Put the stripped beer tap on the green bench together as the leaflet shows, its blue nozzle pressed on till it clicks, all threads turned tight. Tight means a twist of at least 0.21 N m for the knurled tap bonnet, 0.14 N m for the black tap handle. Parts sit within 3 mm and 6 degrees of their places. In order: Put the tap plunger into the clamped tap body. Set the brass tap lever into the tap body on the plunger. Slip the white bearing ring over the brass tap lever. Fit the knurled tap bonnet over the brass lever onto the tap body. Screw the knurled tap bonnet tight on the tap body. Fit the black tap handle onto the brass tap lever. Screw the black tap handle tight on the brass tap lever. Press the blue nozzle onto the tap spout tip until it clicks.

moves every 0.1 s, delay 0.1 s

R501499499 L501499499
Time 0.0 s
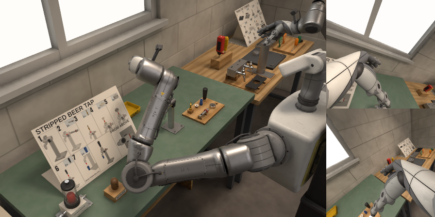C535 R616645605420560506510502600104t509490633i525612635m507613635r489613631e716671596 L486644534543549576587500451104t509510633i525388635m507387635r489387631e478691429

R501497499 L500497499
R500493499e500493500 L500493498e500494501
R500487498e500487500 L500487498e500488500
R501480498e500481500 L501480498e500482501
R501475498e500476500 L501475499e500477502
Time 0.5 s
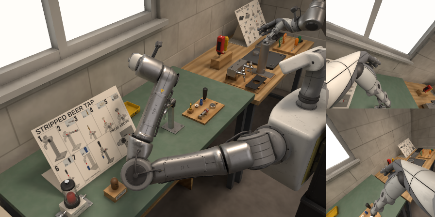C535 R616642605420560506510502599104t509490633i525612635m507613635r489613631e716668596 L486641534543549576587500451104t509510633i525388635m507387635r489387631e478688430

R501472499e500473499 L501472499e499475502
R501479499e500479499 L500479499e500480501
R500480499e500480500 L500480499e500482501
R500480499e500480500 L501480499e500482501
R501481499e500481500 L501481498e500483500
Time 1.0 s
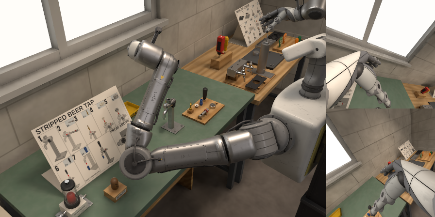C535 R616630605420560506510503599104t509490633i525612635m507613635r489613631e716655596 L486629534543549576587500451104t509510633i525388635m507387635r489387631e477676430

R501480498e500481500 L501480498e500482500
R501480498e500480500 L500480498e500482501
R500480499e500480500 L500480499e500482501
R500480499e500480500 L501480499e500481501
R501480499e500480500 L501480499e500481501
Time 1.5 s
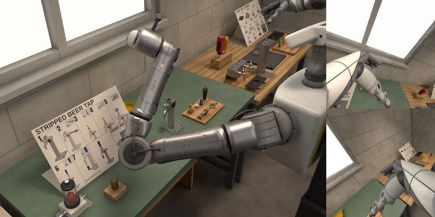C535 R616619605420560506510502599104t509490633i525612635m507613635r489613631e716645596 L486618534543549576587500451104t509510633i525388635m507387635r489387631e477666430

R501479498e500480500 L501480498e500481500
R501480498e500481500 L500481498e500482501
R501482498e500483500 L500482498e500484501
R500483499e500483500 L500482499e500484501
R500484499e500484500 L501484499e501485500
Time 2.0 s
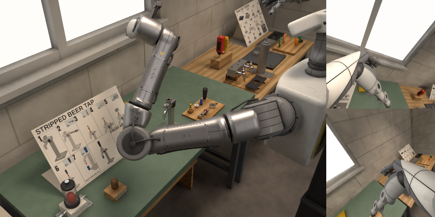C535 R616608605420560506510502599104t509490633i525612635m507613635r489613631e716635596 L486607534543549576587500451104t509510633i525388635m507387635r489387631e477656430

R501488499e500489501 L501488499e501489499
hold
hold
hold
hold
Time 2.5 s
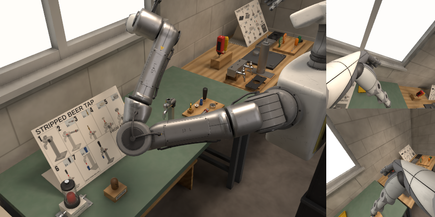C535 R616605605420560506510502600104t509490633i525612635m507613635r489613631e716631596 L486604534543549576587500451104t509510633i525388635m507387635r489387631e478651429

hold
B499501500
B495506503
B486516509
B476527515
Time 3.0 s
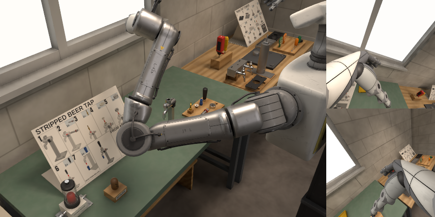C535 R616605604420560505509503600104t509490633i525612635m507613635r489613631e715631595 L486604532543550576587500451104t509510633i525388635m507387635r489387631e478651428

B468535519
B463541523
B461544524
B462542523
B466538521
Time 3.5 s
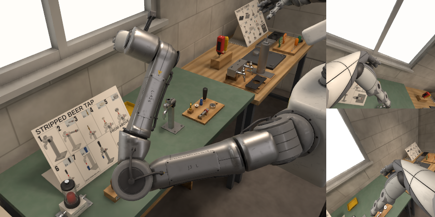C535 R604604576420560500502502600104t509490633i525612635m507613635r489613631e704630576 L479603495537549579590500457104t509510633i525388635m507387635r489387631e479651391

B472530518
B481521512
hold
hold
hold
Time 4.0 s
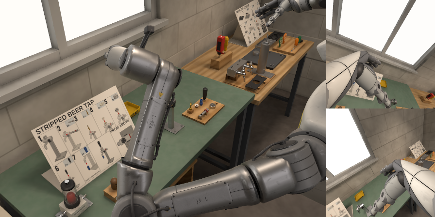C535 R597604556420560497497502600104t509490633i525612635m507613635r489613631e697631561 L477603468533549581593500462104t509510633i525388635m507387635r489387631e482651366

hold
hold
hold
hold
hold
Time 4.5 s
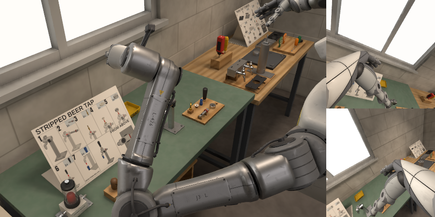C535 R597605557420560496497502600104t509490633i525612635m507613635r489613631e697631561 L477603470533549581593500462104t509510633i525388635m507387635r489387631e482651366

R500500501
hold
hold
Li499500500m500505500r500501500
R501499498 Li496500500m499530495r499519501
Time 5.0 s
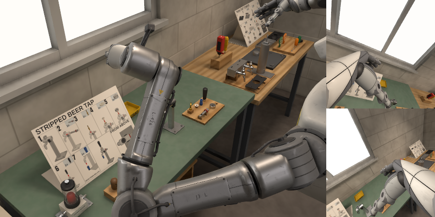C535 R597605558420560496497502600104t509490633i525612635m507613635r489613631e697630561 L477604470533549581593500462104t509510633i525388635m507388635r489387631e482651366

Li494500500m499556473r499551488
Li493500500m500553455r500565456
Lm501529455r501544447
Lr502515462
Lr501502485
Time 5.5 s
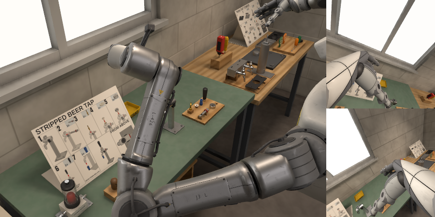C535 R597605558420560496497502600104t509490633i525612635m507613635r489613631e697630561 L477604470533549581593500462074t509510633i517388634m506452586r488457583e482651366

Lm500500497r501500494
Lr500499495
Lm500500499
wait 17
Rm500499500
Ri498500500m499487501r500493501
Ri495500500m498454486r499465497
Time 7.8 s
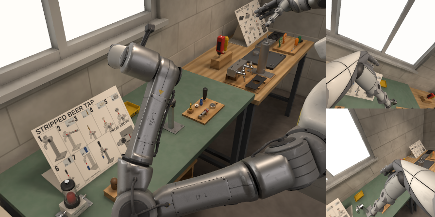C535 R597605558420560496497502600104t509490633i525612635m507612635r489613631e697630561 L477604470533549581593500462074t509510633i516388634m507453580r489457571e482651366

Ri493500500m499444464r500436470
Ri494500499m501456452r500443450
Rm501482466r503473449
hold
hold
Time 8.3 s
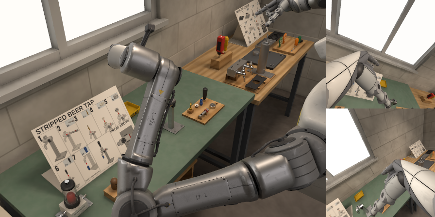C535 R597605558420560496497502600072t509490633i517608635m506548588r489542583e697630561 L477604470533549581593500462074t509510633i516388634m507453580r489457571e482651366

Rm501500495r500501497
hold
Rm500500497
hold
hold
hold
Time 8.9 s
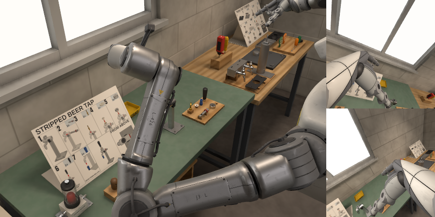C535 R597605558420560496497502600072t509490633i517608636m506547580r489544572e697630561 L477604470533549581593500462074t509510633i516388634m507453580r489457571e482651366

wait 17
R499500497499499501500
R496501492496497502500
R492502486492494503500e499502501
R488503480488491505500e499502500
R486502474484489507500e497507502
R485500467479487508500e496508503
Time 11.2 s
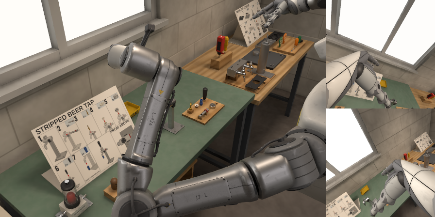C535 R593606552418555483489513599072t509490633i516608636m506547580r489544572e697631561 L477604470533549581593500462074t509510633i516388634m507453580r489457571e482651366

R484497462473485510500e495510503 Le500501500
R485491460467485511500e495512504
R487484459461484512500e493514504
R490475462454484512500e491516504
R493466470448486511500e491518504
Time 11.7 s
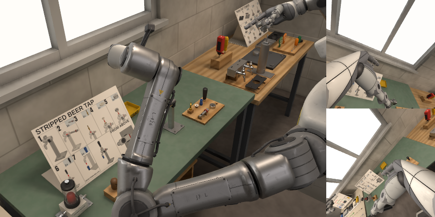C535 R585601531421519442460555574072t509490633i516607636m506547580r489544572e695635563 L477604470533549581593500462074t509510633i516388634m507453580r489457571e482651366

R495457483442487509500e491519504
R495452499436488507500e490521504
R493452520430490504500e490521503
R488458543426493501500e488522503
R482471565424495497500e488524503
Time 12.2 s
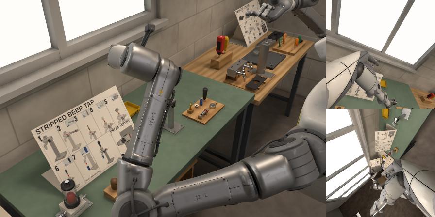C535 R581576527435442451442580481072t509490633i516607636m506547580r489544572e691643564 L477604470533549581593500462074t509510633i516388634m507453580r489457571e482651365

R474491582421496494500e486524503
R467516593419498491500e486524502
R461546596419500487500e487522501
R458574590420501483500
R462596579422503481500
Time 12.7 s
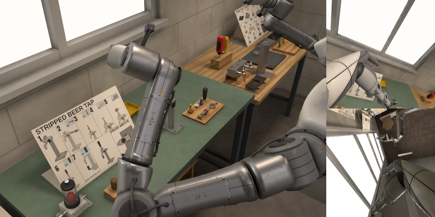C535 R566577575427448545451495413072t509490633i516607636m506547580r489544572e685653566 L477604470533549581593500462074t509510633i516388634m507453580r489457571e482651366

R473608571425506481500e490518499
R487609559431509482500e493518498
R497609544436510482500e495514498
R504605529439510483500e495512498
R508595514443509484500e493511499
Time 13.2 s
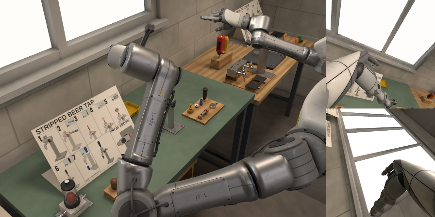C535 R554636611433550555431430479072t509490633i516607636m506547580r489544572e682661565 L477604470533549581593500462074t509510633i516388634m507453580r489457571e482651365

R511583503447508487500e494510499
R511570494451508489500e494509499
R511557488457507490500e493507500
R510548484462505490500e493507500
R509538482467504491500
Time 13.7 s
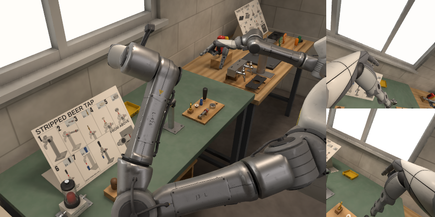C535 R558678611450587498421455542072t509490633i516607636m506547580r489544572e681667563 L477604470533549581593500462074t509510633i516388634m507453580r489457571e482651365

R508528482472503493500
R506521484478502494500
R505514487484502496500
R503508491489501497500
R502504494494500498500
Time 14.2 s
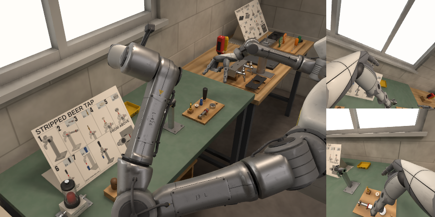C535 R563696600459578454421495562072t509490633i516607636m506547580r489544572e680669563 L477604470533549581593500462074t509510633i516388634m507453580r489457571e482651365

hold
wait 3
R501499499
R501498498
hold
hold
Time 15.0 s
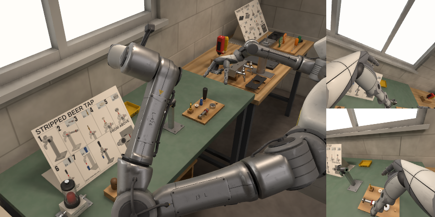C535 R563697598460577449421500562072t509490633i516607636m506547580r489544572e679670563 L477604470533549581593500462074t509510633i516388634m507453580r489457571e482651365

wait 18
R501500498t500502500i500503499 L501500499t500498501i500502501
R501508497t501506501i500499500 L502506501500499500500t501494501i500509502
R500518496t502508501i500496500 L503513505499497500500t502491500i500512501
R498529495t502510500i500494499 L505523512498495500500t502490500i500512500
R497536495t502510500i500496498 L507533518498494500500t501493500i500510499
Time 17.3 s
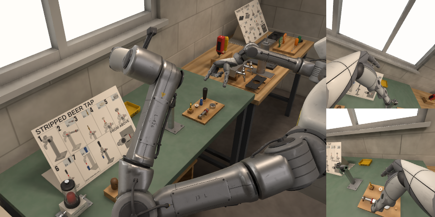C535 R563701597460577449421500562063t510496634i517602637m506547580r489544572e679672562 L477606471531550581593500464064t509505634i516397636m507453580r489457571e482652366

R497539495t502510500i500497498 L509541523498493501500i500509500
R497538494t502510500i500496499 L510545525497492501500t501498498i500510500
R497537494t502510500i500493500 L511547526496492500500t501495500i500510500
R497535495t502510500i500490500 L512547526496492500500t502492500i500510500
R498527496t502510500i500490500 L511546526497492500500t502490500i500510500
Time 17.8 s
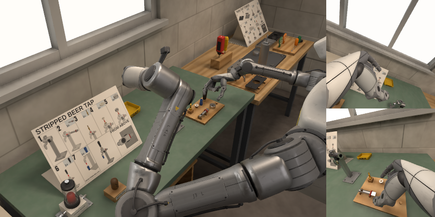C535 R561723595460576449421500562040t513514634i517592635m506547580r489544572e677682558 L482631485519555581598498478044t511494634i516415635m507453580r489457571e484664374

R499517497t501509500i499490500 L511546526497492501500t502489500i500505500
R500508497t501507500i499490500 L510547525497491501500t502489500i500504500
Rt499496500i500499500 L510547525497491500500t501491500
Rt500504499i501492499m500500499r500500498 L511547526496492500500t501492500
Rt500499500i500498500m500500501r500500499 L511547526496492501500t500497500i501508499m500500499r500500499e514523527
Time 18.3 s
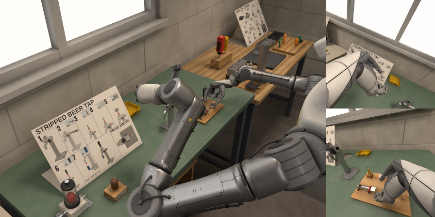C535 R560730594460576449421500562025t514523634i516580635m507547580r489544572e675686556 L486654498507559580600498492025t514479634i517423635m507453580r489457571e489679388

Rt501503500i500496500m500500501 L510546526497491501500t500502500i499500500m499500500r500499500e515521527
Rt500503501i499498501r500500501 L510546526497491500500t500500501i499498500m500500501e517521527
Rt501510498i501490498m500500498r500500499 L509545525497492500500t500498500m500500501e518520526
Rt500499500i500499500m500500499r500500501 L508545525497493500500e518518523
Rt500501500i500499500 L506543523498494500500r500501500e517516520
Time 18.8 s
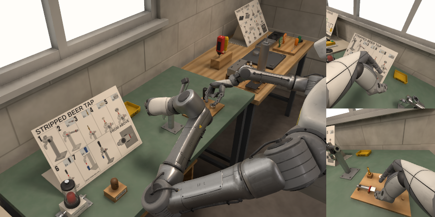C535 R560730594460577449421500562013t515530633i517571635m507547579r489544571e675686556 L491682514493565576600499509021t514476634i516424635m507453581r489456571e498690403

Rt499497501i499503501m500500501r500500501 L503540522498496500500e516514518
L501538521499497500500e514512515
L500536520500498500500e513509513
L499534519e512508511
L497533518e511507511
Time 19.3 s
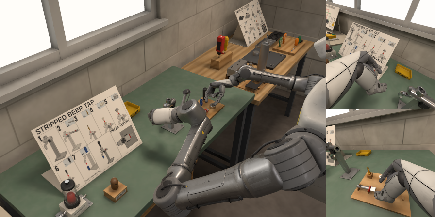C535 R560730594460577449421500562018t515527634i516574636m507547580r489544572e675686556 L493703527489567574599500515020t514475634i516424635m507453581r489457571e506697411

L496532517e510506511
L497530516500500500500e509504512
L497522512
L498513507
L499506502
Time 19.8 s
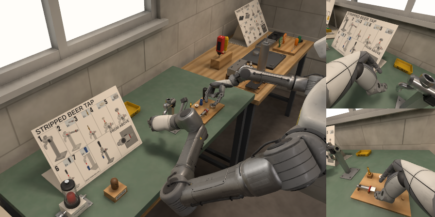C535 R560730594460577449421500562018t515527634i516574636m507547580r489544572e675686556 L491719536488567573599500515020t514475634i516424635m507453581r489457571e512700417

hold
L500499499
hold
hold
R498504496
R495510493501501500500
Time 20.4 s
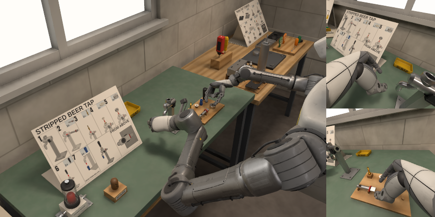C535 R560730594460577449421500562018t515527634i516574636m507547580r489544572e675686556 L491720537489567573599500515020t514475634i516424635m507453581r489457571e512701417

R492514490
R492514489
R493512490
R495509492
R498504495
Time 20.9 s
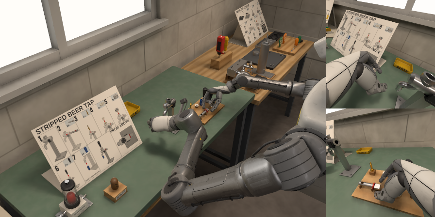C535 R556737590460577450422500562018t515527634i516574636m507547580r489544572e673691554 L491720537489567573599500515020t514475634i516424635m507453581r489457571e512701417

R500500498
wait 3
Rt500502500i500498500
Rt501505500i500494500
Rt501505500
Rt501505500i500494500
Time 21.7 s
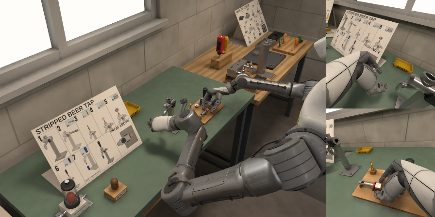C535 R556738589460577450422500563016t515528634i516573636m507547580r489544572e672692553 L491720537489567573599500515020t514475634i516424635m507453581r489457571e512701417

Rt501504500i501494500
Rt501504500i501494500
Rt501504500i501494500
Rt500499500i500498499
Rt501510497i502488496m500500499r500500498
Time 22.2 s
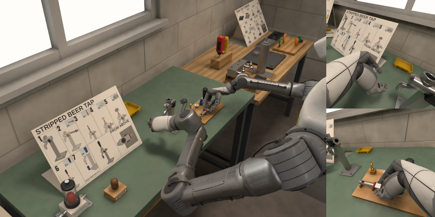C535 R556738589460577450422500563005t516535634i517565636m507547580r489544572e672691553 L491720537489567573599500515020t514475634i516424635m507453581r489457571e512701417

Rt502521492i504477490m500500496r500500497
R500498498t503529488i505470486r500500497
R500494498t503527489m500500497r500500497
R501488498t503527489m500500497r500500497
R500479498t503527489m500500497r500500497
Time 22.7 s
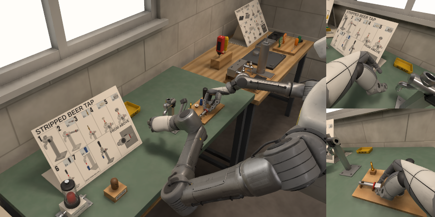C535 R556738589460577450422500563002t516537633i519563636m507547576r489544569e672691553 L491720537489567573599500515020t514475634i516424635m507453581r489457571e512701417

R497472498500500501500t503527489m500500497r500501497
R484468497499500501500t503527489m500500497r500501497
R471467495498499501500t503527489m500500497r500501497
R463467494498499501500t503527489m500500497r500501497
R461467494498500502500t503527489m500501497
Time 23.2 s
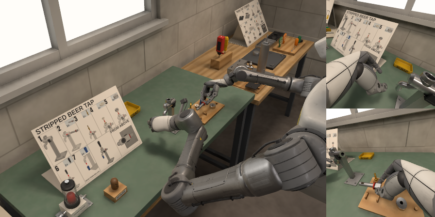C535 R552726589459576450422500563002t516537634i518563636m507547572r489545563e669687557 L491720537489567573599500515020t514475634i516424635m507453581r489457571e512701417

R461467493498500502500t503527489r500501498
R462469492498500502500t503527489r500501499
R466474489t503527489m500501499
R472481486499500501500t503527489
R481489485t503527489
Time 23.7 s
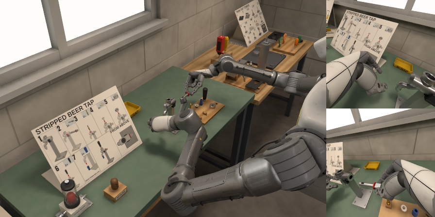C535 R529708585458573446422500562003t516537634i518563636m507548568r489546560e652684561 L491720537489567573599500515020t514475634i516424635m507453581r489457571e512701417

R489496487500500501500t503527489
Rt503527489
R500499497t503527489
Rt503527489
Rt503527489
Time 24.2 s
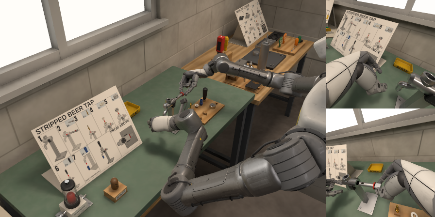C535 R523706581457572446421500562003t516537634i518563636m507549568r489547560e647685560 L491720537489567573599500515020t514475634i516424635m507453581r489457571e512701417

R500498498t503527489
R498499495500502500500t504527489
R496499492500503501500t504527489
R495499490t504527489
R494499490t504527489
R492499488t504527489
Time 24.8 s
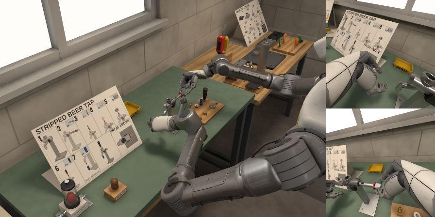C535 R522706579455572447423499564003t516537634i518563636m507549568r489547560e647687559 L491720537489567573599500515020t514475634i516424635m507453581r489457571e512701417

R490498485t504527489
R488498482t504527489
R488498482t504527489
R490499485t504527489
R492499488t504527489
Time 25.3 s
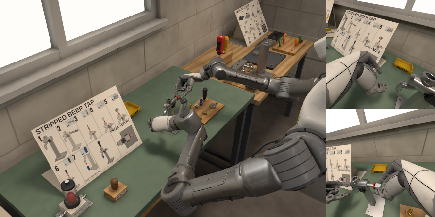C535 R517706572455572447423499564003t516537634i518563636m507549568r489547560e643690557 L491720537489567573599500515020t514475634i516424635m507453581r489457571e512701417

R494499490t504527489
R496499492t504527489
Rt504527489
R499499497t504527489
Rt504527489
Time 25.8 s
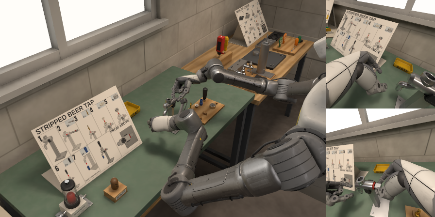C535 R513706568455572447423499564003t516537634i518563636m507549568r489547560e640691556 L491720537489567573599500515020t514475634i516424635m507453581r489457571e512701417

Rt504527489
Rt503521492i503478491
Rt501507498i501492498 L500499498
Rt500499500i499500500
Ri499500500
Ri500500499
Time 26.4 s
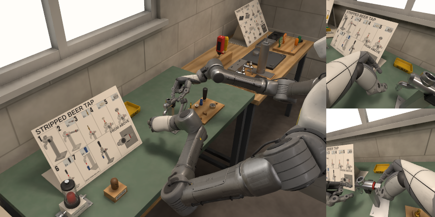C535 R513706568455572447423499564005t516535634i518564636m507549568r489547560e640691556 L491720537489567573599500515020t514475634i516424635m507453581r489457571e512701417

Rt500500499i500501500
Rt500498500i500503500
Rt499494500i499508499m500499503r500499503
Rt499491500i499509499m500500505r500499506
Rt499494500i499507500m500499505r500499506
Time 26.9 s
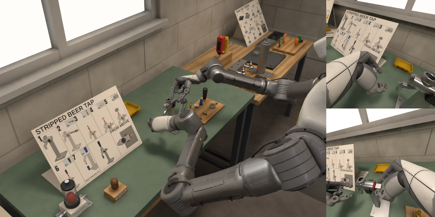C535 R513706567455572447423499564011t516532634i518568636m507549568r489546561e640691556 L491720537489567573599500515020t514475634i516424635m507453581r489457571e512701417

Ri499503500m500500507r500499506
Ri499501500m500500506r500498505
Rm500500502
Rm500500502
Rr500500501
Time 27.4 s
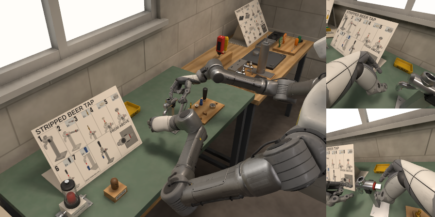C535 R513706567455572447423499564020t515526634i516575635m507548578r489543571e640691556 L491720537489567573599500515020t514475634i516424635m507453581r489457571e512701417

hold
R501498499m500500502
R504496503
R508495508501499499500m500499501
R511495511504496497500
R512496511508492496500
R510498507511488494500
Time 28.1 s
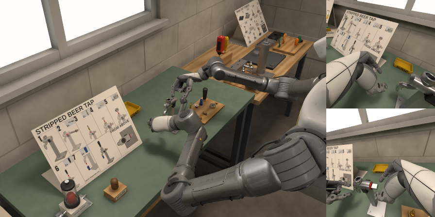C535 R516705571458574448422499562019t515526634i516575635m507547580r489543571e642688558 L491720537489567573599500515020t514475634i516424635m507453581r489457571e512701417

R509500504514486493500
R510501503519482491500
R511504502523479490500
R512504502525477492500
R514505502526476494500
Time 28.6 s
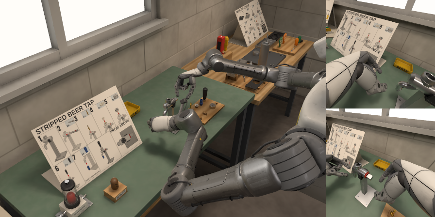C535 R522707574479589460408496540019t515526634i516575635m507547580r489543571e641677564 L491720537489567573599500515020t514475634i516424635m507453581r489457571e512701417

R515504501527476496500
R515505500527476498500
R515506500526476500500
R516507501526477502500
R516508501525478504500
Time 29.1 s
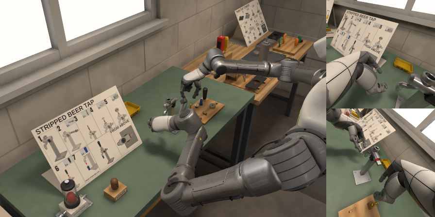C535 R531711578495600508401496490019t515526634i516575635m507547580r489543571e645671568 L491720537489567573599500515020t514475634i516424635m507453581r489457571e512701417

R515507501522479506500
R513506501518482506500
R510507502514486505500
R507510504512489504500
R504513505510491504500
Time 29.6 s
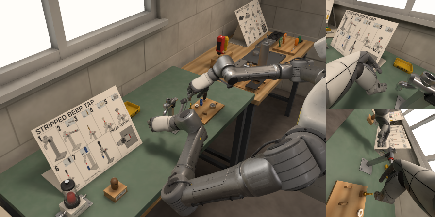C535 R537714580479590539410498457019t515526634i516575635m507547580r489543571e657670567 L491720537489567573599500515020t514475634i516424635m507453581r489457571e512701417

R501512506506494503500
R498510505
R498505502
R499501499
hold
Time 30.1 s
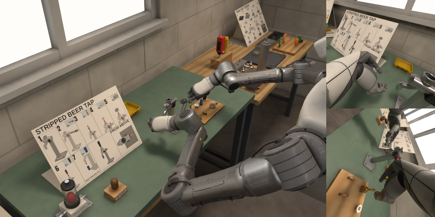C535 R537720584470584546416500446019t515526634i516575635m507547580r489543571e659672566 L491720537489567573599500515020t514475634i516424635m507453581r489457571e512701417

hold
R498504502i500499500
R496511506t501504500i500496500
R495515507
R495515507i500496500
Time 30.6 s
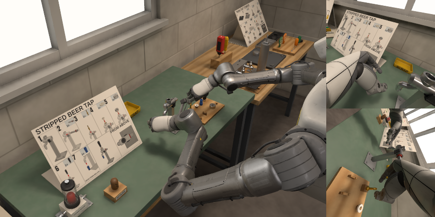C535 R536724586471584546415500447016t515528634i517573635m507547580r489543571e658673566 L491720537489567573599500515020t514475634i516424635m507453581r489457571e512701417

R496512506t501503500i500497500
R496509504t500499500i500499500
R498504501t500507499i501492498m500500499r500500499
Rt500499500i500499500m500500501r500500501
Rt499500500i500499500m500500501r500500501
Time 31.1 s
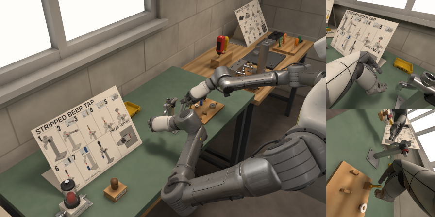C535 R534729589470584546415500447008t516533633i517566634m507547579r489543571e655676565 L491720537489567573599500515020t514475634i516424635m507453581r489457571e512701417

Rt500508498i501492498m500500498r500500498
Rt500499501i500500501m499500500r500500499
Rt500501501i499500501
Rt500500501i500500501r500500501
Rt500504500i500496500
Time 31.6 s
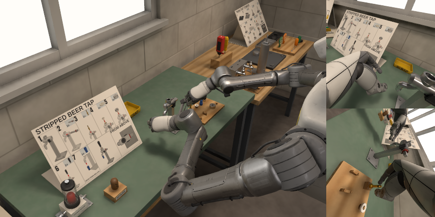C535 R534729589470584546415500447007t516534634i517565635m506547580r489543571e655676565 L491720537489567573599500515020t514475634i516424635m507453581r489457571e512701417

Rt500504500i500496500
Rt500504500i500496500
Rt501504500i501495500
Rt501504500i501495500
Rt500501500i500497499
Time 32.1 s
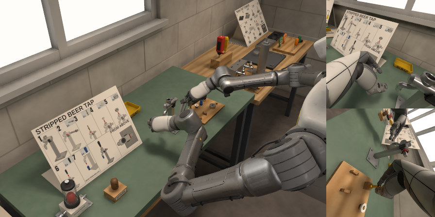C535 R534729589470584546415500447000t517539634i518560636m506547580r489543571e655676565 L491720537489567573599500515020t514475634i516424635m507453581r489457571e512701417

Rt500503499i500496498m501500497r500500498
Rt501506498i501495498r500500497
R500494499i501494499m500500496r500500497
R500489499m500500497r500501497
R500484499
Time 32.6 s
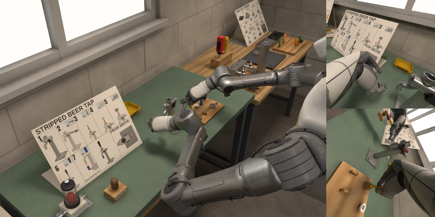C535 R534729589471584546415500447000t517539634i518559636m507547577r489543568e655675565 L491720537489567573599500515020t514475634i516424635m507453581r489457571e512701417

R500480498
R498472496
R496465494
R491459488i501494498m500501499r500500499
R486456482
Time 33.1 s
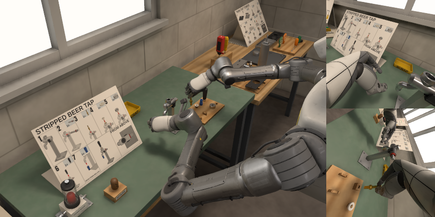C535 R533714587470584546415500447000t517539634i518559636m507547575r489544566e655670568 L491720537489567573599500515020t514475634i516424635m507453581r489457571e512701417

R484455478
R482455477
R480457475
R478460473
R477463471
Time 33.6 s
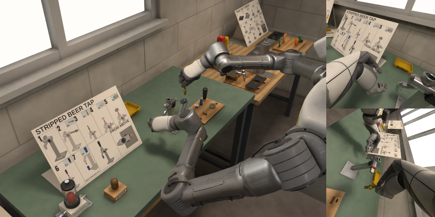C535 R524694577470584546415500447000t517539634i518559636m507548574r489544565e646662571 L491720537489567573599500515020t514475634i516424635m507453581r489457571e512701417

R475466468
R472474465
R470483463
R473496467
R479506474
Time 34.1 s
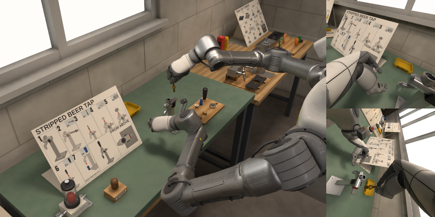C535 R508679559471584546415500447000t517539634i518559636m507548574r489544565e627658569 L491720537489567573599500515020t514475634i516424635m507453581r489457571e513701417

R489511485
R498510494
R501506498
hold
hold
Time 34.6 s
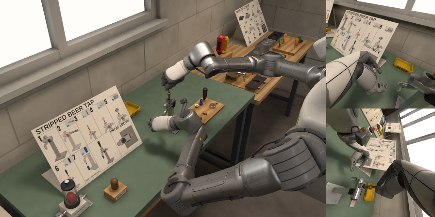C535 R504683554471584546415500447000t517539634i518559636m507548574r489544565e621662566 L491720537489567573599500515020t514475634i516424635m507453581r489457571e513701417

hold
R501501499498500504500
R502504500497500507500
R503506500498500506500
R502508499499500504500
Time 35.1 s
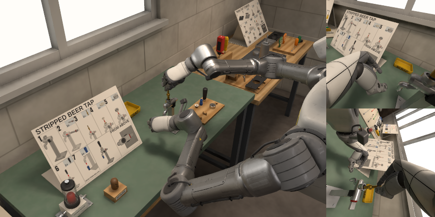C535 R504685554466583544416493447000t517539634i518559636m507548574r489544565e623665566 L491720537489567573599500515020t514475634i516424635m507453581r489457571e512701417

R500507498
R500506498
hold
R500500499
hold
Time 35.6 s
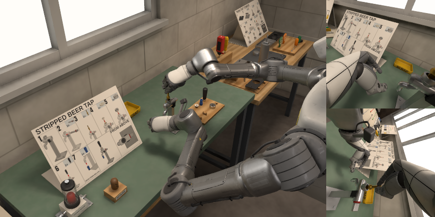C535 R504688554464582543416491447000t517539634i518559636m507548574r489544565e625669565 L491720537489567573599500515020t514475634i516424635m507453581r489457571e512701417

hold
R501502498499500500500
R502505498498500500500
R502506498
R501506499
R500506498
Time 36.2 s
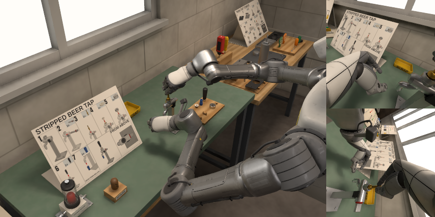C535 R504690554464583542416490447000t517539634i518559636m507548574r489544565e626670565 L491720537489567573599500515020t514475634i516424635m507453581r489457571e512701417

R500506498
hold
hold
hold
Rt500502500i500497499
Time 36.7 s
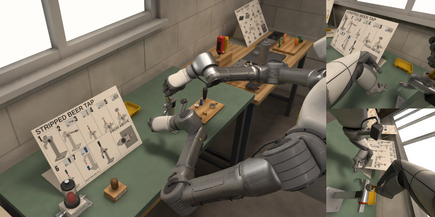C535 R504692554464583542416490447000t517539634i518559636m507548574r489544565e626671564 L491720537489567573599500515020t514475634i516424635m507453581r489457571e512701417

Rt500499500i500499500
Ri500501500
hold
Rt500499500i500501500
Ri500502500
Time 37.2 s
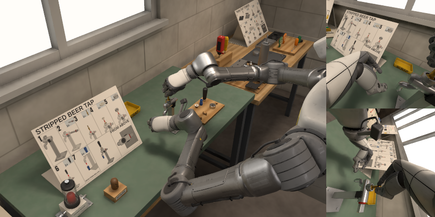C535 R504692554464583542416490447000t516538634i517560636m507548574r489544565e626671564 L491720537489567573599500515020t514475634i516424635m507453581r489457571e512701417

Rt499495500i499505500
Rt499492500i499510500m500500502r500499503
Rt498490500i499511499r500499504
Rt498489500i499511499m500500502r500499504
Rt499493500i500508500m500500502r500500503
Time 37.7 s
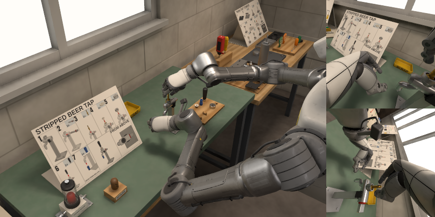C535 R504692554464583542416490447015t515528634i517571636m507548576r489543569e626671564 L491720537489567573599500515020t514475634i516424635m507453581r489457571e512701417

Rm500500502
Rt500501500i500502500m500500502
Rm500500502
hold
Rm500499502
R502496498
R503491496
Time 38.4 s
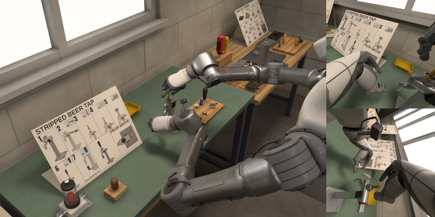C535 R504692554464583542416490447022t514524634i517577635m507547580r489543571e626671564 L491720537489567573599500515020t514475634i516424635m507453581r489457571e512701417

R506486497499503500500
R510482500497507499500
R513484506495512498500
R513490512494517497500
R514496518492522496500e499497501
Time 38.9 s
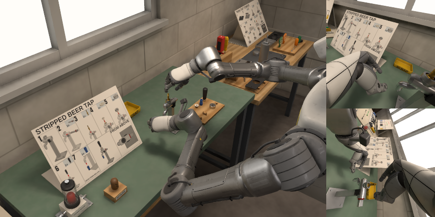C535 R508686555469585542411489456022t514525634i516577635m507547581r489543571e627669566 L491720537489567573599500515020t514475634i516424635m507453581r489457571e512701417

R517498524490527496500e500500500
R520501529488531497500e501504499
R522506530487532498500e503509497
R523510530487532499500e505511496
R523515530488533501500
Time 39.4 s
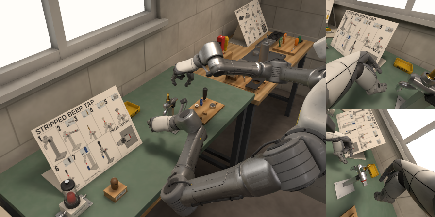C535 R519687568492594532401490506022t514525634i516577635m507547581r489543571e629671565 L491720537489567573599500515020t514475634i516424635m507453581r489457571e512701417

R523519531488533502500
R524523531488533503500
R524526531489532504500
R525530530490532506500
R525534530490531507500
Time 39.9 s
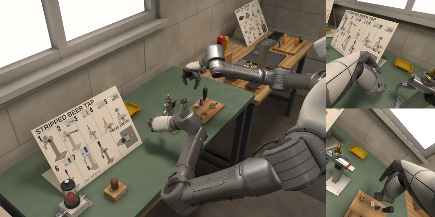C535 R533699586500600508427494568022t514525634i516577635m507547581r489544571e635680562 L491720537489567573599500515020t514475634i516424635m507453581r489457571e513701417

R524538528491530508500
R522537525493527507500e510523487
R518533520495523507500e508519488
R514531516497519506500e505517488
R510531511498515504500
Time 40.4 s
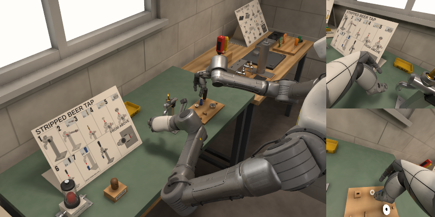C535 R544718599487599496468499595022t514525634i516577635m507547581r489544571e642692555 L491720537489567573599500515020t514475634i516424635m507453581r489457571e512701417

R505527506499509502500
R501518502500504501500
R499510498
R500504498
hold
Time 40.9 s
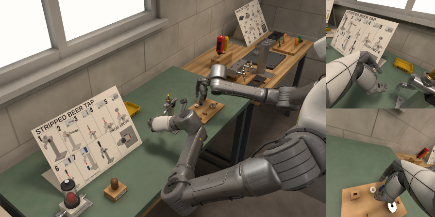C535 R545729601483598496479500598022t514525634i516577635m507547581r489544571e642698551 L491720537489567573599500515020t514475634i516424635m507453581r489457571e512701417

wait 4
R499498498
hold
hold
hold
R500505499
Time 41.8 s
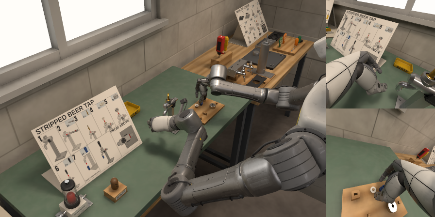C535 R545729601483599496479500598022t514525634i516577635m507547581r489544571e642698551 L491720537489567573599500515020t514475634i516424635m507453581r489457571e513701417

R498512499
R497517498
R497518497
R498516497
R499511498
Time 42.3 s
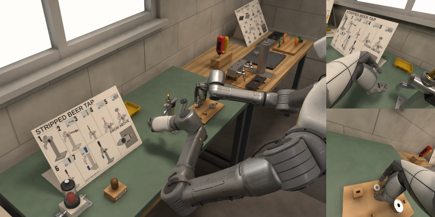C535 R544737601483599496479500598022t514525634i516577635m507547581r489544571e641700549 L491720537489567573599500515020t514475634i516424635m507453581r489457571e513701417

R499505499
R500501499
hold
hold
Rt501504500i500496500
Rt501506500i500495500
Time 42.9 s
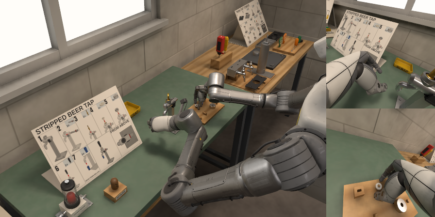C535 R543739601483599496479500598021t514525634i516577635m507547581r489544571e641701548 L491720537489567573599500515020t514475634i516424635m507453581r489457571e513701417

Ri500495500
Rt501505500i500495500
Rt501504500i500495500
Rt501504500i500495500
Rt501504500i500494500
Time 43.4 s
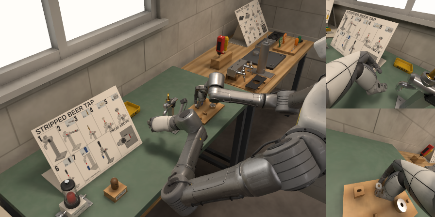C535 R543739601483599496479500598009t516533634i517569636m507547581r489544571e641701548 L491720537489567573599500515020t514475634i516424635m507453581r489457571e513701417

Rt500501499i500497499
Rt501506498i501494498m500500498r500500499
Rt501511497i502490497m500500496r500500497
R500496498t501511497i501491497
R500490498t501510497m500500496r500500497
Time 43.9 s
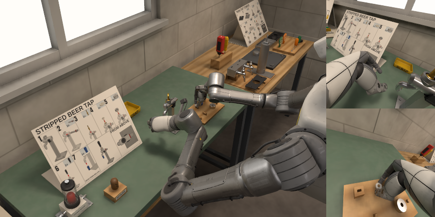C535 R543739601483599496479500598007t516534634i517567635m507547578r489544569e641701548 L491720537489567573599500515020t514475634i516424635m507453581r489457571e513701417

R499480497500499500500t501510497i501491497m500500497r500500497
R497470495500497500500t501510497m500500497r500500497e497488511
R491461489500492500500t501510498m500500497r500501497
R485457482500487500500t500509498m500500497r500501497
R481455477500483500500t500509498m500500497r500501497
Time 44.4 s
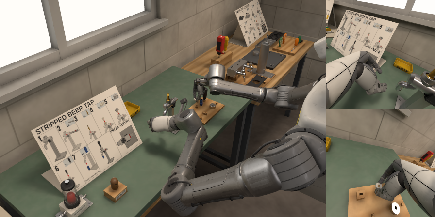C535 R541725598483598495471500596007t516534634i517567635m507547573r489544564e641697551 L491720537489567573599500515020t514475634i516424635m507453581r489457571e512701417

R480455475500481500500t500510497m500500497r500501497
R479456474500480500500t500510497m500501497
R477458472500479500500t500510497r500501499
R475460470499478500500t500510497r500501499
R474462468499477499500t500510497m500501499e478475510
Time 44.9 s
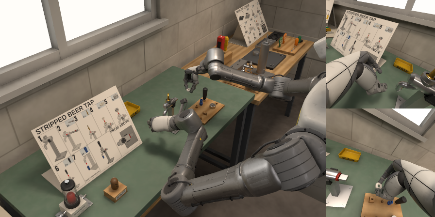C535 R530705586485599491443499582007t516534634i517567635m507548569r489546561e635688557 L491720537489567573599500515020t514475634i516424635m507453581r489457571e512701417

R473465467500476500500t500510497
R471468465500474500500t500510497
R469473463499472500500t500509498
R467479462499471500500t500509498
R469487463499473501500t500510497
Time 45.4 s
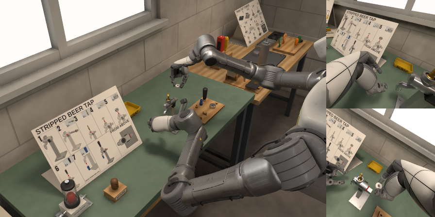C535 R515688569492599486412500548008t516534634i517567635m507549568r489546560e622676561 L491720537489567573599500515020t514475634i516424635m507453581r489457571e513701417

R473494467499477501500t500510497
R481501477500483501500t500510497
R491507488t500510497
R498508495499497501500t500510497
Rt500510497
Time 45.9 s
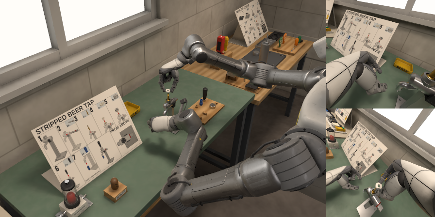C535 R503687555498599483401500514008t516534634i517567635m507549568r489546560e611672559 L491720536489567573599500515020t514475634i516424635m507453581r489457571e513701417

R501500499500500500500t500509498
Rt500509498
Rt500510497
Rt500510497
Rt500510497
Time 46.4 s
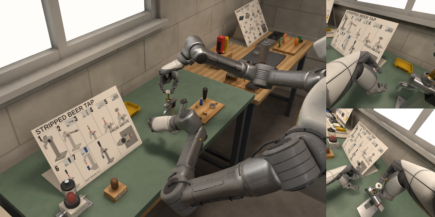C535 R503688555498599483401500514008t516534634i517567635m507549568r489546560e611672558 L491720536489567573599500515020t514475634i516424635m507453581r489457571e513701417

R501500499t500510497
Rt500510497
Rt500510497
Rt500510497
Rt500509498
Rt500509498
R501501499499500501500t500510497
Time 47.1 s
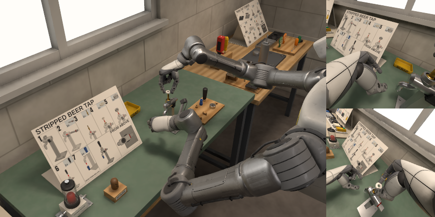C535 R503688555498599483401500514008t516534634i517567635m507549568r489546560e611673558 L491720537489567573599500515020t514475634i516424635m507453581r489457571e513701417

R502504499t500510497
R502506499499500501500t500510497
R501506499t500510497
R500507499t500510497
R500509499t500510497
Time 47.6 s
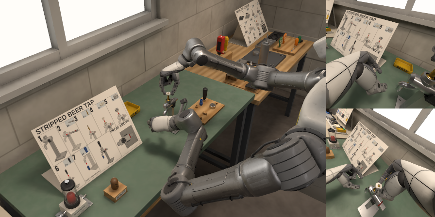C535 R504690555496598481401499514008t516534634i517567635m507549568r489546560e613675558 L491720537489567573599500515020t514475634i516424635m507453581r489457571e513701417

R500511498t500510497
R501512498t499509497
R501510499t499510498
R501506499t499510498
R500503499t499510498
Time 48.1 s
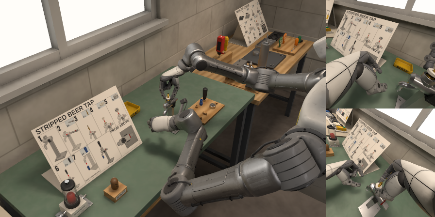C535 R504696555496598481401499514008t516534634i517567635m507549568r489546560e614678557 L491720537489567573599500515020t514475634i516424635m507453581r489457571e513701417

Rt499510497
Rt499510497
Rt499510497
Rt499507498i501493498
Rt500503499i501498499
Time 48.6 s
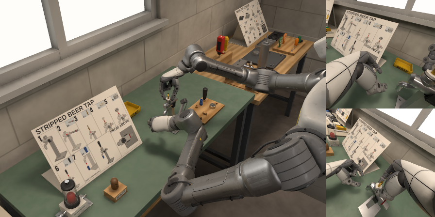C535 R504697555496598481401499514008t516534634i517567635m507549568r489546560e614678557 L491720537489567573599500515020t514475634i516424635m507453581r489457571e513701417

Rt500500501i500501500
Rt500499500
Ri500501500
Rt500499499i500501500
Rt500498500i500503500
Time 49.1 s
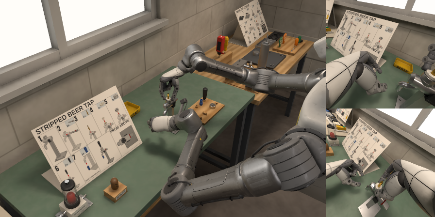C535 R504697555496598481401499514011t515532635i517568635m507549568r489546560e614678557 L491720537489567573599500515020t514475634i516424635m507453581r489457571e513701417

Rt499493500i500507500m500499503r500499503
Rt498489499i499510500m500498507r500499506
Rt498490499i499509500m499498508r500499506
Rt499495500m499499507r500499506
Rm500500505r500499505
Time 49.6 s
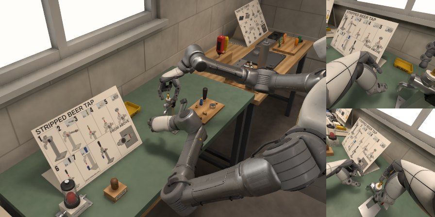C535 R504698555496598481401499514025t514522634i516579635m507547574r489545565e614678557 L491720537489567573599500515020t514475634i516424635m507453581r489457571e513701417

Rr500499504
R501498499m500501502
R501497499
R501493499
R501487500
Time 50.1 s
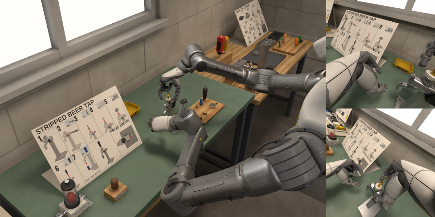C535 R504697555496598481401499514028t514520634i516581635m507547580r489544571e614678557 L491720537489567573599500515020t514475634i516424635m507453581r489457571e513701417

R502479502
R504473504501498500500
R511475508502494500500
R517480512503491499500
R517486511503492499500
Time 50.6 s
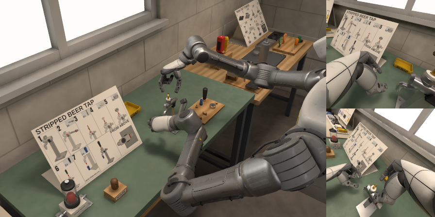C535 R506687558497598483401499510028t514520634i516581635m507547580r489544571e614672560 L491720536489567573599500515020t514475634i516424635m507453581r489457571e513701417

R512492507502494500500
R505496502501497500500
R501498500
R500499499
hold
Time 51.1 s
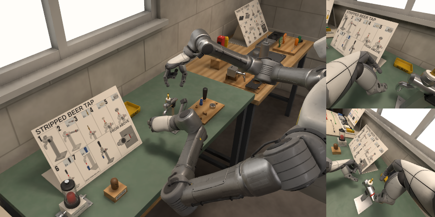C535 R511683562499599486400499501028t514520634i516581635m507547580r489544571e617669562 L491720537489567573599500515020t514475634i516424635m507453581r489457571e513701417

hold
Rt499497501i501505502m500500505
Rt498488502i501514502m499505524
Rt497479501i507523501m497529547
Rt497478498i506523498m498554545
Rt497483497i507514498m499555526
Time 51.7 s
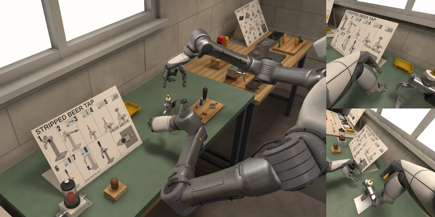C535 R511684562499599486400499501065t511503636i520603637m504564621r489544571e617669562 L491720537489567573599500515020t514475634i516424635m507453581r489457571e513701417

Ri504506498m503534506
Rm503515500
hold
R501499499t500503501i500497501m501497500
R505502502500499500500t501507501i500493501m500492500
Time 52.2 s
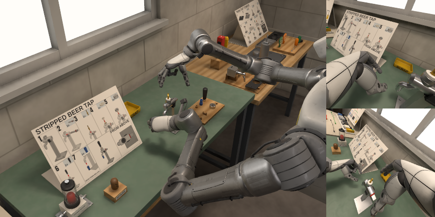C535 R511684562499599486400499501104t509490633i525612635m507612635r489544571e617669562 L491720537489567573599500515020t514475634i516424635m507453581r489457571e513701417

R511507506501498500500t502510500i500490500m500489500
R519513512502496500500t502510500i500490500m500490500
R527518517502494500500t501509500i500490500m500490500
R533523522502493500500t501509500i500490500m500490500
R536525525503492500500t502510500i500489500m500489500
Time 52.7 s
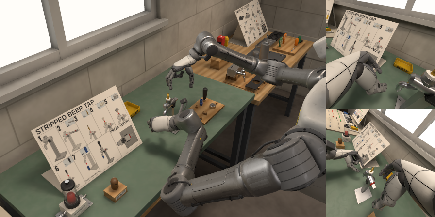C535 R520690569500599488400499494075t511505634i525596636m507595635r489544571e625671564 L491720537489567573599500515020t514475634i516424635m507453581r489457571e512701417

R537526526503492500500t502510500i500490500m500489500
R538526526503492500500t502509500i500495500m500495500
R537526526503493500500t500503500i500495500m500496500
R537526526503493500500t500503500i500497500
R538527526503492500500t500502500m500497500
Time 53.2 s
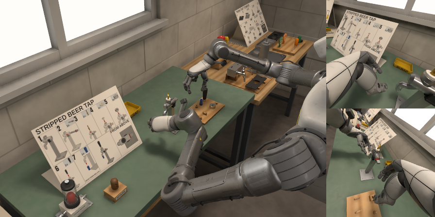C535 R540705583500600494402499480051t513517634i525584636m507583635r489544571e643675565 L491720537489567573599500515020t514475634i516424635m507453581r489457571e512701417

R538526526503492500500t501511499i500494499m500494499r500500498
R537526526502492500500t500501500i500499500m500501500r500500501
R536526525502492500500i500502500r500500501
R530527520503494500500
R522527515502496500500m500501500
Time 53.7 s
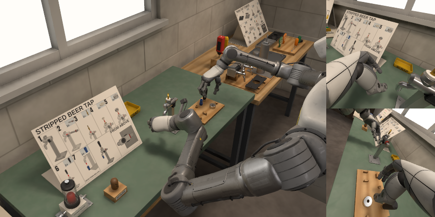C535 R560720597500600498406499465046t514520634i525582635m507582635r489544571e656676565 L491720537489567573599500515020t514475634i516424635m507453581r489457571e512701417

R512522507
R504515501501499500500
R500507498
R500501498
hold
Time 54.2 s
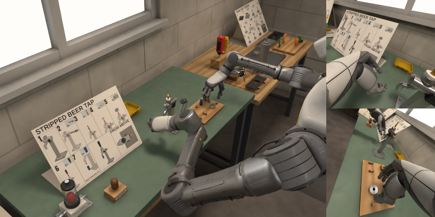C535 R564729601499600500407499463048t513519634i525583635m507583635r489544571e659679563 L491720537489567573599500515020t514475634i516424635m507453581r489457571e512701417

hold
R500505499
R500512499
R500517498
R500518498
R500516498
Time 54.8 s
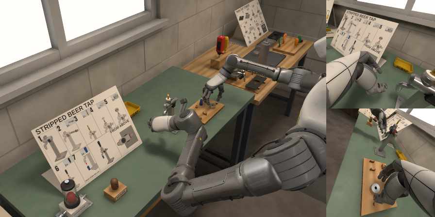C535 R565734601500600500407500463048t513519634i525583635m507583635r489544571e658681562 L491720537489567573599500515020t514475634i516424635m507453581r489457571e512701417

R500511499
R500505499
hold
hold
hold
hold
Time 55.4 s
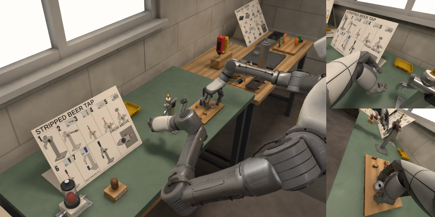C535 R564739601500600500407500463048t513519634i525583635m507583635r489544571e657684561 L491720537489567573599500515020t514475634i516424635m507453581r489457571e512701417

Rt500502500i500498500m500499500
Rt501505500i500495500m500495500
Rt501505500
Rt501504500i500495500m500495500
R501499498t501504500i500495500m500495500
Rt501504500i500495500m500495500
Rt501504500i500495500m500495500
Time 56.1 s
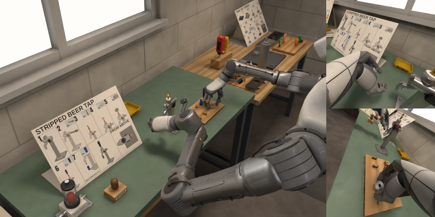C535 R564739601500600500407500463036t514525634i525577635m507577635r489544571e657684561 L491720537489567573599500515020t514475634i516424635m507453581r489457571e512701417

Rt501504500i500495500m500495500
Rt500499500i500495500m499500500
Rt500506499i500498499m500498499
Rt502518495i499494498m500493497r500500497
Rt502523493i499492497m500490496
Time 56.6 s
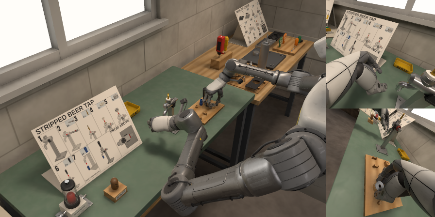C535 R565739601500600500407500463028t515527634i526570636m507572635r489544571e657684561 L491720537489567573599500515020t514475634i516424635m507453581r489457571e512701417

R500497498t502520494i499490497r500500497
R500493498t502520494i498489497m499489496r500500497
R500486498t502520494r500500497
R497476497t502521494i498488497r500500497
R493468493500498500500t502521493r500501497
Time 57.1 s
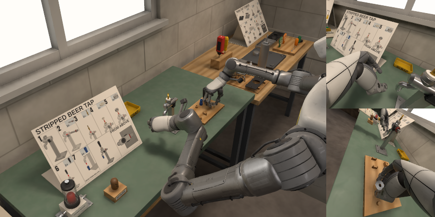C535 R565738601500600500407500463025t515530634i526571635m506571635r489544567e657683561 L491720537489567573599500515020t514475634i516424635m507453581r489457571e512701417

R483464486500496500500t502522493m500489496r500501497
R474463479500494499500t502523493i498488496r500501497
R469462475500493499500t502524492i498487496m500488496
R467462473500493500500t502525492r500501498
R467464473500493501500t502526492i498487496
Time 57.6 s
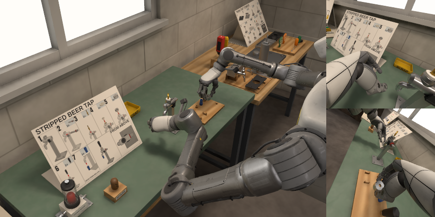C535 R556721594500600500410500457025t515530634i526570635m506571635r489545562e651677565 L491720537489567573599500515020t514475634i516424635m507453581r489457571e512701417

R467466473499492500500t502526491m500488495r500501499
R466467471499492500500t502527491i498486496m500487495
R465467471500492500500t502527490
R465469471500492500500t502528490i498486495
R464470470500492501500t502528490i497485495
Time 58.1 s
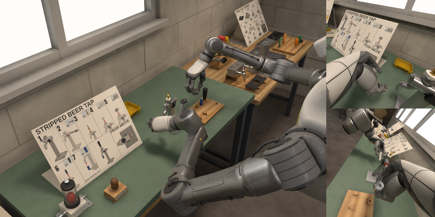C535 R536701579500600500418500443024t515530634i526570635m507571635r489546560e634670566 L491720537489567573599500515020t514475634i516424635m507453581r489457571e513701417

R463471470500492501500t502528490m499486494
R463473469500492500500t502528490
R462475468500491500500t502528490
R462479469500491501500t502528490
R466485472500493501500t502528490
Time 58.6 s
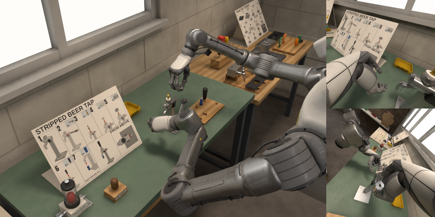C535 R515687564500600500428500431024t515530634i526570635m506570635r489546560e612662563 L491720537489567573599500515020t514475634i516424635m507453581r489457571e513701417

R473492476500494501500t502528490m500487495
R485503486t502528490
R496512495t502528490
R501514499t502528490
R502510499t502528490
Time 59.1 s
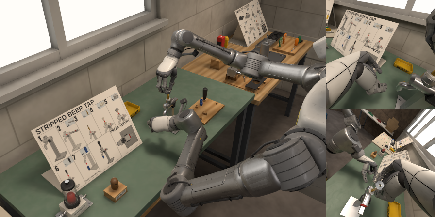C535 R503686555500600499434499425024t515530634i526570635m506570635r489546560e599659557 L491720536489567573599500515020t514475634i516424635m507453581r489457571e513701417

R501505499t502528490
R501501499501500500500t502528490
Rt502528490
Rt502528490
Rt502528490
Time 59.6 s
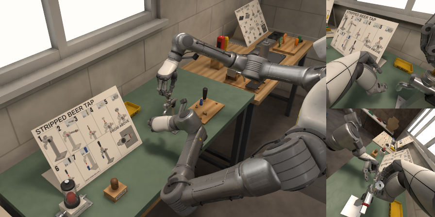C535 R503690555499600500434500425024t515530634i526570635m506571635r489546560e600661557 L491720536489567573599500515020t514475634i516424635m507453581r489457571e513701417

R502501499500500502500t502528490
R503502499499500503500t502528490
R502503499t502528490
R501503499500500501500t502528490
R501502498t502528490
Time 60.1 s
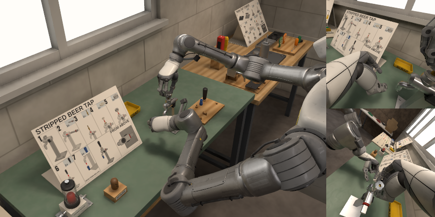C535 R504691555497600499434497425024t515530634i526570635m506570635r489546560e602663557 L491720537489567573599500515020t514475634i516424635m507453581r489457571e512701417

R501500498t502528490
Rt502528490
Rt501528490
R501500499t501528490
R501503499t501528490
R501507499499500501500t501528490
R501508499t501528490
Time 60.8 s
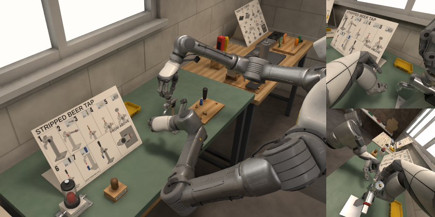C535 R504692555496600499434497425024t515530634i526570635m506570635r489546560e602664557 L491720537489567573599500515020t514475634i516424635m507453581r489457571e513701417

R501508499t501528490
R501506499t501528490
R501504499t501528490
R501502498t501528490
Rt501528490
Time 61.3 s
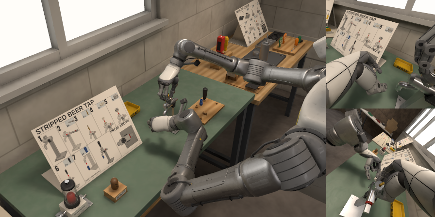C535 R504696555496600498434496425024t515530634i526570635m506570635r489546560e603666557 L491720537489567573599500515020t514475634i516424635m507453581r489457571e513701417

Rt501528490
Rt501528490
Rt501526491i498486496m500487495e499496501
Rt500523492i498488496m500489495e502484508
Rt500521494i498489497m500490496e505473513
Rt500520494e505466514
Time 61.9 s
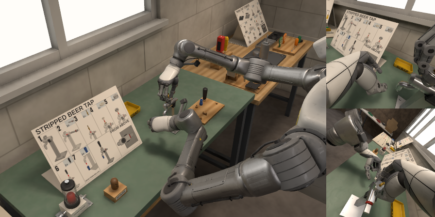C535 R504697555496600499434496425024t515530634i526570635m507571635r489546560e604664559 L491720537489567573599500515020t514475634i516424635m507453581r489457571e513701417

Rt499519495i499490497m500491497e503467511
Rt499518495i499491497m500492497e501467508
Rt499518495e499465506
Rt499517495e497464504
Rt499517495e495468501
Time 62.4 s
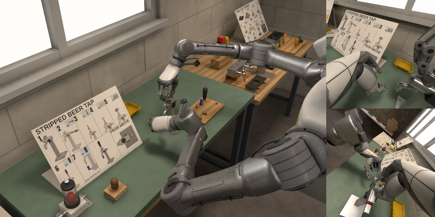C535 R504697555496600499434496425025t515530634i526570635m507571635r489546560e607645565 L491720537489567573599500515020t514475634i516424635m507453581r489457571e513701417

R501499499500504501500t499517495i499492498e498476501
R501499499500513501500t499516495e508485504
R501499499500523500500t499516496
R501500499500531500500t499516496m500492497
R501500498500535501500t499516496e514477505
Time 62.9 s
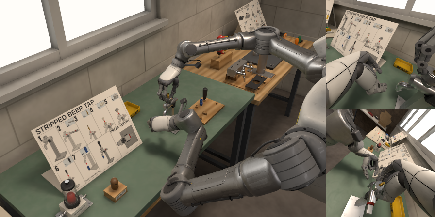C535 R504697555496600500421497438025t515530634i526571635m507571635r489546560e611632567 L491720537489567573599500515020t514475634i516424635m507453581r489457571e513700417

R501500498500536501500t499515496e510482503
R501500497500536501500t499515496
R501500497500536501500t499515496
R501500496500539501500t499515496
R500500496500546501500t499515496
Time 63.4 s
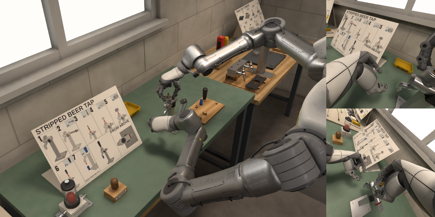C535 R504697555497600503400497499025t515530634i526571635m507571635r489546560e617626569 L491720536489567573599500515020t514475634i516424635m507453581r489457571e512701417

R499500497500551501500t499515496i498491497
R499500497501553501500t499515496
R499500497501553500500t499515496e456513479
R498500497501552500500t499515496
R498499498501552499500t499515496i498491498e452508470
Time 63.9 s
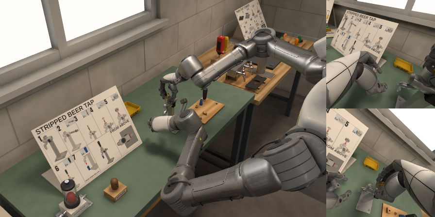C535 R504697555498600504430496572025t515530634i526571635m507571635r489546560e604635564 L491720537489567573599500515020t514475634i516424635m507453581r489457571e513701417

R499499498501553499500t499516496
R499500498501553499500t500516496e450494462
R499501498501553499500t500516496e451475457 Le500498501
R499500498501547499500t500516496e456473456 Le500499500
R499499498501536499500t500516496e466483462
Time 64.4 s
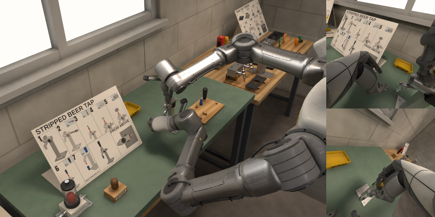C535 R504697555503600503519497598025t515530634i526570635m507571635r489546560e581632548 L491720537489567573599500515020t514475634i516424635m507453581r489457571e512701417

R499499498501523499500t500516496e477494472
R500499498501511500500t500515496
Rt499515496
R500500498500500500500t499515496
Rt499515496
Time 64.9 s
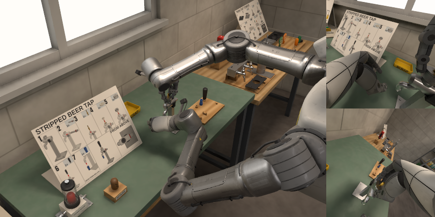C535 R504697555505600502562496579025t515530634i526571635m507571635r489546560e572627538 L491720536489567573599500515020t514475634i516424635m507453581r489457571e513701417

Rt499515496
Rt500508499i499495499m500495499
Rt500499500i500499500m500499500e496497494
R500500499500499500500i500501500m500501500
R500499499500497501500e499495498
R501499499499490502500t500499500i500501500m500501500e504490505
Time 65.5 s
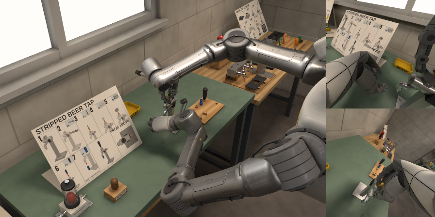C535 R503697555505600502561495579028t515529634i526572636m507573636r489546560e572625538 L491720536489567573599500515020t514475634i516424635m507453581r489457571e513701417

R502499499499481502500i500501500
R502498499499468502500t499495500i500505500m500504500r500500501
R502498500499455501500t499493500i500507500m500507499r500498505
R502498500498447501500r500499506
R503499500498444501500m500502500r500499506
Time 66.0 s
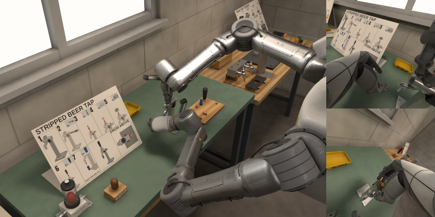C535 R503697555502600502509498600040t514523634i526579636m507580635r489545564e581618547 L491720536489567573599500515020t514475634i516424635m507453581r489457571e512701417

R502499500498443501500r500499505
R501499500498443501500r500499504
R501498500498444501500r500499503e541500524
R501499499499444501500
R500498499499449502500e523494510
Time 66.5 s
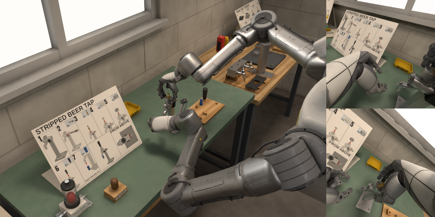C535 R504697555502600500419501558043t514521634i526580636m507580635r489543571e604616563 L491720537489567573599500515020t514475634i516424635m507453581r489457571e512701417

R500498500499458502500
R500497500499464501500
R500498500499467500500
R498497500500470501500e492499496
R498497499500471501500e498527505
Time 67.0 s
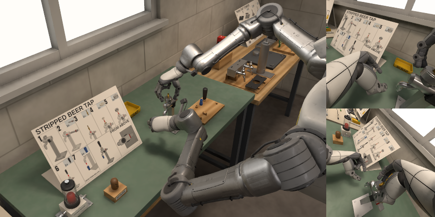C535 R504697555501600500401501488043t514521634i526580636m507580635r489543571e609609564 L491720537489567573599500515020t514475634i516424635m507453581r489457571e512701417

R500499498500471500500e500548509
R501499499500466499500e493556504
R501499500500456499500e478558494
R501499499500447499500
R501500497499444499500
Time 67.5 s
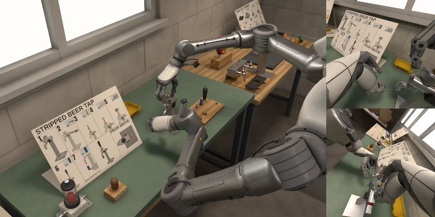C535 R503697555499600501430500429043t514521634i526580636m507580635r489543571e607630566 L491720537489567573599500515020t514475634i516424635m507453581r489457571e512701417

R501499496499448499500e434510454
R501500496500458498500e438501448
R502499497501472498500e450498453
R504498497501486498500
hold
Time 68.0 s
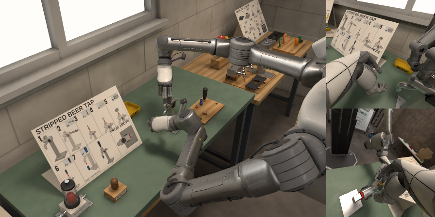C535 R502697555498600499495499400043t514521634i526580636m507580635r489543571e580636547 L491720536489567573599500515020t514475634i516424635m507453581r489457571e512701417

hold
hold
hold
hold
R504499497
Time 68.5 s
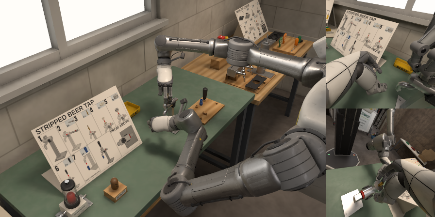C535 R503697555500600500499500400043t514521634i526580636m507580635r489543571e578636545 L491720536489567573599500515020t514475634i516424635m507453581r489457571e513701417

R505499496
hold
hold
hold
Ri500498500m500499500
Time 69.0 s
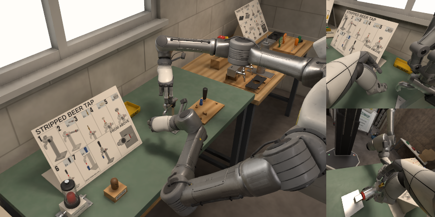C535 R504697554500600500498500400043t514521634i526580636m507580635r489543571e579636546 L491720536489567573599500515020t514475634i516424635m507453581r489457571e512701417

Rt501504500i500495500m500496500
Rt501505500i500493500m500495500
Ri500493500m500495500
Rt501504500i500493500m500495500
Rt500499500i500493500m500495500
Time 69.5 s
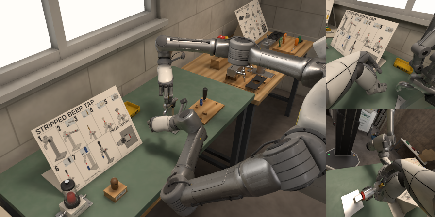C535 R504697554500600500498500400032t514525634i526572636m507574635r489543571e579636546 L491720536489567573599500515020t514475634i516424635m507453581r489457571e512701417

Ri500493500m500495500
Ri499498499m500495500
Rm500495500
Rt500502500i499496499m500499500
Rt501509499i499492499m500497498r500500499
Rt501515497i499489498m499493497r500500497
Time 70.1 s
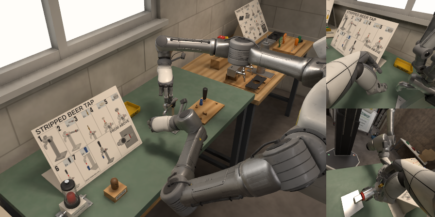C535 R504697554500600500498500400029t514524634i526568636m507568636r489543571e579636546 L491720536489567573599500515020t514475634i516424635m507453581r489457571e512701417

Rt501518496i498488496m499491496
R502499499500507500500t501517496i498488496r500500497
R502499500501517500500t501517496m500493497r500500497
R502499500501530500500t501517496r500500497
R503499501500542501500t501517496r500501497e550497538
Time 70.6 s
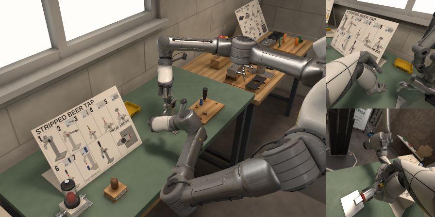C535 R503697554501600500491500400025t514526634i526567636m506567635r489543567e584636551 L491720536489567573599500515020t514475634i516424635m507453581r489457571e512701417

R503498501499549502500t501517496r500501497
R503499500499552501500t501517496r500501497
R503499500500549501500t501516496i498488496r500501497e536476518
R503499500500543501500t501516496
R503499499500539502500t501516496i497487496r500501499
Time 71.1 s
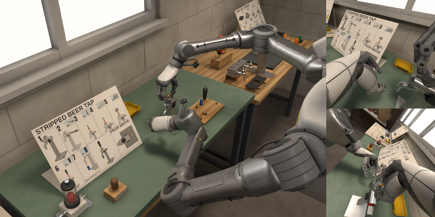C535 R503697555502600501417502444025t515527634i527567636m507568635r489545562e608629566 L491720536489567573599500515020t514475634i516424635m507453581r489457571e512701417

R503499498500537501500t501516496r500502499
R504499498499537501500t501516496e505499502
R504499498500538501500t500515496e504513503
R504499498500543501500t500515496e495519500
R503500498500549500500t500514497i497485495e484517495
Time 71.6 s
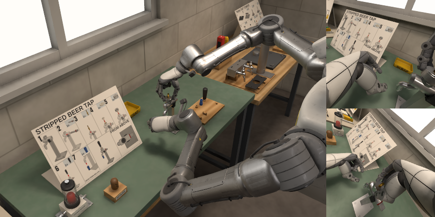C535 R503697555501600500401501511025t515528634i526568637m506569635r489547560e614623568 L491720537489567573599500515020t514475634i516424635m507453581r489457571e512701417

R503500498501551500500t500513497m500491497
R503499497501552500500t500514497e464507483
R502499497501552500500t500514497
R502499497501551499500t500514497
R503499497500552499500t500514496e457507473
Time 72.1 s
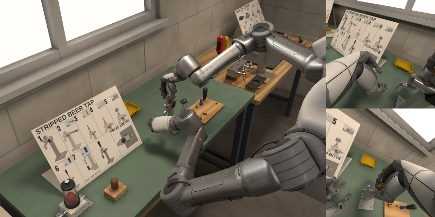C535 R504697555499600499441500581025t515528634i526568637m507569636r489547560e602628563 L491720537489567573599500515020t514475634i516424635m507453581r489457571e512701417

R503499497500552499500t500515496m500492497
R502500496501551498500t500515496e457506466
R502500496500549498500t500515496e458493462 Le499503501
R502499496500540498500t500515496e466485465
R502499496501529499500t500515496m500493498e473488471
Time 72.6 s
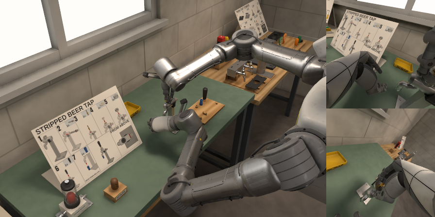C535 R504697555499600499539501592025t515527634i526568636m507568635r489547560e581629548 L491720537489567573599500515020t514475634i516424635m507453581r489457571e513701417

R502499496501515499500t500515496e485495482
Rt500515496e493500491
Rt500515496
Rt500515496
Rt500511498i498490497m499495498
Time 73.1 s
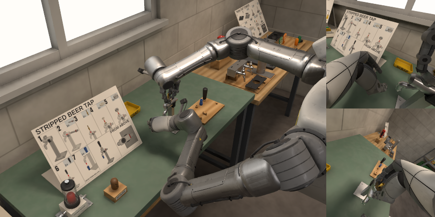C535 R504697555500600501561500579025t515527634i526568636m507568636r489547560e575625542 L491720537489567573599500515020t514475634i516424635m507453581r489457571e513701417

Rt500503499i499497499m500499499
Rt500499500i500501500m500501500
R501499497499498500500
R501499497499494500500t500499500
R501499498500485500500t500499500i499500500m500501500
R501499499500474500500t499496500i499502500m500503500
R501499499500460500500t499493500i499507498m500509499r500498504e523489522
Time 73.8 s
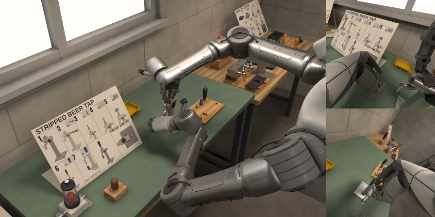C535 R504697555500600500553500585030t514525634i526571637m507570636r489547560e577624543 L491720536489567573599500515020t514475634i516424635m507453581r489457571e512701417

R501499499500449500500t499493500i499512498m500511499r500499505
R501499499499444501500t499497500i500509498m500506499r500499506
R502500500499443501500i500503500m500501500r500499506e542494531
R502500500499444501500t500502500i500498500
R501498499499444501500t500503500r500498504e541497524
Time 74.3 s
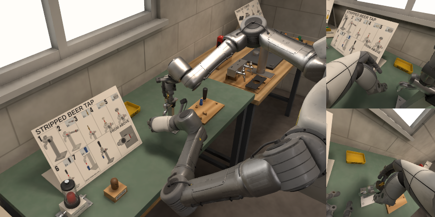C535 R504697555501600500466500594047t513519634i526583635m507581635r489545567e594618557 L491720536489567573599500515020t514475634i516424635m507453581r489457571e513701417

R501499499499443501500
R501498499499445501500
R501499500499454501500e516493506
R500499500499463501500e502481497
R499498499499467501500
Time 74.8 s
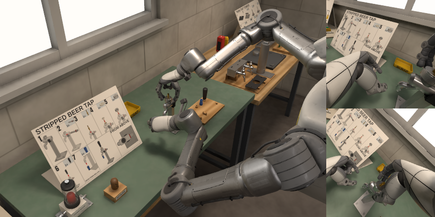C535 R504697555501600501403501524043t514521634i525580635m507580635r489543571e611615566 L491720537489567573599500515020t514475634i516424635m507453581r489457571e513701417

R499497500499469501500
R499497500500471501500e495511500
R500498498500471500500e500539508
R501499498500470499500e499552508
R501499500500462499500e488557500
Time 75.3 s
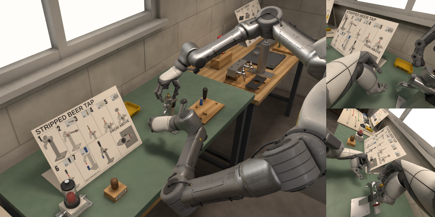C535 R504697554500600501406500467043t514521634i525580635m507580635r489543571e610615565 L491720536489567573599500515020t514475634i516424635m507453581r489457571e512701417

R501499500500452499500
R501500498499445499500
R500500497500444499500
R501500496500453499500
R502499496500464498500
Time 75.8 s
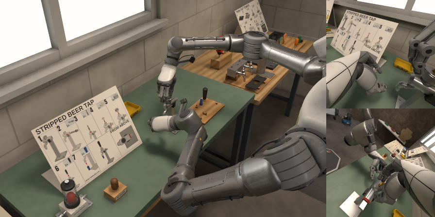C535 R503697555499600500464500407043t514521634i525580635m507580635r489543571e593636558 L491720537489567573599500515020t514475634i516424635m507453581r489457571e513701417

R504499497501479498500
hold
hold
hold
hold
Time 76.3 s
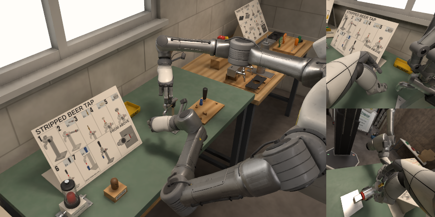C535 R504697554499600499498499400043t514521634i525580635m507580635r489543571e580637547 L491720536489567573599500515020t514475634i516424635m507453581r489457571e513701417

hold
Rt500502500i500499500m500498500
Rt501504500i500497500m500495500
hold
Rt501504500i500497500m500495500
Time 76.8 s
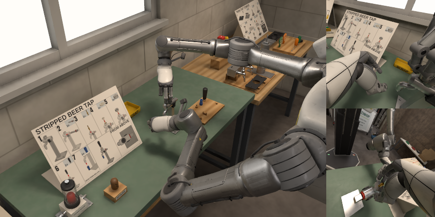C535 R503697554500600500498500400039t514523634i525579635m507578635r489543571e579637546 L491720536489567573599500515020t514475634i516424635m507453581r489457571e513701417

Ri500497500m500495500
Rt500503500i500497500m500495500
Rt500498500i500497500m500495500
Ri500497501m500498500
Ri500497501m500501500
Ri500496500
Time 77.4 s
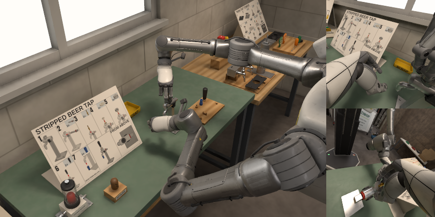C535 R504697554500600500498500400031t514524634i525573635m507570636r489543571e579637546 L491720536489567573599500515020t514475634i516424635m507453581r489457571e513701417

Ri500494500
Ri500494500
Rt500505499i500498499m500497499
Rt501512498i499496498m499494498r500501498
Rt501515497i499494497m499493497r500500497
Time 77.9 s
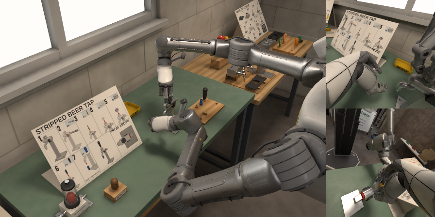C535 R504697554500600500498500400029t514525634i526569636m507570635r489543571e579637546 L491720536489567573599500515020t514475634i516424635m507453581r489457571e513701417

Rt500510498i499494498m500495498r500500497
R502499498500504500500t500510498i499493498m500495499r500500497
R502499498500513500500t500510498r500500497e515499513
R503499499500525500500t500510498r500500497
R503498499500539501500t500513497i499493498m500495498r500501497
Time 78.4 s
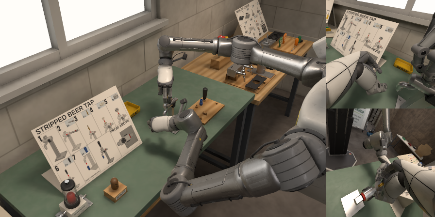C535 R503697555501600501485501401026t515527634i526569635m507568635r489543566e583636550 L491720536489567573599500515020t514475634i516424635m507453581r489457571e513701417

R502499499500548501500t500515497i499492498m500494498r500501497e553492537
R503498499499551501500t500516496i499491497r500501497
R503498499499549501500t500516496m500493497
R502499498499544502500t500515496r500501498e525471511
R502499498500539502500t500515496
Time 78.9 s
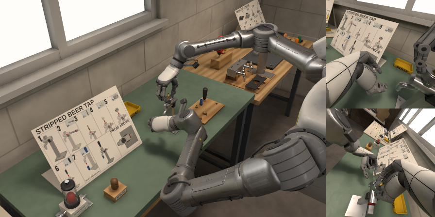C535 R503697555502600501415502447025t515528634i526569635m507569635r489545562e607629566 L491720537489567573599500515020t514475634i516424635m507453581r489457571e512701417

R503498498500536501500t500515496i498491498r500502499
R503499497500535501500t500515496e506494502
R502499497500534501500t500514496
R503499497500538501500t500514497i498490497
R502499497500545501500t500514497
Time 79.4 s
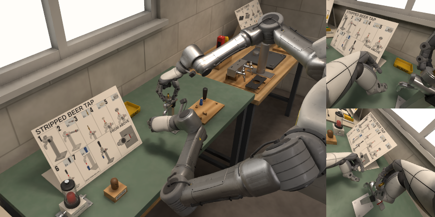C535 R504697555501600500400501503025t515528633i526570636m507570635r489547560e613620567 L491720537489567573599500515020t514475634i516424635m507453581r489457571e512701417

R502499497500550501500t499513497i498489497m499490497
R501499497501551500500t499513497
R501499498501551499500t499513497e461506481
R501499498501551499500t499513496
R501499497501552499500t499514497e457506474
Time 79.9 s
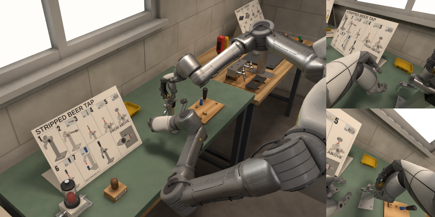C535 R504697555500600499439501580025t515529634i526570636m506569635r489547560e604626564 L491720537489567573599500515020t514475634i516424635m507453581r489457571e512701417

R502499497501552499500t499514496m500492497
R502499497501552499500t499514496
R502500497501552499500t499514496e459507465
R502499497501546498500t499514496e462492463
R502499497501535498500t499515496e467487466
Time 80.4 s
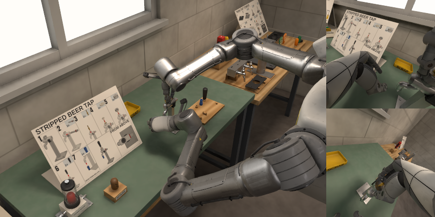C535 R504697555499600500538501593025t515528634i526569636m506568635r489547560e583629550 L491720537489567573599500515020t514475634i516424635m507453581r489457571e513701417

R502499497500522499500t499515496e479493477
R502498498500510500500t499515496
R502499498500503500500t499514496
Rt499515496
Rt498515496
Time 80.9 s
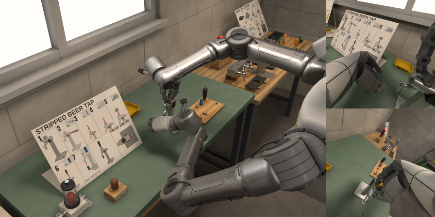C535 R504697555500600500562500579025t515528634i526569636m506568635r489547560e575625542 L491720537489567573599500515020t514475634i516424635m507453581r489457571e513701417

Rt499508499i499495499m500497499
Rt500499500i500499500m500499500
R501499498500499500500i500501500m500501500
R501499498500497500500
R501499498500490500500t500499500i500501500m500501500
R501499499500481500500m500501500
R501499499500468500500t499495500i499504500m500505500e516489516
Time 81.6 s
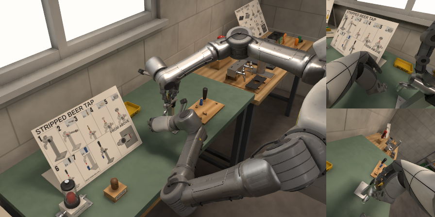C535 R504697555500600500556500583029t515526634i527572636m506570635r489547560e576625543 L491720536489567573599500515020t514475634i516424635m507453581r489457571e513701417

R501499500500455500500t499494500i499510499m500511499r500498505
R501498500500447500500i499509499
R502499500499444500500t500499500i500504499m500505500r500499506e540492531
R501499500499444501500m500500501r500499506
R501499499499444501500i500499500e543497527
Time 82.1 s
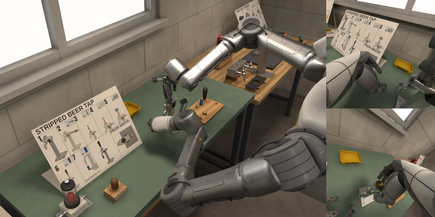C535 R504697555501600500478500598045t514520634i526582635m506581635r489545566e591618555 L491720536489567573599500515020t514475634i516424635m507453581r489457571e513701417

R501499499499443501500r500499503
R501499499499443501500e533498517
R501499500499449501500
R500498500499458501500r500500501
R500498499499465501500e498481495
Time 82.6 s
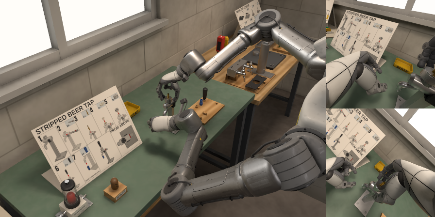C535 R504698554502600501408501540044t514521634i526581635m506580636r489544571e610615565 L491720537489567573599500515020t514475634i516424635m507453581r489457571e513701417

R499498500499468501500
R499497501499470501500
R499497500500472501500e497522504
R500498498500472500500e502546510
R501499499500469499500e497556507
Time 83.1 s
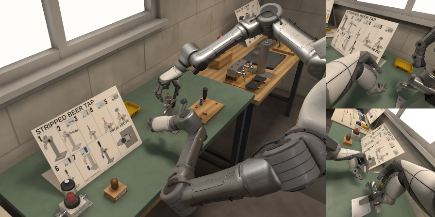C535 R504697555500600500402500479043t514521634i526581635m506580636r489544572e609612564 L491720536489567573599500515020t514475634i516424635m507453581r489457571e513701417

R501499500500459499500e483559497
R501500499500449499500
R501501498499444499500
R500500497500446499500
R501500496500456499500
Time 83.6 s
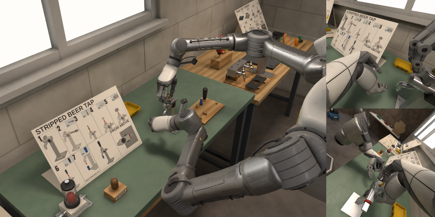C535 R504697555499600501443500418043t514521634i526581635m506580636r489544572e598635561 L491720537489567573599500515020t514475634i516424635m507453581r489457571e513700417

R503499496500469498500
R504498497501484498500
hold
hold
R503500499501500499500
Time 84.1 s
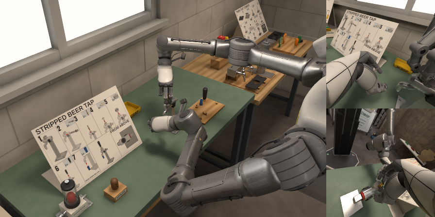C535 R503697554499600499498499400043t514521634i526581635m506580636r489544572e580637547 L491720536489567573599500515020t514475634i516424635m507453581r489457571e513700417

hold
hold
Rt500501501i500499501m501498500
Rt501504501i500496501m501495500
Rt501505500i500495500m500495500
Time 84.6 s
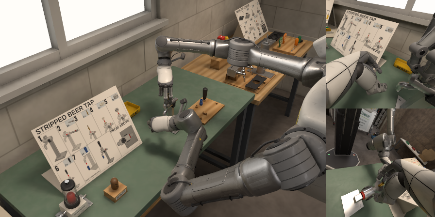C535 R503697555500600500498500400043t514521634i526580635m507580636r489544572e579637546 L491720536489567573599500515020t514475634i516424635m507453581r489457571e513700417

Rt501506500i500493500m500494500
Rt501505500i500493500m500494500
Rt500501500i500494500m500494500
Rt500499500i500493500m500494500
Rt501505499i500497499m500498499
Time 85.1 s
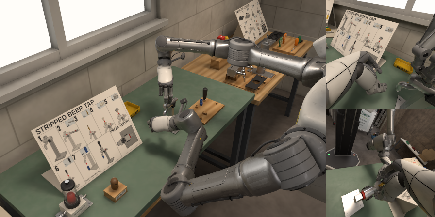C535 R503697555500600500498500400029t515527635i526571636m507571636r489544572e579637546 L491720536489567573599500515020t514475634i516424635m507453581r489457571e513700417

Rt501513497i499496498m500497498r500500498
Rt502520495i498493497m499494496r500500497
R503499498500502500500t502519495i498491498m499492497r500500497
R503498498500512500500t502518495r500500497e513498513
R502498498500523500500t501518495i499491497r500500497
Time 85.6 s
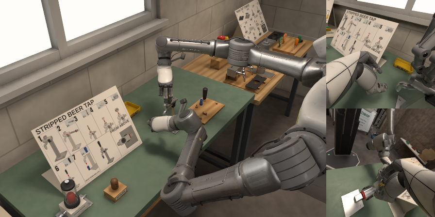C535 R503697555500600500497500400026t515528634i525570635m506569635r489544569e580637547 L491720537489567573599500515020t514475634i516424635m507453581r489457571e513700417

R503498499500536501500t501518495i499491497r500500497
R503498499500547501500t501518495r500500497e552494538
R503498499500551501500t501518496r500501497
R502498498499550501500t501518495r500501497e540477521
R502498498499545502500t501517495r500501497
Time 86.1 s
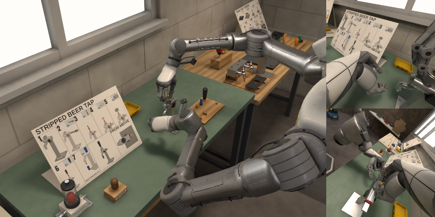C535 R503697555502600501435502424025t515529634i526570635m506569635r489544564e602632564 L491720537489567573599500515020t514475634i516424635m507453581r489457571e512701417

R502498497500539502500t501517495r500501498e516468505
R502498497500535501500t501517495
R502499497499534501500t501517495r500501499e506488501
R502499496500534501500t500517496e505507503
R502498496500536501500t500517496e502516503
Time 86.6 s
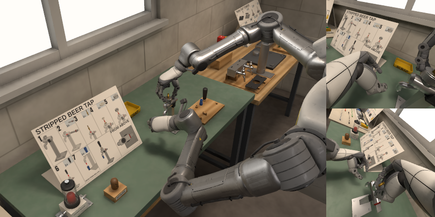C535 R504698555501600500401501487025t515529634i526570635m506569635r489546561e612618567 L491720537489567573599500515020t514475634i516424635m507453581r489457571e513701417

R502499497500542501500t500516496e495517500
R501499497500549501500t500516496i498489497
R501499497501551500500t500515496
R501499497501551500500t500515496e464506483
R500499497501552500500t500515496
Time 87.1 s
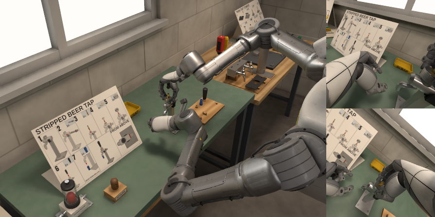C535 R504697555500600499422501562025t515530634i526571636m506570635r489546560e608626566 L491720537489567573599500515020t514475634i516424635m507453581r489457571e513701417

R500498497501552499500t500515496
R501498498501551499500t500516496e457508472
R501499498501551499500t499516496
R501499498501551499500t499516495e459509467
R501499497500549499500t499517495e460498463 Le501497501
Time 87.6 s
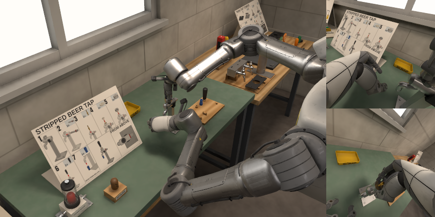C535 R504698555499600499495501600025t515529634i526571636m506569635r489546560e588629554 L491720536489567573599500515020t514475634i516424635m507453581r489457571e513701417

R501499497501539499500t499517495e465489465
R501498498501527499500t499517495e475489472
R501498498500514499500t499516495
Rt499516495
R502498499t499516496
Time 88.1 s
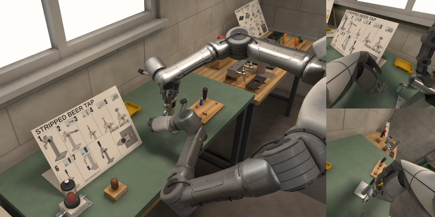C535 R504698555500600500561500579025t515529634i526571636m506569635r489546560e575625542 L491720536489567573599500515020t514475634i516424635m507453581r489457571e513701417

Rt499516496
Rt499511497i499493498m500496498
Rt500503500i500498500m500499500
Rt500499500i500501500m500501500
R501498498500498500500
R501499499500493500500i499501500m500501500
R501499499500484501500t500499500m500501500
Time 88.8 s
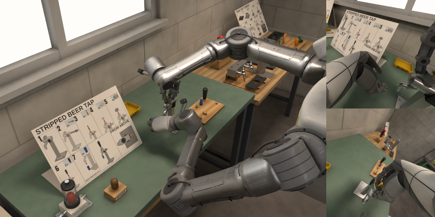C535 R504697555500600500561500579028t515527634i526572636m506570635r489546560e575625541 L491720536489567573599500515020t514475634i516424635m507453581r489457571e513701417

R501499500500472501500t499496500i500503500m500504500
R501499500500459500500t499493500i500508499m500510499r500498504e524487522
R501499500500449500500i500508499r500497507
R501499500500444501500t500498500i500504500m501505500r500497507
R502499500500443501500r500499506e541494530
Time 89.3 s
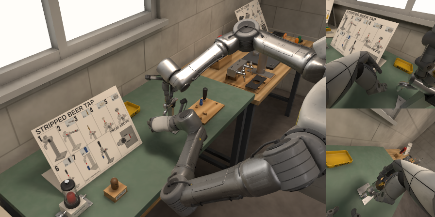C535 R504697555501600500505500600042t514522634i526580635m506580635r489544564e586620551 L491720536489567573599500515020t514475634i516424635m507453581r489457571e513701417

R502499500499444501500i500499500r500500504
R501499499499444501500i500499500m500499500e541498524
R501499499499443501500
R501498499499446501500r500500501
R501499500499456501500e514492505
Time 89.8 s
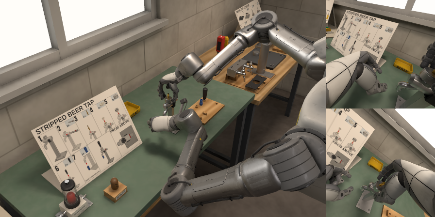C535 R504698554501600501416501555043t514522634i526580636m507580635r489543571e607617564 L491720537489567573599500515020t514475634i516424635m507453581r489457571e513701417

R500499500499464501500e500481496
R499498500499467501500
R499497500499470501500
R499497500500473501500e494510500
R500498498500473500500e501538509
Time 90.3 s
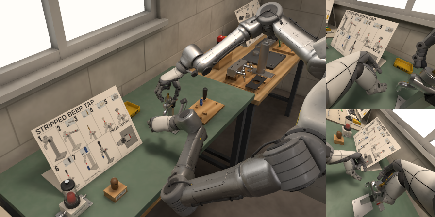C535 R504698555500600500401500488042t514522634i526580636m507580635r489543571e609608563 L491720536489567573599500515020t514475634i516424635m507453581r489457571e513701417

R502500499500472499500e499549509
R501499500500465499500e491556502
R501499499500454499500 Le499498501
R501500498500446499500
R500499497500444499500
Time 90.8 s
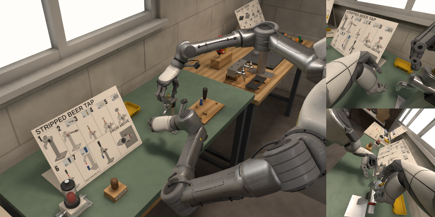C535 R504697555500600501427501432042t514522634i526580636m507580635r489543571e606630565 L491720537489567573599500515020t514475634i516424635m507453581r489457571e512701417

R501501496500451499500
R502500496500462498500
R503499497500476498500
R503499497501490498500
hold
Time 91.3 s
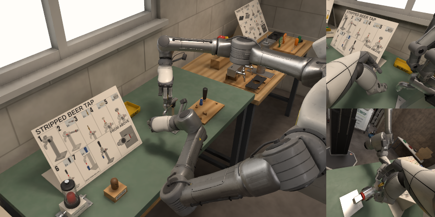C535 R503697554498600499494499400042t514522634i526580636m507580635r489543571e581637548 L491720537489567573599500515020t514475634i516424635m507453581r489457571e512701417

R504499499
hold
Ri500499500
Rt501503500i500495500m500496500
Rt501505500i500494500m500495500
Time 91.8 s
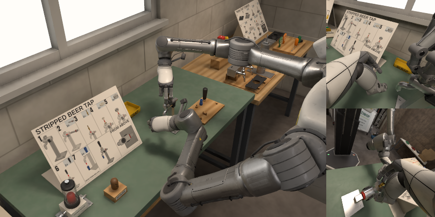C535 R504698554500600500498500400042t514522634i526580636m507580635r489543571e580636547 L491720536489567573599500515020t514475634i516424635m507453581r489457571e512701417

Ri500494500m500495500
Rt501504500i500494500m500495500
Rt500499500i500494500m500495500
Ri500494500m500495500
Ri500499500m500495500
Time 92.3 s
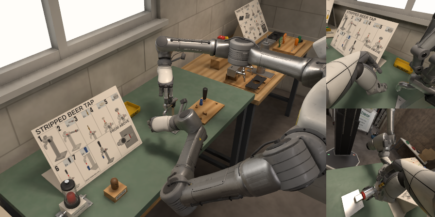C535 R504698555500600500498500400030t514526634i526571636m507572635r489543571e579636547 L491720536489567573599500515020t514475634i516424635m507453581r489457571e512701417

Rm500495500
Rt500502500i499497499m500499500
Rt501508498i499493498m500497498r500501499
Rt501515497i499490498m499494497r500500497
Rt501515497i499490497m499493497r500500497
R502498499500506500500t501511498i498492498m500495498r500500497
R502498499500517500500t500511498r500500497
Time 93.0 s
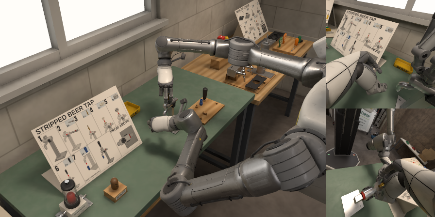C535 R504698554500600500497500400026t515527634i526568636m506568635r489543568e579636546 L491720536489567573599500515020t514475634i516424635m507453581r489457571e512701417

R502499500500530501500t501512497i498492497m500495498r500500497e537499532
R503499500500542501500t501514497i499491497m500494498r500500497
R503498500500549501500t501516496i499490497r500501497e552489535
R502498500499551501500t501516496i498489497m500493497r500501497
R503498499499548501500t501516496r500501497e534476518
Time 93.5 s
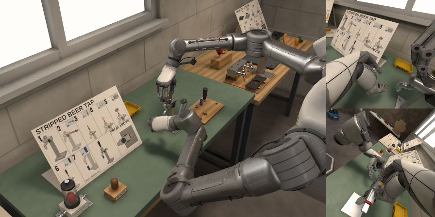C535 R503698555501600501442502418025t515527634i526568636m507568635r489544564e600634562 L491720537489567573599500515020t514475634i516424635m507453581r489457571e512701417

R503499499500541502500t501515496m499492497r500501498e520467508
R503499499500537502500t501515496r500501499
R503498498500535501500t500515496r500502499e504468497
R503499498500533500500t500515496
R503499497500533500500t500515497
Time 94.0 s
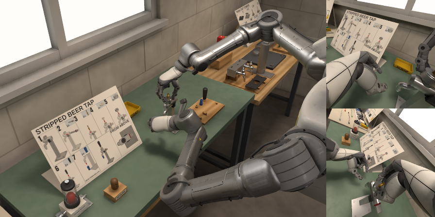C535 R503698555501600500401501487025t515528634i526569636m506569635r489546560e611617566 L491720536489567573599500515020t514475634i516424635m507453581r489457571e512701417

R503499497500538501500t500514497
R503499497500545501500t500514496i498487496e492515499
R503499497500549501500t500514496
R502499497501551500500t500514497e470509487
R502499497501552499500t500513497
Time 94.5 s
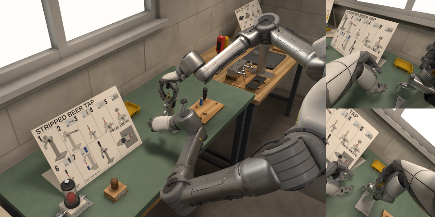C535 R504698555500600499415500553025t515528634i526570636m506569635r489547560e609620566 L491720537489567573599500515020t514475634i516424635m507453581r489457571e512701417

R502499497501552499500t500514497e458503476
R502499497501551499500t500514496
R502499497501551499500t500514496
R502499497500551499500t499514496e458510468
R502499496500552499500t499515496i498488496
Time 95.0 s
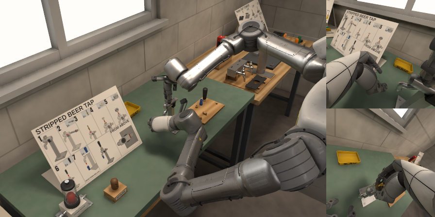C535 R504698555499600499493501600025t515527634i526569636m507568635r489547560e590623555 L491720537489567573599500515020t514475634i516424635m507453581r489457571e512701417

R502499496501545498500t500515496m500493497
R502499496501535498500t499515496e473506471
R502499496500522499500t499515496e481497478
Rt499515496
R501498497t499515496
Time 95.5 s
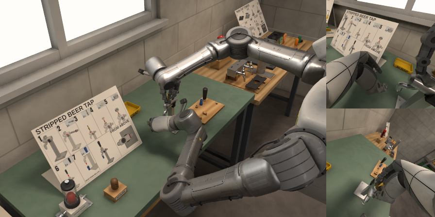C535 R504698555500600500561500579025t515527634i527569636m507568635r489547560e575625542 L491720537489567573599500515020t514475634i516424635m507453581r489457571e512701417

Rt499515496
Rt499514497m500493498
Rt500507499i499494499m500497499
Rt500499500i499500500m500500499
R501499497500499500500i500501500m500500499
R501499497500497500500t500499500m500500499
R501499498500490500500t500499500i500500499m499500500
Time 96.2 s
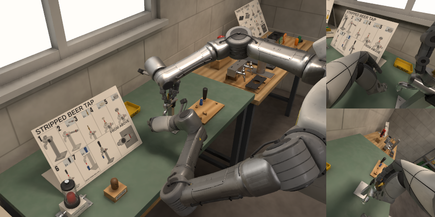C535 R504698555500600500561500579028t515526634i527571636m507570635r489547560e575624541 L491720536489567573599500515020t514475634i516424635m507453581r489457571e512701417

R501499499500482500500t500498500i500500499m500501500
R501499499500470500500t499495500i499504499m500505500r500499501
R501499499500458501500t499493500i499510499m500510500r500498505e524488523
R501499499500451501500t499496500r500497507
R502499500500449500500t500499500i500504500m500504500r500498507
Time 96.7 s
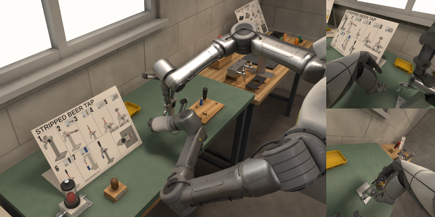C535 R504698555500600500522500598039t514521634i526577635m507576635r489546562e582621549 L491720536489567573599500515020t514475634i516424635m507453581r489457571e512701417

R502499500500449500500t500501500r500499505e537495527
R501499500499449501500i500498500r500500504
R501499499499449501500t500501500
R501499499499448501500e535499519
R501498499499449501500
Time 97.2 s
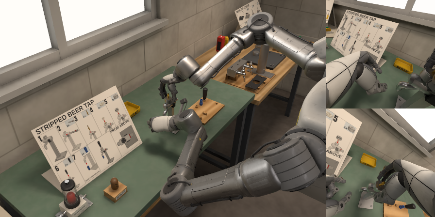C535 R504698555501600500441500581044t514521634i526580635m507580635r489543571e602618562 L491720536489567573599500515020t514475634i516424635m507453581r489457571e512701417

R501498500499449501500
R500499500499455501500e505483499
R500498500499464501500
R499497500499471501500
R499497500500473501500e493508499
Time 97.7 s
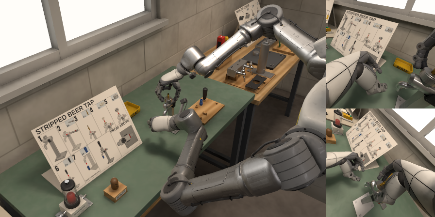C535 R504698555501600501400501499043t514521634i526580635m507580635r489544571e610610564 L491720537489567573599500515020t514475634i516424635m507453581r489457571e512701417

R499498498500470500500e501542509
R501499498500466499500e499562510
R502499500500462499500
R502500500500457500500
R501499497499454500500
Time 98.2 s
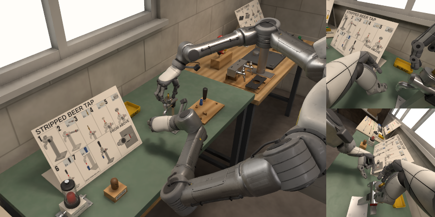C535 R504698555500600501417501444043t514521634i526580635m507580635r489544571e608626566 L491720537489567573599500515020t514475634i516424635m507453581r489457571e512701417

R501499496499460499500
R501499496500471498500
R502500498500485498500
hold
hold
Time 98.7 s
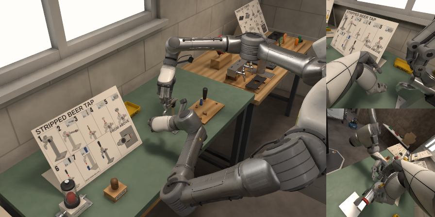C535 R503697554499600499463499407043t514521634i526580635m507580635r489544571e593636558 L491720537489567573599500515020t514475634i516424635m507453581r489457571e512701417

R502499499
Rt500501500i500499500m500498500
Rt501504500i500496500m500495500
hold
Rt501504500i500496500m500495500
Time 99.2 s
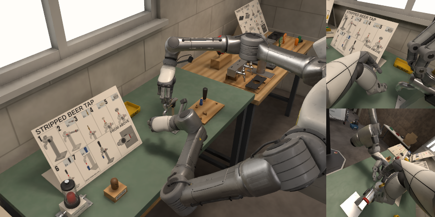C535 R504698554500600499464499407040t514523634i526578635m507578635r489544571e593636558 L491720536489567573599500515020t514475634i516424635m507453581r489457571e512701417

Rt501503500i500497500m500495500
Rt500499500i500497500m500495500
Ri500497500m500495500
Ri500497500m500495500
Ri500497500m500501500
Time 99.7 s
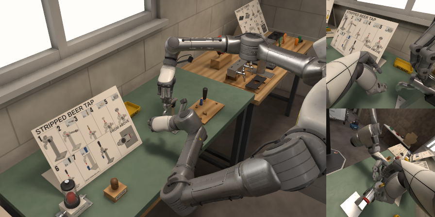C535 R504698554500600499464500407032t514524634i526573635m507571635r489544571e593636558 L491720537489567573599500515020t514475634i516424635m507453581r489457571e512701417

Ri500497500
Ri500497500
Ri500497501
Rt500501500i500501500m500499500
Rt501512498i499496498m499494498r500500499
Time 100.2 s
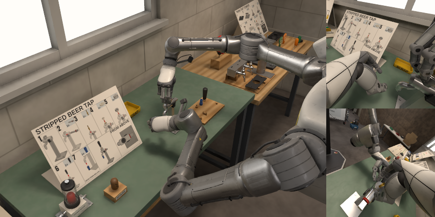C535 R504698554500600499464500407030t514524634i526569636m507572635r489544571e593636558 L491720537489567573599500515020t514475634i516424635m507453581r489457571e512701417

Rt502523495i498491497m499489496r500500497
Rt502521495
R501498498500503500500t501520495i498490497m500490496r500500497
R501498498501512500500t501520495i498489497m500489496r500500497
R501499499501524501500t501521494r500500497e522494515
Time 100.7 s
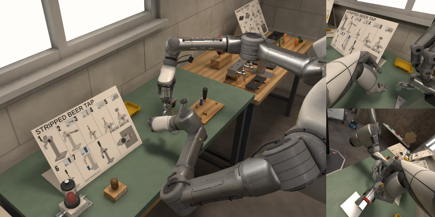C535 R504698554501600499463500407025t515528634i525568635m506570635r489544568e593636558 L491720537489567573599500515020t514475634i516424635m507453581r489457571e512701417

R501499500500538501500t501522494r500500497
R501499501500547500500t502525492i498488496m500488495r500501497e534478518
R501499500500545501500t502527491i498486495m499487494r500501497
R501499500500539501500t502528491m499486494r500501497e515466504
R501499500500536501500t502528491r500501498
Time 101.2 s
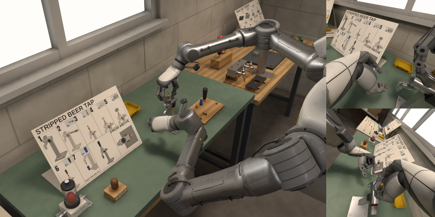C535 R504698555501600500410501456024t515528634i526568635m506569635r489545562e609626566 L491720536489567573599500515020t514475634i516424635m507453581r489457571e512700417

R502499499500534501500t501527491e504480499
R503499498500533501500t501527490r500502499e506508504
R502499498500534501500t501527491e507533507
R503499499501541500500t501527491
R503499499501549500500t501526491i497485495
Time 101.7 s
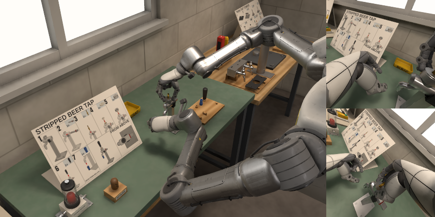C535 R504698555501600499401501511024t515529634i526568635m506570635r489547560e614623568 L491720537489567573599500515020t514475634i516424635m507453581r489457571e512701417

R502499499501554500500t500525491
R502499499501554500500t500525491m500484493
R502499500501546500500t500525492m500482493e466506483
R504499502501536499500t500523492i497487495m499480492
R506499503501522498500t500523492i497489496
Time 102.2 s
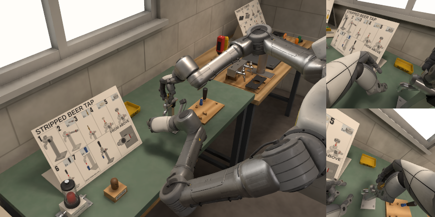C535 R502698554499600499450500587021t516532633i526564635m508573636r489547560e602630563 L490720536489567573599500515020t514475634i516424635m507453581r489457571e512701417

R508499503t499522493i498491497m498478491
R509499503501503499500t502523492i498492497m498481493
Rt502523492
Rt501519493i498493497m498484494
Rt500508498i499497499m499492498
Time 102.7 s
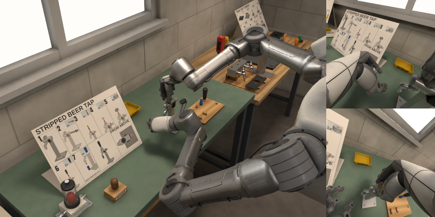C535 R502698554499600500461500592019t516534633i526563634m508575636r489547560e598631561 L490720536489567573599500515020t514475634i516424635m507453581r489457571e512701417

Rt500499500i500499500m500499500
Ri499500500m500499500
Rt500499500i499500499m500499499
Rt500499500m500499499
Rt500498500i498499499m500500499
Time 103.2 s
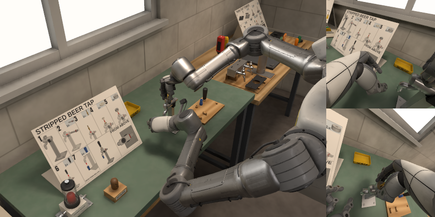C535 R503697554499600500461500592025t516532633i528568636m509577637r489547560e598631561 L491720536489567573599500515020t514475634i516424635m507453581r489457571e512701417

Rt499494500i499503499m499504499r500499502
Rt498489500i498510499m499507499r500497506
Ri498511499m498504499r500497507
Rt499496501i497509500m499500500r500498507
Rt500500501i499502501r500499505
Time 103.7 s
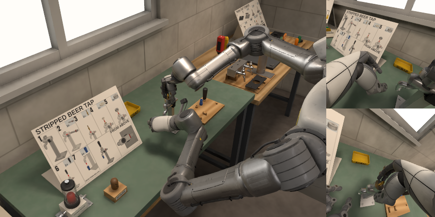C535 R504698555500600500462500593046t514520633i526581635m507582635r489544567e598631561 L491720537489567573599500515020t514475634i516424635m507453581r489457571e512701417

Rr500500503
Rt500501500
Rr500500501
R501498499
hold
R501493499
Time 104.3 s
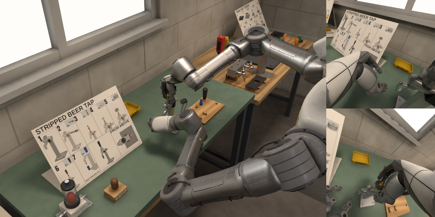C535 R504698555500600500462500593044t514521634i525581636m507581635r489543571e598631561 L491720536489567573599500515020t514475634i516424635m507453581r489457571e512701417

R501487499
R501478500
R502472501500499500500
R507478507500492500500
R515492515500485500500e527492514
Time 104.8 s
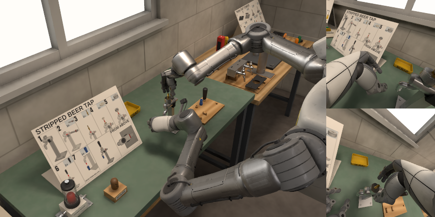C535 R504691555500600500462500593044t514521634i525581636m507581635r489543571e599626561 L491720537489567573599500515020t514475634i516424635m507453581r489457571e512701417

R523504526500477500500
R528510533500471500500
R531514537500468500500
R532514538500467500500
R533514537499466500500e547497510
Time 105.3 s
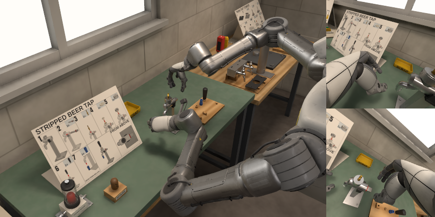C535 R514690567501600500430500572044t514521634i525581636m507581635r489543571e622625571 L491720537489567573599500515020t514475634i516424635m507453581r489457571e512701417

R533514537499466501500e539492506
R530512536499468501500e528492503
R528511534500471501500
R525511532500473501500
R525511531500473500500e503516502
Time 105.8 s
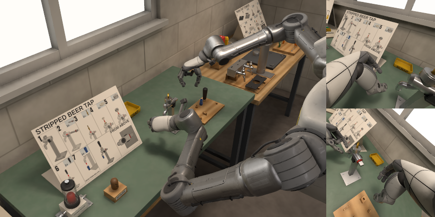C535 R532699589501600500401501514044t514521634i525581636m507581635r489543571e641622574 L491720537489567573599500515020t514475634i516424635m507453581r489457571e512701417

R524510529500472500500e500529502
R527512531500470499500
R529512534500468499500
R527511531500471499500
R524511525500475499500
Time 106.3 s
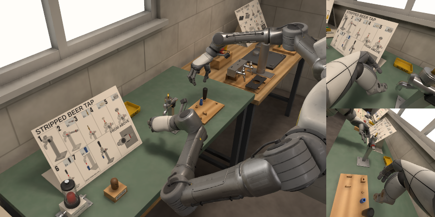C535 R546705607500600501408500462044t514521634i525581636m507581635r489543571e641634574 L491720537489567573599500515020t514475634i516424635m507453581r489457571e512701417

R519514519500480499500
R515518514500485499500
R509517507500491498500
R504514501500496498500
R502508497
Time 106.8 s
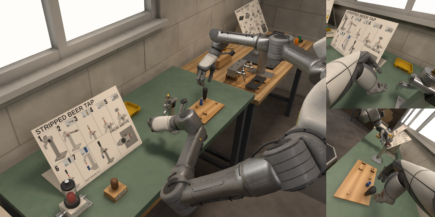C535 R555713617498600500424499435044t514521634i525581636m507581635r489543571e627644572 L491720537489567573599500515020t514475634i516424635m507453581r489457571e512701417

hold
hold
hold
hold
hold
R500498498
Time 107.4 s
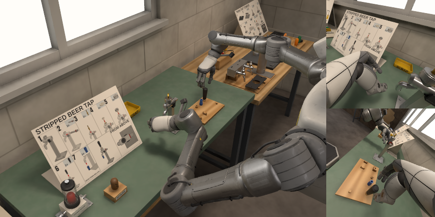C535 R556716617500600500426500433044t514521634i525581636m507581635r489543571e626645571 L491720537489567573599500515020t514475634i516424635m507453581r489457571e512701417

R499498498
R499498497
hold
hold
R501504497t500501500i500499500m499499500
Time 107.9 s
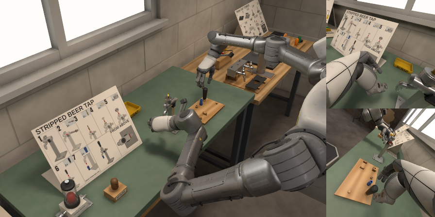C535 R555716617500600500426500433044t514521634i525581636m507581635r489543571e625645571 L491720537489567573599500515020t514475634i516424635m507453581r489457571e512701417

R501510497t500504500i500498500m499498500
R501514497t500501500i500499500m500499500e485507494
R501515497
R501513497
R501510496
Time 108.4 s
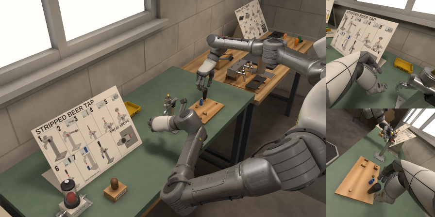C535 R555721617500600500426500433041t514523634i525580636m507579635r489543571e622648570 L491720537489567573599500515020t514475634i516424635m507453581r489457571e512701417

R501504497
hold
hold
hold
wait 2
R502497496
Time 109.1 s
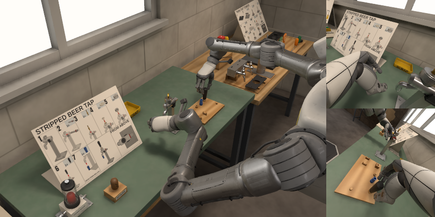C535 R555725617500600500426500433042t514522634i525580636m507579635r489543571e620650569 L491720537489567573599500515020t514475634i516424635m507453581r489457571e512701417

hold
hold
hold
Rt500502500i500498500m500498500
Rt501505500i500495500m500495500
Ri500495500m500495500
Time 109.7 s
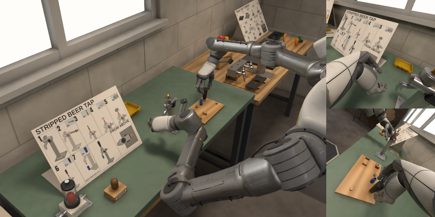C535 R555725617500600500426500433041t514522634i525579636m507579635r489543571e621650569 L491720537489567573599500515020t514475634i516424635m507453581r489457571e512701417

Rt501505500i500495500m500495500
Rt501504500i500495500m500495500
Rt501504500i500495500m500495500
Rt501504500i500495500m500495500
Rt501504500i500494500m500495500
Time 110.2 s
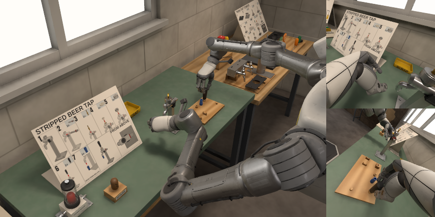C535 R555725617500600500426500433025t515529634i525571636m507570635r489543571e621650569 L491720537489567573599500515020t514475634i516424635m507453581r489457571e512701417

Rt500499500i500494500m500499500
R501498497t501506499i500497499m500497499
Rt502519494i499494497m499492496r500500497
Rt503528490i498490495m499488494
R501497497t503526491i498488496r500500497
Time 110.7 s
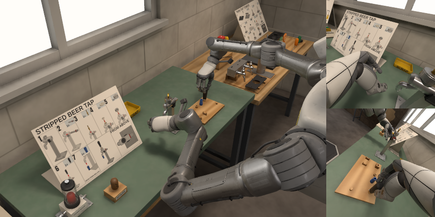C535 R555725617500600500426500433020t515531634i526567635m507567635r489543571e620650569 L491720537489567573599500515020t514475634i516424635m507453581r489457571e512701417

R501493496t502525492i498487496m500487495r500500497
R501487496t502525491i498486496r500500497
R501479496t502526490m499487494r500500497
R499472494500499500500t503527490i497486495m499486494r500501497
R492467486500496500500t503527490r500501497
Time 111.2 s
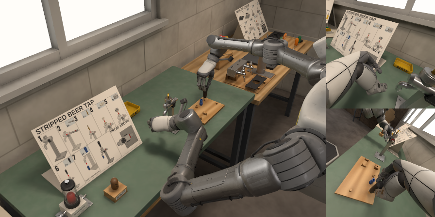C535 R555720617500600500426500433018t516533634i526567636m507567635r489543565e624647571 L491720537489567573599500515020t514475634i516424635m507453581r489457571e512701417

R483465476500492500500t503527490r500501497
R478464470500490500500t503528489i498485494e490482499
R476465467500489500500t503528489r500501498e487481497
R476466467500488500500t503528489
R476467466500488500500t503528489i497486495m499485493r500502499
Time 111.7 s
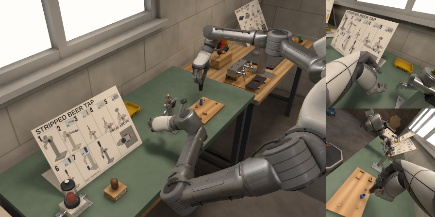C535 R547705607500600500434500425018t516533634i526567635m507567635r489545561e625637572 L491720537489567573599500515020t514475634i516424635m507453581r489457571e512701417

R475469465499488500500t503528489
R473470464499488500500t503528489
R473472464500487500500t503528489e468489489
R473472464500487500500t503528489e467486486
R473473464500487500500t503528489
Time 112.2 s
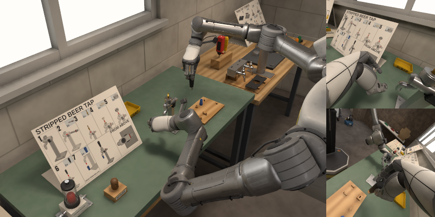C535 R532687588500600500455500411018t516533634i527567635m508567635r489547560e615631569 L491720537489567573599500515020t514475634i516424635m507453581r489457571e512701417

R473474463500487500500t503528489
R472476462499487500500t503528490
R471477462500487500500t503528490
R471480461500486500500t503528489
R472482461500486499500t503528489e453490463
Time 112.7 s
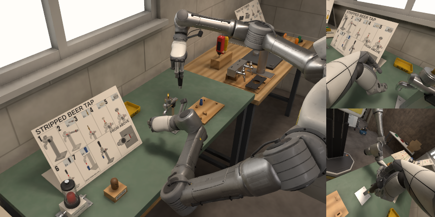C535 R516674570500600500478500402018t516533634i527567635m508567635r489547560e597625560 L491720537489567573599500515020t514475634i516424635m507453581r489457571e512701417

R475487465500488499500t503528489e455491461
R480491471501490500500t503528489e462492463
R490500482t503528489
R498506493t503528490
R503506499500500500500t503528490
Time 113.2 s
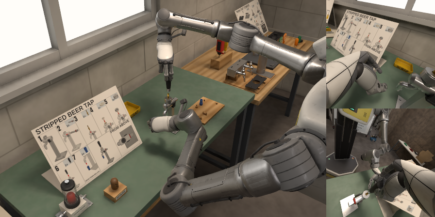C535 R504669555501600500498500400018t516533634i527567635m508567635r489547560e580621546 L491720536489567573599500515020t514475634i516424635m507453581r489457571e512701417

R503502499t503528489
Rt503528489
Rt503528489
Rt503528489
Rt503528489
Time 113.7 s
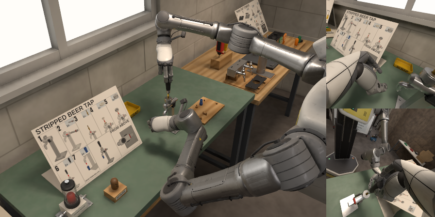C535 R503671554501600500498500400018t516533634i527567635m508567635r489547560e579622546 L491720536489567573599500515020t514475634i516424635m507453581r489457571e512701417

R504499499t503528489
R504500499t503528489
Rt503528489
Rt504528489
R503499498t504528489
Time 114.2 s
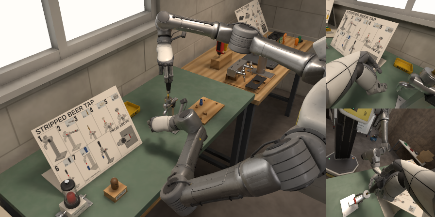C535 R504671555501600500498500400018t516533634i527567635m508567635r489547560e580622546 L491720536489567573599500515020t514475634i516424635m507453581r489457571e512701417

Rt504528489
R503499499500500501500t504528489i496485494
R502501499t504528489
R502503499499500502500t504528489
R502505498t504528490i498485495
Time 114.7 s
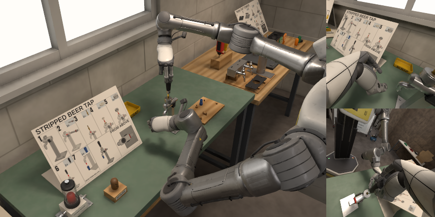C535 R504672555500600500498500400018t516533634i525567635m508567635r489547560e580622547 L491720536489567573599500515020t514475634i516424635m507453581r489457571e512701417

R502505498t504528490
R502505498t504528490
R502504498t504528489
Rt504528489
Rt504528489
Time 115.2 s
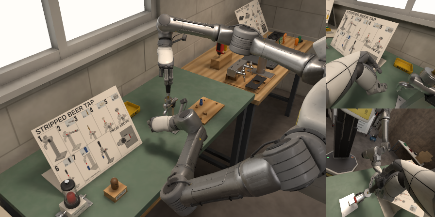C535 R504675555499600499498499400018t516533634i526567635m508567635r489547560e581624548 L491720536489567573599500515020t514475634i516424635m507453581r489457571e512701417

Rt504528489
R502500498t504528489
R502500498501504500500t503525491i497487495m499487494
R502500498501513500500t503522493i498488496m499488495
R503500499500526500500t503521493i498489496m499489495
R503500500499539500500t503520494m499490496e544500534
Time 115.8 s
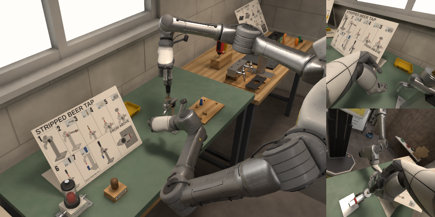C535 R503675555499600501485501401018t516532634i526567635m507567635r489547560e585625551 L491720536489567573599500515020t514475634i516424635m507453581r489457571e512701417

R503500500499548501500t503519494i498490497
R503500499500552501500t502518494m499491496e551485528
R503500498499551502500t502518494i498491497
R501500498499548502500t502518495
R501500498500545501500e519470502
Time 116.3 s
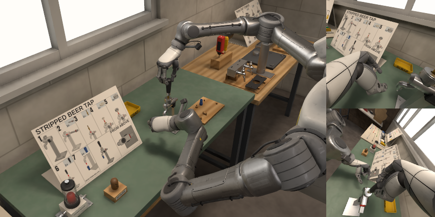C535 R504675555500600501414501448019t516532634i525567635m507567635r489547560e610618566 L491720536489567573599500515020t514475634i516424635m507453581r489457571e512701417

R501500497500544501500t502518495m500492497
R502500497500543501500t502518495i499492498e506495501
R501500497500544501500t502518495
R501500499500548501500t502518495
R500500498501551501500
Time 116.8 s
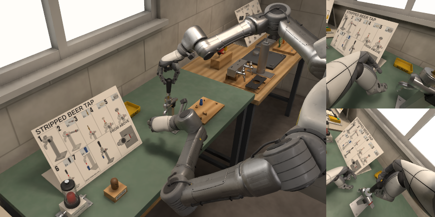C535 R504675555501600500404501527019t515532634i526567635m507567635r489547560e616610567 L491720537489567573599500515020t514475634i516424635m507453581r489457571e512701417

R500500497501552500500
R500500497501552500500e460498480
R500500498501552499500t502517495
R500500498501552499500t502517495e454498471
R500500498501552499500t502517495e453496466
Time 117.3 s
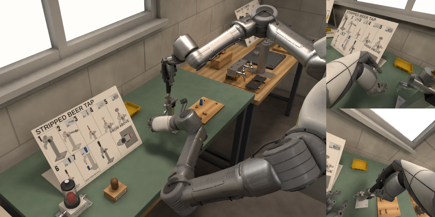C535 R504675555500600499466501594019t515532634i526567635m507567635r489547560e600609559 L491720536489567573599500515020t514475634i516424635m507453581r489457571e512701417

R501500498501552499500t502517495
R501501498501551498500t502517495e456503462
R501501498501545498500t502517495e461496460
R501500498501535499500t502517495e469492463
R502500499500522499500t502517495e479496474
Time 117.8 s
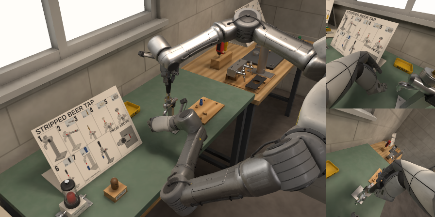C535 R504675554501600499551500586019t515532634i526567635m507567635r489547560e580607543 L491720536489567573599500515020t514475634i516424635m507453581r489457571e512701417

R502500499500509499500t502517495
Rt502517495m499492497
Rt502517495
Rt502517495
Rt502517495
Rt502517495i498491497
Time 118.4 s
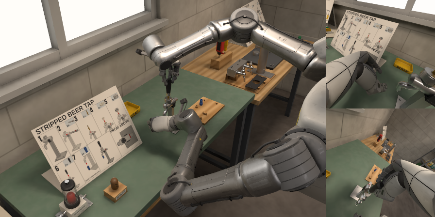C535 R504675554501600499561500579019t515532634i526567635m506567635r489547560e575605536 L491720536489567573599500515020t514475634i516424635m507453581r489457571e512701417

Rt502516495i498492497m500493497
Rt501508498i499496499m500497499
Rt500500501i501500500m500500501e496500495
R501500499500499500500t500499500m500501500
R501500499500497501500i500501500e498496496
R502500500500490501500t500500499i499501500m500501499e504491501
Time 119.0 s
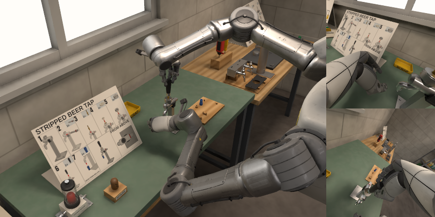C535 R504675554501600499561500580022t515530635i526568635m506568636r489547560e575604536 L491720536489567573599500515020t514475634i516424635m507453581r489457571e512701417

R502498500500480500500t500499500i499502500m500502500
R502498500500467500500t499495500i500506500m500507500r500499501
R502498501500454501500t499493500i500508500m500507500r500498505e532494531
R502498501500446501500t499496500i500506500r500497507
R502499500499444501500t500499500r500498507
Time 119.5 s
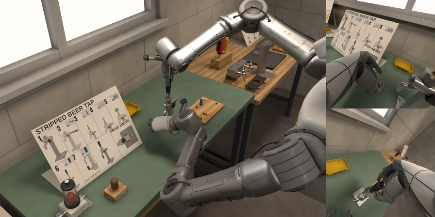C535 R504675555501600500508499600035t514524634i526575635m506575635r489545563e584598543 L491720536489567573599500515020t514475634i516424635m507453581r489457571e512701417

R502499499499443501500t500501500r500499506e545502534
R501498499499444502500
R501498499499443501500e541508527
R501499500499443501500r500500501
R500499500499448501500e524505513
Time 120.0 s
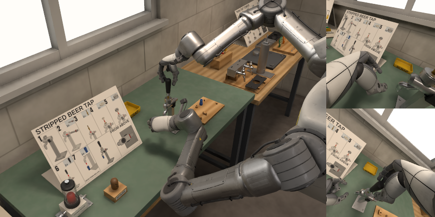C535 R504675555502600501417501556036t514525634i525577635m506576635r489543571e607598559 L491720537489567573599500515020t514475634i516424635m507453581r489457571e512701417

R500498500498456501500
R500497499499460501500
R499497499499461501500e501524508
R499498499499461501500e496546512
R500500500499460500500
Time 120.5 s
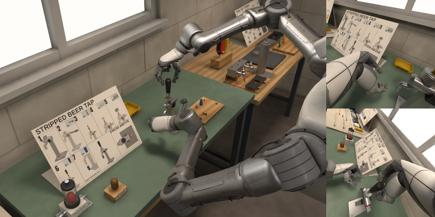C535 R504675555501600501402501479036t514525634i525577635m506576635r489543571e614602564 L491720536489567573599500515020t514475634i516424635m507453581r489457571e512701417

R501500500499454500500
R501498498499447500500
R500498496499443499500
R500499496499444499500
R500500496499454499500e437506454
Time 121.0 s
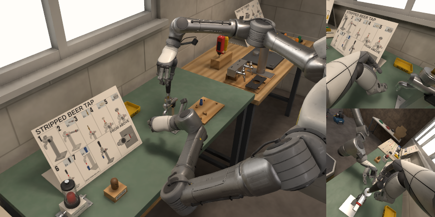C535 R504675555499600501448501415036t514525634i525577635m506576635r489543571e600622562 L491720537489567573599500515020t514475634i516424635m507453581r489457571e512701417

R502500496500466498500e445501455
R503498496501481498500e463499467
R504499496500492498500e480502480
Re489502488
hold
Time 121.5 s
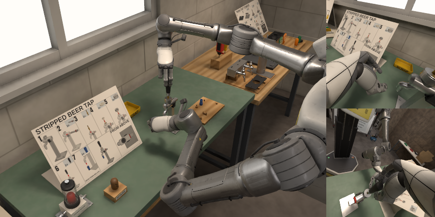C535 R503675555499600500498500400036t514525634i525577635m506576635r489543571e581624547 L491720536489567573599500515020t514475634i516424635m507453581r489457571e512700417

hold
hold
hold
Rt501503500i500497500m500497500
Rt501505500i500495500m500495500
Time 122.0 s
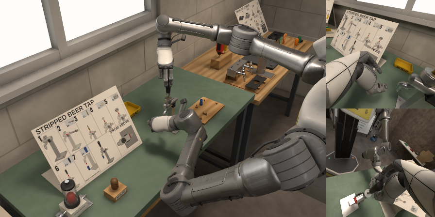C535 R504675555500600500498500400036t514525634i525577635m506576635r489543571e580624547 L491720536489567573599500515020t514475634i516424635m507453581r489457571e512701417

Rt501505500i500495500
Rt501504500i500495500m500495500
Rt501504500i500495500m500495500
Rt501504500i500495500m500495500
Rt500499500i500499500m500498500
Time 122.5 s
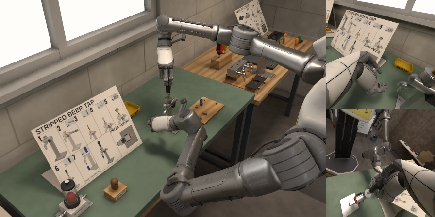C535 R504675555500600500498500400022t515531634i526569636m506568635r489543571e580624547 L491720536489567573599500515020t514475634i516424635m507453581r489457571e512701417

Rt500506498i500497499m500498499r500500499
R502499498t501513496i499495498m500496498r500500497
Rt502519495i499492498m500493497
R502498498500505501500t501517495i499492497r500500497
R502498498501515501500t501516495i498491497m500492497r500500497
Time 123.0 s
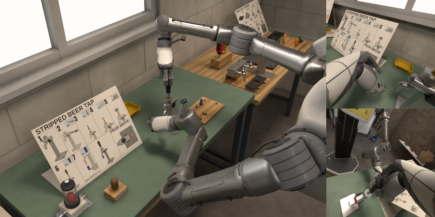C535 R503675555500600500498500400019t516533634i526568636m507567635r489543568e580624546 L491720536489567573599500515020t514475634i516424635m507453581r489457571e512701417

R503498499500527500500t501516495r500500497
R503498500500540500500t501516496r500500497e545495533
R502498500500549501500t501516496r500501497
R502498499500551501500t501516496r500501497
R502498498499550502500t501516495r500501497e542477518
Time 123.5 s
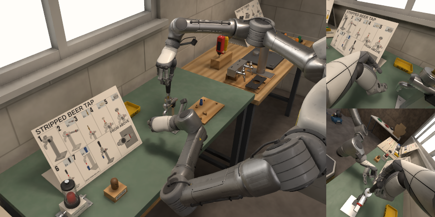C535 R504675555501600501437502422019t516533634i525568635m507567635r489544563e600621561 L491720537489567573599500515020t514475634i516424635m507453581r489457571e512701417

R501498498499547502500t501516495r500501498
R501498498500544502500t501516495
R501498497500542502500t501516495r500502499
R501499497500541501500t501516495
R501499497500543501500t501516495e498500499
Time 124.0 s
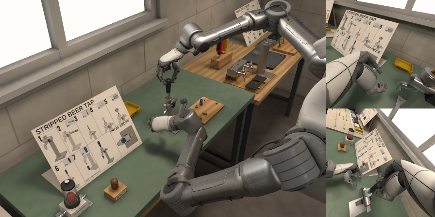C535 R504675555501600500400501494019t516533634i525568635m507567635r489546560e615606565 L491720537489567573599500515020t514475634i516424635m507453581r489457571e512701417

R501499498501547501500t501516495
R501499499501550501500t501516495i499491498
R500499498501552500500t501516495
R500499497501552500500t501516495e461496480
R500499498501551500500t501516495
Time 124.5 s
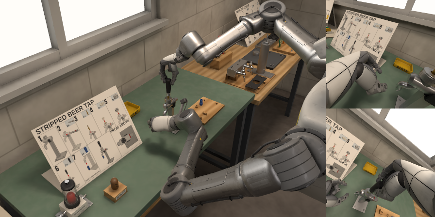C535 R504675555500600499433501574019t516533634i526568636m507567635r489547560e609606563 L491720537489567573599500515020t514475634i516424635m507453581r489457571e512701417

R500499498501551499500t501516495
R501499498501552498500t501516495e454499467
R501499498501551498500t501516495e454498463
R501498498501551499500t501516495
R501499497501546499500t501516495e460508465
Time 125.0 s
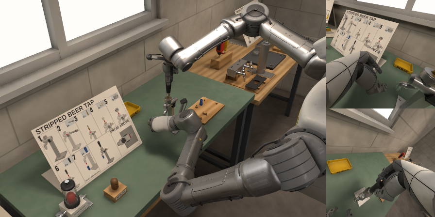C535 R504675555499600499520501598019t516533634i526568636m507567635r489547560e588604549 L491720536489567573599500515020t514475634i516424635m507453581r489457571e512701417

R502499498501536498500t501516495e468501466
R502498498501523499500t501516495e478498474
Rt501516495
Rt501516495
Rt501516495
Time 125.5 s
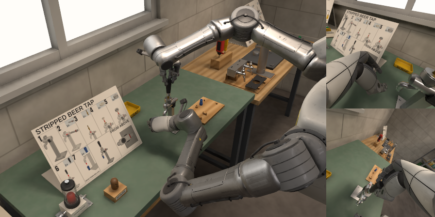C535 R504675555500600500561500579019t516533634i526568636m507567635r489547560e576604537 L491720536489567573599500515020t514475634i516424635m507453581r489457571e512701417

R501499499500501500500t501516495
R501499499t501516495
Rt501516495
Rt501516495
Rt501516495
Rt501516495
Rt501516495
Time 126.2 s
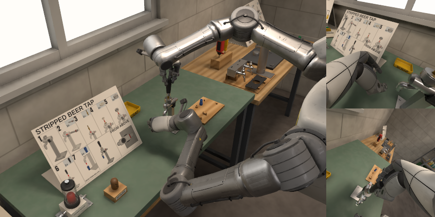C535 R504675555500600500562500579019t516533634i526568636m507567635r489547560e576604537 L491720536489567573599500515020t514475634i516424635m507453581r489457571e512701417

Rt500508498i499496499m500496499
Rt500499500i500499500m500499500
R501499499500498500500i500501500m500501500
R501499499500497500500
R502499499500491500500t500500499i500501500m500501500
R502499500500481500500t500499500i500501500m500501500
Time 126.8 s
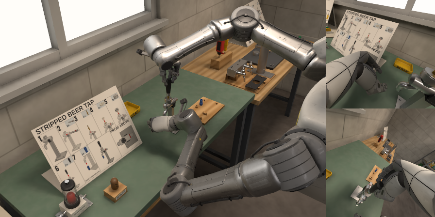C535 R504675555500600500560500580022t515530634i526569636m507568635r489547560e576604537 L491720536489567573599500515020t514475634i516424635m507453581r489457571e512701417

R502499501500468500500t499496500i500506500m500506500e519490517
R501499500500455500500t499494500i500508499m500508499r500498505
R501498499500447501500i500506500m500506500
R502499499499444501500t500498500i500502500r500499506e542495533
R502499500499444501500r500499506
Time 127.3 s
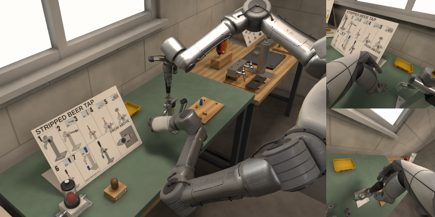C535 R504675555501600501489499599036t514525634i526577636m507576635r489545565e589598547 L491720536489567573599500515020t514475634i516424635m507453581r489457571e512701417

R501499500499444501500r500499505e543505530
R500499499499444501500r500499503
R500499499499443501500e535509521
R501499499499447501500
R501498499499454501500r500500501
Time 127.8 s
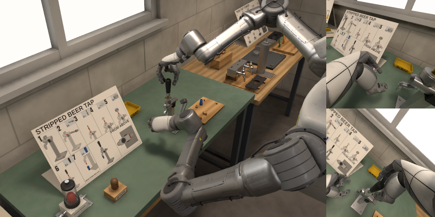C535 R504675555502600501413501549036t514525634i526577636m507577635r489544571e610599561 L491720537489567573599500515020t514475634i516424635m507453581r489457571e512701417

R500498499499460501500
R499498500499462501500e499519506
R499498499499461501500e494540510
R500499498499460500500e488554509
R501499499499455500500
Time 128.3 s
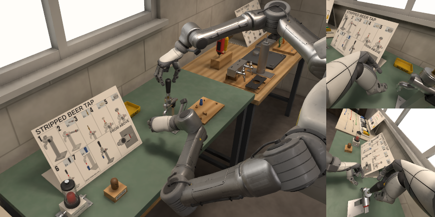C535 R504675555500600502403501474036t514525634i526577636m507577635r489544572e614607565 L491720536489567573599500515020t514475634i516424635m507453581r489457571e512701417

R501499499499450499500
R500499497499446499500
R500499495499444499500
R501500495499451499500e434505455
R501499496499463498500e442499452
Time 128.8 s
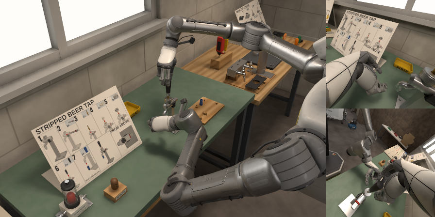C535 R504675555499600501462501407036t514525634i526577636m507577635r489544572e595625559 L491720537489567573599500515020t514475634i516424635m507453581r489457571e512701417

R502497496500478499500e459497464
R503499496500491499500e478500479
Re488503489
hold
Ri500499500m500499500
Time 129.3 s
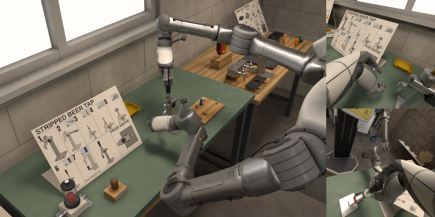C535 R503674555499600500498500400036t514525634i526577636m507577635r489544572e580624547 L491720536489567573599500515020t514475634i516424635m507453581r489457571e512701417

Rt501504500i500495500m500495500
Rt501505500i500494500m500495500
R503499497i500494500m500495500
Rt501504500i499494500m500495500
Ri499494500m500495500
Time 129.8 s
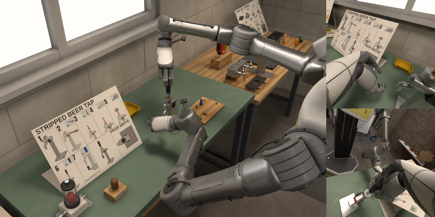C535 R503675555500600500498500400026t515529634i526571636m507571635r489544572e580624547 L491720536489567573599500515020t514475634i516424635m507453581r489457571e512701417

Rt500501500i500494500m500495500
R502499498t500499500i500499500m500494500
Rt500505499i500497499m500498499
Rt501513497i499495498m500497498r500500497
Rt502517495i499493497m500496497
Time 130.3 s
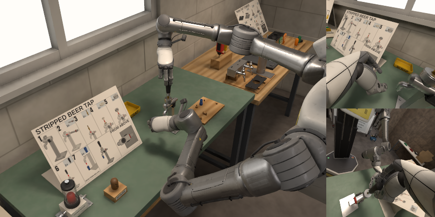C535 R504675555500600500498500400021t515529634i526566636m507566636r489544571e581624547 L491720536489567573599500515020t514475634i516424635m507453581r489457571e512701417

R502499498500507500500t501514497i499493498r500500497
R502499498501518500500t501512497r500500497
R502498499500532500500t501513497i498492498m499494498r500500497e536498530
R503498500500543501500t501515496i498491497m499493497r500500497
R503499500500550501500t502517495i498490497r500500497
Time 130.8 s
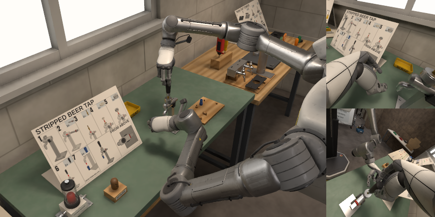C535 R503675555501600501465501406019t515531634i526566636m507566635r489544566e590624555 L491720536489567573599500515020t514475634i516424635m507453581r489457571e512701417

R502499499499552501500t502517495r500501497e547482524
R501498498499550502500t502517495r500501497
R501499498500548502500t502517495e526466505
R501499498500546502500t501517495r500501498e515461497
R501498498500542502500t501517495
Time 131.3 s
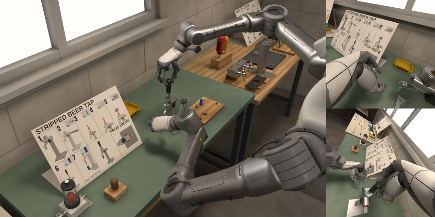C535 R504675555502600501407502463019t515531634i526566636m506565635r489545562e613611566 L491720537489567573599500515020t514475634i516424635m507453581r489457571e512701417

R501499498500540501500t501517495r499501499e502494499
R501499498500543501500t501517495r499501499e495510501
R501499499500549501500t501517495
R500499498501551501500t501517495
R500499498501551500500t501517495
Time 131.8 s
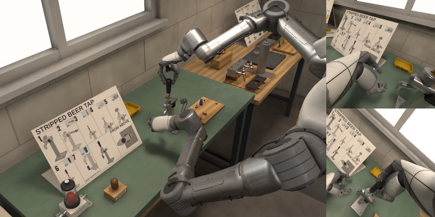C535 R504675555500600499413501550019t515531634i526566636m506565635r488546560e614606565 L491720537489567573599500515020t514475634i516424635m507453581r489457571e512701417

R500499498501552499500t501517495e459497478
R500499498501552499500t501517495
R500499498502552499500t501517495e454499470
R501499498501552499500t501517495m500494498e453497465
R501499498501552498500t501517495
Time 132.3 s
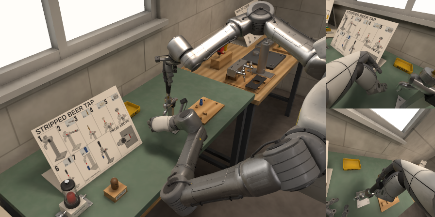C535 R504675555499600499490501600019t515531634i526566636m506565635r488546560e595605555 L491720537489567573599500515020t514475634i516424635m507453581r489457571e512701417

R501499497501550498500t501517495i498490496e458509464
R501499497501542499500t501517495e465505466
R501499498501531499500t501517495e473500469
R502498498500518499500t501517495
Rt501517495
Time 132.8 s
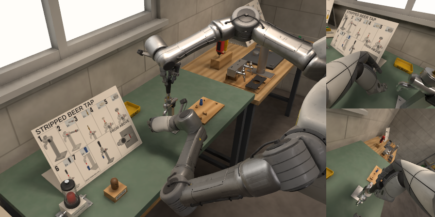C535 R504675555500600500560500580019t515531634i526566635m506565635r488546560e577604539 L491720536489567573599500515020t514475634i516424635m507453581r489457571e512701417

Rt501517495
Rt501517495
Rt501517495
Rt501517495
R500498500t501517495
R500498501t501517495
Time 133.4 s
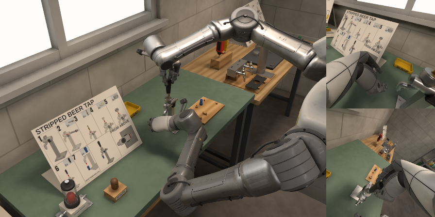C535 R504675555500600499562500579019t515531634i526566635m506565635r488546560e576604537 L491720536489567573599500515020t514475634i516424635m507453581r489457571e512701417

R500498500t501517495
Rt501517495
Rt501517495
Rt501517495
Rt501517495
Rt501509498i499494499m500497499
Rt500501500i500499500m500499500
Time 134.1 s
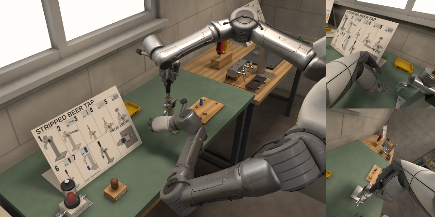C535 R504675555500600499562500579019t515531634i526566635m506565635r488546560e575605537 L491720536489567573599500515020t514475634i516424635m507453581r489457571e512701417

R502498499501499500500t500499500i500501500m500501500
R502499499500497500500
R501499499500492500500t500500499i500501500m500501500e502498501
R501499500500482500500t500499500i500501500m500501500
R502499500500470501500t499496500i500505500m500505500
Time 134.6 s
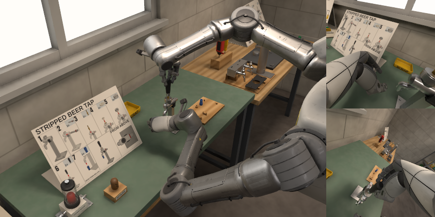C535 R504675555500600500559500581022t515529634i527568636m507567635r488546560e576604537 L491720536489567573599500515020t514475634i516424635m507453581r489457571e512701417

R502499500500456501500t499494500i499508499m500509499r500498505e529488525
R502499500500447500500t499496500m500508500
R502499500500444500500t500499500i499504500r500500507
R501499500499444501500t500501500r501499506e543500533
R501499500499443501500r501499505
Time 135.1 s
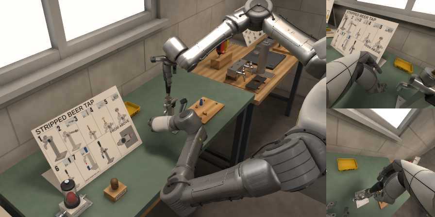C535 R504675555501600501480500598037t514524634i526576635m507576635r488545566e593598550 L491720536489567573599500515020t514475634i516424635m507453581r489457571e512701417

R501499499499443501500e541508527
R501499499499444501500r500500502
R501499499499447501500e526507515
R501499500499454501500
R500499500499459501500
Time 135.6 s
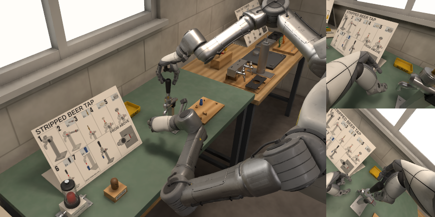C535 R504675555502600501406501534036t514525634i525577635m507577635r489544571e612600562 L491720537489567573599500515020t514475634i516424635m507453581r489457571e512701417

R500499499499461501500e500518506
R499498499499461501500e495539510
R500499499499460500500e489556510
R501500499499455499500
R501500499499449499500
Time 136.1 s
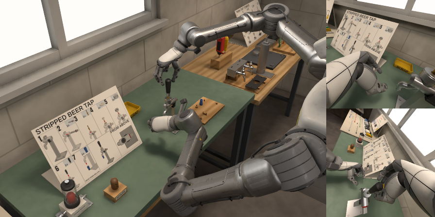C535 R503675555500600502408501461036t514525634i525577635m507577635r489544571e613613566 L491720536489567573599500515020t514475634i516424635m507453581r489457571e512701417

R501499497499444500500
R500500496499443499500
R501500496499452498500e433504452
R501500495499463498500
R503498496500478499500
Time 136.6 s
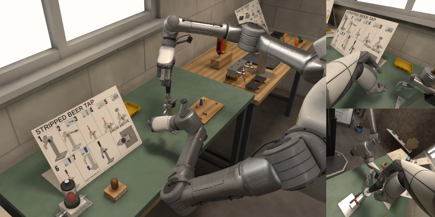C535 R503675555499600500478500402036t514525634i525577635m507577635r489544571e588625554 L491720537489567573599500515020t514475634i516424635m507453581r489457571e512701417

hold
R504499498501498499500
hold
hold
R502500497
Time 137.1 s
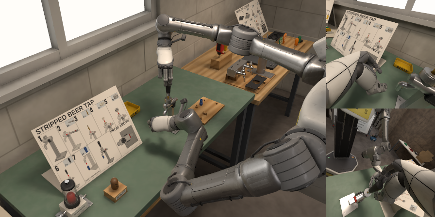C535 R503675555499600500498500400036t514525634i525577635m507577635r489544571e579624546 L491720537489567573599500515020t514475634i516424635m507453581r489457571e512701417

hold
Rt500502500i500498500m500497500
Rt501504500i500495500m500495500
Rt501504500i500495500m500495500
Rt501504500i500495500m500495500
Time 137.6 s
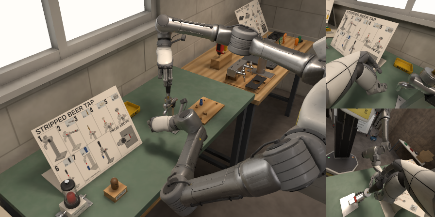C535 R503675555500600500498500400032t515527634i525574635m506574635r489544571e579624546 L491720536489567573599500515020t514475634i516424635m507453581r489457571e512701417

Rt500503500i500495500m500495500
Rt500503500i500495500m500495500
Rt500499500i500499500m500495500
Rm500495500
Rt500503499i500498499m500499499
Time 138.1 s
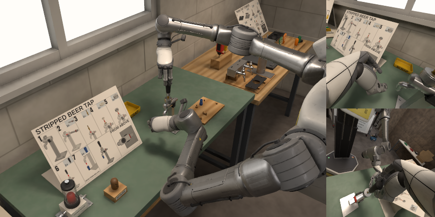C535 R503675555500600500498500400022t515529634i526569636m506566636r489544571e579624546 L491720536489567573599500515020t514475634i516424635m507453581r489457571e512701417

Rt501511498i499494499m500498498r500500498
Rt501514497i499493499m500496498r500500497
Rt501511497r500500497
R503499498500503500500t501512497i499493498m500495498r500500497
R502499498500512500500t501512497r500500497
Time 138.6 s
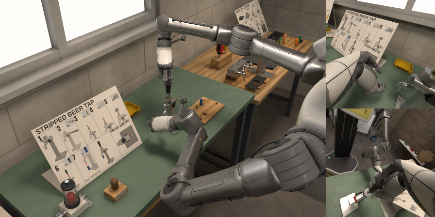C535 R503675555500600500498500400020t515531634i526568636m507566635r489544569e579624546 L491720536489567573599500515020t514475634i516424635m507453581r489457571e512701417

R502499499500524500500t501512497i499492497r500500497
R503499499500538501500t501514496m500494497r500500497e545496537
R503498500500547501500t501516496i499491497r500501497
R503498499499551501500t501517495m499494497r500501497
R501499498499551502500t501517495i498491497r500501497e544479520
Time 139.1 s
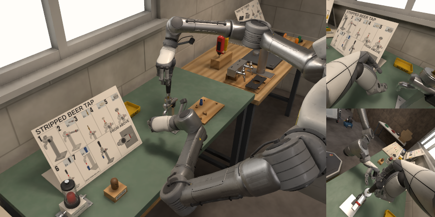C535 R503675555501600501457502410019t515531634i526567635m507565635r489544564e598622560 L491720537489567573599500515020t514475634i516424635m507453581r489457571e512701417

R501498498500548502500t501516495r500501498
R501498498500545502500t501516495
R501498498500544502500t501516496i498490497m500495498r500501499
R501499498500542502500t501516496
R501499498500543501500t501516496e498499499
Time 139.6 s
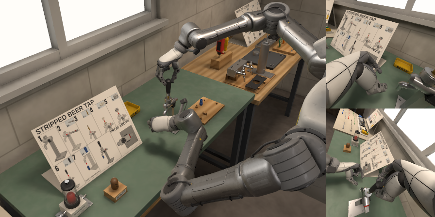C535 R504675555501600500401501485018t516532634i526568635m506564634r489546561e615607565 L491720536489567573599500515020t514475634i516424635m507453581r489457571e512701417

R501499498500547501500t501516495
R500499498501550501500t501516495
R499499498501551500500t501516495
R499499498501551500500t501515495e462498481
R500499498501552500500t501515495
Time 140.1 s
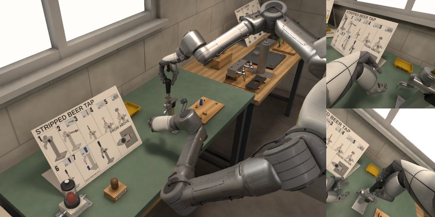C535 R504675555500600499424501565018t516532634i526568636m506565634r489546560e609607563 L491720537489567573599500515020t514475634i516424635m507453581r489457571e512701417

R500499498501552499500t501515496i498489497e455499472
R501499498501552499500t501515496e453498467
R501499498502551499500t501515496e454499464
R501499498501551498500t501516496m501495499
R501499498501547498500t501516496e459509464
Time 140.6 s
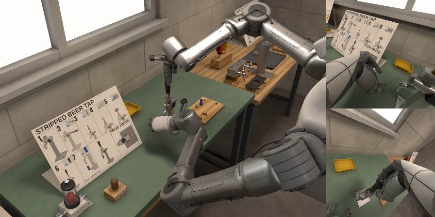C535 R504675555499600499500501600018t515532634i526567636m506564634r489546560e588605550 L491720536489567573599500515020t514475634i516424635m507453581r489457571e512701417

R501499498501537499500t501516495e468502467
R501499498501525499500t501516495e478498472
Rt501516495
Rt501516495
R502499499500501500500t501516495
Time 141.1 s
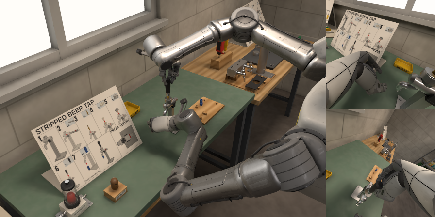C535 R504675555500600500561500579018t515532634i526568636m507565635r489546560e576605537 L491720536489567573599500515020t514475634i516424635m507453581r489457571e512701417

Rt501516495i498489496
R501499499500500500500t501516496
Rt501516496
Rt501516496
Rt501516495
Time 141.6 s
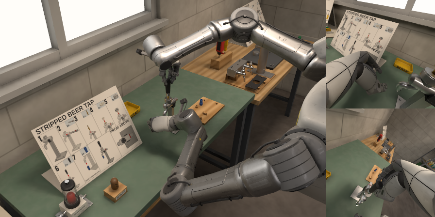C535 R504675555500600500562500579018t515532634i526567635m507564635r489546560e575605536 L491720536489567573599500515020t514475634i516424635m507453581r489457571e512701417

Rt501516495
Rt500510497i499494498m500497499
Rt500502500i500499500m500499500
R501499500500499500500t500499500i500501500m500501500
R501499500500497500500
R502499499500493500500t500499500i500501500m500501500
R502499499500483500500m500502500
R501499500500471501500t499496500i500504500m500505500
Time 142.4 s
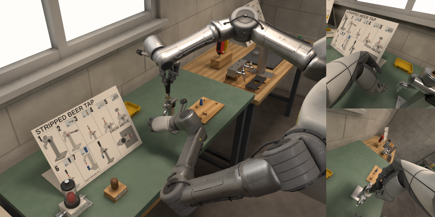C535 R504675555501600500557500582022t515530634i526569636m507566635r489546560e576604537 L491720536489567573599500515020t514475634i516424635m507453581r489457571e512701417

R501499500500458501500t499494500i499508500m500511500r500498504e527489524
R502499500500448501500i499506500m500509500r500497507
R502499500500444500500t500499500r500498508e541494532
R502499500500444500500r500499506
R501499500499444501500r500500504e544504531
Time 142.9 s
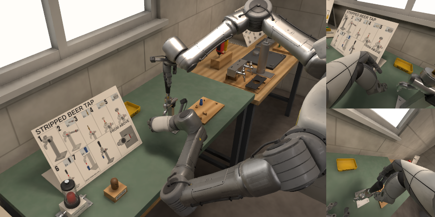C535 R504675555501600500482500598037t514524634i525576636m507577635r489543567e592598550 L491720536489567573599500515020t514475634i516424635m507453581r489457571e512701417

R501499500499443501500
R501499499499443501500e536508522
R501499499499446501500
R500499500498453501500
R500499500498459501500
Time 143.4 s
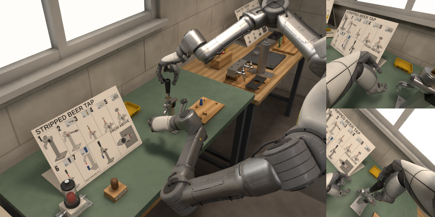C535 R504675555502600501406501535036t514525634i525576636m507577635r489543571e612600562 L491720537489567573599500515020t514475634i516424635m507453581r489457571e512701417

R500498500499462501500
R499498499500462501500e495530507
R500499499499461501500e490544508
R501500500499458500500
R501499499499451499500
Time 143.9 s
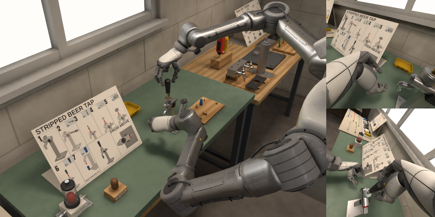C535 R503675555500600501407500463036t514525634i525576636m507577635r489543571e613610566 L491720536489567573599500515020t514475634i516424635m507453581r489457571e512701417

R500499497499445499500
R500499496499443499500
R500500495499450499500e433511455
R501499495500460499500
R503499496500475498500
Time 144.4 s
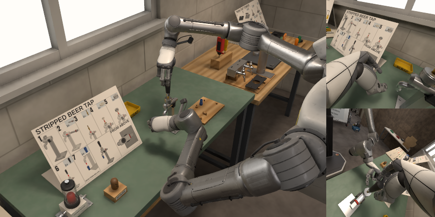C535 R503675555498600500475500403036t514525634i525577636m507577635r489543571e589624555 L491720537489567573599500515020t514475634i516424635m507453581r489457571e512701417

R504499496500489498500
hold
hold
hold
hold
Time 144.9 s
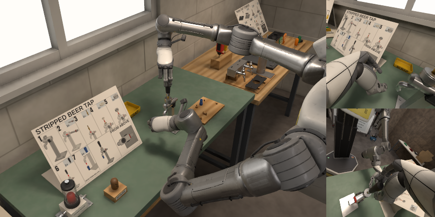C535 R503675555500600500498500400036t514525634i525577636m507577635r489543571e580624546 L491720536489567573599500515020t514475634i516424635m507453581r489457571e512701417

hold
R503500496
R504500496
hold
hold
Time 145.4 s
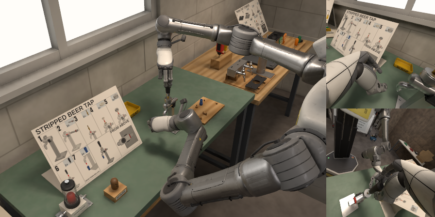C535 R503675554500600500498500400036t514525634i525577636m507577635r489543571e580624547 L491720536489567573599500515020t514475634i516424635m507453581r489457571e512701417

R502499498500499500500
Rt500501500i500498500m500499500
Rt501505500i500494500m500495500
Rt501505500i500494500
Rt501505500i500494500m500495500
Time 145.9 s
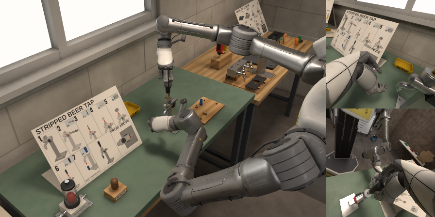C535 R503675554500600500499500400032t515527634i525574636m507575635r489543571e580624547 L491720536489567573599500515020t514475634i516424635m507453581r489457571e512701417

Rt501504500i500494500m500495500
Rt501504500i500494500m500495500
Rt500499500i500498500m500495500
Rt501506499i500496499m500498499
Rt501513497i499494498m499496498r500500498
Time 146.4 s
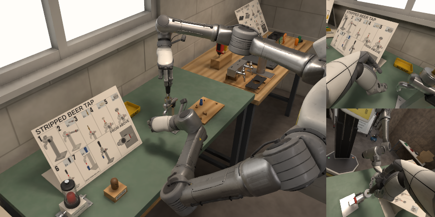C535 R503675554500600500498500400022t515530635i526567636m507568636r489543571e580624547 L491720536489567573599500515020t514475634i516424635m507453581r489457571e512701417

Rt502520494i499492497m499494497r500500497
R502499498500501500500t502519494i498491497r500500497
R502499498500509500500t502518495i498489497m500492497r500500497
R502499498500519500500t501517495m500491497r500500497
R503499499500532501500t501517495r500500497e538498533
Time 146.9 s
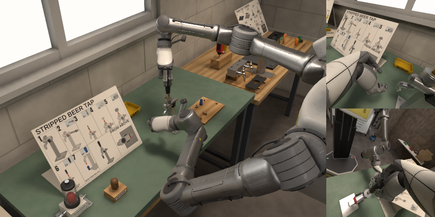C535 R503675554500600500496500400019t516533634i526567636m506568635r489543568e582624549 L491720536489567573599500515020t514475634i516424635m507453581r489457571e512701417

R502499500500544501500t501518495r500501497
R503499500500551501500t501518495r500501497e554486532
R502499499500552501500t501518495m500492497r500501497
R501499498500549502500t502519495r500501498
R501499498500546502500t502519494e525467505
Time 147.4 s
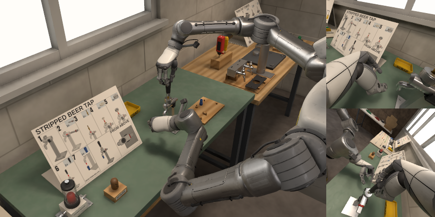C535 R504676555502600501425502434019t515532634i526565636m507567635r489545562e607618564 L491720537489567573599500515020t514475634i516424635m507453581r489457571e512701417

R501499498500544502500t502519494r500502499e514459496
R501499498500542502500t502519494
R502499497500540501500t502519494e498474490
R502499497500542501500t502519494
R501499498500546500500t502519494
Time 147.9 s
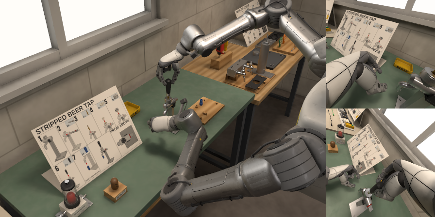C535 R504676555501600500400501508019t515532634i526565636m507567635r489547560e614600563 L491720536489567573599500515020t514475634i516424635m507453581r489457571e512701417

R500499499501550500500t502519494e475497488
R500499498501551500500t502519494
R501499498501551500500t502519494e461495477
R501499498501552499500t502519494
R501499498501552499500t502519494m499493497
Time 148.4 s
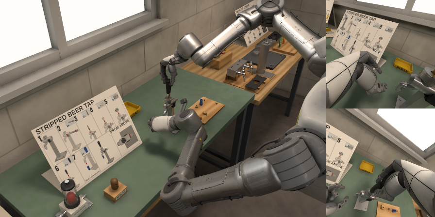C535 R504676555499600499444501583019t515532634i526565636m507567635r489547560e603597556 L491720537489567573599500515020t514475634i516424635m507453581r489457571e512701417

R501499497501551499500t502519494e455505467
R501499498501551498500t502519494
R501499497501551498500t502519494
R501499497501543498500t502518494
R502499497501532499500t502519494e473514476
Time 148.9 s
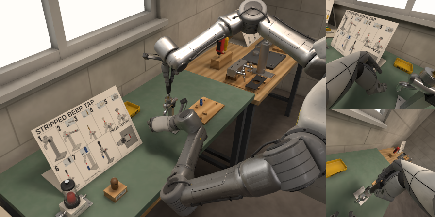C535 R504676555499600499535501594019t515532634i526565636m506567635r489547560e582600542 L491720536489567573599500515020t514475634i516424635m507453581r489457571e512701417

R502499498500519499500t502519494
Rt501519494
Rt501518494
Rt501519494
Rt501519494
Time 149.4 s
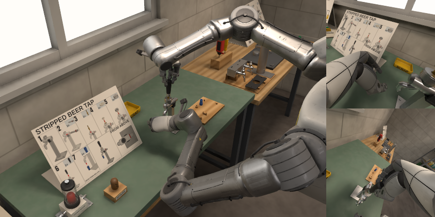C535 R504676555501600500561500579019t515532634i526565636m506567635r489547560e575603535 L491720536489567573599500515020t514475634i516424635m507453581r489457571e512701417

Rt501519494
Rt501519494
R501499501t501519494i498490496
Rt501519494
Rt501519495
Rt501519495
Rt501519495
Rt501519494
Rt501519494
Rt501519494
Rt501518495
Rt500509498i499495499m500496499
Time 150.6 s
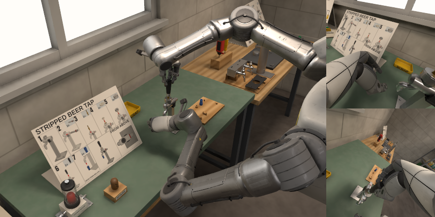C535 R504676555501600500561500579019t515532635i526566636m506567635r489547560e575603536 L491720536489567573599500515020t514475634i516424635m507453581r489457571e512701417

Rt500500499i500499500m500499500
R501499499500499500500t500499500i500501500m500501500
R501499499500497500500
R501499499500491500500i500501500m500501500
R501499499500481501500t500500499i500501500m500501500
R502499500500469501500t499496500i500506500m500505500
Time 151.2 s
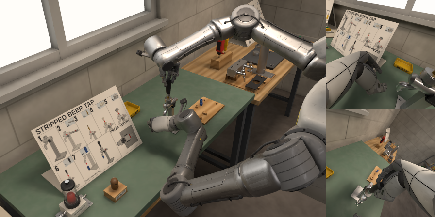C535 R504676555501600500553500585023t515530635i526567636m506569635r489547560e576602536 L491720536489567573599500515020t514475634i516424635m507453581r489457571e512701417

R502498501500455500500t499492499i500511499m500509499r500498505e529487525
R502498500500447500500t499495500i499508500m500506500
R501499499500444501500t500499500r500499506
R501500499499443501500r500499506e544501533
R501499500499443501500i500499500
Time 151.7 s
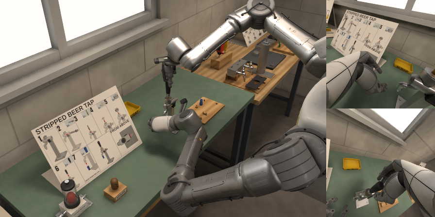C535 R504676555501600501469500595037t514524634i525577636m506577635r489545567e593597550 L491720536489567573599500515020t514475634i516424635m507453581r489457571e512701417

R501498500499443501500r500499503e541507527
R501499499499444501500
R501498499499448501500e524503513
R501499500499456501500e512497504
R500498500499462501500
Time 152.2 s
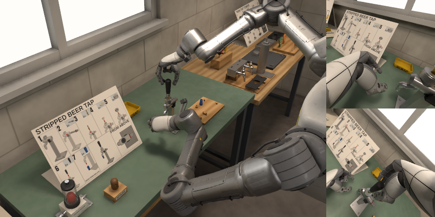C535 R504676555502600501403501525036t514524634i525577636m506577635r489544571e612598561 L491720537489567573599500515020t514475634i516424635m507453581r489457571e512701417

R499498499499463501500e500517506
R499497499499463501500e498540513
R500499499499462500500e493556513
R501500500499458500500e482557506
R501500499499452500500
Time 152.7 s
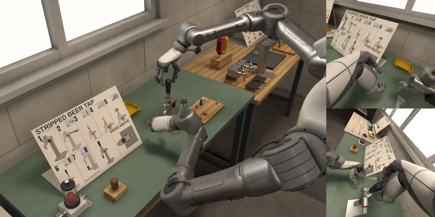C535 R503676555500600502410501457036t514525634i525576636m506577635r489544571e613610565 L491720537489567573599500515020t514475634i516424635m507453581r489457571e512701417

R501499497499447499500
R500499496499444499500
R500499496499448499500
R501500496499459498500
R502499496500474498500
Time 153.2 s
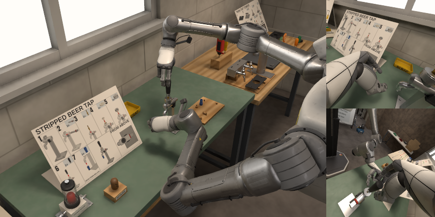C535 R503676555498600500481500402036t514525634i525576636m506577635r489544571e590625556 L491720537489567573599500515020t514475634i516424635m507453581r489457571e512701417

R503499496500488499500
R504499497501496499500
hold
hold
hold
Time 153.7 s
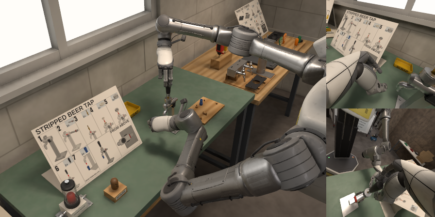C535 R503675555499600500498500400036t514525634i525576636m506577635r489544571e580625546 L491720536489567573599500515020t514475634i516424635m507453581r489457571e512701417

hold
R503499496
R504499496
hold
hold
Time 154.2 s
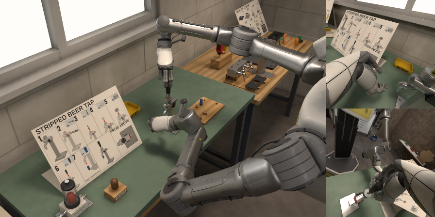C535 R503675554500600500498500400036t514525634i525576636m506577635r489544571e580625547 L491720536489567573599500515020t514475634i516424635m507453581r489457571e512701417

hold
Rt500502500i500497500m500498500
Rt501505500i500494500m500495500
Rt501505500i500494500m500495500
Rt501505500i500493500m500495500
Rt501504500i500494500m500495500
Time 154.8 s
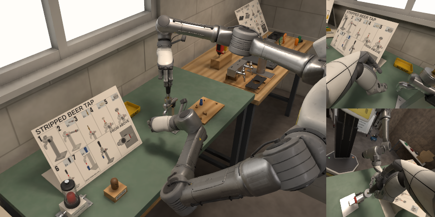C535 R503676554500600500498500400026t515529634i525570636m506572635r489544571e580625547 L491720536489567573599500515020t514475634i516424635m507453581r489457571e512701417

Rt501504500i500493500m500495500
Rt500499500i500499499m500495500
Rm500495500
Rt501505499i499495499m500499499
Rt502513497i499492498m500498498r500500499
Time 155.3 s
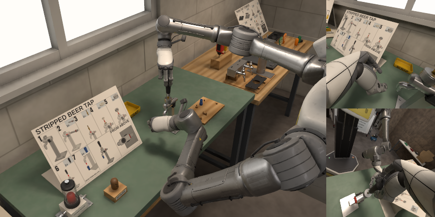C535 R503675554500600500498500400022t515528635i526567636m506565636r489544571e580625547 L491720536489567573599500515020t514475634i516424635m507453581r489457571e512701417

R502499498500501500500t502517496i499491498m500496498r500500497
R502499498500510500500t502515496m500495498e508497507
R502499498500521500500t501515496i498491497r500500497
R503499499500534501500t501515496i498490497m500495498r500500497
R502499500500545501500t502517496i498489497m500494498r500500497
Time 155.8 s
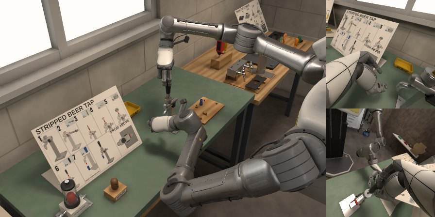C535 R503676554501600501477501403019t515531634i526566636m507566635r489544567e586624552 L491720536489567573599500515020t514475634i516424635m507453581r489457571e512701417

R503499500499550501500t502518495i498488496m500493497r500500497e551489531
R502499499499551501500t502519495r500501497
R501499498499549502500t502519494r500501497
R501499497500545502500t502519494
R501499498500543502500t502519494r500501498e515471500
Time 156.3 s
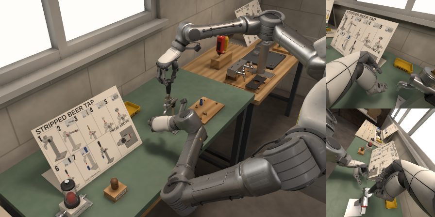C535 R504676555501600501414501449018t515531634i527565636m507565635r489545563e611616566 L491720537489567573599500515020t514475634i516424635m507453581r489457571e512701417

R501499498500542501500t502519494
R502499497500541501500t502519494r500501499e501495499
R501499497500545501500t502519494i497488496r499501499
R501499498500549501500t502519495
R500499498501551500500t502519495
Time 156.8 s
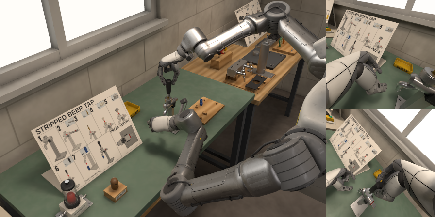C535 R504676555501600499406501535018t515531634i527565636m507565635r489546560e615608566 L491720537489567573599500515020t514475634i516424635m507453581r489457571e512701417

R500499498501552500500
R500499497501552500500
R500499498501552499500e456498474
R501499498501552499500e453496469
R501499498501551498500e453497465
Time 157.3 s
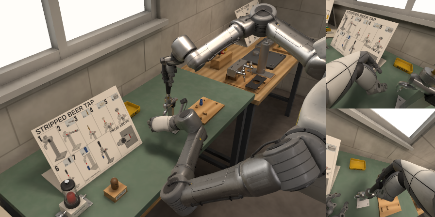C535 R504676555499600499474501596018t515531635i526565636m507565635r488546560e599608558 L491720537489567573599500515020t514475634i516424635m507453581r489457571e512701417

R501499498501551498500
R501499497501550498500e459506463
R501500497501541499500e465497463
R501499497501530499500e473494467
R502499498501517499500t503519494m499495498
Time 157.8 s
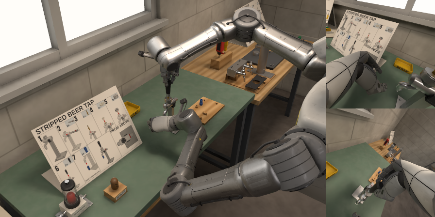C535 R504676555499600500554501584018t515531635i526565636m507565635r488546560e579606542 L491720536489567573599500515020t514475634i516424635m507453581r489457571e512701417

hold
hold
hold
hold
R501499500
R500499501
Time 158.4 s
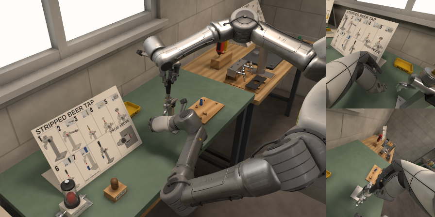C535 R504676554500600500562500579018t515531634i526565636m506565635r488546560e575605537 L491720536489567573599500515020t514475634i516424635m507453581r489457571e512701417

hold
hold
R502499499
Ri497487495
hold
hold
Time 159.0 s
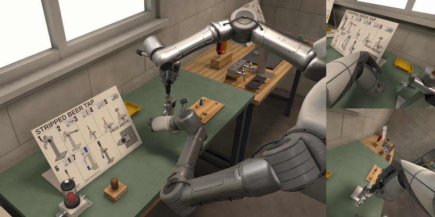C535 R504676555500600500561500579018t515531634i526565636m506565635r488546560e575606537 L491720536489567573599500515020t514475634i516424635m507453581r489457571e512701417

Rt501509498i499493498m500498499
Rt500501500i501500500m500499500
R501499499500498500500t500499500i500501500m500501500
R501499499500495500500
R502499499500486500500i499501500m500501500
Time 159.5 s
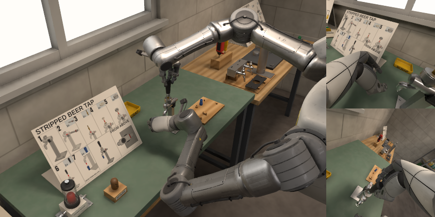C535 R504676555500600500561500580021t515529635i527567636m506566635r488546560e576605537 L491720536489567573599500515020t514475634i516424635m507453581r489457571e512701417

R502499500500475500500t500499500m500502500e515491513
R502499501500461501500t499496500i500505500m500506500r500500501
R501499500499450501500t499492499i500511499m500510500r500498505
R502499500499445500500t499495499i500508499r501497507e539494532
R501499500500444500500t500499500m501504500r501498507
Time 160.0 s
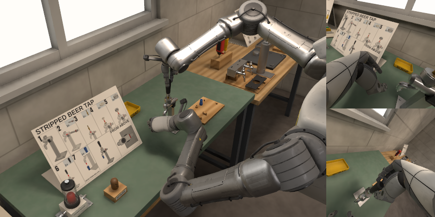C535 R504676555500600500509500600032t514525634i526573636m506573635r488546562e587600547 L491720536489567573599500515020t514475634i516424635m507453581r489457571e512701417

R501499499500444501500t500502500r500499506e542502530
R501499499499444501500r500500504
R501499499499443501500i500499500e539508524
R501499500499444501500
R501499500498451501500
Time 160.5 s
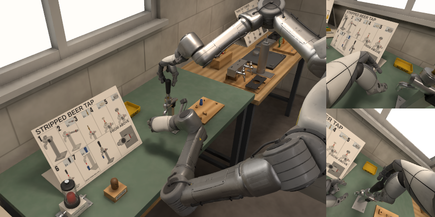C535 R504676555502600501419501558036t514525634i526577635m507577635r489543571e608600561 L491720536489567573599500515020t514475634i516424635m507453581r489457571e512701417

R500498500498458501500
R499497500499461501500
R499498499500462501500e496524506
R500499498499462501500e491540508
R501499499499460500500
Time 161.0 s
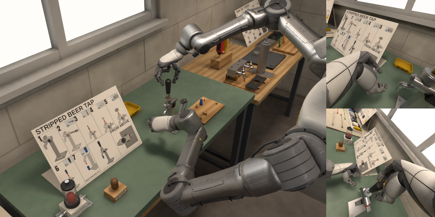C535 R503676555501600502402501481036t514525634i526576635m507577635r489544571e614605565 L491720536489567573599500515020t514475634i516424635m507453581r489457571e512701417

R501499499499454500500
R500499497499448499500
R500500496499445499500
R500500496499446499500
R501499496500456498500
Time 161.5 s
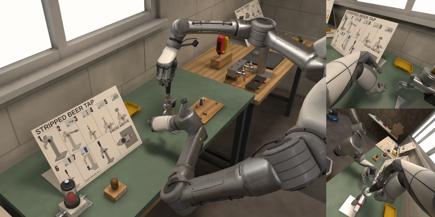C535 R503676555499600501451500413036t514525634i526576635m507577635r489544571e599623561 L491720537489567573599500515020t514475634i516424635m507453581r489457571e512701417

R502499496500468498500
R503499496500483498500
hold
hold
hold
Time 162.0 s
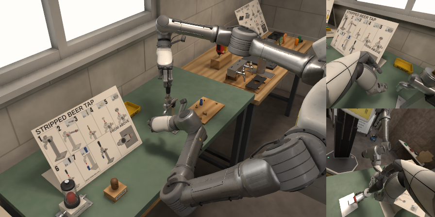C535 R503676555499600499498499400036t514525634i526576635m507577635r489544571e580625546 L491720536489567573599500515020t514475634i516424635m507453581r489457571e512701417

R503499498
Ri500501500
Rt500503500i500497500m500496500
Rt501504500i500496500m500495500
Ri500496500m500495500
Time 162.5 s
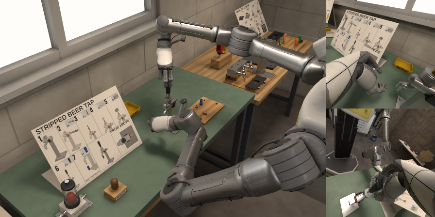C535 R503676555500600500498500400035t514525634i526576635m507576635r489544571e579625546 L491720536489567573599500515020t514475634i516424635m507453581r489457571e512701417

Rt501503500i500496500m500495500
Rt500503500i500496500m500495500
Rt500503500i500496500m500495500
Rt501503500i500496500m500495500
Rt500499500i500496500m499500500
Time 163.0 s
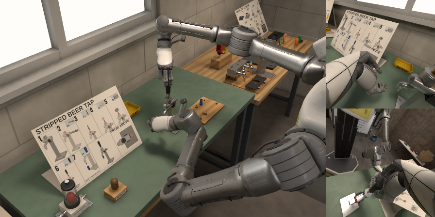C535 R503676555500600500498500400023t515530634i526569635m507568635r489544571e579625546 L491720536489567573599500515020t514475634i516424635m507453581r489457571e512701417

Rt500506499i499498500m500497499
Rt502518495i498494498m500492496r500500498
Rt503527491i498490496m499488494r500500497
Rt502520494i499491497m499490496r500500497
R502499498500506501500t502520494i498490497m499490496r500500497e505499505
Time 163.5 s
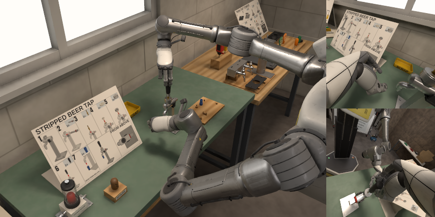C535 R503676555500600500498500400018t516532634i526568635m506566635r489544568e579625546 L491720536489567573599500515020t514475634i516424635m507453581r489457571e512701417

R502499498500517501500t501519494i498489497r500500497
R503499499501531500500t502521493i498489496r500500497
R503499500500543500500t502524492i498487496m500488495r500501497e549493536
R503499500499549501500t502527490i498486495m500487494r500501497
R502499500499552502500t502528489r500501497
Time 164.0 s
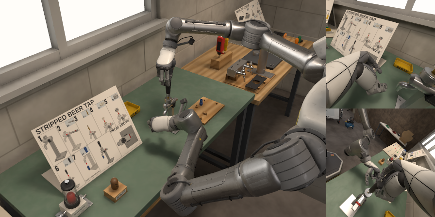C535 R503676555501600501450502414018t516532634i526567635m506565635r489544564e595623558 L491720537489567573599500515020t514475634i516424635m507453581r489457571e512701417

R501499499500549502500t502528489r500501498e539477516
R501498498500545502500t502528490i497486495r500501498
R501499498500542501500t502528490r500501499
R501499498500541501500t502528490r500501499e508470495
R501499498500540502500t502528490e503484497
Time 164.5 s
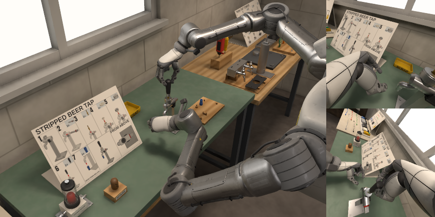C535 R504676555502600500402502481018t516533634i526567635m506565635r489546560e614609566 L491720537489567573599500515020t514475634i516424635m507453581r489457571e512701417

R501499498500542501500t502528490e499502500
R501499498500547501500t502528490
R500499498501551501500t502528490
R500499498501552500500t502528490
R500499498501552500500t502528490e462496480
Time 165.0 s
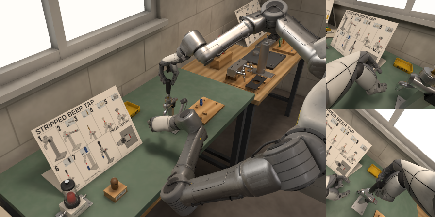C535 R504676555500600499415501553018t516533634i526567635m506565635r489546560e611606564 L491720537489567573599500515020t514475634i516424635m507453581r489457571e512701417

R500499498501551500500t502528490
R500499498502552499500t502528490
R500499498501552498500t501528490e453499466
R501499498501552499500t501528490e454499463
R501499498501551499500t501528490
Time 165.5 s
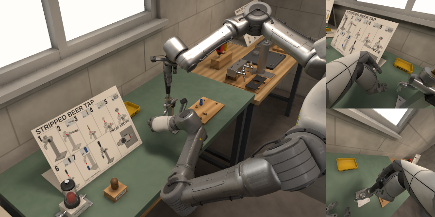C535 R504676555499600498503502600018t516533634i526567635m506565635r489546560e591604552 L491720537489567573599500515020t514475634i516424635m507453581r489457571e512701417

R501499498501546499500t501528490
R501499498501537498500t501528489e470507468
R502499499501524499500t501528489e477500474
R502499499501511499500t501528489
Rt501528490
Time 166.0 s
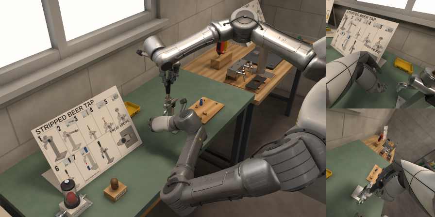C535 R504676555500600499561501580017t516533634i527567635m507565635r489546560e576605538 L491720536489567573599500515020t514475634i516424635m507453581r489457571e512701417

Rt501527490
Rt501527490i496485495m500488495
R501499499t501527490
Rt501527490
Rt501527489
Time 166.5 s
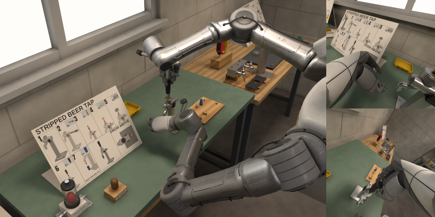C535 R504676555501600500562500578017t516533634i527568636m507564635r489546560e575605537 L491720536489567573599500515020t514475634i516424635m507453581r489457571e512701417

Rt501527489i497484494
Rt501527490
Rt501527490
Rt501527490
Rt501527490
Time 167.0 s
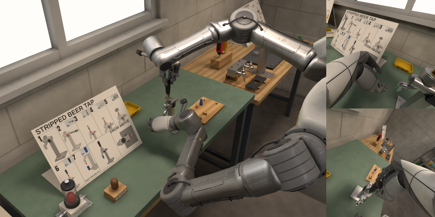C535 R504676555501600500562500578017t516533634i528568635m507564635r489546560e575606537 L491720536489567573599500515020t514475634i516424635m507453581r489457571e512701417

Rt501527490
Rt501527490
Rt501527490m499490496
Rt501527490
Rt501527490
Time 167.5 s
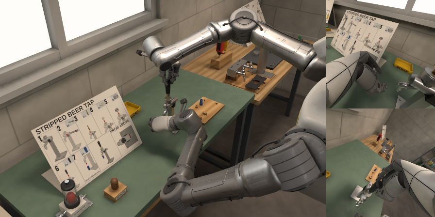C535 R504676555501600500563500578016t516533634i528568635m507564635r489546560e575606537 L491720536489567573599500515020t514475634i516424635m507453581r489457571e512701417

Rt501527490
Rt501527490
Rt501527490
Rt501525491
Rt500513496i498492497m499495498
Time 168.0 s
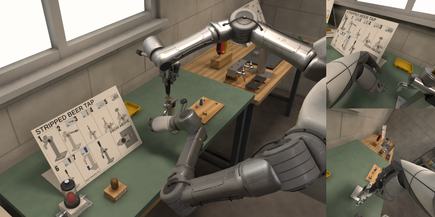C535 R504676555501600500563500578016t516533634i528568636m507563635r489546560e575606537 L491720536489567573599500515020t514475634i516424635m507453581r489457571e512701417

Rt500500499i500501500m500500501e497499495
R501499500500499501500t500499500m500501500
R501499500500497501500e498495496
R501499500500495500500t500499500i500501500m500501499e500496497
R501499499500492500500m500502500e501497500
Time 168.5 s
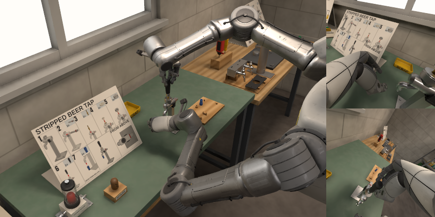C535 R504676555500600500560500580021t515531634i528569636m507565635r489546560e575603536 L491720536489567573599500515020t514475634i516424635m507453581r489457571e512701417

R501498499500492500500t499496500i500505500m500507500r500499501
Rt499493500i499507500m500513500r500498505
Rt499495500i498505499m500510500r500499506
Rm500504500r500499506
Rt500501500i499499500m500501500r500499507
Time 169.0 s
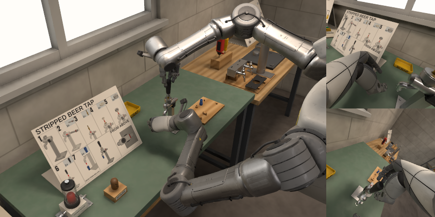C535 R504676555500600500553500585036t514525634i526576635m507577635r489545565e577601537 L491720536489567573599500515020t514475634i516424635m507453581r489457571e512701417

Rt501504501i499497501m500496501
Ri500496500m500496500
Rt501504500i500495500m500495500
Rt501505500i500495500m500495500
Ri500495500m500495500
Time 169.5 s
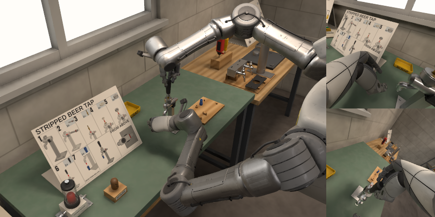C535 R504676555500600500553500585027t515529634i526571635m507572635r489544571e577601537 L491720536489567573599500515020t514475634i516424635m507453581r489457571e512701417

Rt501504500i500495500m500495500
Rt500499500i500499500m500495500
Rt500503499i500498499m500499499
Rt501510497i499496498m500497498r500500498
Rt502517495i499493498m499495497r500500497
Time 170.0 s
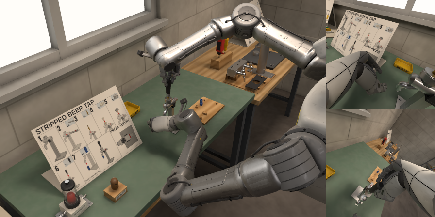C535 R504676555500600500553500585022t515530634i526568635m507568635r489544571e577601537 L491720536489567573599500515020t514475634i516424635m507453581r489457571e512701417

Rt502519495i498491498m499493497r500500497
R502499499t501517495r500500497
R502499499500492500500t501516495m500492497r500500497
R501499499500481500500t501516495r500500497
R501499499500482500500t501516495r500501497
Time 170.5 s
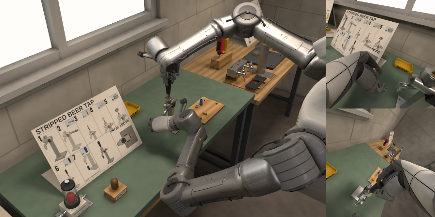C535 R504676555500600500546500589019t516533634i525568636m507567635r489544566e578600537 L491720536489567573599500515020t514475634i516424635m507453581r489457571e512701417

R502499500500491500500t501516495m500493497r500501497
Rt501516495r500501497
Rt501516495r500501497
Rt501516495
Rt501516495i499491497r500501499
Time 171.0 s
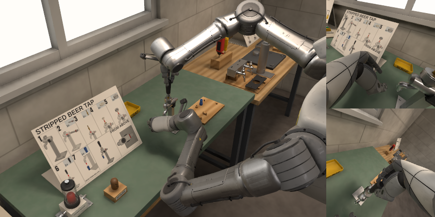C535 R504676555501600500535500594019t516533634i525568636m507568635r489545562e581599540 L491720536489567573599500515020t514475634i516424635m507453581r489457571e512701417

Rt500508498i500496499m500497499
Rt500499500i499500500m500500501r500499501
Ri499501500m500501500r500499501
hold
Rt500500499i500501500m500501499
Rt500499500i500502500m500502500
Rt499495500i500506500m500506500r500500501
Rt499492500i500509500m500509500r500499505
Rt499491500i500509500m500509500r500499506
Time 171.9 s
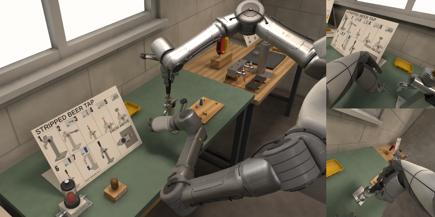C535 R504676555501600500535500594027t515529634i525572636m507572635r489545562e581599540 L491720536489567573599500515020t514475634i516424635m507453581r489457571e512701417

Rt499495500m500506500r500499506
Rr500499505
hold
hold
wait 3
R501495499
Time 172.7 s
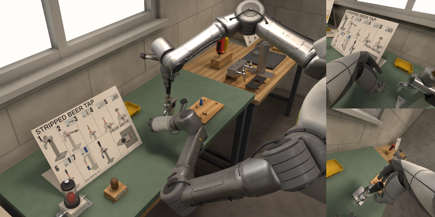C535 R504676555501600500535500594045t514521634i525581636m507581635r489543571e581599540 L491720536489567573599500515020t514475634i516424635m507453581r489457571e512701417

R501490499
R502482500
R503475501500499501500
R511475508501498504500
R523483519503498508500e531484520
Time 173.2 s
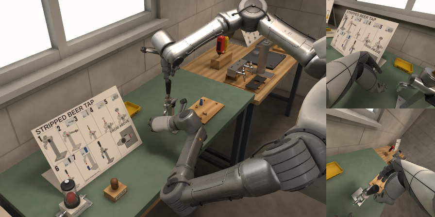C535 R504668556499600500534500594045t514521634i525581636m507581635r489543571e583596540 L491720536489567573599500515020t514475634i516424635m507453581r489457571e512701417

R530492525503498509500e538488526
R529496524502497509500e536493524
R522498518502498507500
R513498511501499504500
R506499505501499502500
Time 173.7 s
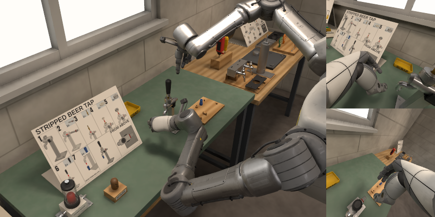C535 R517664567485599505530500595045t514521634i525581636m507581635r489543571e601589551 L491720537489567573599500515020t514475634i516424635m507453581r489457571e512701417

hold
R501499499500500500500
hold
hold
Rt500499500i500502500m500499500
Rt498492502i498510502m499488494
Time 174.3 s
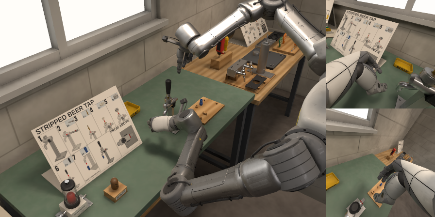C535 R518664568484599505529500596045t514521634i525581636m507581635r489543571e604589553 L491720537489567573599500515020t514475634i516424635m507453581r489457571e512701417

Rt497481501i495520501m498473476
Rt496478500i493525498m500469455
Rt497479498i494518497m502481459
Ri496510498m501495478
Rm500498492
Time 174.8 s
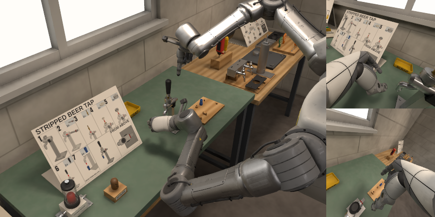C535 R518664568484599505529500596066t510496635i518609635m507547591r489543571e604589553 L491720536489567573599500515020t514475634i516424635m507453581r489457571e512701417

Rm500501495
Rt500501500i500499500
R503502501t501505501i500496501
R507506503501500502500t501508500i500494500
R512513508501499504500t502510500i500494499
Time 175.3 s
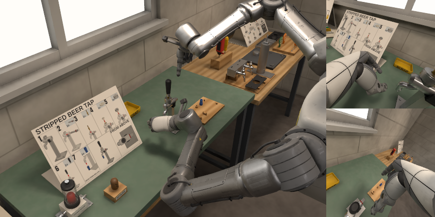C535 R518665568484599505529500596068t509493634i516606636m507547581r489543571e604589553 L491720536489567573599500515020t514475634i516424635m507453581r489457571e512701417

R518521513501498506500t502510500i500493499
R523527518502498507500t502510500i500493499
R527533521502498508500t502510500i500492500
R529536522502497509500t502511500i500490500e531522521
R529536522502497510500t502511500i500490500e534523520
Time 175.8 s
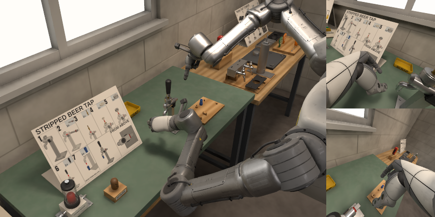C535 R526675575475596507527500596048t512508634i516595635m507547581r489543571e616596562 L491720536489567573599500515020t514475634i516424635m507453581r489457571e512701417

R529536522502497510500t502510500i500489500e534529519
R529536522502497509500t502508500i500490500e539540520
R529536523502497509500t501507500i500495500e544547519
R529537523502497510500t500501500i500495500e546551515
R529537523502497510500t500501500e546552510
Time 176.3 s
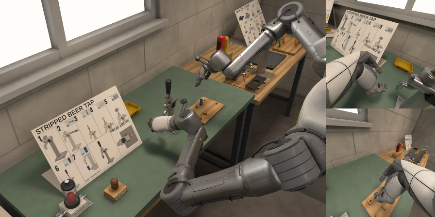C535 R542697589458590509521500598023t514524634i517579635m507547581r489543571e637613572 L491720537489567573599500515020t514475634i516424635m507453581r489457571e512701417

R530537523502497510500t500499500i500499500e547552505
R529536523502498511500t501509499i501491498m500500498r500501499e546550500 Le500500501
R529536524502498511500t500500501i499499500m500500499r500500501e542549496
R523534521502498509500t500501500i500498500r500500501e535547493
R513532516501498507500t499498501i499503501m500500501e520543493
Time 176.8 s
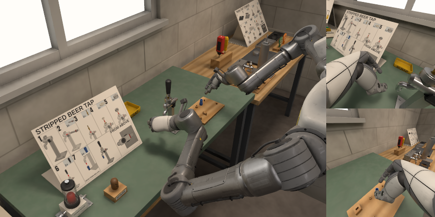C535 R556716601442581509516500599015t515528634i517572635m507547579r489544571e661638574 L491720537489567573599500515020t514475634i516424635m507453581r489457571e512701417

R502525510501499505500e508536494
R495516505e499526496
R494508501e495515498
Re496508499
hold
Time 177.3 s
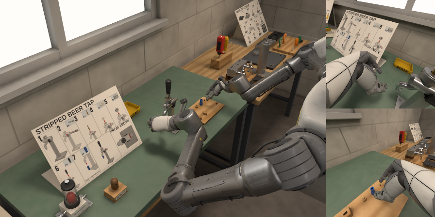C535 R558728606437577509514500599019t515526635i516575636m507547580r489543572e666654571 L491720537489567573599500515020t514475634i516424635m507453581r489457571e512701417

hold
hold
hold
hold
R499498499
hold
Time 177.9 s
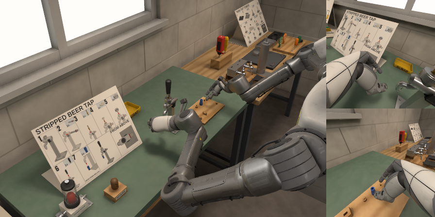C535 R558728607437577509514500599019t515526635i516575636m507547580r489543572e666654571 L491720537489567573599500515020t514475634i516424635m507453581r489457571e512701417

hold
R499500498
R496504499e496512498
R492509499e494521496
R489512500e491525495
R488513500e489527494
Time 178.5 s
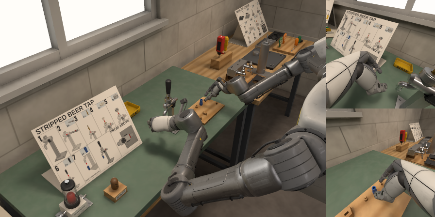C535 R556730607437577509514500599019t515526635i516575636m507547580r489543572e665658570 L491720537489567573599500515020t514475634i516424635m507453581r489457571e512701417

R489511500e490524494
R492508500e492518495
R497504499
hold
hold
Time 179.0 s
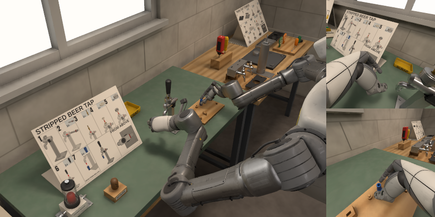C535 R551736607437577509514500599019t515526635i516575636m507547580r489543572e661668568 L491720537489567573599500515020t514475634i516424635m507453581r489457571e512701417

R500498499
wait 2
Rt501506500i500496500
Rt501508500i500494500
Ri500494500
Rt501506500i500494500
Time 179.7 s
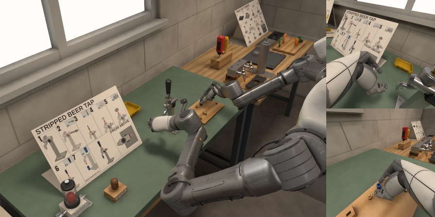C535 R551736607437577509514500599010t516533635i516570636m507547580r489543572e661668568 L491720537489567573599500515020t514475634i516424635m507453581r489457571e512701417

Rt501506500i501494500
Rt501506500i501494500
Rt500502499i500497499
Rt501505498i501494498m500500499r500500499
Rt501510497i501490497m500500497r500500497
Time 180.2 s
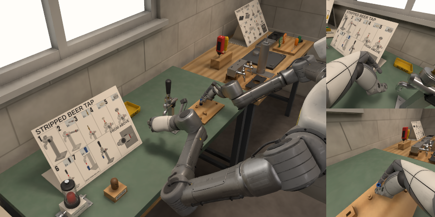C535 R551736607437577509514500599003t516537635i517565636m507547580r489543572e661668568 L491720537489567573599500515020t514475634i516424635m507453581r489457571e512701417

Rt501513496i502489496r500500497
R500496498t501513496m500500497r500500497
R500491498t501513496i502488496m500500497r500500497e500502499
R500484499t501512496m500500497r500500497e503501499
R501478499t501512496m500500497r500500497e503496501
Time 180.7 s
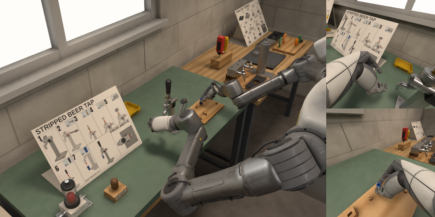C535 R551734607437577509514500599002t516538634i517564635m507548575r489543567e662668568 L491720537489567573599500515020t514475634i516424635m507453581r489457571e512701417

R500475497497501500500
R497475492492501501500t501512496m500500497r500501497
R496477487487502501500
R495482483482503500500t501512496m500500497r500501498
R494486480477504500500
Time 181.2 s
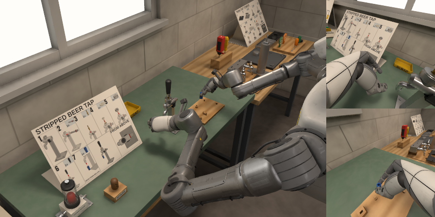C535 R549723603436576500517514598002t517538634i517564635m507548571r489544562e664662569 L491720537489567573599500515020t514475634i516424635m507453581r489457571e512701417

R492485476472505501500t501512496m500500497r500501498
R491484472468506501500 L503498498502500500500
R491484470465506500500e487478506 L507496497505501498500
R491485469465506500500 L513493496508502496500
R491485469465506501500 L519490495511503495500
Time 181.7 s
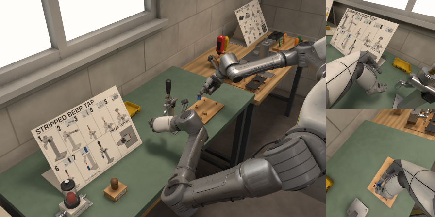C535 R545715589431565467525564573002t517538634i517564635m507548568r489545560e661652572 L493719536491564577599497514020t514475634i516424635m507453581r489457571e513702416

R491488469465505501500 L522489495513503495500e507511486
R491489469466505501500 L523489496514504494500e507511486
R491491469466505501500 L523490496514504494500e509512486
R491494469465506501500 L523490495514504494500e515516487
R491495468465506501500t501512496m500501500r500501500 L523490495514504494500e524521488
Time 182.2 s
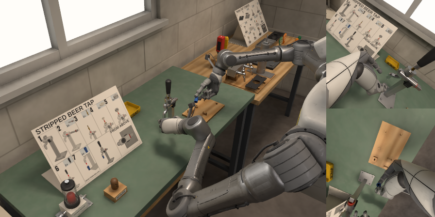C535 R539708572424533443527595518002t517538634i517564635m507548568r489545560e657651573 L505713535502544590599484506020t514475634i516424635m507453581r489457571e517708409

R491497467465505501500t501512496 L523490496514504494500e531525489
R491498466465505502500t501512496 L524490496514504494500e536525491
R491499466465506502500t501512496 L523490496514503494500e534522491
R492500467466506502500t501512497 L522490496514503494500e528516491
R492500467467506502500 L523491496515504494500e524513491
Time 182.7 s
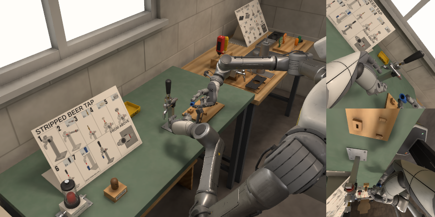C535 R534705554417493445522586455002t517539634i517564635m507549568r489546560e653663570 L518707534512521597596473494020t514475634i516424635m507453581r489457571e532720402

R493500471471505501500 L521491496513503495500e521511492
R495501478479503501500 L516493497510502496500
R497501487487502501500t501512496 L509496498506502498500
L504499499
R500500498
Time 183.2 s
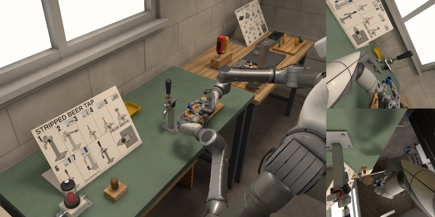C535 R530704544414471458516563424002t517538635i517564635m507549568r489546560e653677565 L526703533517503599593468485020t514475634i516424635m507453581r489457571e542725399

hold
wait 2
L500498498
R501500498 L500498497
hold
hold
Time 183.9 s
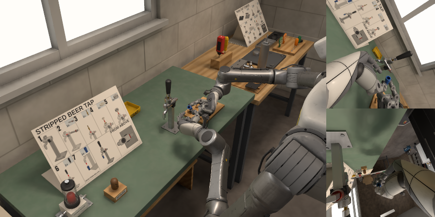C535 R530705544414471458516563424002t517539634i517564635m507549568r489546560e653678564 L526703532517503598593468485020t514475634i516424635m507453581r489457571e542725398

hold
L502499504
L503500510499500500500
L503500514498501500500
L503500514e495495516
L503500512e497496514
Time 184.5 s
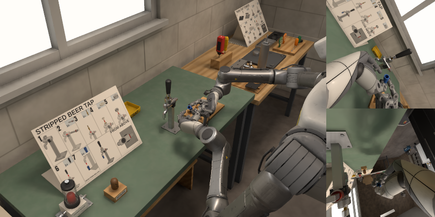C535 R531705544414471458516563424002t517539634i517564635m507549568r489546560e653678564 L527703535517504598593468485020t514475634i516424635m507453581r489457571e542725402

L502500508
L501499503
hold
hold
hold
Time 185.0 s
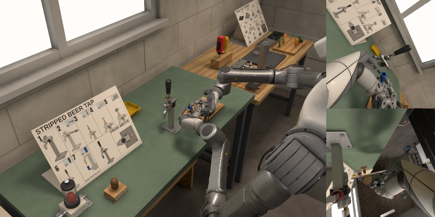C535 R531705544414471458516563424002t517539634i517564635m507549568r489546560e653678564 L528703541518505598593467484020t514475634i516424635m507453581r489457571e542724406

L500500499t500498500i500503500
L500500500t501496500i500504500
Li500504500
Lt501497500i500505500
Lt500497500i500505500
Li500505500
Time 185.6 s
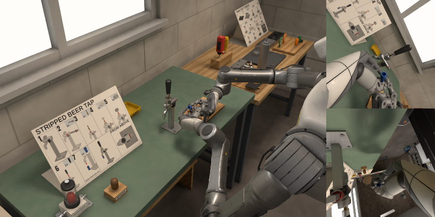C535 R531705544414471458516563424002t517539634i517564635m507549568r489546560e653678564 L528704541518505598593467484014t515471634i516428635m507453580r489457571e542724406

Lt500497500i500505500
Lt500497500i500505500
Lt501497500i501505500
Lt501497500i501505500
Lt500497501i500501500
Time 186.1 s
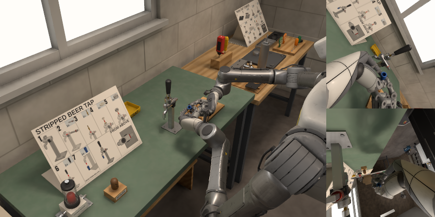C535 R531705544414471458516563424002t517538634i517564635m507549568r489546560e653678564 L528704541518505598593467484005t516466634i517437636m507453580r489457571e542724406

Lt500499500
Lt500497499i501506498m500500499
Lt501493498i502511497m500500497r500500497
Lt501490497i502513496m500500496
Lt501490497r500500497
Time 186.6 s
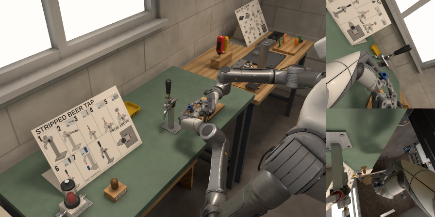C535 R531705544414471458517563424002t517538634i517564635m507549568r489546560e653678564 L528704541518505598593467484003t516465634i518439636m507453578r489457570e542724406

Lt501489497i502512496m500500497r500500497
R500499498 Lt501489497m500500497r500500497
Lt501489497m500500497r500500497
Rt501506498i501494498 Lt501489497m500500497r500499497
Rt500501500i500501500 Lt501489497m500500497r500499497
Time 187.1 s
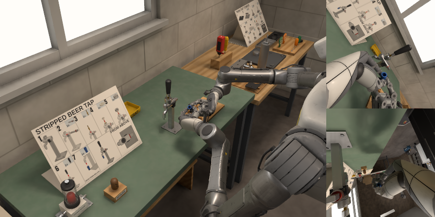C535 R531705544414471458516563424002t517538634i517564635m507549568r489546560e653678564 L528704541518505598593467484002t516464634i518439636m507453574r489457565e542724406

Rt500499500 Lt501489497m500500497r500499497
hold
Ri500501500 Lt501489497m500500497r500499498
Rt500499500
Rt499495500i499505500
Rt498490499i499508500m500501504r500498505 Lt501489497m500499499r500498500
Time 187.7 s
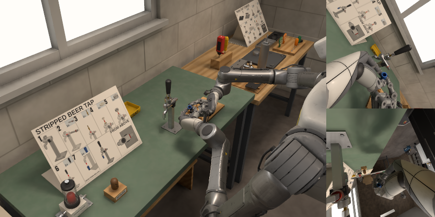C535 R531705544414471458516563424005t516536635i517566636m507549568r489546560e653678564 L528704541518505598593467484003t516464634i518439636m507452569r489455561e542724406

Ri499508500m500499507r500497507
Ri500504500m500496506r500497507
Rm499499506r500499506
Rm499500505
hold
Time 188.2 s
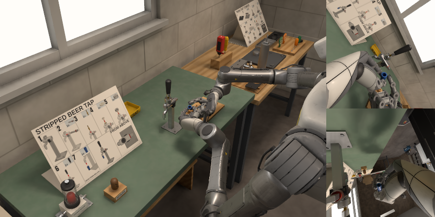C535 R530705544414471458517563424018t515526634i516575636m507546576r489543569e653678564 L528704541518505598593467484003t516465634i518439636m507451568r489453561e542724406

Rm500500502
R504500500r500500501
R509501503m500500501
R517504505 L500501498498496499500
R524506506500499500500 L497504498495490497500
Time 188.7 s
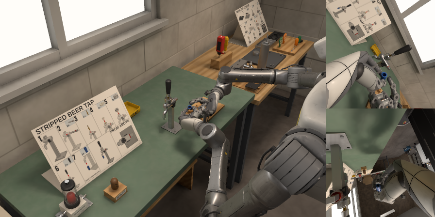C535 R532706545414471458517563424019t515526634i517575636m507547580r489543571e654678564 L528704541518505598593467484003t516465634i518439636m507451568r489453561e542724406

R526507500501496501500 L495507498493483496500
R521504488502493501500 L494509498491478495500e526499528
R516503478503491501500 L493511498490476494500e514492533
R512502473503491502500 L491510499489475494500e503487536
R511501472503491502500 L491511499489475494500e498483539
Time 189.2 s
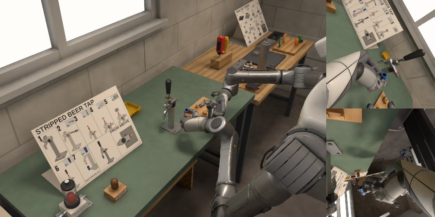C535 R544709542418471450522565427019t515526634i517575636m507547580r489543572e661677564 L524709540489518598590460517003t516465634i518439636m507451568r489453561e552723416

R511501473503491501500 L492510500489475494500e496479541
R511501477503492501500 L492509500489476495500e504478542
R508501482502493501500 L494506499492482496500
R505500488 L498503499496491498500
R502499493501498500500
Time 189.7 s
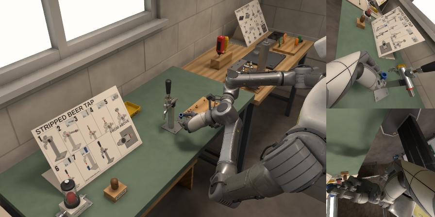C535 R549710530427472438530568433019t515526634i517575636m507547580r489543572e662678563 L519715540456535582572460556003t516465634i518439636m507451568r489453561e554715434

hold
hold
hold
hold
L495502497496506501500e485499494
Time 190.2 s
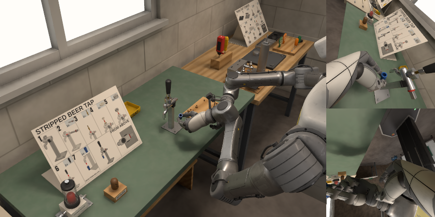C535 R550710527428473436532569435019t515526634i517575636m507547580r489543572e662678564 L518715540452538580569460560003t516465634i518439636m507451568r489453561e554714436

L489506496492513503500e467498486
L485510496489518505500e456496481
L483512496488521505500e457494479
L483512496487522505500
L483510497487522505500
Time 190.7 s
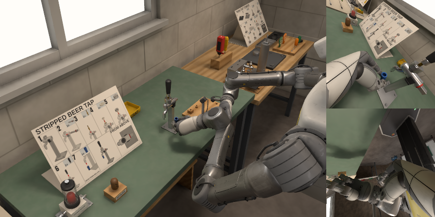C535 R550710527428473436532569435019t515526634i517575636m507547580r489543572e662678564 L512721539472549583586475544003t516465634i518439636m507451568r489453561e539713428

L485509498488520504500
L486509499490518504500
L485508502490517504500t503488496i501511496e473486491
L484507505490516504500e473482496
L483506511492514503500e478481504
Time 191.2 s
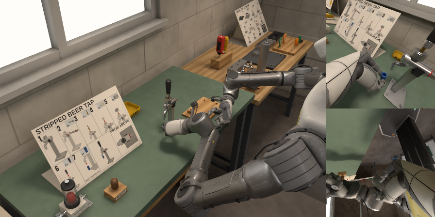C535 R550710527428473436532569435019t515526634i517575636m507547580r489543572e662678564 L505727540494564576598490516003t516464634i518439636m507451568r489453561e523709420

L483504515493512502500e484482510
L487501515495509502500e489485512
L490500511497506502500e493488510
L495499505
hold
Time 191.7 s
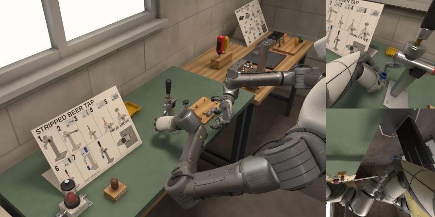C535 R550710528428472436532569435019t515526634i517575636m507547580r489543572e662678564 L498729547504572570600495500003t516464634i517439636m507451568r489453561e516700424

hold
L500498499500500502500
L501496499501500504500
L501494499
L501494499
L500494499
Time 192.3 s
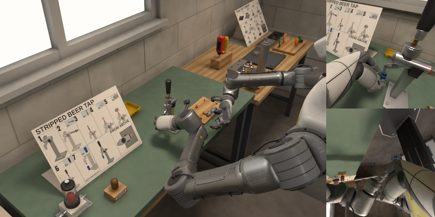C535 R550710527428472436532569435019t515526634i517575636m507547580r489543572e662678564 L498728547501571570600498500003t516464634i517439636m507451568r489453561e516700424

L500494499
hold
hold
hold
hold
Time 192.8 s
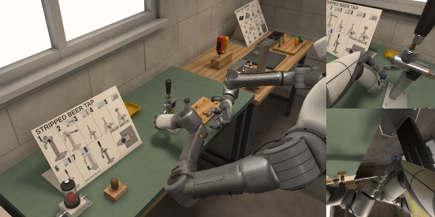C535 R550710527428472436532569435019t515526634i517575636m507547580r489543572e662678564 L498727548501571570600498500003t516464634i517439636m507451568r489453561e515700424

L501497498
L501496498
hold
L500497498
hold
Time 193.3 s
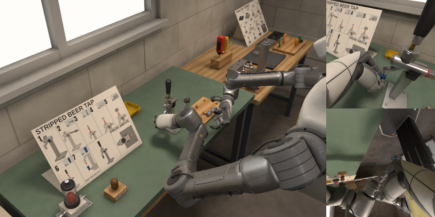C535 R550710527428472436532569435019t515526634i517575636m507547580r489543572e662678564 L498726548501571570600498500003t516464634i517439636m507451568r489453561e515700424

hold
L500495498t502482494i503518493m500500501r500501500
L500493498t504473490i505527488
L500492498t504472489i505527487
L501491498t504472488i505527487
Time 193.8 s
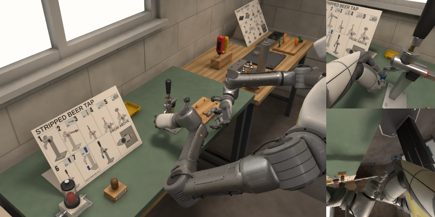C535 R550710527428473436532569435019t515526634i517575636m507547580r489543572e662677564 L498726547501571570600498500002t516464634i517439636m507451568r489454561e515699424

L501490498t504472488m500500499
R501498498 L501489498t504472488
Lt504473489
Lt504473489r500499500
Lt504472488
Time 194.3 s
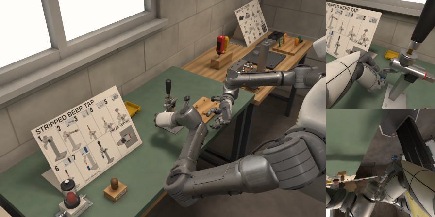C535 R550710528428473436532569435019t515526634i517575636m507547580r489543572e662677564 L498724547501571570600498500002t516464634i518439636m507451568r489454561e515699424

Lt504472488
Lt503473489i505528486
L501495498t503473489
L501497498t503473489
L501499498t503473489
L501500498t503473489
Lt503473489e498497502
Lt503473489
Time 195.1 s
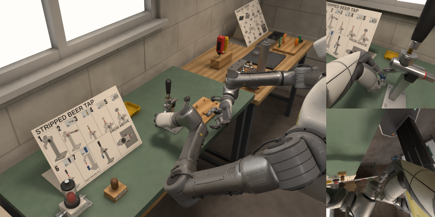C535 R550710527428473436532569435019t515526634i517575636m507547580r489543572e662677564 L498724547501571571600498500002t516464634i517439636m507451568r489453561e515699424

Lt503473489
Lt503473489
Rt500498501i500502500 Lt502479493i504522491
Rt499495501i500506500 Lt500493498i501508498
Rt499492500i500509500 L501499498t500501500i499500500
Rt499491500i500509500 Li500500499
R501499499 L500499497i500500499
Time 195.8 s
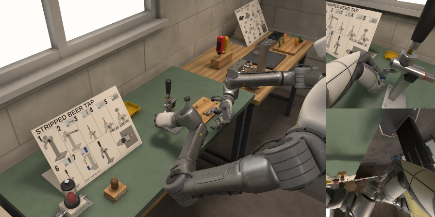C535 R550710527428473436532569435027t514521634i517581636m507547580r489543572e662677564 L498724547501571571600498500004t516465634i517438636m507451568r489453561e514699424

R505497501 L500499493t500500499i500500499
R510496503 L500499487t500503500i500498500
R515495505 L501498479t499506500i499492500m500501503r500501503
R517494506 L500496473t499509500i499489500m500501505r500503506
R518493507 L499492469t498509500i499489500m500501508r500503507e490503476
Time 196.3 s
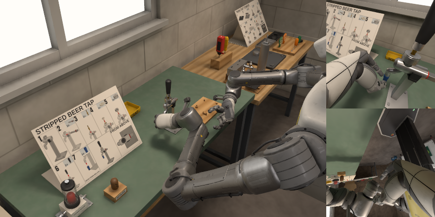C535 R554709529428473436532569435036t513515634i517586636m507547580r489543572e665676564 L498723543501571571600498500009t515469634i517434636m507452568r489453561e513700420

R518493507 L499488467t499509500i500490500r500502506e488500474
R515494506 L500485468t498510500i500490500m500499504r500501504
R511495504 L500485471t498509500i500491500m500500502r500500503
R506498502 L500489478t499505500m500500504
R502499500 L500493486t500501500
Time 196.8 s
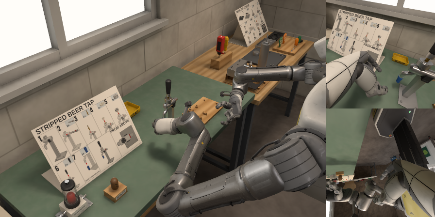C535 R562706533428473436532569435036t513515634i517586636m507547580r489543572e673672564 L498717527501571571600498500033t513484634i516416636m507452577r489457570e508701406

L500497493
L500499497
hold
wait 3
L500500499
hold
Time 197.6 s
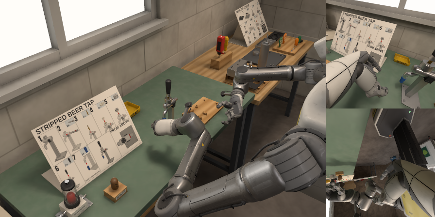C535 R562706533428472436532569435036t513515634i517586636m507547580r489543572e673672564 L498716524501571570600498500035t513485634i516414636m507453580r489456571e508701404

hold
hold
hold
hold
hold
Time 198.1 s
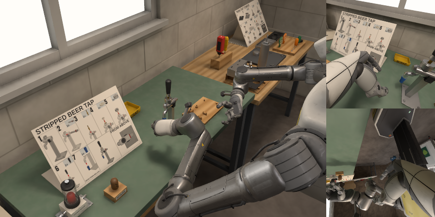C535 R562706533428472436532569435036t513515634i517586636m507547580r489543572e673672564 L498716524501571570600498500035t513485634i516414636m507453580r489456571e508701404

hold
hold
hold
hold
hold
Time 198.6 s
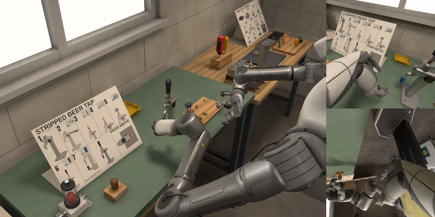C535 R562706533428472436532569435036t513515634i517586636m507547580r489543572e673672564 L498716524501571570600498500035t513485634i516414636m507453580r489456571e508701404

done
